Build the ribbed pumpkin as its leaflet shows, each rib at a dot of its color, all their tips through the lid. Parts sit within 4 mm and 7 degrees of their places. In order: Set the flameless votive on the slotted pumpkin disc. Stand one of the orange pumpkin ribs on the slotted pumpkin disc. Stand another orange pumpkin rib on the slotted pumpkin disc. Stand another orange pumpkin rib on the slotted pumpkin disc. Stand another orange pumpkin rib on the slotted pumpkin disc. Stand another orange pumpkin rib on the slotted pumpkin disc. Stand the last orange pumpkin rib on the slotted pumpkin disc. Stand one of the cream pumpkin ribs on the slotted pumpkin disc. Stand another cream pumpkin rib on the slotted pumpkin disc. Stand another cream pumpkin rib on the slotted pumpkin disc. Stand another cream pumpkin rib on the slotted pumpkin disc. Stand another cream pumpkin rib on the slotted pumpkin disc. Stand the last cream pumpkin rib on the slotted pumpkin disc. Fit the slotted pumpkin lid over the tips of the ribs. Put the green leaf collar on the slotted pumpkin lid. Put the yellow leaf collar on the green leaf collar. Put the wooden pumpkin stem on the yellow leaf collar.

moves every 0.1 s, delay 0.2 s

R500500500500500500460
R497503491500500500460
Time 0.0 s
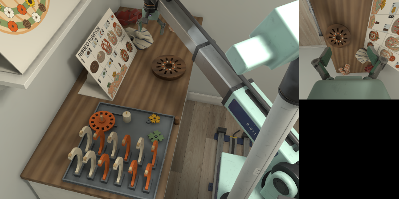C548 R510705542500600500403500525096e522654521

R491509476500500500460
R484516457500500500467
R479522441
R476526432
R475529427
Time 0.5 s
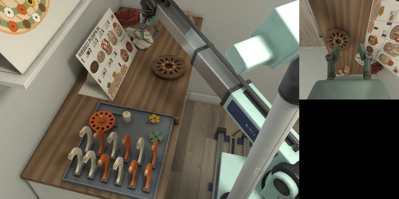C548 R505710531500600500403500525055e518658510

R474531427
R475532427
R475533428
R475535428500501500500
R475538429
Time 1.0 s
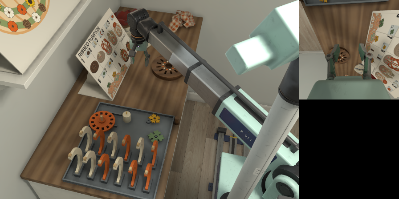C548 R493724497500600500403500525055e510670481

R475541431
R477545435
R479549440
R484548453
R489544469
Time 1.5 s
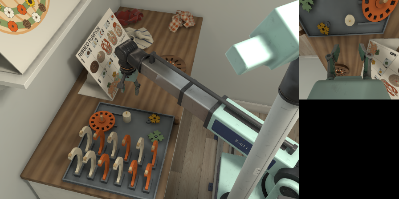C548 R483743468501600501403500526055e502686454

R494531485
R498518495
hold
hold
hold
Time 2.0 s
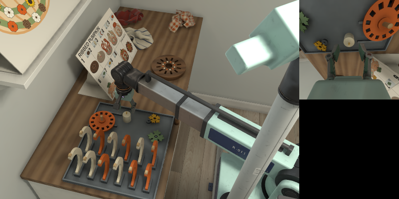C548 R481754463500600500403500526055e500697447

R500511499
R500523499499500501500
R500530499
R500528500
R500519500
hold
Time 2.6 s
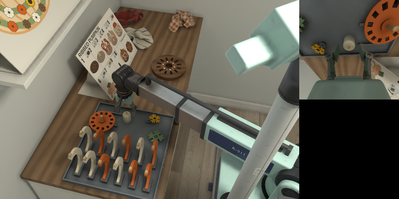C548 R481762463500600499403500526055e500704447

hold
hold
R501500500500500500460
R501500500500500500460
R500500500500500500460
hold
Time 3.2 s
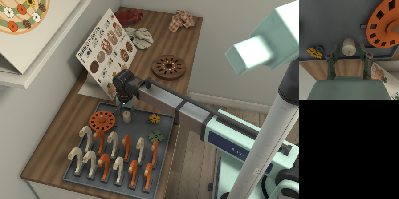C548 R481764463499600500403499526055e501706447

hold
R500500500
R500500500500500500460
R500500500500500500490
R500500500500500500490
R500500500500500500490
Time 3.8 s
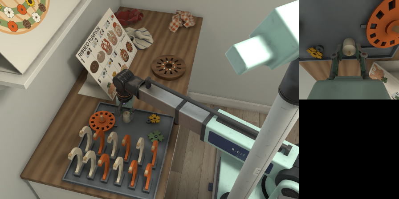C548 R481764463499600500403500526035e501706447

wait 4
R501485501
R503470505
R512459520
R522458538
R532465556
R538472566
R542480571
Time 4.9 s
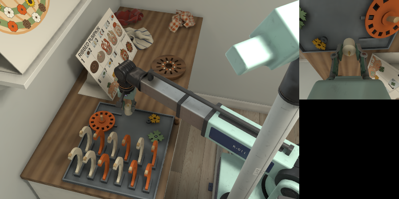C548 R487750473499600499403499526035e506693457

R543485573
R544490574
R544492575
R544495575
R544497575
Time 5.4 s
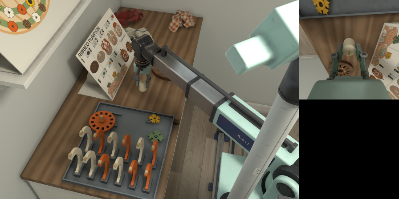C548 R505743504499600499403499526035e521688485

R544500575
R544503575
R543507574
R542511571
R535516560
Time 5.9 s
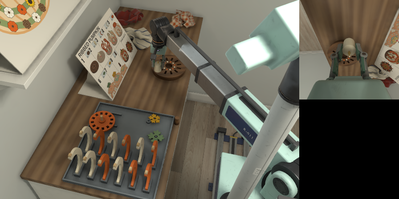C548 R522743533499600499403499526035e536688514

R527521546
R515527527
R507530512
R502523503
hold
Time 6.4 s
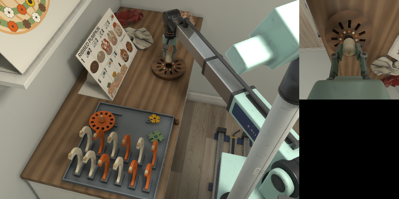C548 R535752554499600499403499526035e545696532

hold
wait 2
R499501500
R499503500
R499506499
R500507499
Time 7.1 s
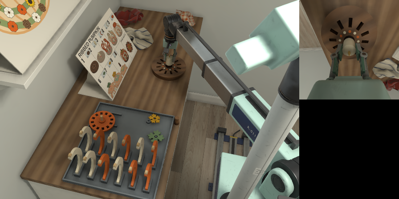C548 R535756554499600500403500526035e545699531

R500507500
R500507500
R500507500
R500508500
R500507500
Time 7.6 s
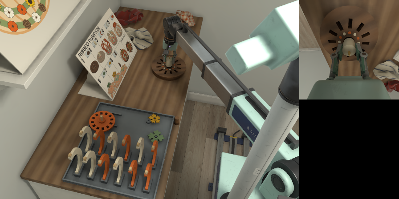C548 R535759554499600500403500526035e545702531

R500508500
R500507500
R500507500
R500507500
R500507500
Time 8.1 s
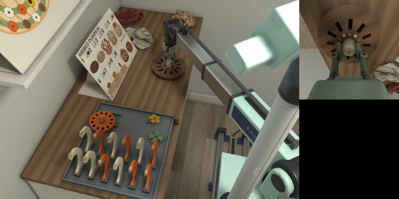C548 R535763554499600500403500526035e545705531

R500505500
hold
R500501500
hold
hold
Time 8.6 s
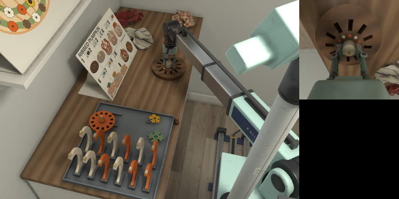C548 R535765554499600500403500526035e545706531

R500500500500500500520
hold
hold
hold
hold
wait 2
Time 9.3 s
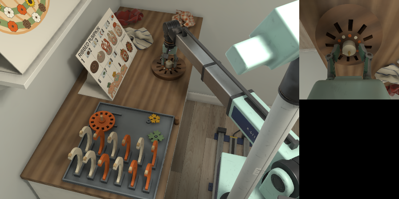C548 R535765554499600500403500526055e545706531

hold
R500483500
R500465499500500500465
R499450495
R498446487
R495449468
R492454447
R490461430
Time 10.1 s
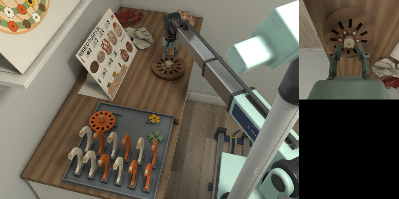C548 R534746550499600500403499526020e544690527

R489467422
R488472419
R488475417
R488478416
R488480416
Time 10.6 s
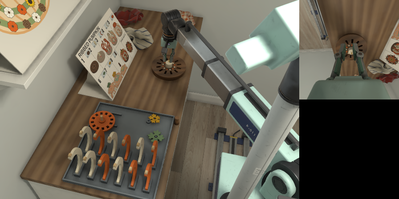C548 R529732518499600500403499526020e541678496

R488482416
R487483415
R487485415
R487486414499499500500
R488488414
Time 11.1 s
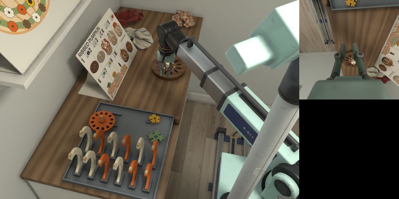C548 R524724485500600500403499526020e539671462

R488489414
R488491414
R487493414
R487497414500500500500
R487500414
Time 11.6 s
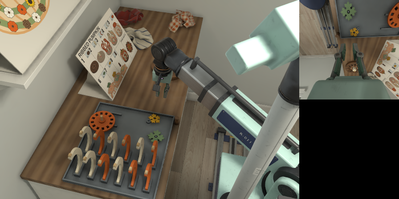C548 R518719445500600500403500525020e536668429

R487506417
R488512423
R491520441
R494524462
R497519482
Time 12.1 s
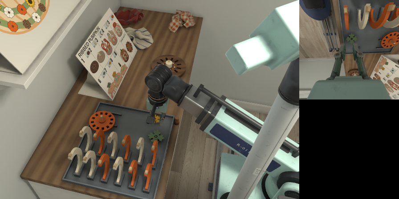C548 R513722411500600501403500525020e534671399

R498510493
hold
hold
hold
R500511501
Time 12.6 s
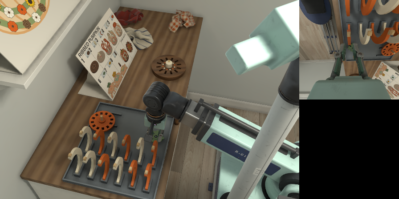C548 R512727406500600500403500525020e534675395

R500522501
R500533501
R499537500500499500500
R499534500
R500528500
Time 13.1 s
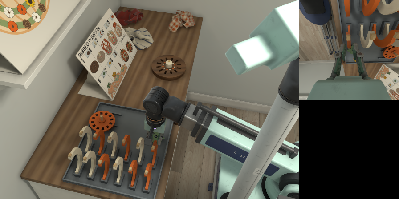C548 R512736407500600500403500525020e534683396

R500517500
hold
hold
hold
R500500500500500500480
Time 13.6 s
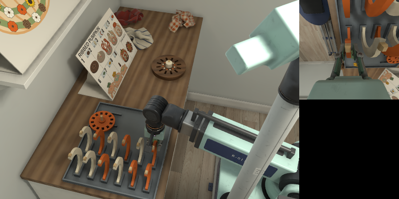C548 R512744407500600500403500524020e534689395

hold
hold
hold
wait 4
R500483500
R501467502
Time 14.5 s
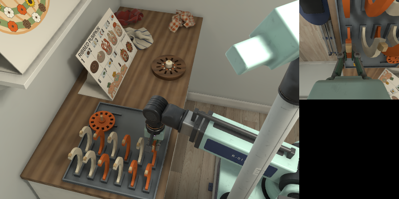C548 R512744407500600500403500524009e534689395

R502456510
R504456521
R507460541500501499500
R510465560500502499500
R512471574
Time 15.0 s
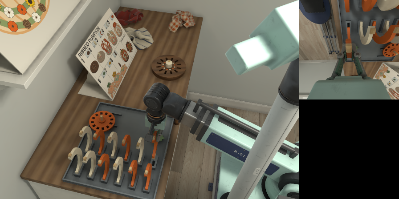C548 R514726415500600500403500525009e535676401

R513476580500502500500
R514480582
R515484583501502500500
R515487584
R515488584501502499500
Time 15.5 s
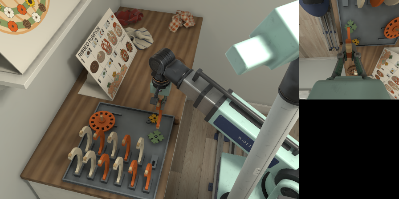C548 R519717449500600499404500527009e537667429

R515489584
R515491584501502500500
R514493584
R514495584501502500500
R514496584
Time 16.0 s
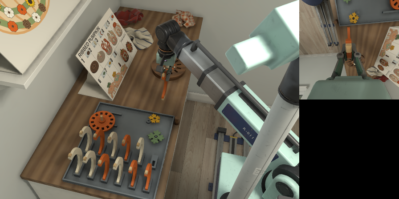C548 R525713481500600499404500529009e540662462

R515497584500502499500
R515498584
R515500584501502500500
R514503584501502500500
R515506584
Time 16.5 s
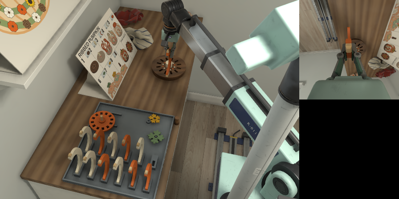C548 R532712521500600499405500532009e543660496

R515509584500502500500
R515512583
R514517581501502500500
R513524577
R511534565
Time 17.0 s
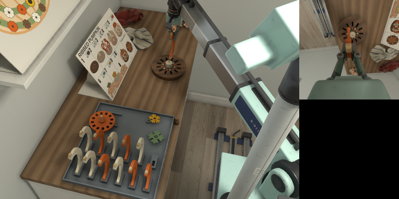C548 R538716553500600499406500534009e547663530

R509543550
R505545530500501500500
R503541514
R500527503
hold
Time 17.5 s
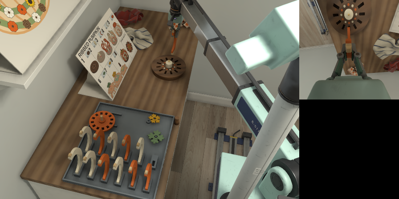C548 R542734573500600499407500536009e550678550

hold
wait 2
R500500500
R500502500
R500504500501499501500
R500506500
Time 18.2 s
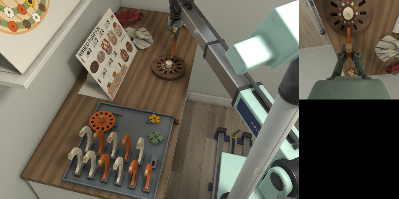C548 R542736573500600500407500536009e550681549

R501507500
R500508500
R500508500
R500507500
R500507500
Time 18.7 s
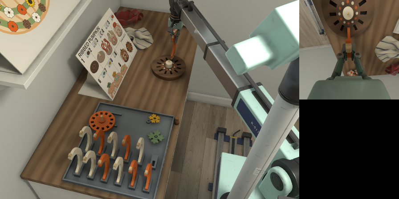C548 R542739573499600500406499535009e551684549

R500507500
R500507500
R500507500
R500507500
R500507500
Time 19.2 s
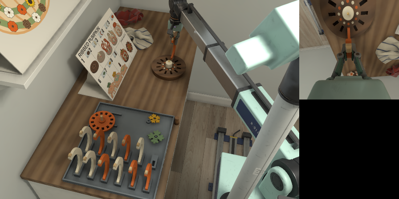C548 R542742573499600500406499535009e551686549

R500506500
hold
hold
hold
R500500500500500500512
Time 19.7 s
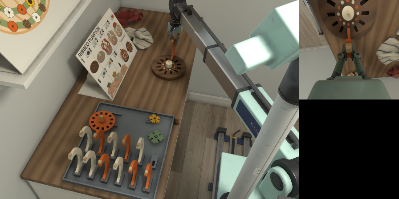C548 R542744573499600501406499535009e551688549

hold
hold
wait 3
R500483500
R500465500
R500444500
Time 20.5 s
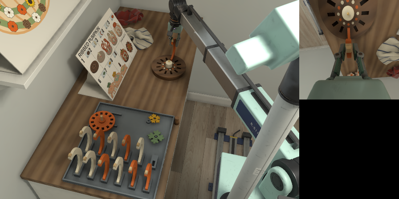C548 R542744573499600500406499535021e551687549

R500435498
R496439489
R491450475
R483463454500499500500
R478473438
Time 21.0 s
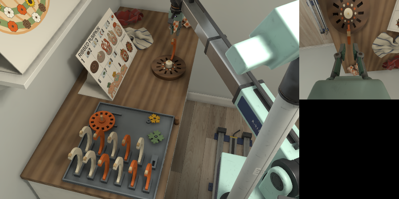C548 R541719569499600501406499535021e550666546

R474481426500499500500
R472485421500498500500
R471490419
R471493419499498500500
R471495419
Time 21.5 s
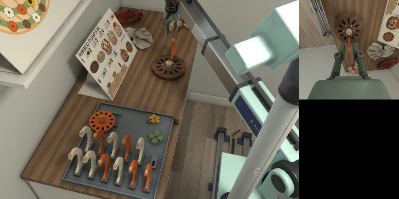C548 R530710540499600501406499533021e541658517

R471496419499498500500
R471498418
R471500418
R471501419500499500500
R471502419500498500500
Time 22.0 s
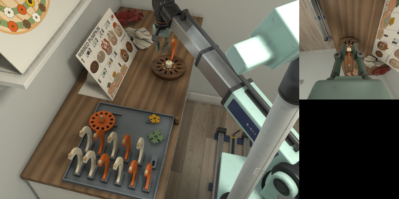C548 R517709505500600501405499531021e531658484

R471503419499498500500
R471504419499498500500
R471506419
R471507419499498500500
R472509419
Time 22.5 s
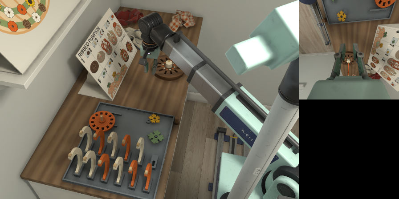C548 R504710470500600501404500528021e521660452

R472510420
R472513420499499500500
R471516421499498500500
R472521423
R474526429
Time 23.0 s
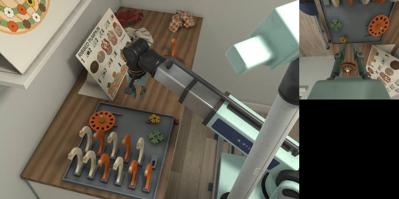C548 R493714439500600501404500527021e512664422

R481529445499499501500
R487530464
R494521483
R497511494
R499503499500500500500
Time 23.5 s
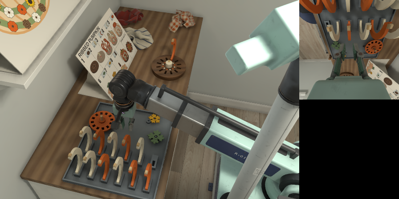C548 R484726414500600500403500525021e507674404

hold
hold
hold
R500510500
R500522500
R500533500
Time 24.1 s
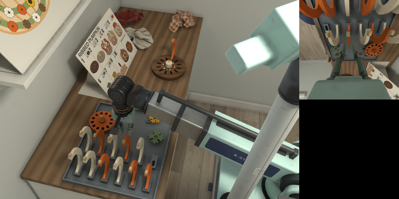C548 R484727414500600500403500525021e506675404

R500537500
R501534500
R501528500
R500517500
hold
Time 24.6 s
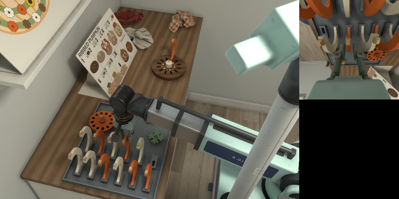C548 R484740414500600500403500525021e507687403

hold
hold
R500500500500500500479
hold
hold
hold
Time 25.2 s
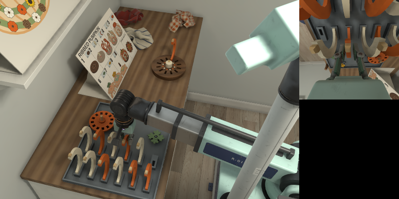C548 R484743414500600500403500525020e507688403

hold
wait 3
R500484500
R501467501
R505455509500502500500
R511455521500505500500
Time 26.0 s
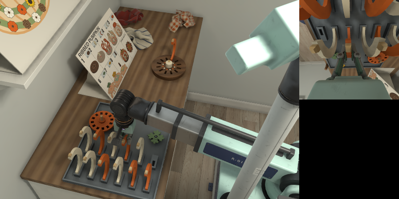C548 R484739414500600500403500525009e507685403

R520462541500509500500
R528468558500513500500
R534475570500516500500
R536480576500517499500
R537485577500518499500
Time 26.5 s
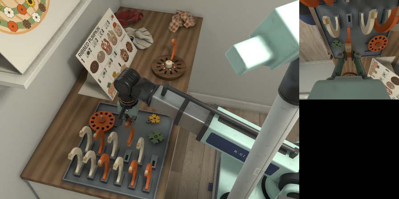C548 R493723431499600500407500538009e514671418

R537488578501518499500
R538491578501518500500
R538492579501518500500
R538494579501518500500
R538495579501518499500
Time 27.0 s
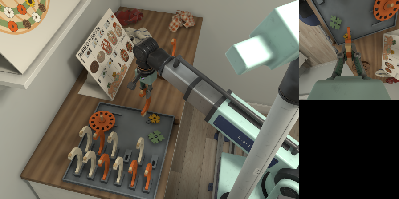C548 R507718461499600499419500559009e526666447

R538497578501518499500
R538499579500518499500
R538500579500519500500
R537501579500518500500
R537502578501518500500
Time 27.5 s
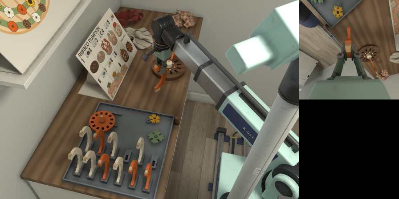C548 R525716498500600499440500580009e538665478

R538504578501518499500
R538507578501518499500
R538509578501518500500
R537513577501518500500
R536517575500517500500
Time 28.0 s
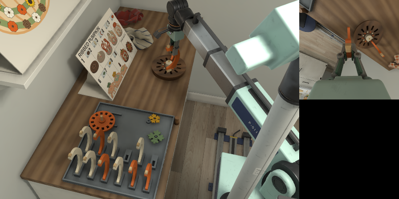C548 R540718528500600500461500592009e551666509

R531525564500515500500
R524532551500512500500
R515536530
R507535514501503499500
R502525503
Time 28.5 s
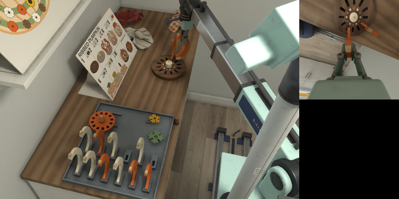C548 R554729557500600499483501599009e562675533

hold
hold
hold
R499500500
R499502500
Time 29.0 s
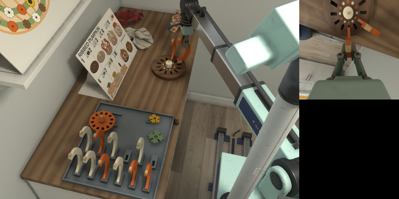C548 R554736558500600500484500599009e562681534

R499505500
R499507500501501501500
R500507500
R500507500
R500507500500500500500
R500507500
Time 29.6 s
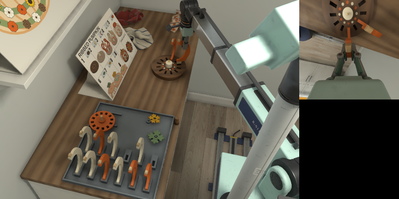C548 R554738558499600501484499599009e562683533

R500507500
R500507500
R500508500
R500508500
R500507500
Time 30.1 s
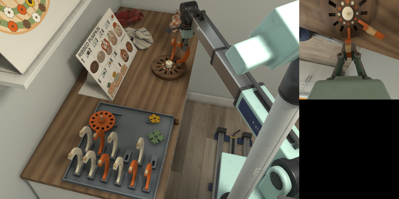C548 R554741558500600501484499599009e562686533

R500507500
R500505500
hold
R500501500
hold
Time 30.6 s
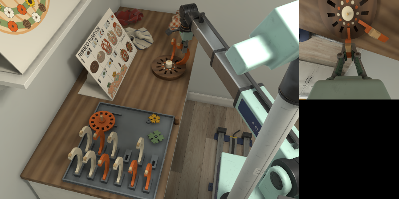C548 R554744557500600501484499599009e562688533

hold
R500500500500500500512
hold
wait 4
R500483500
R500465500
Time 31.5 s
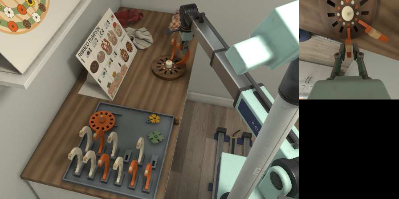C548 R554744557500600501484499599021e562688533

R500444500
R499436498
R493440491500498500500
R485450479500495500500
R473463461500490500500
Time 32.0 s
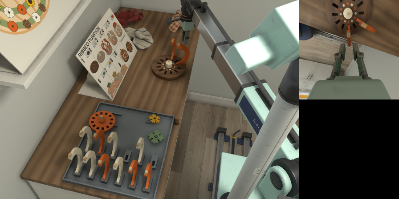C548 R554723557500600501484499599021e561670533

R462473446499487500500
R455480436500484500500
R452486432500484499500
R451490431500483500500
R450492430499483500500
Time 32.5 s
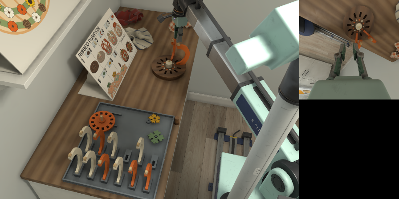C548 R536711532500600501464499593021e548659512

R450495430499483500500
R450497430499483500500
R451498430500483500500
R451499430499483500500
R451501429499483500500
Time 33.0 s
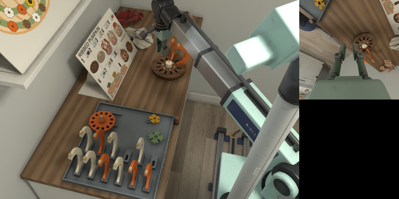C548 R514709502500600501441499581021e530658485

R450502429499483500500
R450504430499483501500
R450504430500483501500
R451506430500483501500
R451507430499483500500
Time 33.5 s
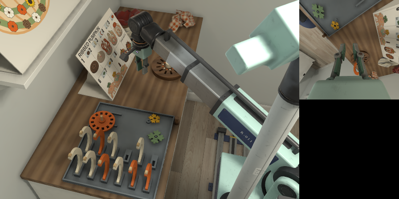C548 R493710472500600501423500564021e512659458

R451509430499483500500
R450511431499483500500
R450513431499483500500
R451516431499483501500
R453521434500484501500
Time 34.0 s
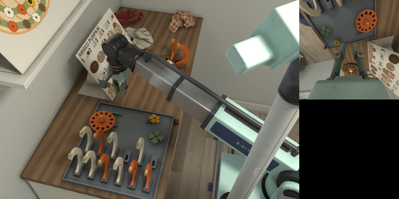C548 R474714446500600500410500544021e494662432

R457526438500485501500
R467529453500489500500
R478529469499493500500
R490521486499496500500
R496511495
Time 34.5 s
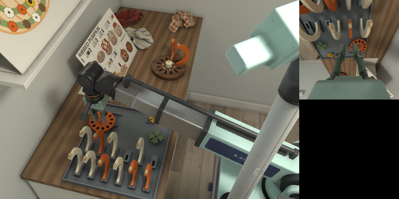C548 R456725421500600500403500526021e479671412

hold
hold
hold
R500510500
R500521500
R500533500
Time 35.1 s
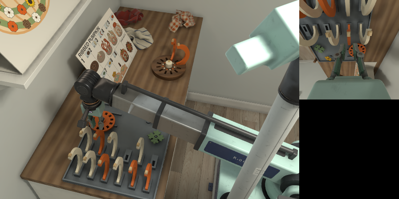C548 R456728421500600500403500524021e479674411

R500537500
R500535500
R500528500
R500517500
R500508500
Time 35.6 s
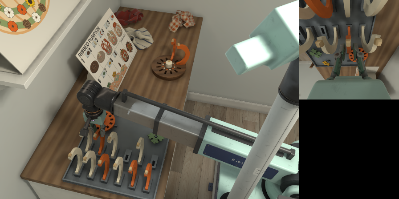C548 R456742421500600500403500524021e479686411

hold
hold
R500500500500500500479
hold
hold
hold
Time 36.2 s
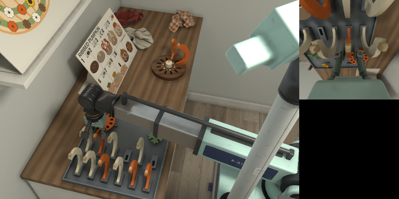C548 R456744421500600500403500524010e479688411

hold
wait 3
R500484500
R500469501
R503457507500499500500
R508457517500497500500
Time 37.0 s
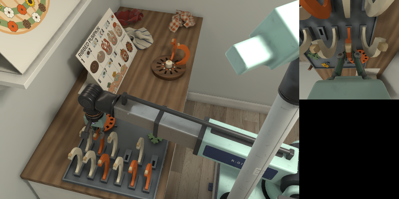C548 R456741421500600500403500524009e479684411

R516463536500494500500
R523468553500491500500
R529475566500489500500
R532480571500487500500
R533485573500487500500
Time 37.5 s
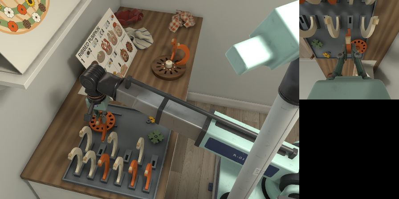C548 R463724437500600500401500515009e485671425

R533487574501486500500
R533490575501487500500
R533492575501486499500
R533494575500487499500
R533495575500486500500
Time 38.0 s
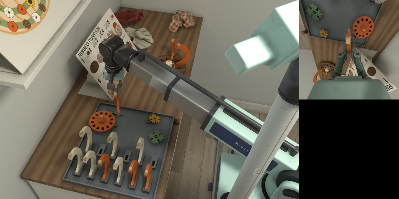C548 R476719465499600500400499497009e496666453

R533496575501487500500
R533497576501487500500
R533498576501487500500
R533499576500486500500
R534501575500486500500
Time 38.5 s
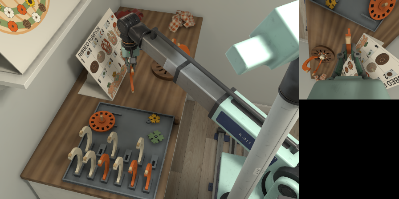C548 R491717500499600499403499476009e508664482

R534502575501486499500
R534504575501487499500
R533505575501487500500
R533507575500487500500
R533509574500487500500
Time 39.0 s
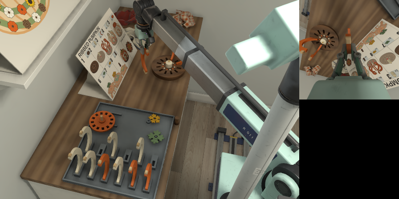C548 R505717529500600499409500458009e519665512

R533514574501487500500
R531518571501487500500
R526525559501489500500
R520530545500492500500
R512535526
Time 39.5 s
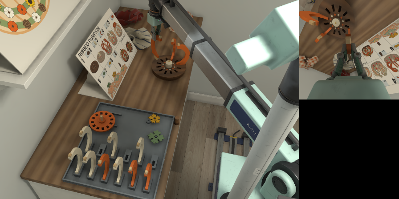C548 R520724563500600499420499440009e530670541

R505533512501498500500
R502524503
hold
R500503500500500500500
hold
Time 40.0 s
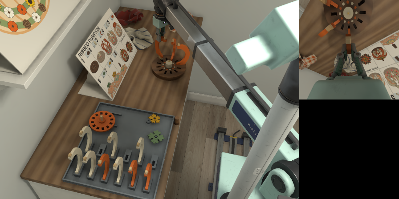C548 R523736570500600500423500437009e533681547

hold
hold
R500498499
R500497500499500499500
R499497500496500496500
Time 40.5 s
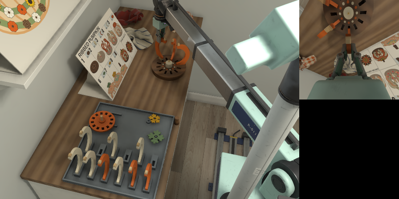C548 R523736570500600500423500437009e533681547

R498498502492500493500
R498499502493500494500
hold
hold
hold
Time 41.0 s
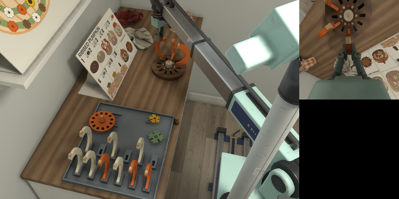C548 R522735570506600492422500437009e529680552

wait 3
R499502500
R499504500
R499506500
R500506500
R500507500
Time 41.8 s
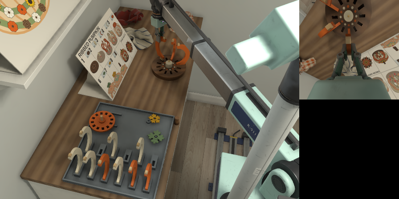C548 R522736570506600492423500437009e529681552

R500507500
R500508500
R500508500
R500507500
R500507500
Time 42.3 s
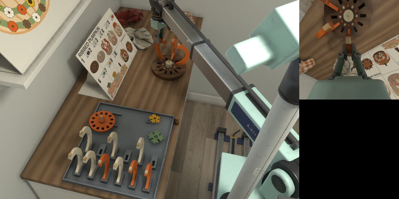C548 R522739570506600492423500437009e529684552

hold
hold
hold
R500501499500500500512
hold
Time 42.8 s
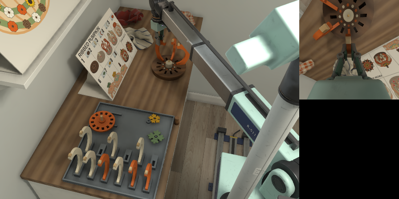C548 R522741570506600492423500437009e529685552

hold
R500500500
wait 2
R499483502
R498467502
R497456500
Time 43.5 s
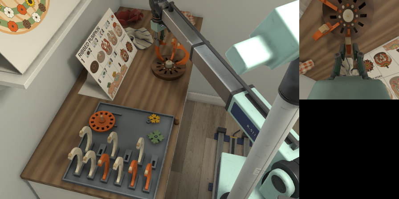C548 R522741570506600492423500437021e529685552

R496458494500501500500
R493466477500503500500
R491474457501506500500
R489480436501509500500
R489484424501511500500
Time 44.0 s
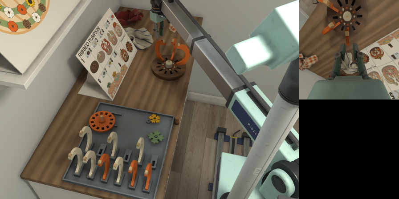C548 R520725567506600492421500438021e527670546

R488488418501512500500
R487490417502512500500
R487491416502512500500
R488492416501512500500
R487493416501512500500
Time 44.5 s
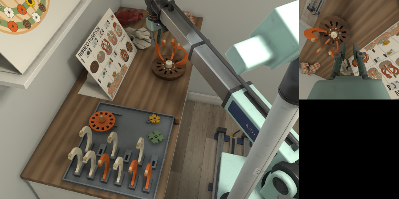C548 R515719534505600494412502452021e524666512

R487494416501512500500
R487495416501512500500
R488496416501512500500
R488496416501512501500
R488497416501512501500
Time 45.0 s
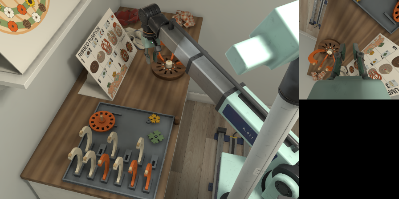C548 R508716494504600496405503470021e521664477

R488497415500512501500
R487499415500512501500
R487499415500512501500
R487500416501512501500
R488501416501512500500
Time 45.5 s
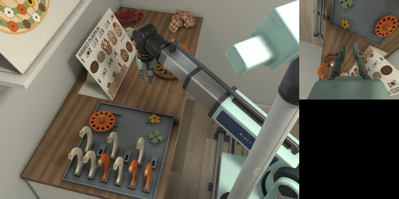C548 R503715458502600497401502488021e519664443

R488502416500512500500
R488504416500512501500
R488505416500512501500
R487507416500512501500
R487510416500512501500
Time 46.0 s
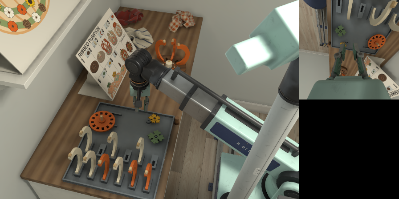C548 R498715426502600499400502504021e518665411

R488515419500512501500
R489519425500511501500
R491524443500508501500
R494526463500505501500
R497519482
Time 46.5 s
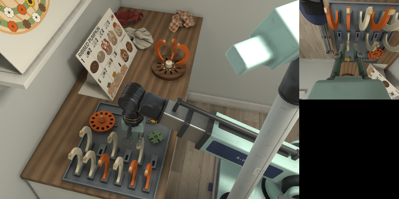C548 R492722389500600500403500522021e516671382

hold
R499503499
hold
hold
hold
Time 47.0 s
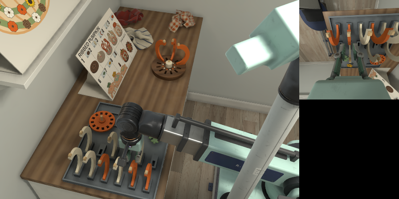C548 R492727385500600500403500524021e516675379

R499510500500501500500
R499521500
R499533500
R500537500
R500534500
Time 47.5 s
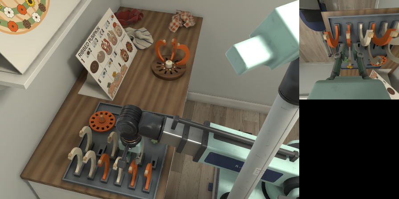C548 R491733385500600500403500525021e515680379

R500528500
R500517500
hold
hold
hold
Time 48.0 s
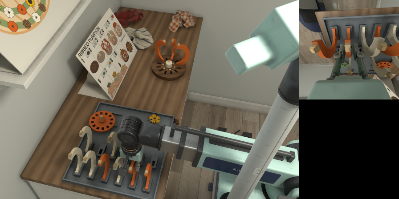C548 R491744385500600500403500525021e516688379

R500500500499500500479
hold
hold
hold
hold
hold
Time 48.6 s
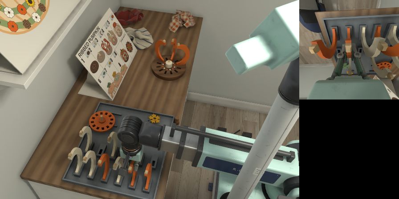C548 R491744385500600499403500525009e516688379

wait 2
R500482500
R500463500
R500440500
R500427500
R500419500
R500418500
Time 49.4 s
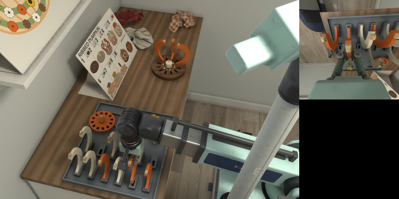C548 R491723385499600499403500525009e515675379

R501428501
R502441506500502499500
R508459521500509499500
R514472540500516499500
R521483560500524500500
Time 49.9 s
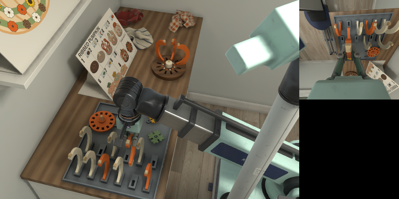C548 R493697388500600499405500530009e515651381

R526490573501530500500
R529494580501533500500
R530496583501534499500
R530498583501534499500
R529500584501534499500
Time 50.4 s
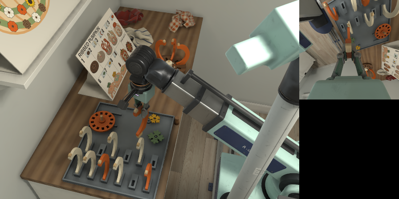C548 R503693416499600499424500564009e523647406

R529502583501534500500
R529503584501534500500
R530504584501534500500
R530504584501534499500
R530505583501534499500
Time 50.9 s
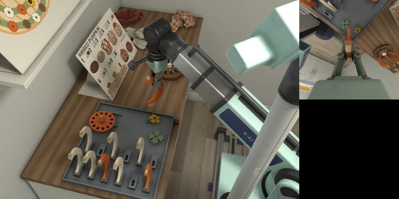C548 R515694451499600499464501593009e533646436

R529506583501534499500
R529508584501534500500
R529509584501534500500
R529511584501534500500
R529513583501534499500
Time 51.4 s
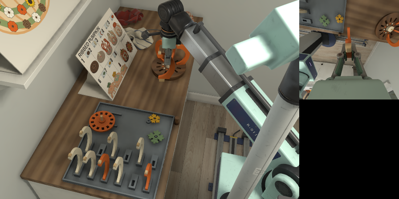C548 R530697490499600499518501598009e542648468

R529514582501534499500
R529517582501534500500
R528521580501533500500
R526527576501531500500
R521534560501524500500
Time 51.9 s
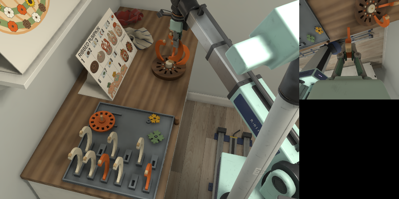C548 R541703522499600500559500580009e551652500

R515542542501517500500
R508554522501509500500
R503564509
R500562502500501500500
R500551500
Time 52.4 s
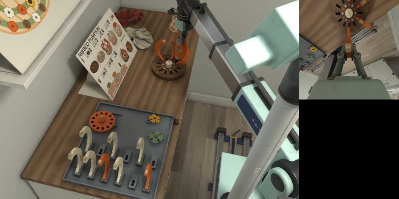C548 R547725539500600501577500563009e556669516

R500530499
R500514500
hold
hold
hold
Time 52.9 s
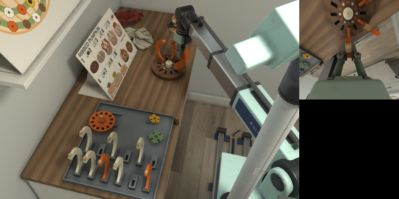C548 R547736539499600501577500563009e557681516

R500501500
R500503500500501499500
R500506500
R499507500
R499507500
R500507500
R500507500
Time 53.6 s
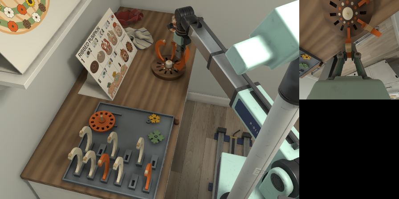C548 R547738539500600500578499563009e556683516

R500507500
R500507500
R500507500
R500508500
R500508500
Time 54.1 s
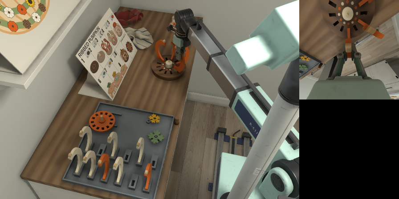C548 R547741539500600501578499563009e556686516

R500507500
R500506500
R500504500
hold
hold
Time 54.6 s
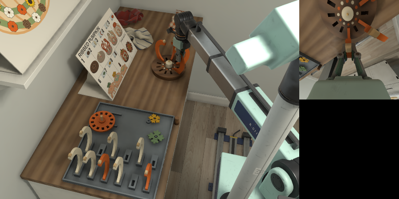C548 R547744539500600501578499563009e556688516

hold
R500501500500500500512
hold
hold
hold
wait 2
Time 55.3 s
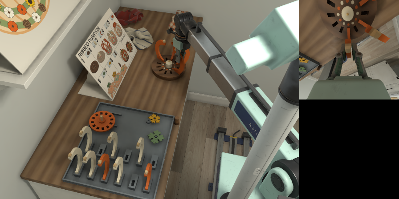C548 R547744539500600501578499563021e556689516

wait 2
R500483500
R500465500
R500445500
R500437498500499500500
R497440490500496500500
R494449478500491500500
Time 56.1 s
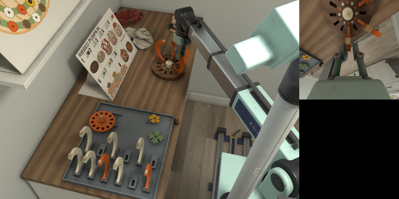C548 R547729539500600501578499563021e556675516

R489462457500483500500
R485472439500476499500
R482480426500471499500
R480485421500469500500
R480490419499468500500
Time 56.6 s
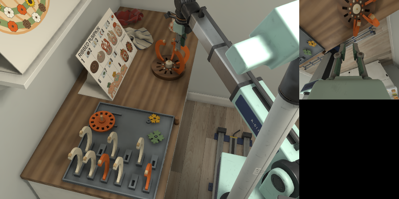C548 R542712521501600501559498580021e552661498

R480493419499467500500
R479495419499467500500
R479496419499467500500
R479498419499467500500
R479499418499467500500
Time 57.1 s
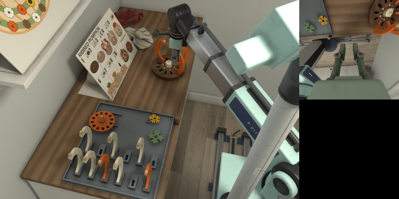C548 R533709486500600501515499599021e546659465

R479501418499468500500
R479502418499468500500
R479503419499468500500
R479505419499467500500
R479506419499467500500
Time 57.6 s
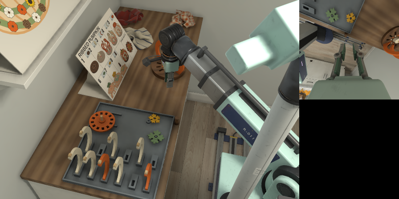C548 R525709455500600501472499596021e540660434

R479507419499467500500
R479509419499468500500
R479511419499468500500
R479514419499468500500
R479516420499468500500
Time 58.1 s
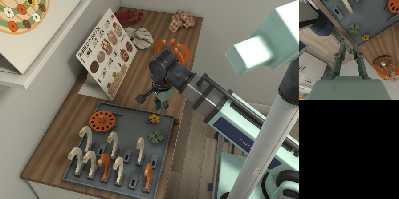C548 R516712420501600501430500571021e535663404

R480521423499469500500
R481526429498472501500
R486529446498479501500
R490529465499486501500
R495521484499493500500
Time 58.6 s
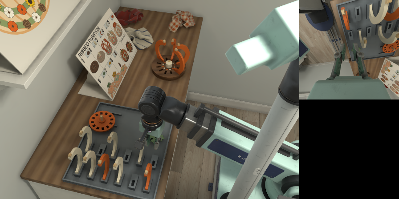C548 R507720387500600501406500533021e530671378

R497512494
hold
hold
hold
R500510500
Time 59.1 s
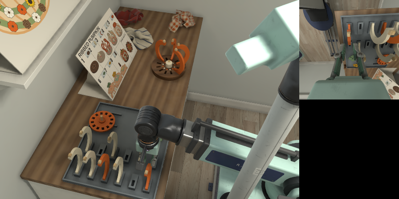C548 R506727381500600500403500525021e529676375

R500521500
R500532500
R500536500500500501500
R500534500
R500528500
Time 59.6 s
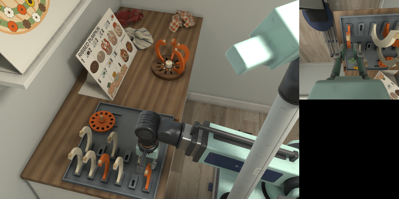C548 R506738381500600500403500525021e529683375

R500517500
hold
hold
hold
R500500500500500500479
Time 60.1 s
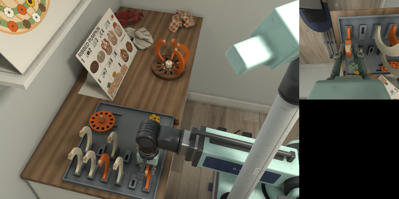C548 R506743381500600500403500525021e530689375

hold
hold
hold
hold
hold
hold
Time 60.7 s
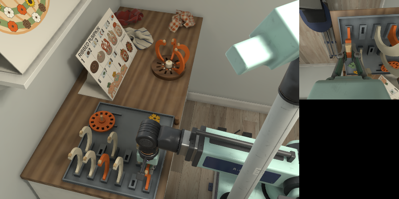C548 R506744381500600500403500525009e530689375

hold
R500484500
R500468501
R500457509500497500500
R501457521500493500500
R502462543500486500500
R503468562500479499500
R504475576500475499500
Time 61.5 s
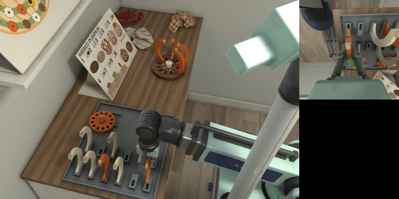C548 R506728387499600500402499518010e530676380

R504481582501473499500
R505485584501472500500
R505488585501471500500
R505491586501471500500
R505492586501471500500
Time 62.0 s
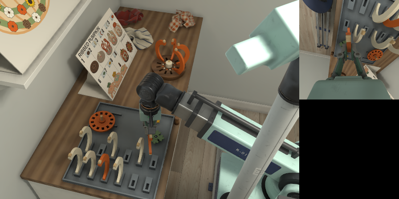C548 R508720421499600499402499479009e529669409

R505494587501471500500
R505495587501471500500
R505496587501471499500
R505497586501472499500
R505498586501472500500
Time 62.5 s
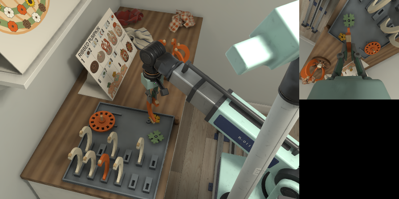C548 R510717454499600499417499444009e528666441

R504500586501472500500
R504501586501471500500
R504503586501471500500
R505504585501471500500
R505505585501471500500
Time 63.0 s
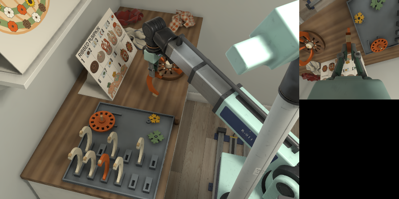C548 R512717494500600499451499413009e527665475

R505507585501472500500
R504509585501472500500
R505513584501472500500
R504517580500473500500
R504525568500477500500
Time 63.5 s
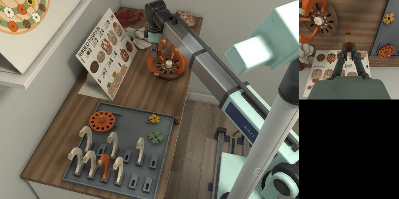C548 R514719527500600500487500401009e527667509

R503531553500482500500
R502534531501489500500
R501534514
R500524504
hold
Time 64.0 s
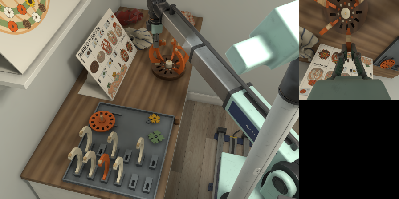C548 R516731551500600499515499401009e527678529

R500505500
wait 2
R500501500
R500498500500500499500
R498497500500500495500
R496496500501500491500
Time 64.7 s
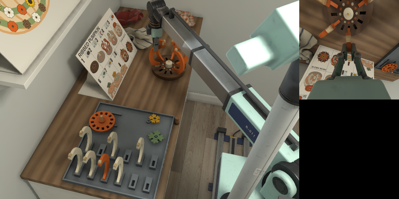C548 R516734551500600500516500401009e527680529

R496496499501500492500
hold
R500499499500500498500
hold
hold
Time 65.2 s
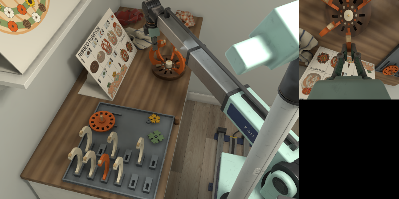C548 R515733551509600501516499401009e522679529

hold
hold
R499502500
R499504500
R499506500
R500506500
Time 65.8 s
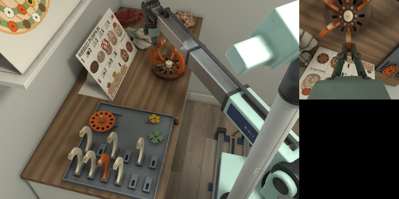C548 R515734551509600501516499401009e522679529

R500507500
R500507500
R500507500
R500507500
R500507500
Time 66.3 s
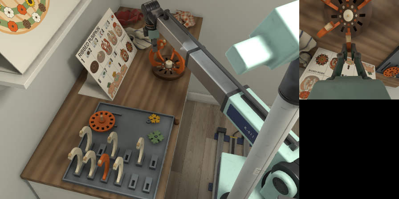C548 R515737551509600501516499401009e521682529

R500507500
R500505500
hold
hold
hold
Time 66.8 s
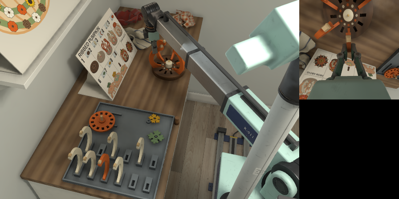C548 R515739551509600501516499401009e521684529

R500501500500500500512
hold
hold
R500500500
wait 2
R499483500
R497465499
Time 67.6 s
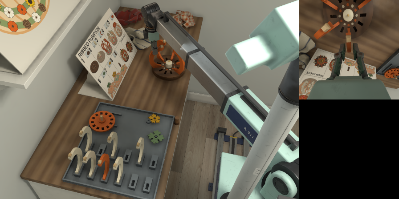C548 R515739551509600501516499401021e521684529

R494451495500502500500
R492449487500505500500
R487457468501511501500
R481464448502518501500
R477473430502524501500
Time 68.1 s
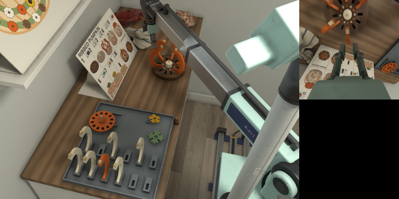C548 R512722547509600501511500401021e519669525

R475479422502528501500
R475486418502529502500
R475489417502530502500
R474492416501530502500
R474493417501530502500
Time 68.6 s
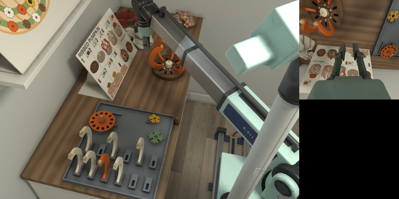C548 R503713519507600501476503403021e512661495

R474495417501530502500
R475496416501530502500
R475499416501530502500
R475500416500530501500
R475501416500530501500
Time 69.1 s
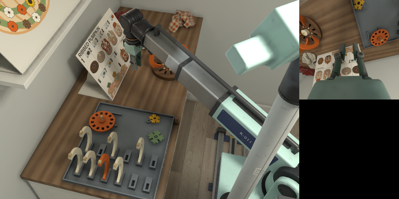C548 R491711483505600501437504423021e505660462

R475502416500530502500
R475503416501530502500
R475504416500530502500
R475506417500530502500
R475508417500530502500
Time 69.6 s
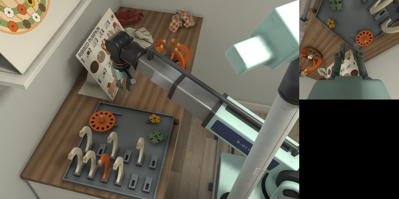C548 R479712443503600501408503461021e498661430

R475511417500530502500
R475514418500530502500
R476519420499529502500
R478524426499527501500
R483529443499521501500
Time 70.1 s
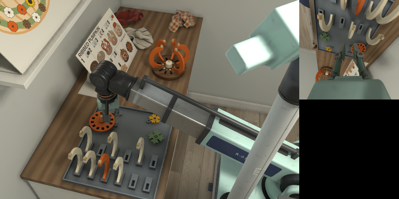C548 R468717408501600501400501504021e491665399

R489530463499514501500
R495522482
hold
R499503498
hold
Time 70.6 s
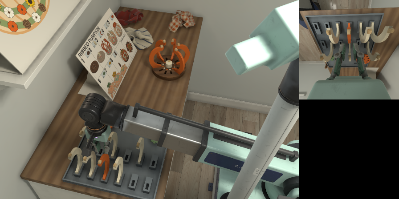C548 R464727392500600500403500524021e488674386

R500500500500500500500
hold
R500506501
R500516501
R499527501
R500535500
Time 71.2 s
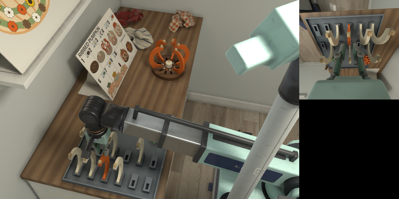C548 R463729392500600500403500525021e487676386

R500535500
R500532500
R500523500
hold
hold
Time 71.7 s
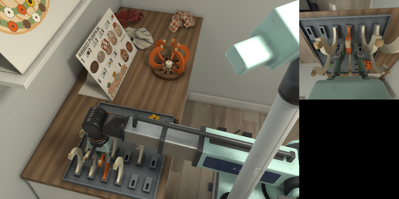C548 R463743392500600500403500524021e487687386

hold
R500500500500500500479
hold
hold
hold
hold
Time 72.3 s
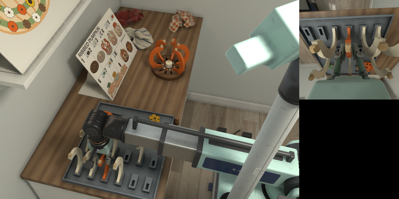C548 R463744392500600500403500524009e488688386

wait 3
R500483500
R500463500
R500440500
R500426500
R500419500
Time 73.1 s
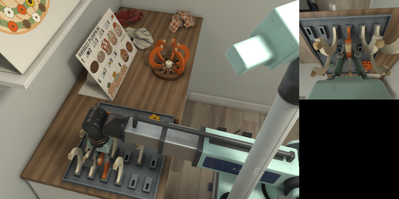C548 R463734392500600500403500524009e488680386

R501417503500498500500
R507422515500491500500
R513431531500482499500
R522447550500471499500
R528463564500462499500
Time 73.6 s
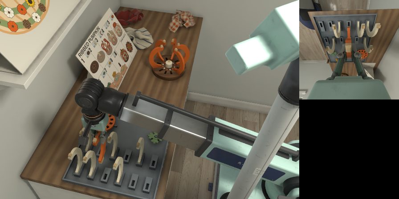C548 R465703394499600500402499519009e488651390

R533478573500456500500
R535488578500453500500
R536496579501452500500
R535502580501452499500
R535506580501452500500
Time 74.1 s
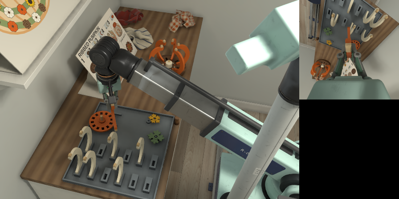C548 R477690422499600499407499462009e499642415

R535510580501452500500
R535513579501453500500
R535515579501453500500
R535517578501453500500
R534520578501453500500
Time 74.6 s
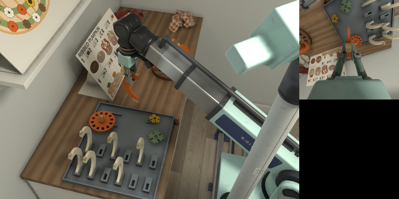C548 R492693456499600499454499411009e512645444

R534522578501453500500
R534524577501454500500
R534526577501454500500
R534527576501454500500
R533530575501454500500
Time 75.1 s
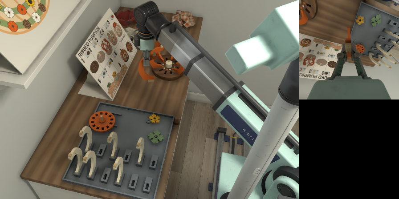C548 R508703492499600499528499404009e524653474

R532532574501455500500
R532536572501456500500
R531539569501458500500
R527543560501464500500
R521546548501471500500
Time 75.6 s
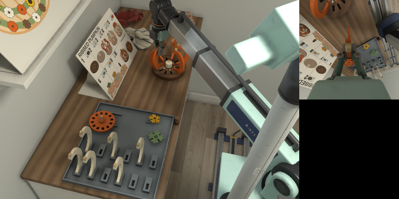C548 R523717523500600499581500441009e535665502

R512545529501482500500
R506540513
R501527503
R500513500
hold
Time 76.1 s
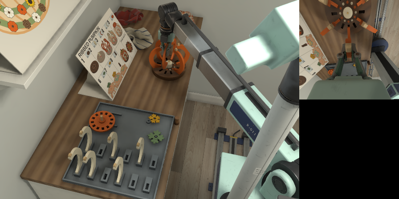C548 R528734536500600500593500464009e539680514

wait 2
R500501500
R500503500500499500500
R500506500
R500507500
R500507500500500499500
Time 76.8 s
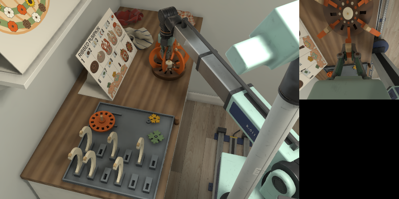C548 R528737536500600500594500465009e539682514

R500507500
R499507500
R499507500
R500507500
R500507500
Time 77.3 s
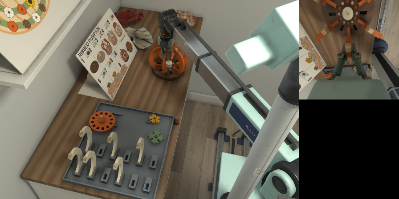C548 R528739536501600500594499465009e539684514

R500508500
R500508500
R500507500
R500506500
R500504500
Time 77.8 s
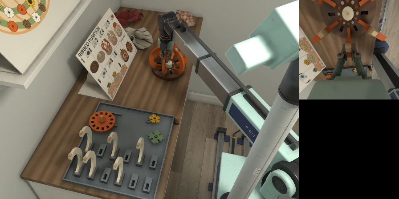C548 R528743536501600500594499465009e539687514

hold
hold
hold
R500500500500500500512
hold
hold
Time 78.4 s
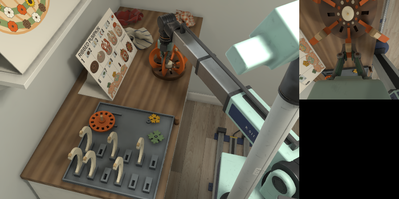C548 R528744536501600500594499465009e539688514

hold
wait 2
R500483500
R500465500
R500445500
R500436498500501500500
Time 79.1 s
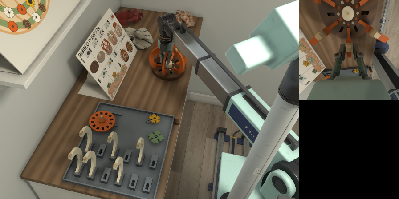C548 R528742536501600500594499465021e539684514

R498439490500507500500
R495448477500515500500
R490461457500529500500
R486471440500541500500
R484479428500550500500
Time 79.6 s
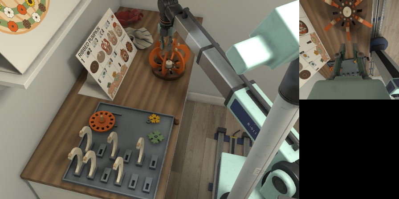C548 R526716530500600500587500451021e538663508

R482485423500553500500
R482490422499554500500
R482494422499554500500
R482497422500554500500
R482499422500554500500
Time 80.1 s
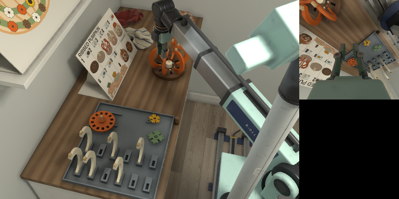C548 R520709501500600500537500407021e532658478

R482501422500555500500
R482502423500555501500
R482504423500555501500
R482506423499554501500
R482508422499554500500
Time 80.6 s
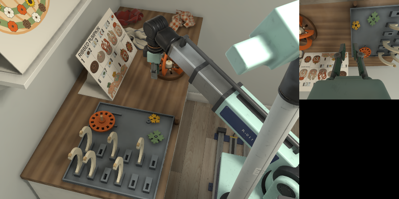C548 R511709464500600501451501413021e528659447

R482510422499554500500
R482513422499554500500
R483517423500554501500
R483523425500553501500
R484528430500549501500
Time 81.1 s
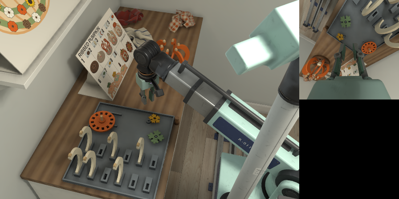C548 R503714431501600501404501473021e523664417

R488532448499537501500
R492532467499524501500
R496523485499512500500
R498512494499505500500
hold
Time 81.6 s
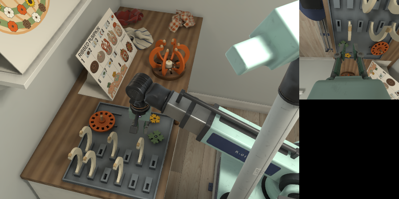C548 R498726410500600501403500524021e520674399

hold
hold
R500511501
R500522501
R500533501
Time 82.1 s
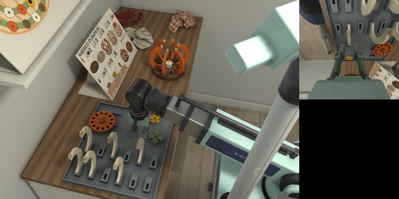C548 R498727410500600500403500525021e520675399

R499536500
R500534500
R500528500
R500517500
hold
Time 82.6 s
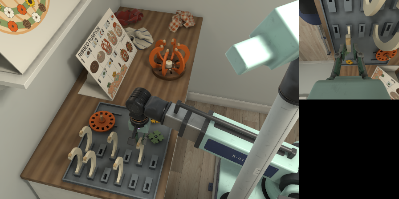C548 R498742410500600500403500525021e520687400

hold
hold
R500500500500500501479
hold
hold
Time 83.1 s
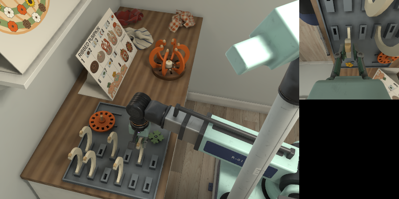C548 R498744410500600500403500525019e520688400

hold
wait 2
R500484500
R500468501
R503455508
R507453519500502499500
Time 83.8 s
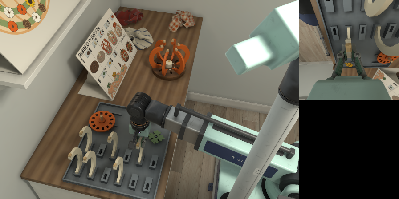C548 R498741410499600500403499525009e521685400

R513455537500504499500
R518457553500507499500
R521462566500508500500
R523465572500508500500
R524469574500508500500
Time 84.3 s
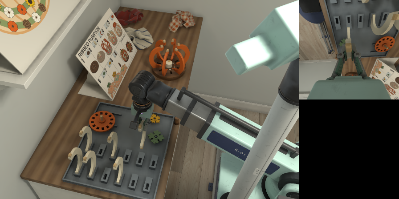C548 R503720426499600500405500531009e524669413

R525471575500509499500
R525473576501509499500
R526475576501509499500
R526477576501509499500
R526477576501509499500
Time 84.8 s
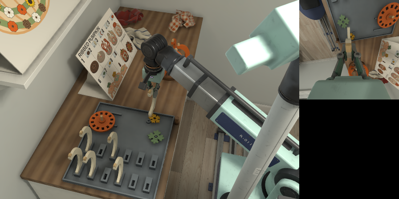C548 R513709455499600499409500541009e531658441

R525478577500509500500
R525479577500509500500
R525481578500509500500
R526482578501509499500
R526483578501509499500
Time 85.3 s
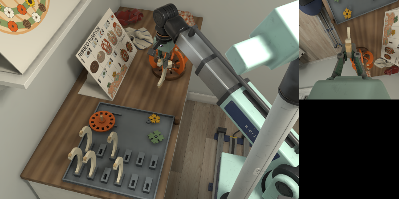C548 R525698490499600499416500554009e539649471

R526484577501509500500
R525486578501509500500
R525487578501509500500
R526489578500509500500
R526491578500509500500
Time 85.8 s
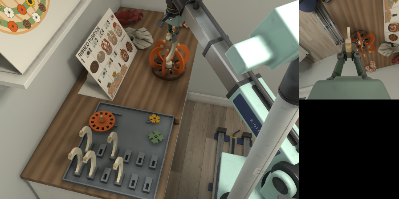C548 R535692520499600500423500564009e547643503

R526494578500509500500
R525498577501509499500
R523505570501509499500
R520514559501507500500
R513530539501505500500
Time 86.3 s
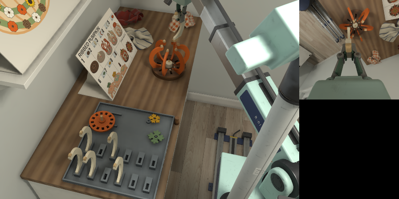C548 R546690554500600499432500574009e555640534

R507544520
R502560506
R500571501500500500500
R500577500
R500575500
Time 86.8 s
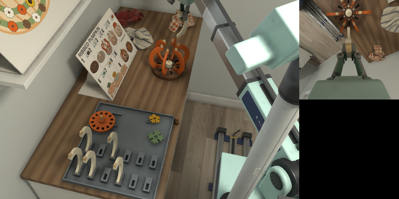C548 R551709567500600500437500578009e558657543

R500564500
R500549500
R500529500
hold
hold
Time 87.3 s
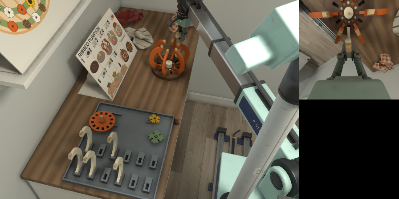C548 R551734567500600500437500577009e558680543

hold
R500500500
R499502499
R499505499501500500500
R498506499
R499507500
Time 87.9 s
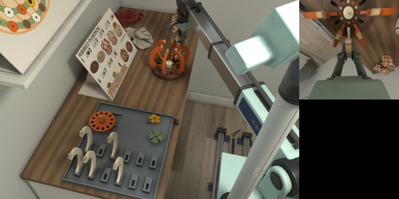C548 R550736567500600500437500577009e558681543

R499507500
R500508500
R500508500
R500507500
R500507500
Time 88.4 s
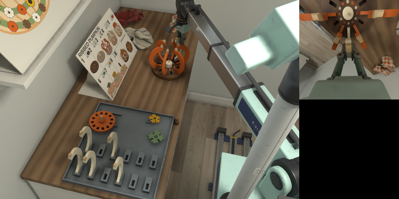C548 R550740567500600501437499577009e558684542

R500507500
R500507500
R500507500
R500507500
R500506500
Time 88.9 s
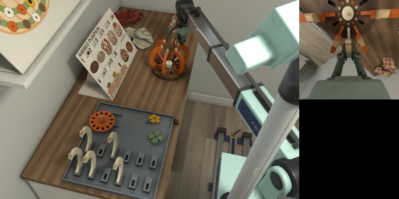C548 R550743567500600501437499578009e558687542

hold
hold
R500500500500500500512
hold
hold
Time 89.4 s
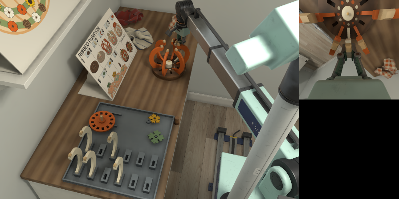C548 R550744567500600501437499577018e558688542

hold
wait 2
R500483500
R500464500
R500444500
R499436498
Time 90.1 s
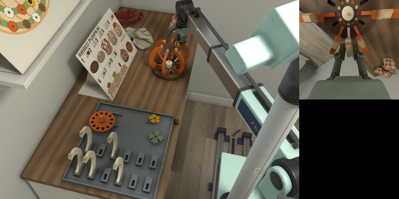C548 R550739567500600501437499577021e558684542

R494440490500499500500
R488450477500497500500
R478463457500495500500
R470472441500493500500
R463481429499491500500
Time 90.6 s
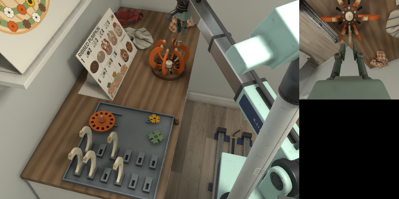C548 R545715558500600501434499575021e555663536

R461486425499491500500
R460491424499491500500
R460492424500491500500
R459494423500490500500
R459497423500490500500
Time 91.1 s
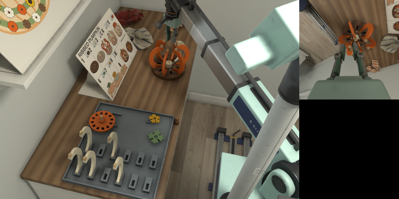C548 R530710529500600501425499567021e541658507

R460499424499491500500
R460500424499491500500
R460500424499491500500
R459501423499490500500
R460503423499490500500
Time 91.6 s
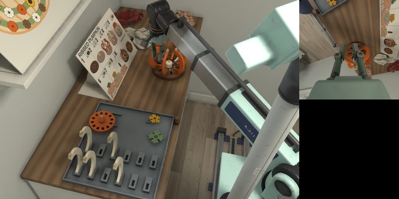C548 R512709496500600501417500556021e527658477

R460505423499491500500
R460506424500491500500
R460507424500491501500
R460509424499491501500
R460511424499491500500
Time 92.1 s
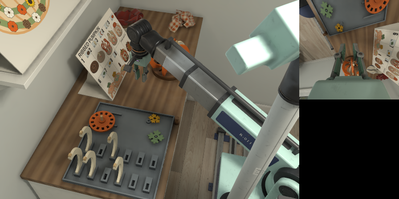C548 R495711464500600501410500543021e513660447

R460513424499491500500
R460516425499491500500
R462521428499491501500
R465525433499491501500
R473530449
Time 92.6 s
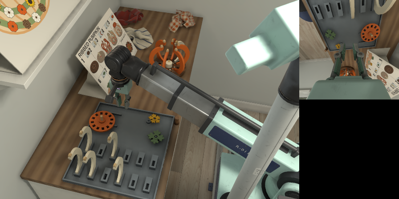C548 R478717432500600500405500531021e499665419

R482529466499496500500
R491522484
hold
hold
hold
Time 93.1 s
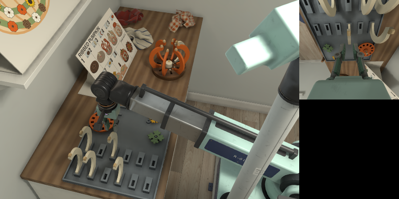C548 R470727417500600500403500525021e492674407

hold
R500510500
R500521500
R500533500501499500500
R500537501
R500534500
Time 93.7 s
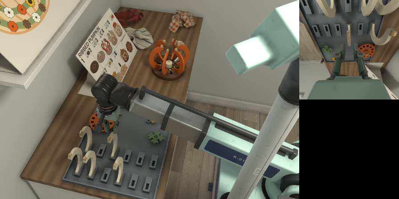C548 R470731417500600500403500525021e493679407

R500528500
R500517500
hold
hold
hold
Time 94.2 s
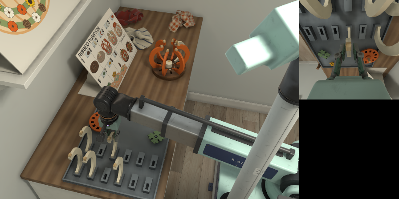C548 R470743417500600500403500524021e493688407

R500500500500500500479
hold
hold
hold
hold
hold
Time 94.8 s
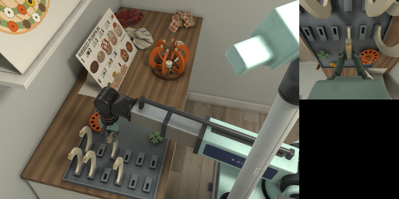C548 R470743417500600501403500524009e493688407

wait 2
R500484500
R501468502
R503455509
R508452519500499500500
R514454537500497500500
R521457553500496500500
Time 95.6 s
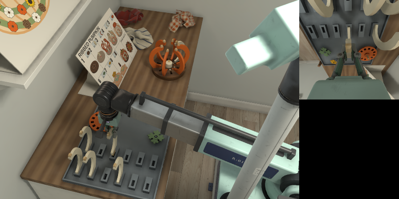C548 R470733419500600501403500524009e494677409

R525462566500495500500
R527466571500495500500
R528470573500495500500
R529471574500495499500
R529474575501494499500
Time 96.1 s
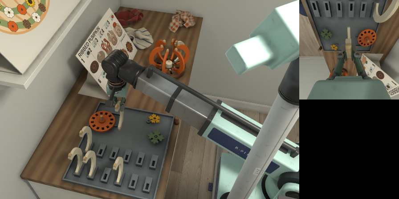C548 R481715446499600500401499517009e502663432

R529475575501494499500
R530477575501494500500
R530477575500495500500
R530478576500494500500
R529479576501494500500
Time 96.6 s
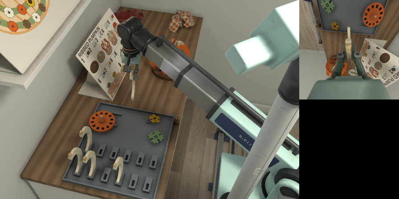C548 R493705475500600500400500510009e511654461

R530481577501494499500
R530482577501495499500
R530483577501495500500
R530484577501495500500
R530486577501494500500
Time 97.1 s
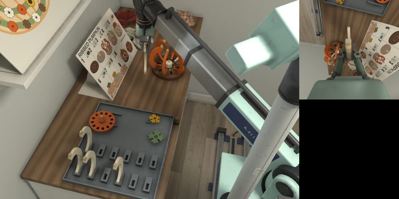C548 R507695511500600500400500500009e521646491

R530487577500494500500
R530489578500494500500
R531490578500494500500
R531494578501494499500
R530498577501494499500
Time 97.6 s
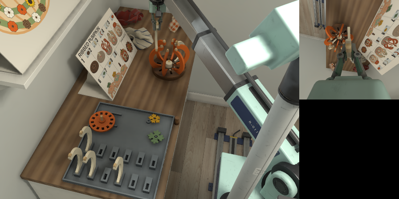C548 R520690544499600500400499492009e531640522

R527505570501495500500
R523514560500496500500
R516528540
R508543521501498500500
R503560508
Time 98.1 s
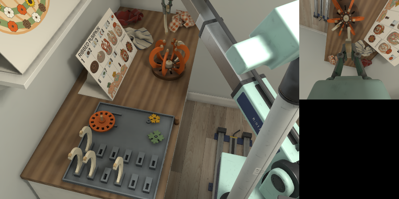C548 R531692570500600500401500485009e540643549

R501571501
R501578500
R500577500
R500565500
R500549500
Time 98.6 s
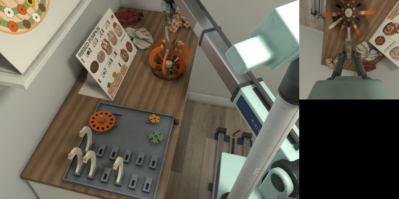C548 R532719574500600501401500484009e541669550

R500529499
hold
hold
hold
hold
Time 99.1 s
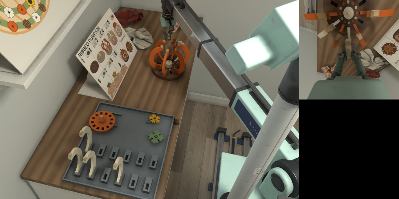C548 R532736574500600501401500484009e541681550

R500501500
R499503500
R499506500
R499507500499500500500
R500507500
R500507500
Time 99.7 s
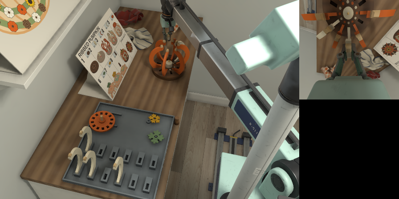C548 R532738573500600500401500484009e541682550

R500507500
R500508500
R500508500
R500507500
R500507500
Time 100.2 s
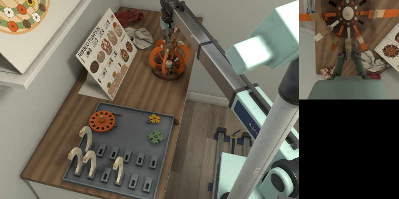C548 R532741574500600500401500484009e541685550

R500507500
R500507500
R500506500
R500504500
hold
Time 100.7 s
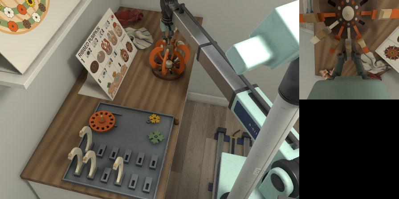C548 R532744574500600500401500484009e541688550

hold
R500501500500500500512
hold
hold
hold
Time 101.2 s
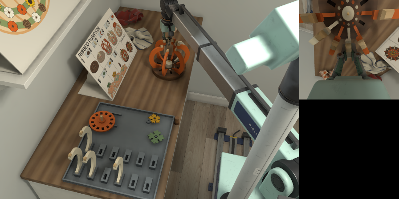C548 R532744574500600500401500484021e541688550

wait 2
R500483500
R500466500
R500446500
R499437498
R495441493500501500500
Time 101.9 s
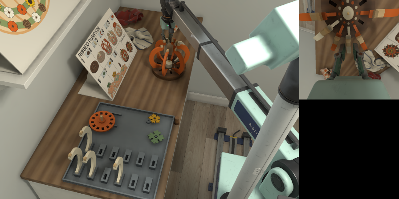C548 R532735574500600500401500484021e541680550

R489450482
R479463465500503500500
R470472449500504500500
R463479436500505500500
R459484431500505500500
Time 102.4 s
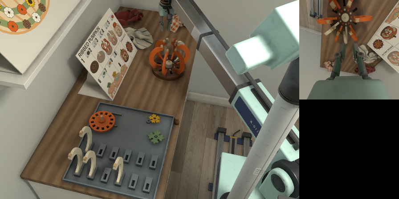C548 R524714561500600500401500487021e536662541

R458489429500506500500
R458492429499506500500
R458495429499506500500
R458496429499505500500
R458497429500505500500
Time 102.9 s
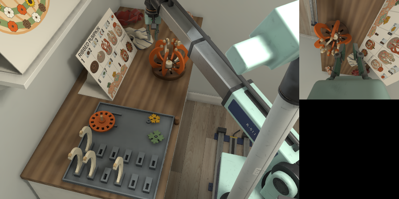C548 R506709531500600500400500496021e521658513

R458498429500505500500
R458499429500506500500
R458501429499506500500
R458502429499506500500
R458503429499506501500
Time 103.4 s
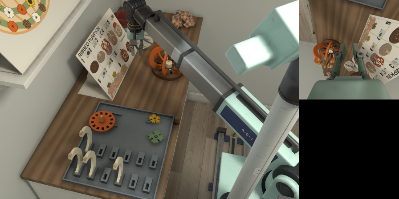C548 R488709501500600500400500504021e505657485

R458504429500506501500
R458505429500505501500
R458506429500505500500
R458508429499505500500
R458509429499506500500
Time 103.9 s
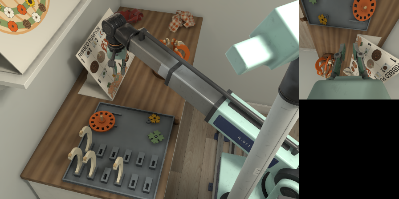C548 R469711470500600501401500512021e490659458

R458511429499506500500
R458513430499506500500
R459516431500505501500
R461520433500505501500
R464525438500505501500
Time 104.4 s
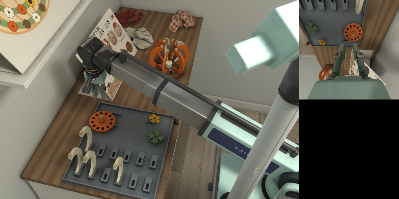C548 R453715443500600500402500520021e474663431

R472528453499504500500
R482528470
R491520486
R497511494
hold
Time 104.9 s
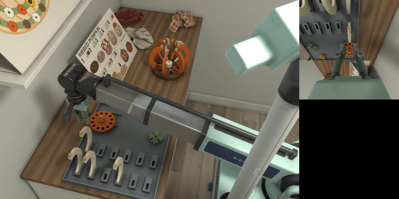C548 R442726425500600500403500525021e465673415

hold
hold
R500510501
R500521501
R500533501
R500537500
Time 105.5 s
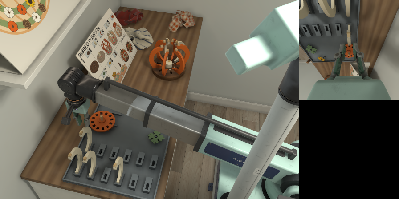C548 R442729424500600500403500525021e465676415

R500534500
R500528500
R500517500
hold
hold
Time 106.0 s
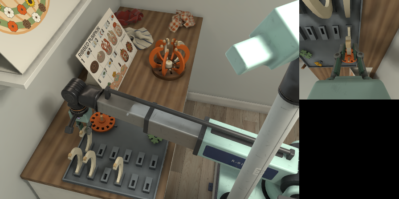C548 R442743424500600500403500525021e465687415

hold
R500500500500500500479
hold
hold
hold
hold
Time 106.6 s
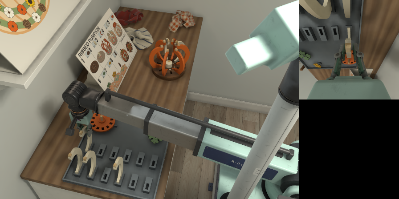C548 R442744424500600500403500525009e465688415

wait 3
R500484500
R501468501500501500500
R506455506500503500500
R514453515500506500500
R526455529500511500500
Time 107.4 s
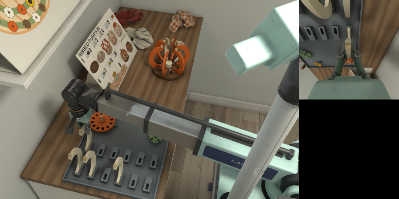C548 R442737425500600500403500525009e465681416

R538457542500516500500
R546461552500520500500
R550465556500522500500
R551469558500523500500
R553472558501523499500
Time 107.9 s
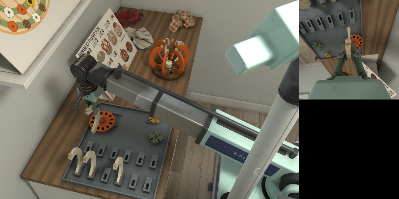C548 R458717442499600499412500547009e479665430

R553473559501523499500
R553475559501523499500
R553476560500523500500
R554478560500523500500
R554479560500523500500
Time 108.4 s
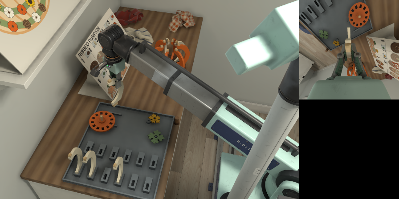C548 R480706467499600500433500574009e499655452

R554480560500524499500
R554481560500524499500
R554482561501524499500
R554483561501524500500
R555483561501524500500
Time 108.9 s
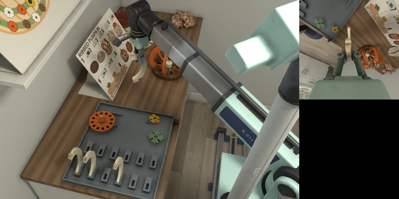C548 R501698490499600499459500591009e519648474

R555485561500524500500
R555487562500524499500
R555489562500524499500
R555491562500524499500
R556494562501524500500
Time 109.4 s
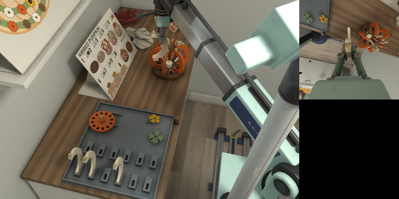C548 R527691519500600500497500600009e539642498

R555498561501523500500
R550506555501521500500
R542515546500518500500
R527529530500512499500
R514543516500507499500
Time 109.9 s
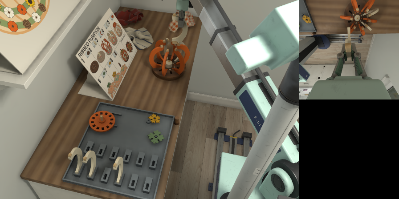C548 R550691543499600500530500595009e558642521

R504560505
R501571501
R501577500
R500576500
R500564500
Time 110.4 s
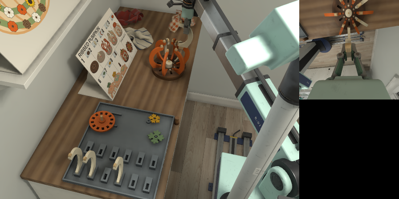C548 R553716547500600500536500593009e561664524

R500549500
R500529500
hold
hold
hold
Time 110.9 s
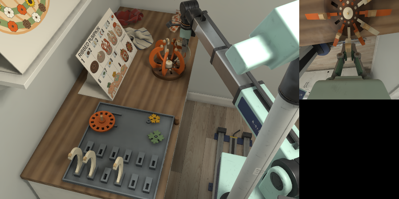C548 R553735548500600500536500593009e561681524

hold
R500501499
R500503499
R500506500
R500507500
R500507500
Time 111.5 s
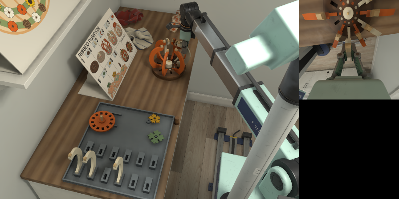C548 R553737547500600500536500593009e561682524

R500507500
R500507500
R500507500
R500507500
R500507500
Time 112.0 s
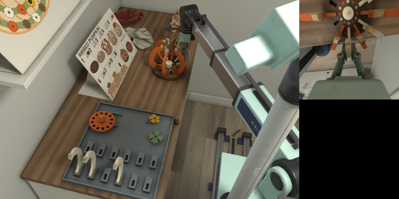C548 R553740547500600500536500593009e561684524

R500508500
R500508500
R500507500
R500506500
hold
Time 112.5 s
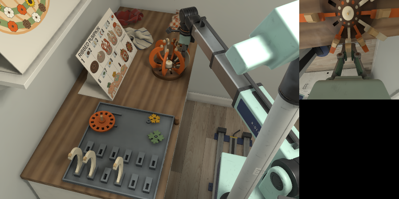C548 R553743547500600500536500593009e561687524

R500502500
hold
hold
R500500500500499500512
hold
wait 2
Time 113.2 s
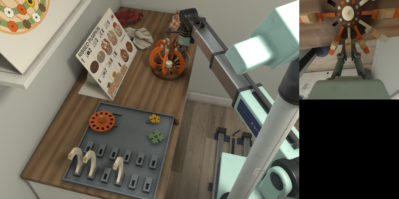C548 R553744547500600500535500594017e561688524

hold
hold
R500484500
R500466500
R500446500
R500437498
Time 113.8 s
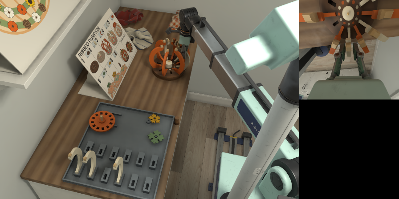C548 R553740547500600500535500594021e561684524

R496441492500498500500
R491450481500495500500
R482463462500489500500
R474472444500483500500
R468480431500479500500
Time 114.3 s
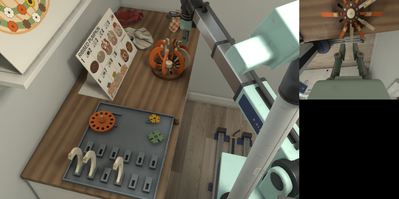C548 R551717542500600500530500595021e559664519

R466485426500478500500
R465489425500477500500
R465492425499477500500
R465495425499477500500
R465496425499477500500
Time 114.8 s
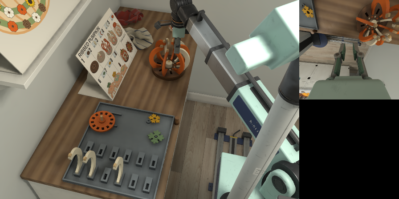C548 R536710511500600501498499600021e547659489

R465497424499477500500
R464498424499477500500
R464500424500478501500
R465501425500478501500
R465502424500477501500
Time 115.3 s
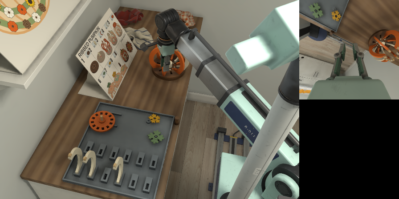C548 R519709476500600501462499592021e535658460

R465503425499477500500
R465504425499477500500
R465505425499477500500
R465506424499477500500
R464508424499477500500
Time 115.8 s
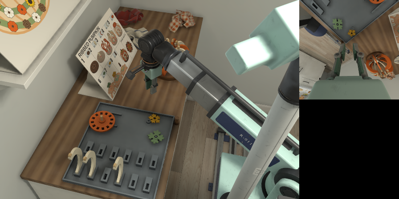C548 R504710444500600501433499574021e524660431

R464510425499478500500
R465511425499478500500
R465513426499478501500
R465515426499478501500
R466520429499478501500
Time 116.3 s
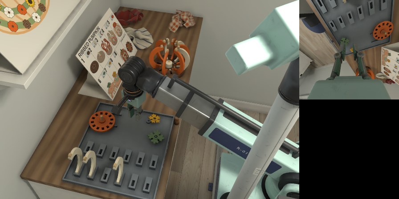C548 R489715412500600500412500548021e512664404

R469525434499480500500
R476529450499485500500
R484529468500490500500
R492521485
R497511494
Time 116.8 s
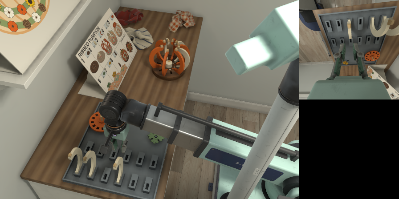C548 R478724390500600500404500526021e502672383

hold
R500500500499500501500
hold
hold
hold
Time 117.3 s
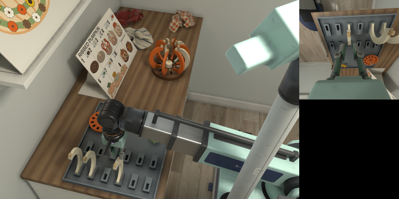C548 R478727388500600500403500525021e502674382

R499511500
R499522501
R499533501
R500537501
R500534500
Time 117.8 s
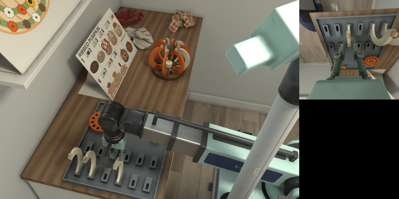C548 R477734388500600500403500525021e502679382

R500528500
R500517500
hold
hold
hold
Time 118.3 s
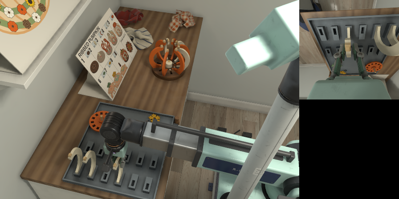C548 R477743388500600500403500525021e502688382

R500500500500500499479
hold
hold
hold
hold
hold
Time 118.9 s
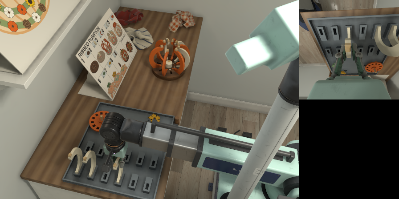C548 R477744388500600500403500525009e501688382

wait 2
R500483500
R500467501
R502454510500497500500
R505452523500494500500
R510454543500490500500
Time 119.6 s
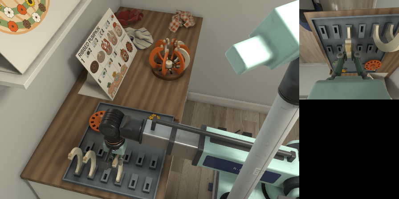C548 R478735389500600500403500524009e501681383

R514458560500486500500
R516462573500483500500
R517466578500481500500
R518470580501481500500
R518472581501480500500
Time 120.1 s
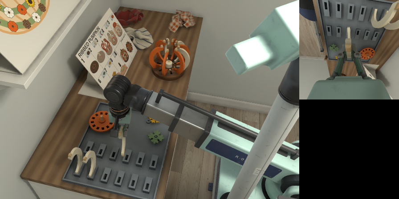C548 R483717413500600499400500504009e505666404

R518474582501480499500
R518475583501480499500
R518477583501480499500
R519478583501480500500
R518479583501480500500
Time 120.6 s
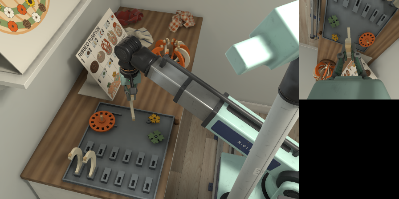C548 R492705452500600499404500472009e510656434

R518480583500480500500
R518481583500480500500
R519482583501480500500
R519483584501480500500
R519484584501480500500
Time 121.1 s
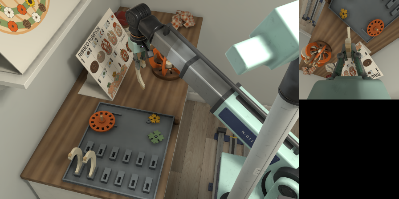C548 R500696487500600499417499445009e515648467

R518486584501480500500
R518487584501480500500
R518488584501480500500
R519490584500480499500
R519493585500479499500
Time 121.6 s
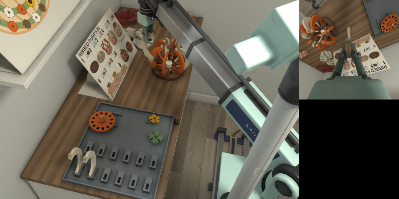C548 R507691519500600500434499425009e521641500

R519497584500479500500
R518503579501481500500
R516512570501483500500
R511526550501488500500
R506540529
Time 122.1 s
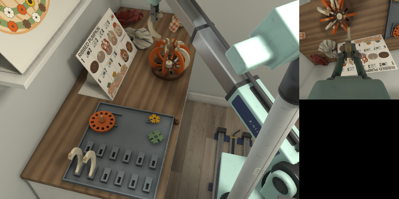C548 R516692557500600499461500408009e526640533

R502558511
R500571503501499500500
R500580500
R500579500
R500568499500500500500
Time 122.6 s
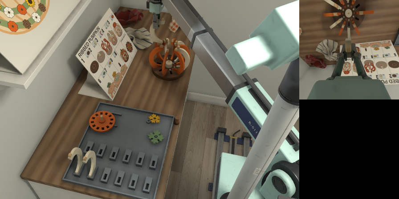C548 R517719562500600500465500406009e527662539

R500552500
R500530500
R500514500
hold
hold
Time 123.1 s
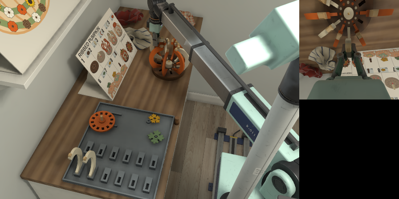C548 R517736562500600500465500407009e528681539

hold
R500501500
R500503499
R500505499
R500507499
R500507500
R500508500
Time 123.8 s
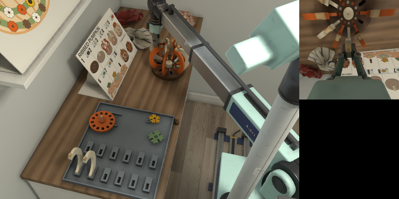C548 R517737561500600500465500407009e528682539

R500507500
R500507500
R500507500
R500507500
R500507500
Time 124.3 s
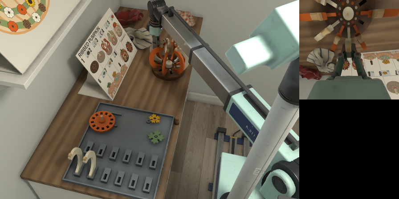C548 R517740561500600500465500407009e528685539

R500507500
R500507500
R500507500
hold
hold
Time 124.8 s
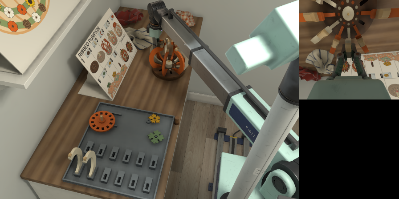C548 R517743561500600500465500407009e528688539

hold
R500500500500500501512
hold
hold
hold
hold
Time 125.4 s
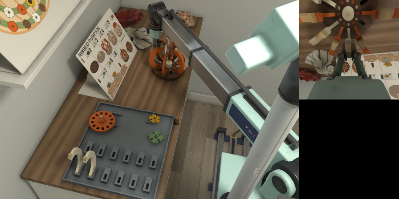C548 R517744561499600500465500407021e528688539

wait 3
R500484500
R500466500
R500445500
R500436498
R496440490500502499500
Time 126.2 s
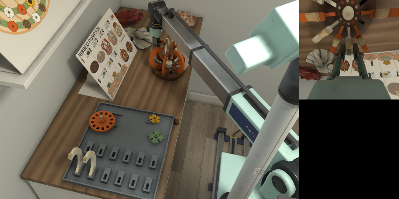C548 R517737561499600500465500407021e528680539

R492450478500505499500
R483463459500510500500
R477472442500515500500
R472481429499518500500
R470485423499519500500
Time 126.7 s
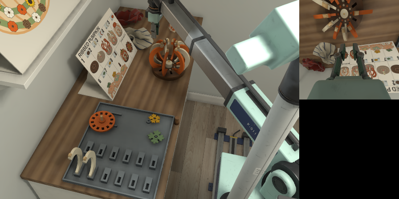C548 R512714550500600500456500410021e524662528

R469490422499520500500
R469492422500520500500
R469494422500520500500
R469496422500520500500
R469498421499520500500
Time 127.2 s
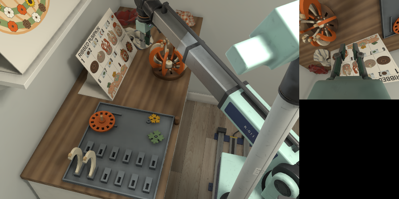C548 R499709517500600500432500427021e513658497

R468499421499519500500
R468500421499519500500
R469500422500520500500
R469502422500520501500
R469503422500520501500
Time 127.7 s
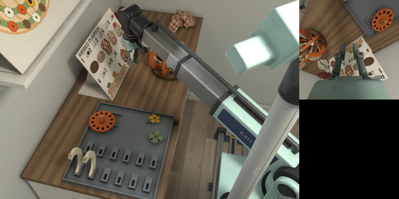C548 R486709487500600500415500447021e502658466

R469504421499520501500
R469505422499520500500
R469506422499520500500
R469507422499519500500
R469509422499519500500
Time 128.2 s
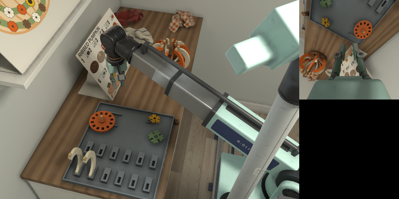C548 R471711450500600500403500478021e492659436

R469510422500519500500
R469513422500520500500
R469516423500520501500
R471521426499519501500
R473525431499517501500
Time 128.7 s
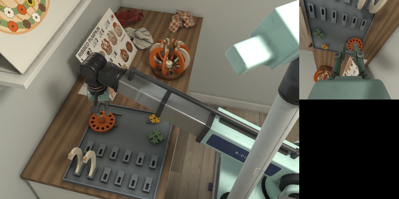C548 R458715416500600501400500506021e481664407

R480528448499513500500
R486529466499509500500
R493521484
R497511494
hold
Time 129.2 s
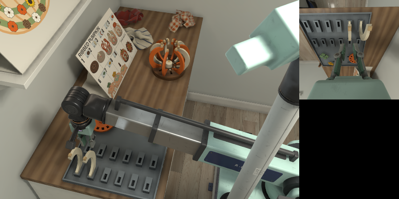C548 R450725396500600500403500524021e473673390

hold
hold
R500510500
R500521500
R500533500
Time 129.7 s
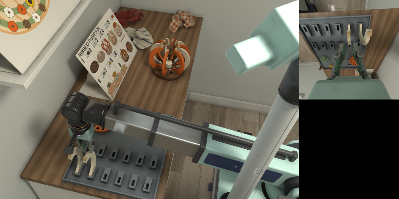C548 R449728395500600500403500525021e473674389

R500537501
R500534501
R500528500
R500517500
hold
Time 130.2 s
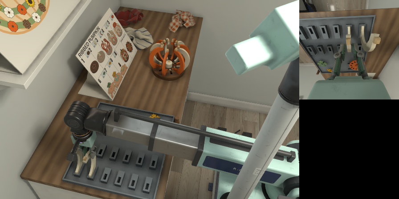C548 R449741396500600500403500525021e474686390

hold
hold
R500500500501500500479
hold
hold
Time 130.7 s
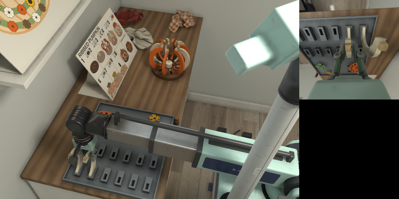C548 R449744396500600500403500525017e474688390

hold
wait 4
R500484500
R501468501500499500500
R505457507500494500500
R512457516500487500500
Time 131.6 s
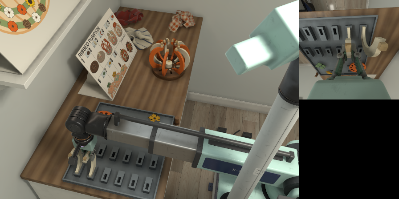C548 R449739396500600500403500524009e474684389

R523463534500474500500
R534469549500462500500
R542477561500453500500
R545483566500449499500
R546487568500447499500
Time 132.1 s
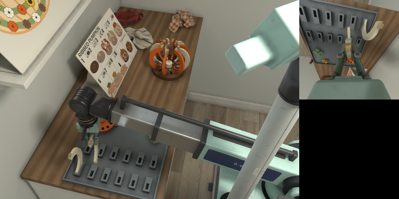C548 R460724410499600500401499485009e483671402

R546490569500447499500
R546492569500447500500
R546494569501447500500
R546495569501446500500
R546497570501446500500
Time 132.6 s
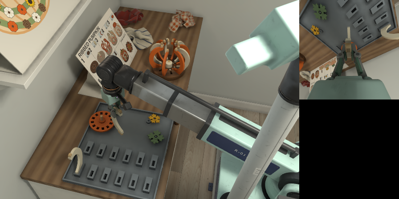C548 R478720436500600499434499425009e501667427

R546498570501446500500
R546499570501446500500
R546500570501447500500
R546501571501447499500
R545502571501447499500
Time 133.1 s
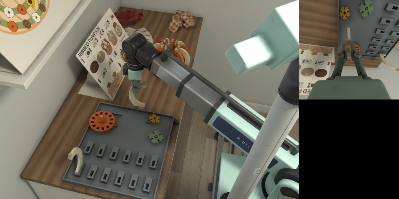C548 R497718466499600499508499400009e517667452

R545503571501447500500
R545505571500447500500
R544506571500448500500
R543508571501448500500
R542510571501449500500
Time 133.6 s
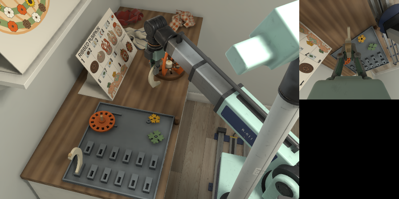C548 R517720496500600499575500434009e533668480

R541513570501451500500
R537517568500455500500
R529521558500465500500
R519524544501475500500
R510527525
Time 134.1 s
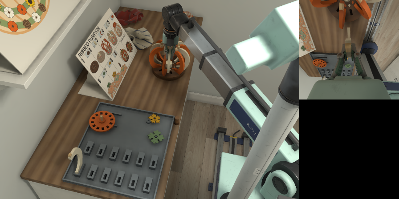C548 R535725526500600499600500500009e546673507

R503528511501494500500
R501521503
hold
hold
hold
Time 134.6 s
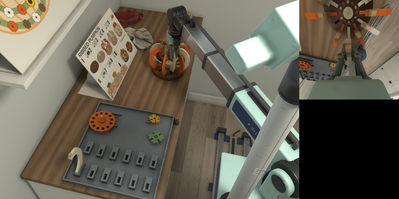C548 R538735535500600500599500516009e548681512

hold
R500502500
R500505500500500499500
R499507500
R499507500
R500507500
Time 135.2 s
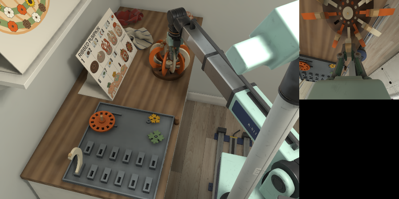C548 R538737535501600500599500516009e548682512

R500507500
R500507500
R500507500
R500507500
R500508500
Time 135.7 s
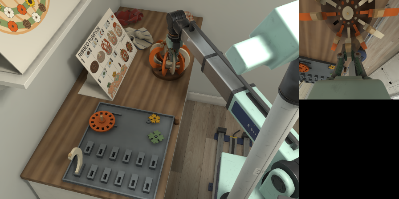C548 R538740535501600500599499516009e548685512

R500508500
R500507500
R500507500
R500505500
hold
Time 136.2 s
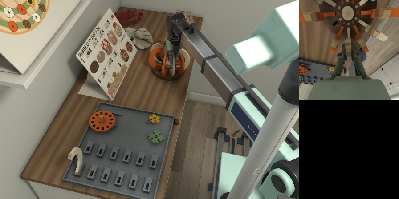C548 R538743535501600500599499516009e548688512

R500501500
hold
hold
R500501500500500500512
hold
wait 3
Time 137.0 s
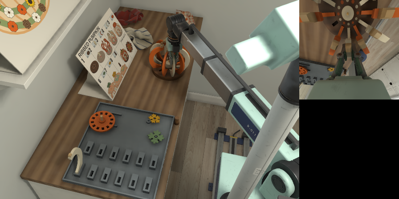C548 R538744535501600500599499516021e548689512

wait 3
R500482500
R500463500
R500443500
R499436498500501500500
R493440490500507500500
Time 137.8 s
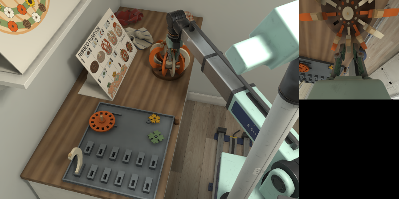C548 R538731535501600500599499516021e548680512

R484450479500516500500
R471463461500529500500
R459473446500540500500
R452481436500548500500
R449486432500551500500
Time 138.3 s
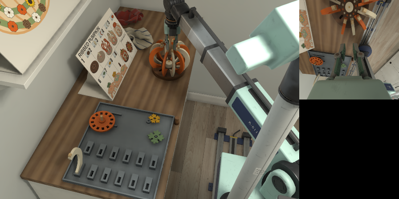C548 R528713521501600500598499481021e541662502

R449490431500552500500
R449493430499552500500
R448495430500552500500
R448497430500553500500
R448498430500553501500
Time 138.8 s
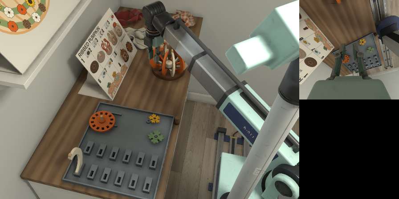C548 R508709495501600500564499423021e522658476

R448499430500553501500
R448501431500552501500
R448502431499552500500
R448504431499553501500
R448504430499553501500
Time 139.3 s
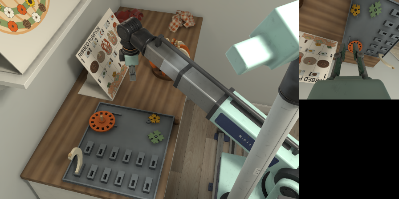C548 R483709462501600500484500401021e503658449

R448506430500553501500
R448507430500553500500
R448509431500552500500
R448510431499552501500
R449513431499552501500
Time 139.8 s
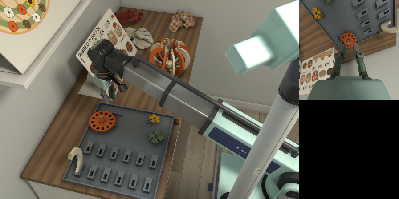C548 R463712435501600501424501435021e484660424

R450516432499552501500
R451521434500550500500
R454525439500546500500
R465529453500536501500
R477530469500524501500
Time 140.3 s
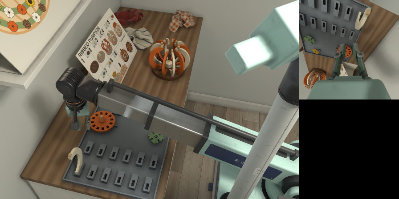C548 R440720405501600501400501509021e464666399

R489522485499513501500
hold
hold
hold
hold
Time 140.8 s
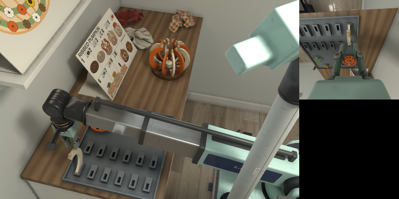C548 R435727399500600500403500525021e459674393

R500510501
R500521501
R500533501
R500537500
R501534500
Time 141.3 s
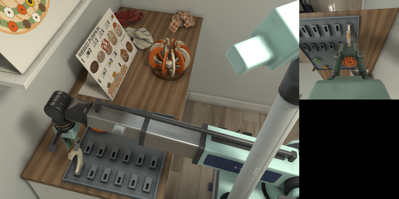C548 R435733399500600500403500525021e459679393

R501528500
R500517500
hold
R500502500
hold
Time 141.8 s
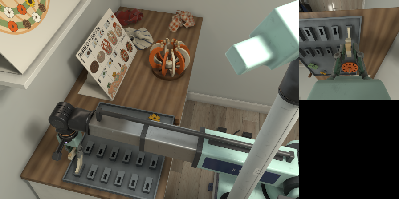C548 R435743399500600500403500525021e460688393

R500500500500499500479
hold
hold
hold
hold
hold
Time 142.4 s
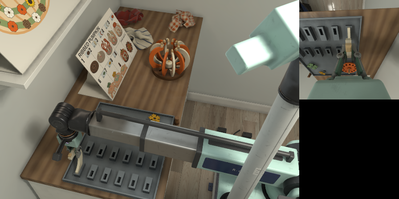C548 R435744399500600500403500524009e460688393

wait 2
R500484500
R501468501
R505456508500496500500
R510456517500490500500
R520462535500480500500
R530469551500470500500
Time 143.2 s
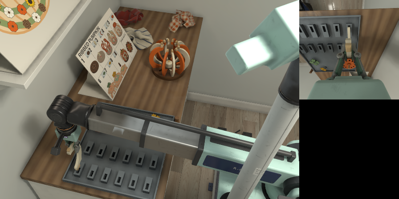C548 R437731401500600500402500520009e461677395

R538477564501463500500
R541482569501460500500
R542487571501459499500
R542490572500459499500
R542492572500459499500
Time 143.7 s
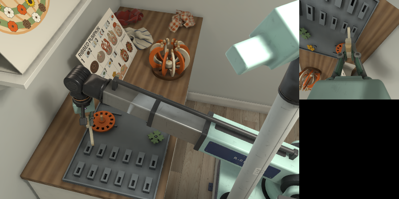C548 R454721430500600500407500464009e475668417

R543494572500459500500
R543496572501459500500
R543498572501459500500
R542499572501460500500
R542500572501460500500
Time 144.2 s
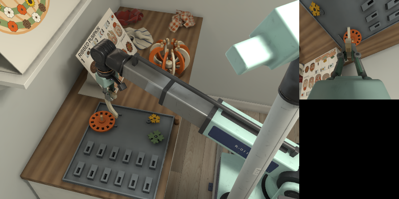C548 R472718460500600499444499417009e490666443

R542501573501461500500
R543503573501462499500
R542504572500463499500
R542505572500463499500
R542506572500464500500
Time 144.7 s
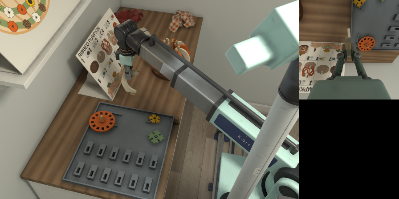C548 R489719488500600500491500400009e506667471

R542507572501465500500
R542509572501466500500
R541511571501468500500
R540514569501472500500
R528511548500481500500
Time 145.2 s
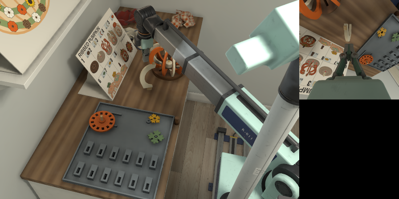C548 R507722519500600500542500409000e520669499

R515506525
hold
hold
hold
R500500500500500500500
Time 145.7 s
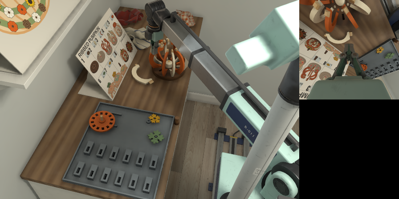C548 R514725531500600499556500417000e526672510

hold
R499501501499502500537
R494504504497511499500
R489509508495521498500
R482514513493533496500
R478518516492542495500
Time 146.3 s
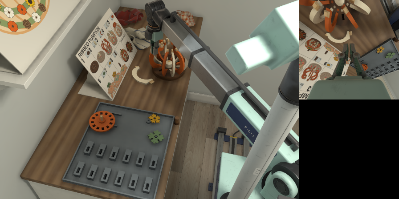C548 R513726532500600498551498414026e525673513

R476521518491547493500
R475522518490549491500
R475524517490550489500
R474525517491550487500
R475525516492549486500
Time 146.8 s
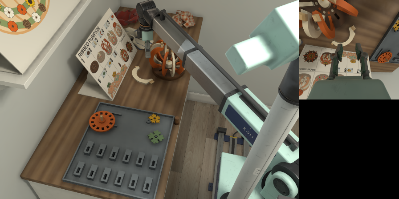C548 R503735539504598482482483403037e513681528

R475527515492548484500
R476529514492548483500
R476533512493547481500
R478538509493545480500
R480540505494540482500
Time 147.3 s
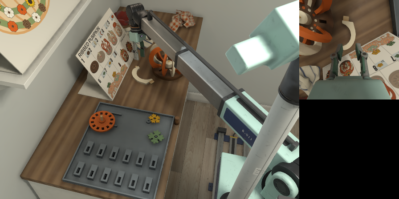C548 R492747546508593465420486442037e501694544

R487540498496528487500
R494534493498516492500
R499522492
R500510496
hold
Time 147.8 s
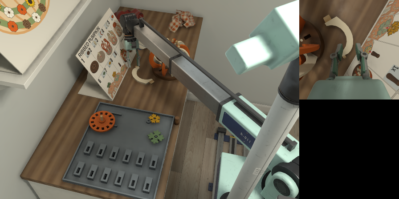C548 R487762546510589456403500478037e495710549

hold
hold
R500501499
R500503498
R500505497
R500506496
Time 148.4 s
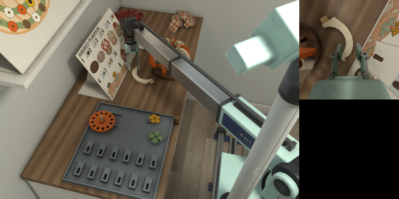C548 R487763545510589456402500478037e495711549

R501507496
R501507496
R501507497
R501506497
R501506497
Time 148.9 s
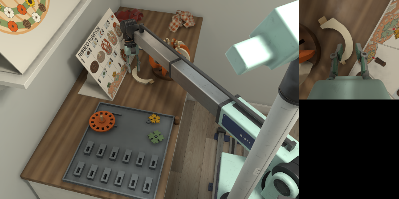C548 R487766543510589456402500478037e495713547

R501506497
R500506497
R500506497
R501507497
R501507497
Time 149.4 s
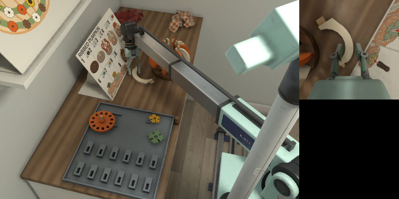C548 R487769542510589456402500478037e495716546

R501505498
R500503499
hold
hold
hold
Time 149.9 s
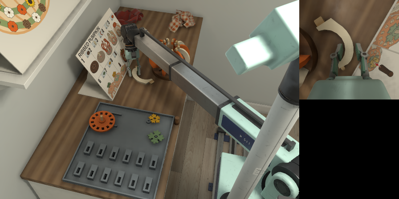C548 R487771541510589456402500478037e495717545

R500500500500500500463
hold
hold
hold
hold
hold
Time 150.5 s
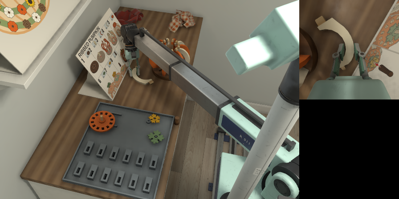C548 R487771541510589456402500478027e495717545

R500490500
R500479500
R500472500
R501473500
R500482500
hold
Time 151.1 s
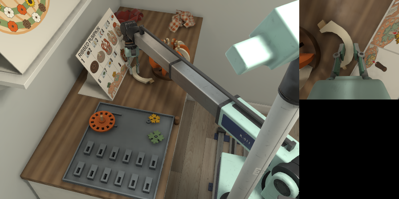C548 R487764541510590457402500478024e495711545

R500497500
hold
hold
R498486493501500502500
R496472483502499505500
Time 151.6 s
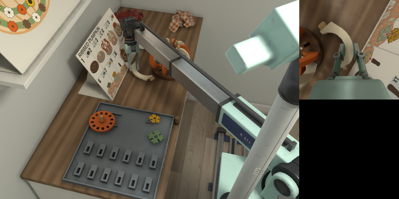C548 R488761541510589456402500478024e495708545

R492460462505498511500
R488458444507496516500
R485461430508495520500
R483465424509494522500
R483470422510494523500
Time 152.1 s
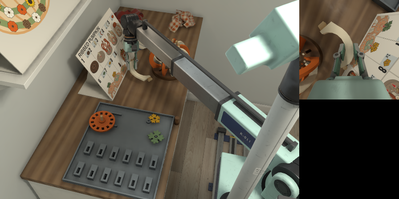C548 R483745521494593465405483473024e500694525

R482473421511494523500
R482475419512494523500
R481476419512494523500
R482479418513494523500
R482481418513495523500
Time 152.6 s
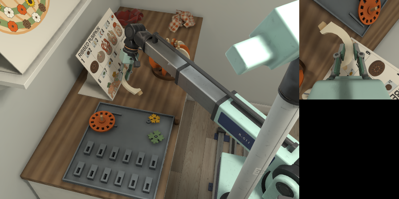C548 R475734487465591479418459459024e510684484

R482482418514495522500
R482483418514495522500
R482485418515495522500
R482487417516495522500
R482490417516495522500
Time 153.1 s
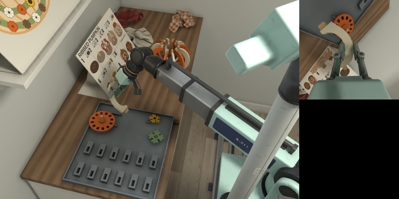C548 R468727456441580493435447445024e520684443

R482493416517496521500
R482497417517496521500
R483502419517497520500
R486512432514498517500
R489522448511498513500
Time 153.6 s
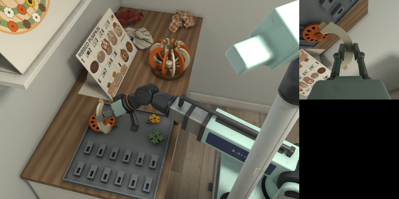C548 R460724420419559506456447428024e527692404

R494531469507499508500
R497534486
R499525496
hold
R500505500
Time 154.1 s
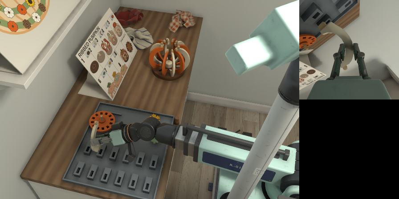C548 R457735406412547511463449422024e529706390

R500501500
hold
hold
R500501500
R500504500
R500506500499499500500
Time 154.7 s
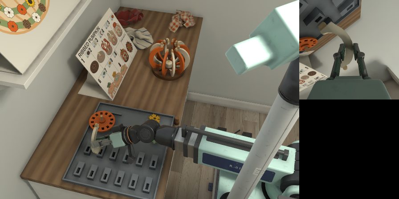C548 R457737406413548511463450422024e529707391

R500507500
R500507500
R500507500500500499500
R500507500
R500507500
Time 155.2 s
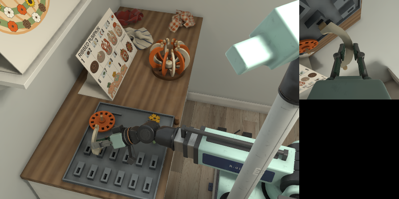C548 R457739406413548510463449422024e529709391

R500508500
R500507500
R500507500
R500507500
R500508500
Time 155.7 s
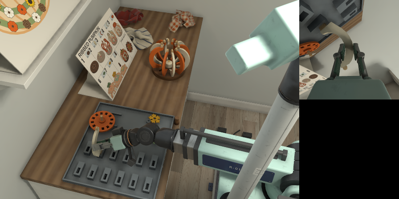C548 R457742406413548510463449422024e529711391

R500506500
hold
R500501500
hold
hold
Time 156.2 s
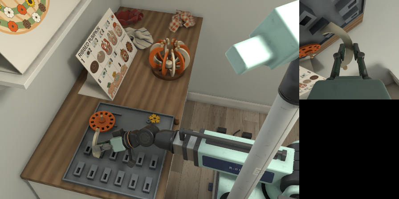C548 R457745406413548510463449422024e529713391

R500500500500500500516
hold
hold
hold
hold
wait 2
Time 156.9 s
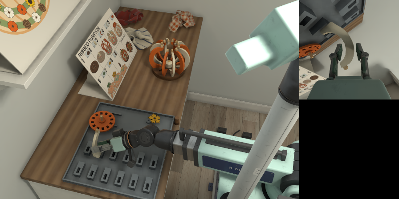C548 R457745406413548510463449422040e529713391

hold
R513492498501499499500
R524484497504497497500
R526477498511492491500
R518476500520486485480
R506476502528478478500
R500477504532472474500
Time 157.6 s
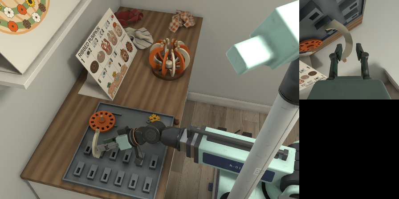C548 R464737406418557509467466412040e534705391

R496478505533468472500
R493480505531465472500
R490481505528462472500
R489482505525459472500
R487484505522457472500
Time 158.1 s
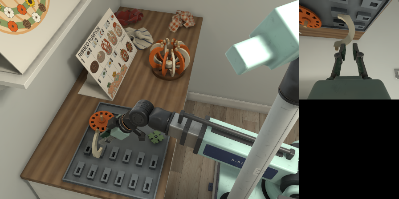C548 R462728408444582506512515402020e519686394

R487486505519455472500
R486488504515454473500
R486490505512453473500
R486494505508454475500
R486500504505456477500
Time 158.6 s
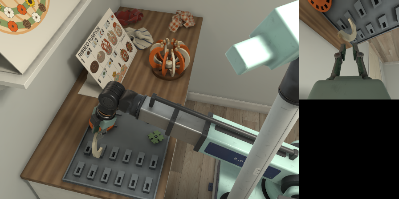C548 R457723410475597503571520433020e495672399

R489509503502466482500
R493516502500476487500
R497514502
R499508501500495497500
hold
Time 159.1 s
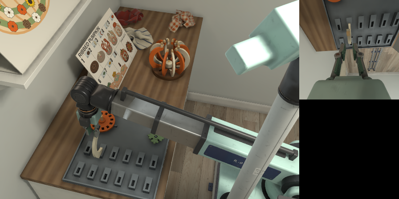C548 R453726411499600500596501474020e477673403

hold
R500511500500499500500
R501522500
R501533500
R501537500
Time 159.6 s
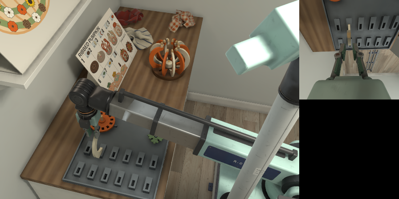C548 R453731411500600500597500476020e476676403

R501535500
R500529500
R500517500
R500508500
hold
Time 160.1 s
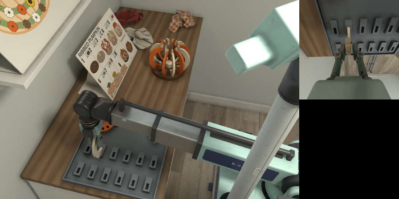C548 R453743411500600500597500476020e477688403

hold
R500500500499500500480
hold
hold
hold
hold
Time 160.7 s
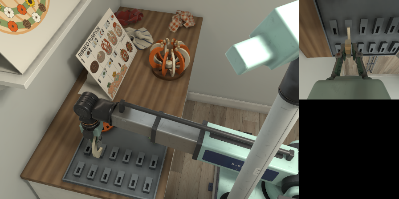C548 R453744411500600499597500476009e477688403

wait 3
R500483500
R501466501
R505454509500501500500
R511455522500503500500
R520461542500506500500
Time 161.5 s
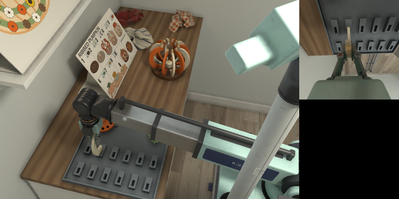C548 R454735412500600499597500475009e477680404

R529467558500508500500
R535474570500510500500
R538481575500511500500
R539485578500511500500
R539488578500511500500
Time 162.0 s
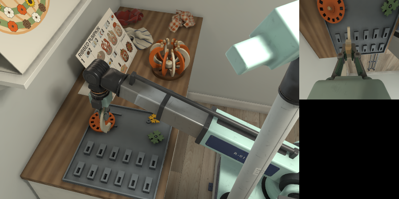C548 R466721435499600499593500464009e488669424

R540491579500511500500
R539493578501511500500
R539495579501511500500
R539496579500511500500
R539498579500511500500
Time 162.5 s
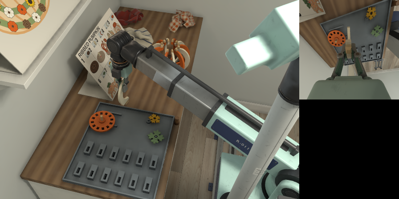C548 R484717472498600499585501448009e502665453

R540500579500511500500
R540502578500511500500
R540504578500511500500
R539506578500511500500
R539509578500511500500
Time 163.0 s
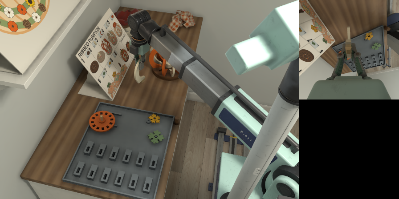C548 R500717502498600498577500436009e516665484

R539513578500510500500
R538517575500510500500
R533525565500509500500
R526532551501507499500
R515537531501504499500
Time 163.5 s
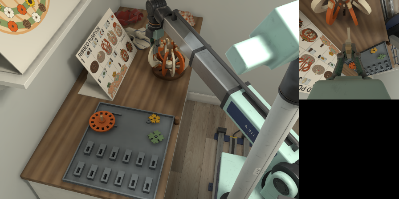C548 R516723534497600497566500425009e530670514

R507536514
R502526504500501500500
hold
hold
hold
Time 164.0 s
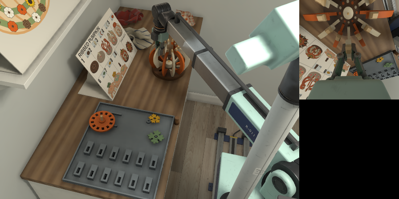C548 R520736542498600498563500422009e533681521

hold
R500501500
R500503499
R499506499
R499507499
R499507500
R500507500
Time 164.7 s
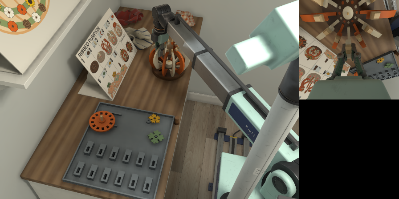C548 R520738542498600498563500422009e533683521

R500507500
R500507500
R500507500
R500507500
R500508500
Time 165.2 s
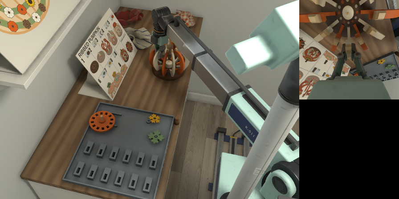C548 R520741542498600498563500422009e533685521

R500508500
R500507500
R500506500
hold
hold
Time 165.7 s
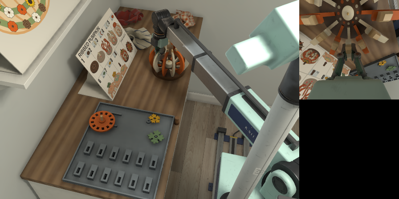C548 R520744542498600498563500422009e533688521

hold
R500500500500500500512
hold
hold
hold
hold
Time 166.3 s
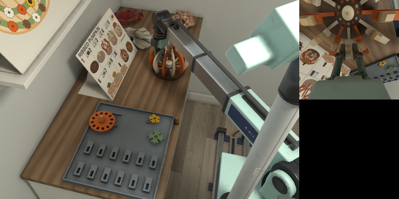C548 R520744542498600498563500422021e533688521

hold
R500484500
R500469500500500500507
R499457498
R496458495
R486467482
R474478468
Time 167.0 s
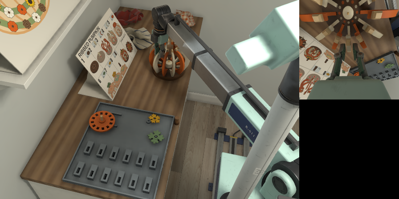C548 R520734542498600498563500422026e532678521

R462488452
R454495442
R450501437501499500500
R449505435
R448508435
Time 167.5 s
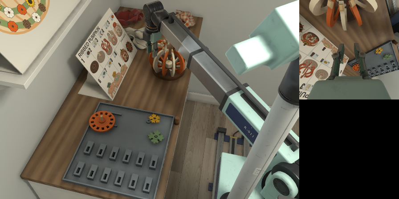C548 R504727523498600498563500423028e519673503

R449510435500500500500
R449512435
R449514435500500500500
R449517436
R450519437
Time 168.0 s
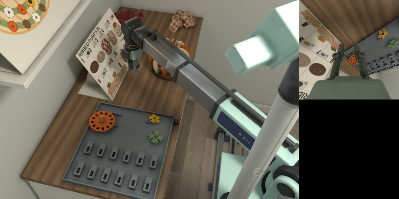C548 R484730498498600499564501423028e500677477

R451522438
R452525438501500500500
R454531441
R458535447
R469538461
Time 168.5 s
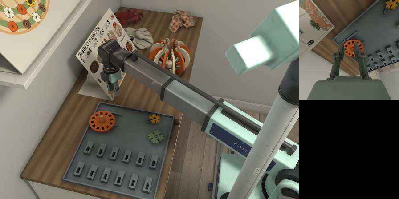C548 R461741468499600501564501423028e482685453

R481535476
R492524489
hold
hold
hold
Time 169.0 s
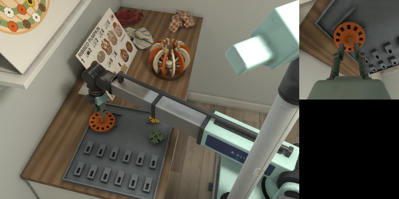C548 R452753458499600501564501423028e474696444

hold
R500510501500499501500
R500520501
R500527500
R500525500
R500517500
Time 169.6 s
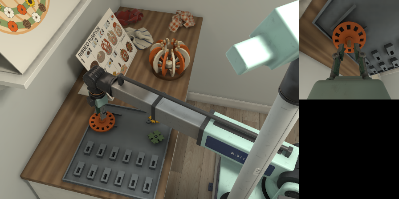C548 R452759458498600501564502423028e475701444

hold
hold
hold
R500500500500500500472
hold
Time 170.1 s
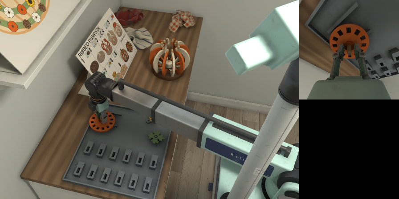C548 R452763458498600501564502423028e475705444

hold
hold
hold
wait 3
R501484501
R504469504
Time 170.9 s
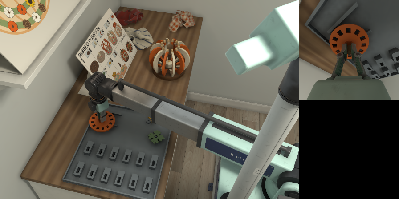C548 R452763458498600501564502424010e475705444

R514454516
R525450529
R536450543
R544453552499500499500
R548458556
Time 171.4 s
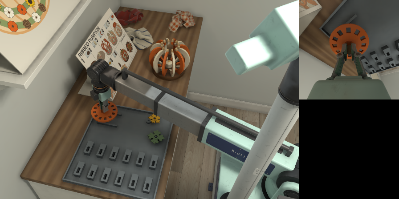C548 R461744468497600500564502424010e481690451

R549461559
R550464559
R551466560
R552468561
R552470562501501499500
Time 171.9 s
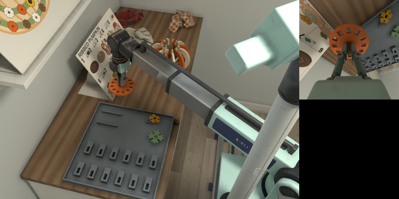C548 R483727493498600500564501424010e499675473

R552472562
R553473562
R554475562
R554477563
R554480564
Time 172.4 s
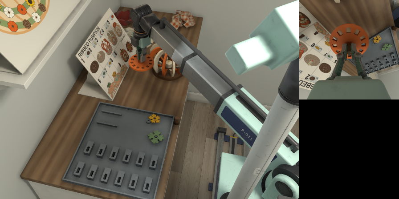C548 R503717517498600500564501423010e518664497

R554483564500500499500
R554488564
R552494562
R544505552
R533517540
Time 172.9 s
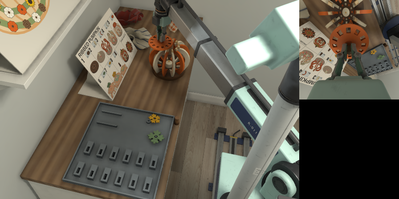C548 R528710546499600500564500423010e537658522

R519528523
R509532510
R503524502
hold
hold
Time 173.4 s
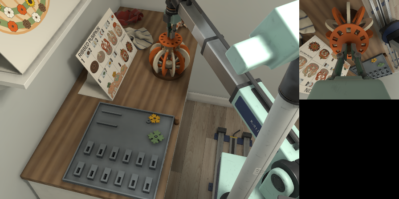C548 R535720554499600500564500423010e545667532

hold
R499500500
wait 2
R500500500
R500502500500501500500
R500504500
R500506500
R500507500
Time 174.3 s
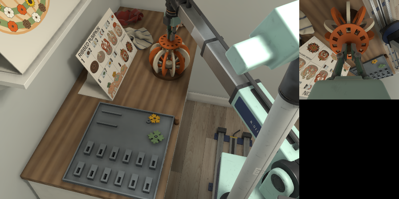C548 R535722554499600500563501423010e545668531

R500507500
R500507500
R500507500
R500507500
R500508500
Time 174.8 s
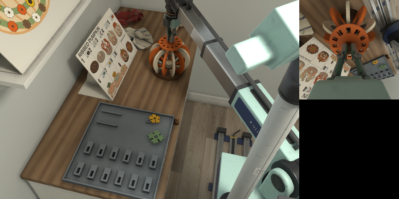C548 R535724554499600500563501422010e545671531

R500508500
R500508500
hold
R500503500
hold
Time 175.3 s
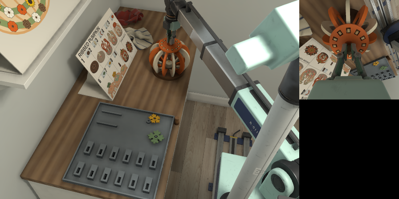C548 R535728554499600500563501422010e545674531

hold
R500500500500500500518
hold
hold
hold
hold
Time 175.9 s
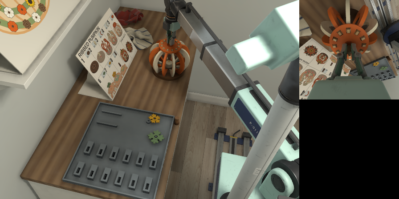C548 R535728554499600500563500422029e545674531

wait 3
R500487500
R499476497
R497473484500501500500
R494481468500501500540
R491493447500502500540
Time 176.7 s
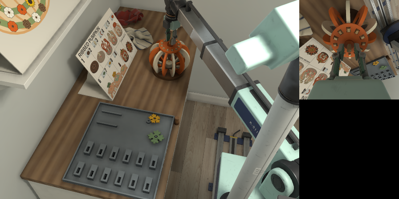C548 R535723554499600500563501422028e545669530

R488502430500502500540
R487510420500503500540
R486515416500503500538
R486518417499503500500
R486520417499503500500
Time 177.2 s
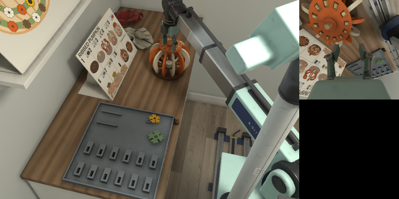C548 R530722529499600501561501420069e542669503

R486521418499503500500
R487523418500503500500
R487525418500503500500
R486527419500503500500
R486528419499503500500
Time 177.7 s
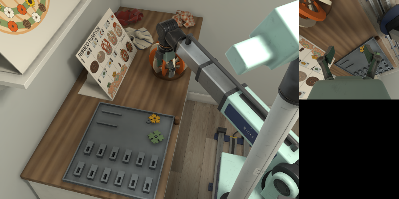C548 R524731493500600501557501418082e538678469

R486530421
R487532422499503500500
R488536423
R488540427499503500500
R489544434
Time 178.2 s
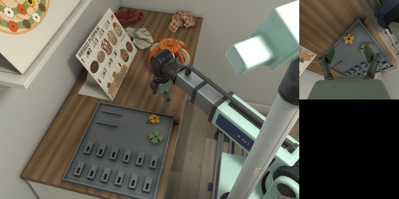C548 R518744459500600500553500415082e535690438

R492543451
R495538469500501501500
R498525485
hold
hold
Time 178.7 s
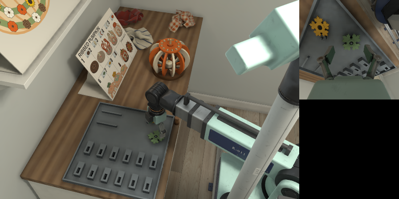C548 R514761436500600500551500414082e534703420

hold
hold
R500508500
R500515500
R500519500
R500517500
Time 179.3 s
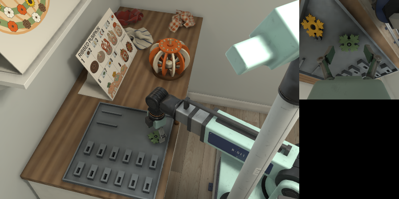C548 R514764436500600500551500414082e534706420

R500512500
hold
hold
hold
R500500500499500499460
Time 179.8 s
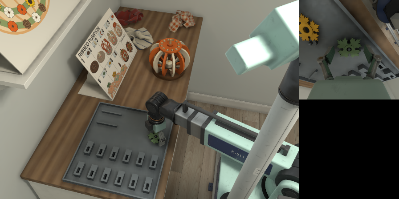C548 R514770436500600500551500414082e534710420

R500500500499500499460
R500500500500500500460
R500500500500500500460
R501500500500500500490
R500500500500500500490
R500500500500500500490
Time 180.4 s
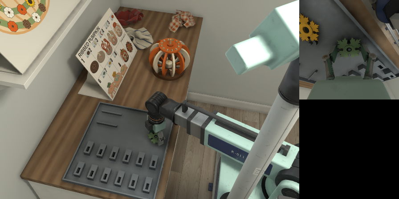C548 R514770436500600500551500414066e534710421

hold
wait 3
R500485501
R501470505
R503455520
R506450536500501500500
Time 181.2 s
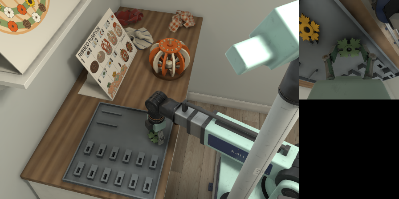C548 R514766436500600500551500414066e534706421

R509450553500502500500
R511453564
R512457570500502499500
R512460574500502499500
R513463575500502499500
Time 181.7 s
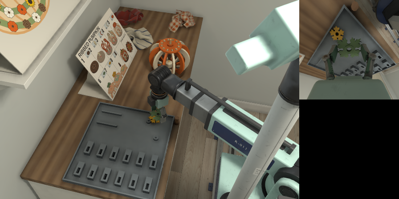C548 R518745457500600499549500413066e535690439

R513465576500502500500
R513467577500502500500
R513468577500502500500
R513470577500502499500
R513471577500502499500
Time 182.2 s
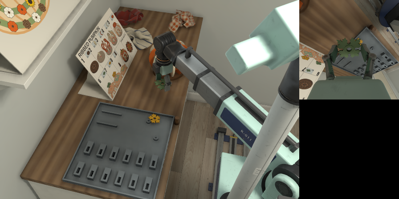C548 R524729493500600498547499412066e538677470

R513473578500502499500
R513474579500502500500
R514476579500502500500
R514478579500503500500
R513481578
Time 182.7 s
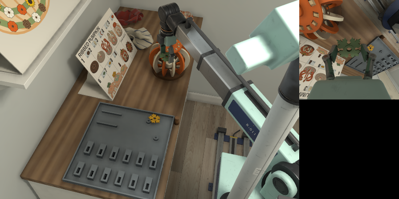C548 R530717526500600498544498410066e541666502

R512486575500502499500
R510496561
R508506544
R505518524501501500500
R502524511
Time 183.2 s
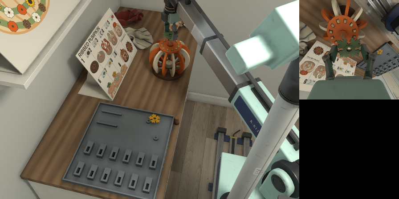C548 R535715553501600497542497409066e543661531

R500521503
hold
hold
hold
hold
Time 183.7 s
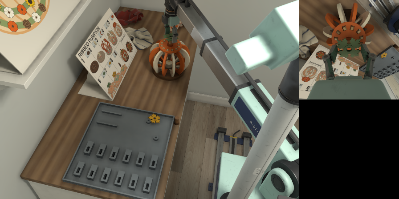C548 R535721554501600498541498409066e544668533

R500501500
R500502500499500500500
R500504500
R500505500
R500507500
R500507500
R500507500
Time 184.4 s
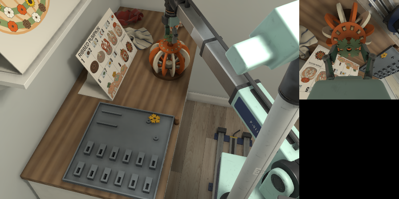C548 R535722554501600497541497409066e544669533

R500507500
R500507500
R500508500
R500508500
R500508499
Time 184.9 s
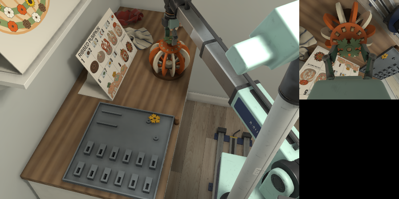C548 R535725554501600497541497409066e544672533

R500507500
R500507500
R500507500
R500506500
R500504500
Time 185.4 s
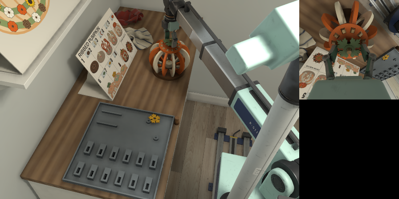C548 R535728554501600497541497409066e544675533

hold
hold
R500501500500500500516
hold
hold
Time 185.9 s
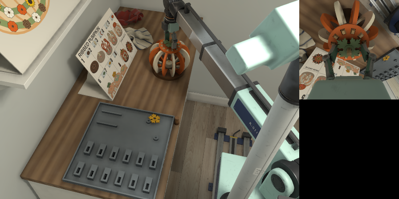C548 R535730554501600497541497409067e544676533

hold
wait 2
R500483500
R499468497500500500487
R497456487500498501500
R495459472500496501500
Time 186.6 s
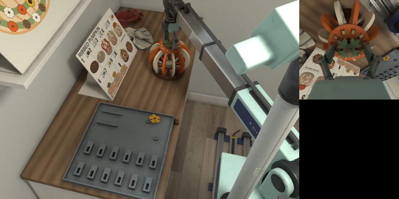C548 R535726554501600497541497409080e544672533

R491472452501493502500
R488488435501491503500
R485504424501489504500
R485516421500489504500
R484525421500489503500
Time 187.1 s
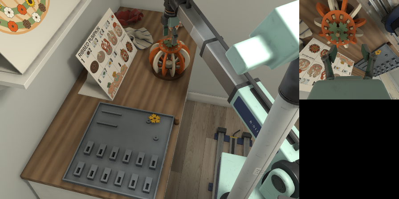C548 R532715537498600498549499413069e543663513

R485530423500489503500
R485533425501489503500
R485536426501490504500
R485540427501490504500
R485543429501490503500
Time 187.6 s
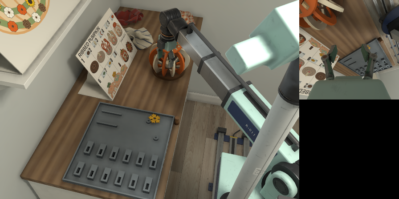C548 R525726504494600499562503422069e541674481

R485546432501490503500
R485549434501491503500
R486552439501492503500
R487554446501493503500
R489549462501494502500
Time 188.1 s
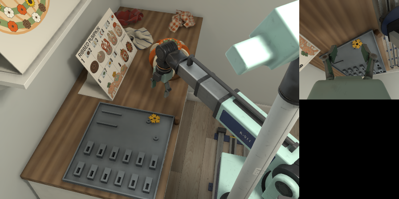C548 R517748472489599500573508432069e539692453

R492541477
R495526490
hold
hold
hold
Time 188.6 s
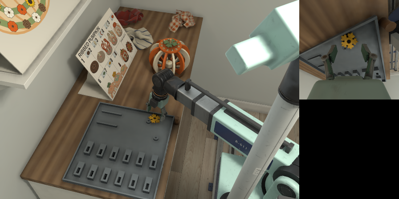C548 R514763462488599500577510436069e538705443

hold
R500501500
R500502499
R500504499
R500505499
R500507500
R499507500
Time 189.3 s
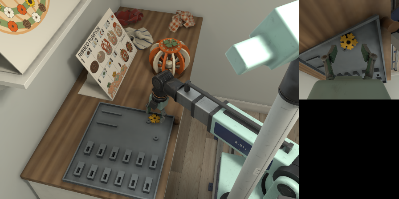C548 R514765461487599500577510436069e538706443

R499507500
R499507500
R499507500
R499508500
R499507500
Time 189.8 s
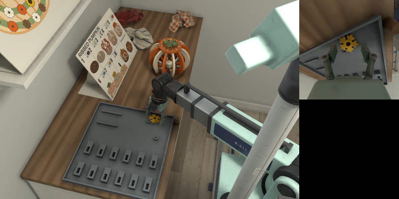C548 R514767461488599500577510436069e537709443

R499506500
hold
hold
hold
R500500500499500500460
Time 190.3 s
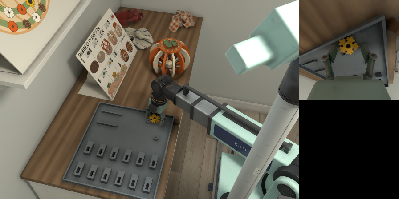C548 R513770461487599500577510436069e537711443

R500500500499500500460
R500500500500500500460
hold
R500500500500500500460
R500500500500500500490
R500500500500500500490
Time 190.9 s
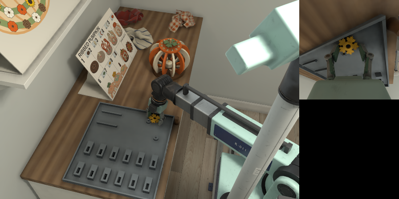C548 R513770461487599500577509436058e537711443

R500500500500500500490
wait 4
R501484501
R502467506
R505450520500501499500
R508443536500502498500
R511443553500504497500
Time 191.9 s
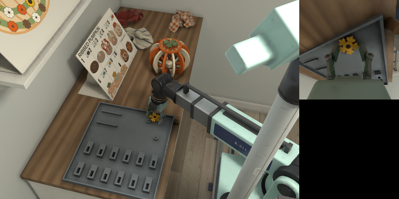C548 R514763462487599500577509436058e538703445

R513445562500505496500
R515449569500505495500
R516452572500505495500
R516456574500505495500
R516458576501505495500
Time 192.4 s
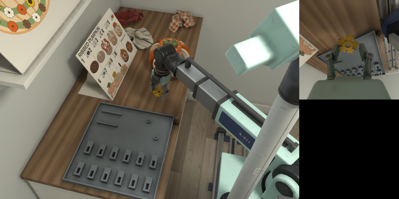C548 R519738489493600500573505432057e538683468

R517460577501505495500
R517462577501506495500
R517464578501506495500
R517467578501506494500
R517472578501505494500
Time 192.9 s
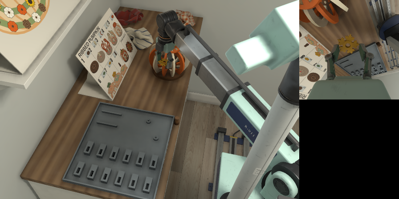C548 R526722518499600501568501426057e539668499

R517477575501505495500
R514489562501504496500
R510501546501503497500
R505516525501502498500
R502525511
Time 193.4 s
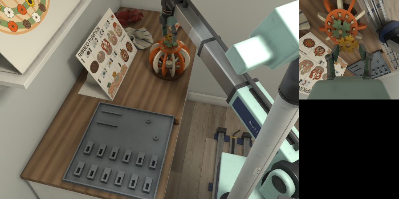C548 R533712549506600501562497422057e540660527

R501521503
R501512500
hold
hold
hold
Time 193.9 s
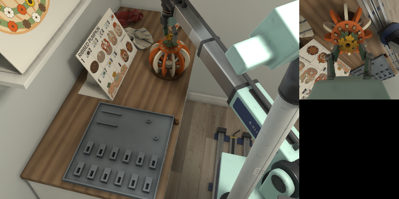C548 R534720553508600502561497421057e540667529

R498500499501507501500
R497500499502512502500
R497500499502512502500
hold
R499500500500502500500
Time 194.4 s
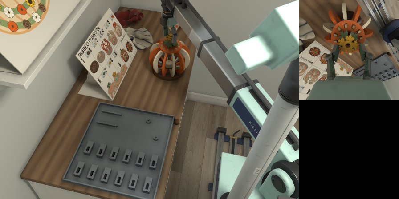C548 R533720553506600503552499415057e540667529

hold
hold
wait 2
R500502499
R501504499
R501506499
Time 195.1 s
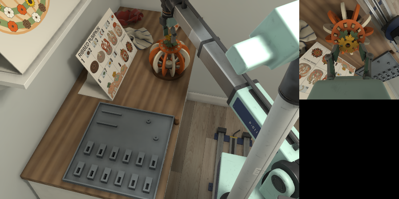C548 R533720553506600503551499414057e540667529

R500507500
R500507500
R500507500
R500507500
R500507500
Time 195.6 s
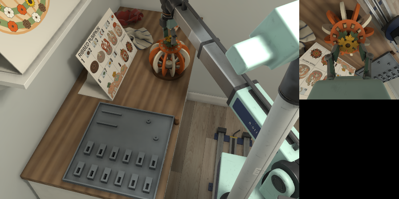C548 R533723552506600503551499414057e540669528

R500507500
R500507500
R500507500
R500506500
hold
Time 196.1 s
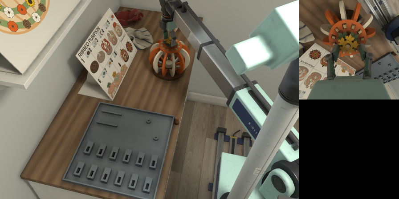C548 R533725552506600503551499414057e540672528

hold
hold
R500500500500500500517
hold
hold
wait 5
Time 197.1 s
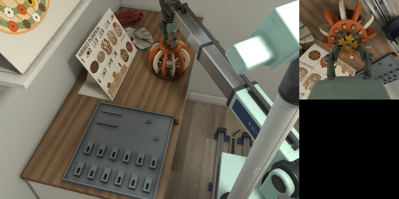C548 R533726552506600503551499414059e540673528

hold
hold
R499484500
R498469497500501500461
R498457486500503500500
R499458471500506501500
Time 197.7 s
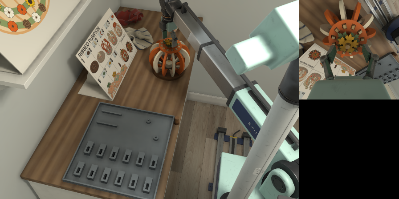C548 R533720552506600503551499414073e540669528

R501471451500511501500
R503486434500515502500
R505503424500518502500
R507514420500519502500
R507523421500519502500
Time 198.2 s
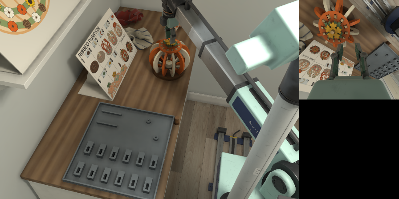C548 R534712528505600502534501406035e542660509

R507529422500519502500
R507533424500518502500
R507536426499518502500
R507539427499517501500
R507542429499517501500
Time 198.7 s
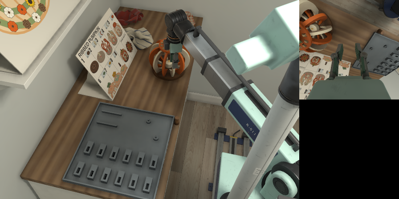C548 R536724498503600502509502400035e547671476

R507545431499517501500
R507548433499516502500
R506552439499515502500
R505554446500513502500
R504550462500509501500
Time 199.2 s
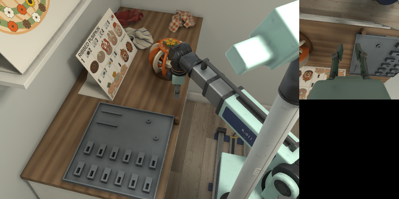C548 R539743469501600500485501401035e553688448

R503541477500505501500
R501525490
R500512497499501500500
R500503499
hold
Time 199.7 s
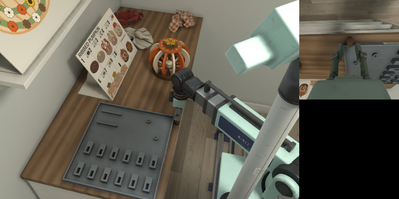C548 R540759459500600500476500403035e555701438

hold
R501508499
R501516499500499500500
R501521499
R501520500
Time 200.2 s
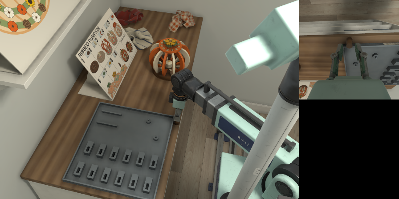C548 R540762458500600500477500403035e555703439

R500513500
hold
hold
hold
R500500500500500500465
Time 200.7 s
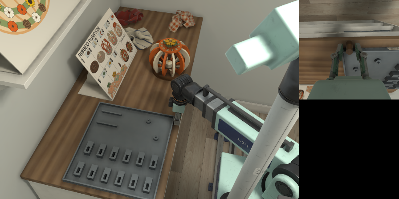C548 R540767458500600500477500403035e555707439

hold
hold
hold
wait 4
R500484500
R500467503
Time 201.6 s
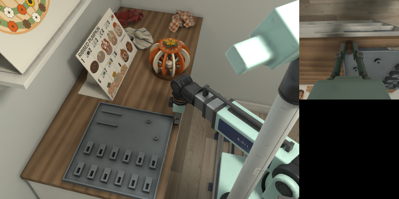C548 R540767458500600500477500403019e555707439

R500448513500501500500
R499439526500503500500
R498437541500504500500
R497440551500505500500
R496445560500506500500
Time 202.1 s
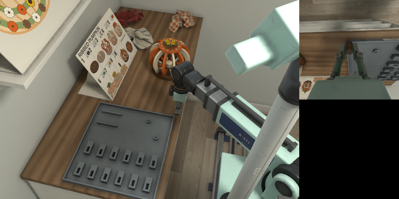C548 R540747465500600500475500403019e555691445

R496450565500506500500
R496454569500506500500
R496457571500506500500
R496459572500507499500
R496462573501507499500
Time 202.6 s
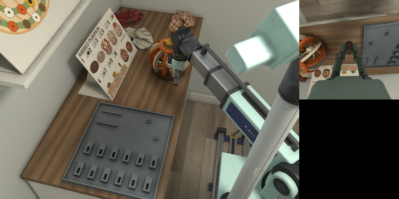C548 R539725492499600500467499406019e551673471

R496465574501507500500
R496468575501507500500
R496470576500507500500
R496473577500507500500
R496478576500507500500
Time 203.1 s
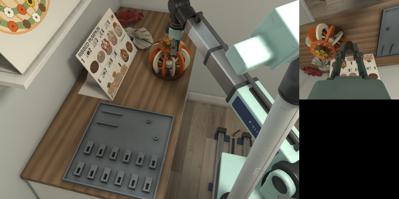C548 R537709527500600500456500410019e548659502

R496484572500507500500
R497496557501506500500
R498507541501504500500
R499519522
R499525509
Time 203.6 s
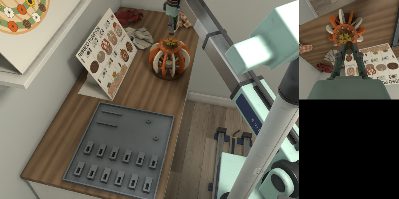C548 R536705552500600500449500414019e545653529

R500520502
R500511500
hold
R500501500
hold
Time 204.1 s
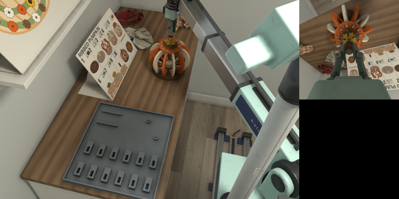C548 R536712554500600500448500414019e545660531

hold
R500501500
R500503500
R500506500
R500507500
R500507500
R500507500
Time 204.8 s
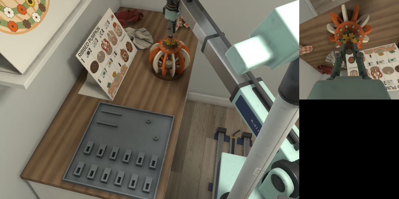C548 R536713554500600500448500414019e545661531

R500507500
R500507500
R500507500
R500507500
R500507500
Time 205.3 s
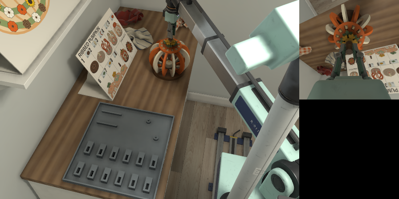C548 R536716554500600500448500414019e545664531

R500507500
R500506500
hold
hold
hold
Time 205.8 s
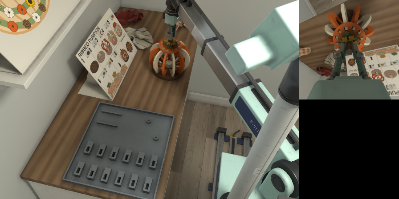C548 R536719554500600500448500414019e545666531

hold
R500501500500500500518
hold
hold
hold
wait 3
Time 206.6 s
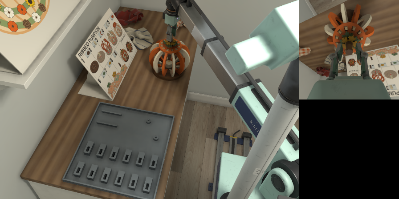C548 R536719554500600500448500414037e545666531

hold
R500483500
R499466498500500500540
R497454487500500500540
R494454472500500500540
R490466451500500500540
R487478437500500500534
R488492438
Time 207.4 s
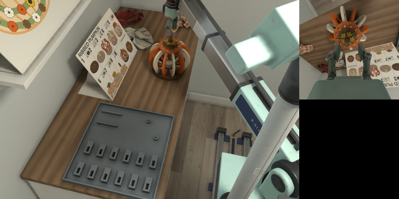C548 R534705549500600500448500414075e544652524

R490499449
R495502470
hold
hold
hold
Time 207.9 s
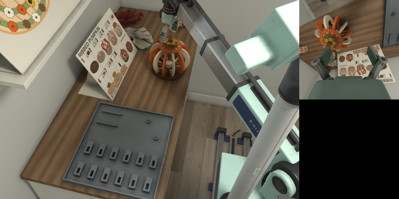C548 R530702527500600501448501414096e541651505

R500500500
hold
hold
hold
hold
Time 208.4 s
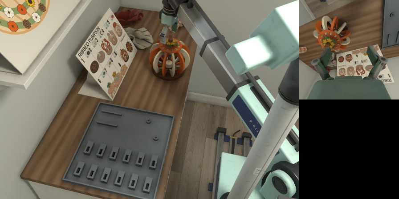C548 R530702527500600500448500414096e541651505

hold
hold
hold
hold
hold
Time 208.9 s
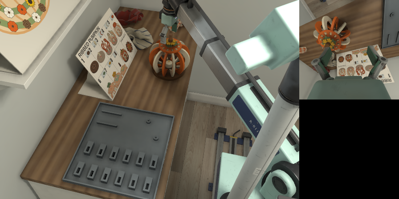C548 R530702527500600500448500414096e541651505

done
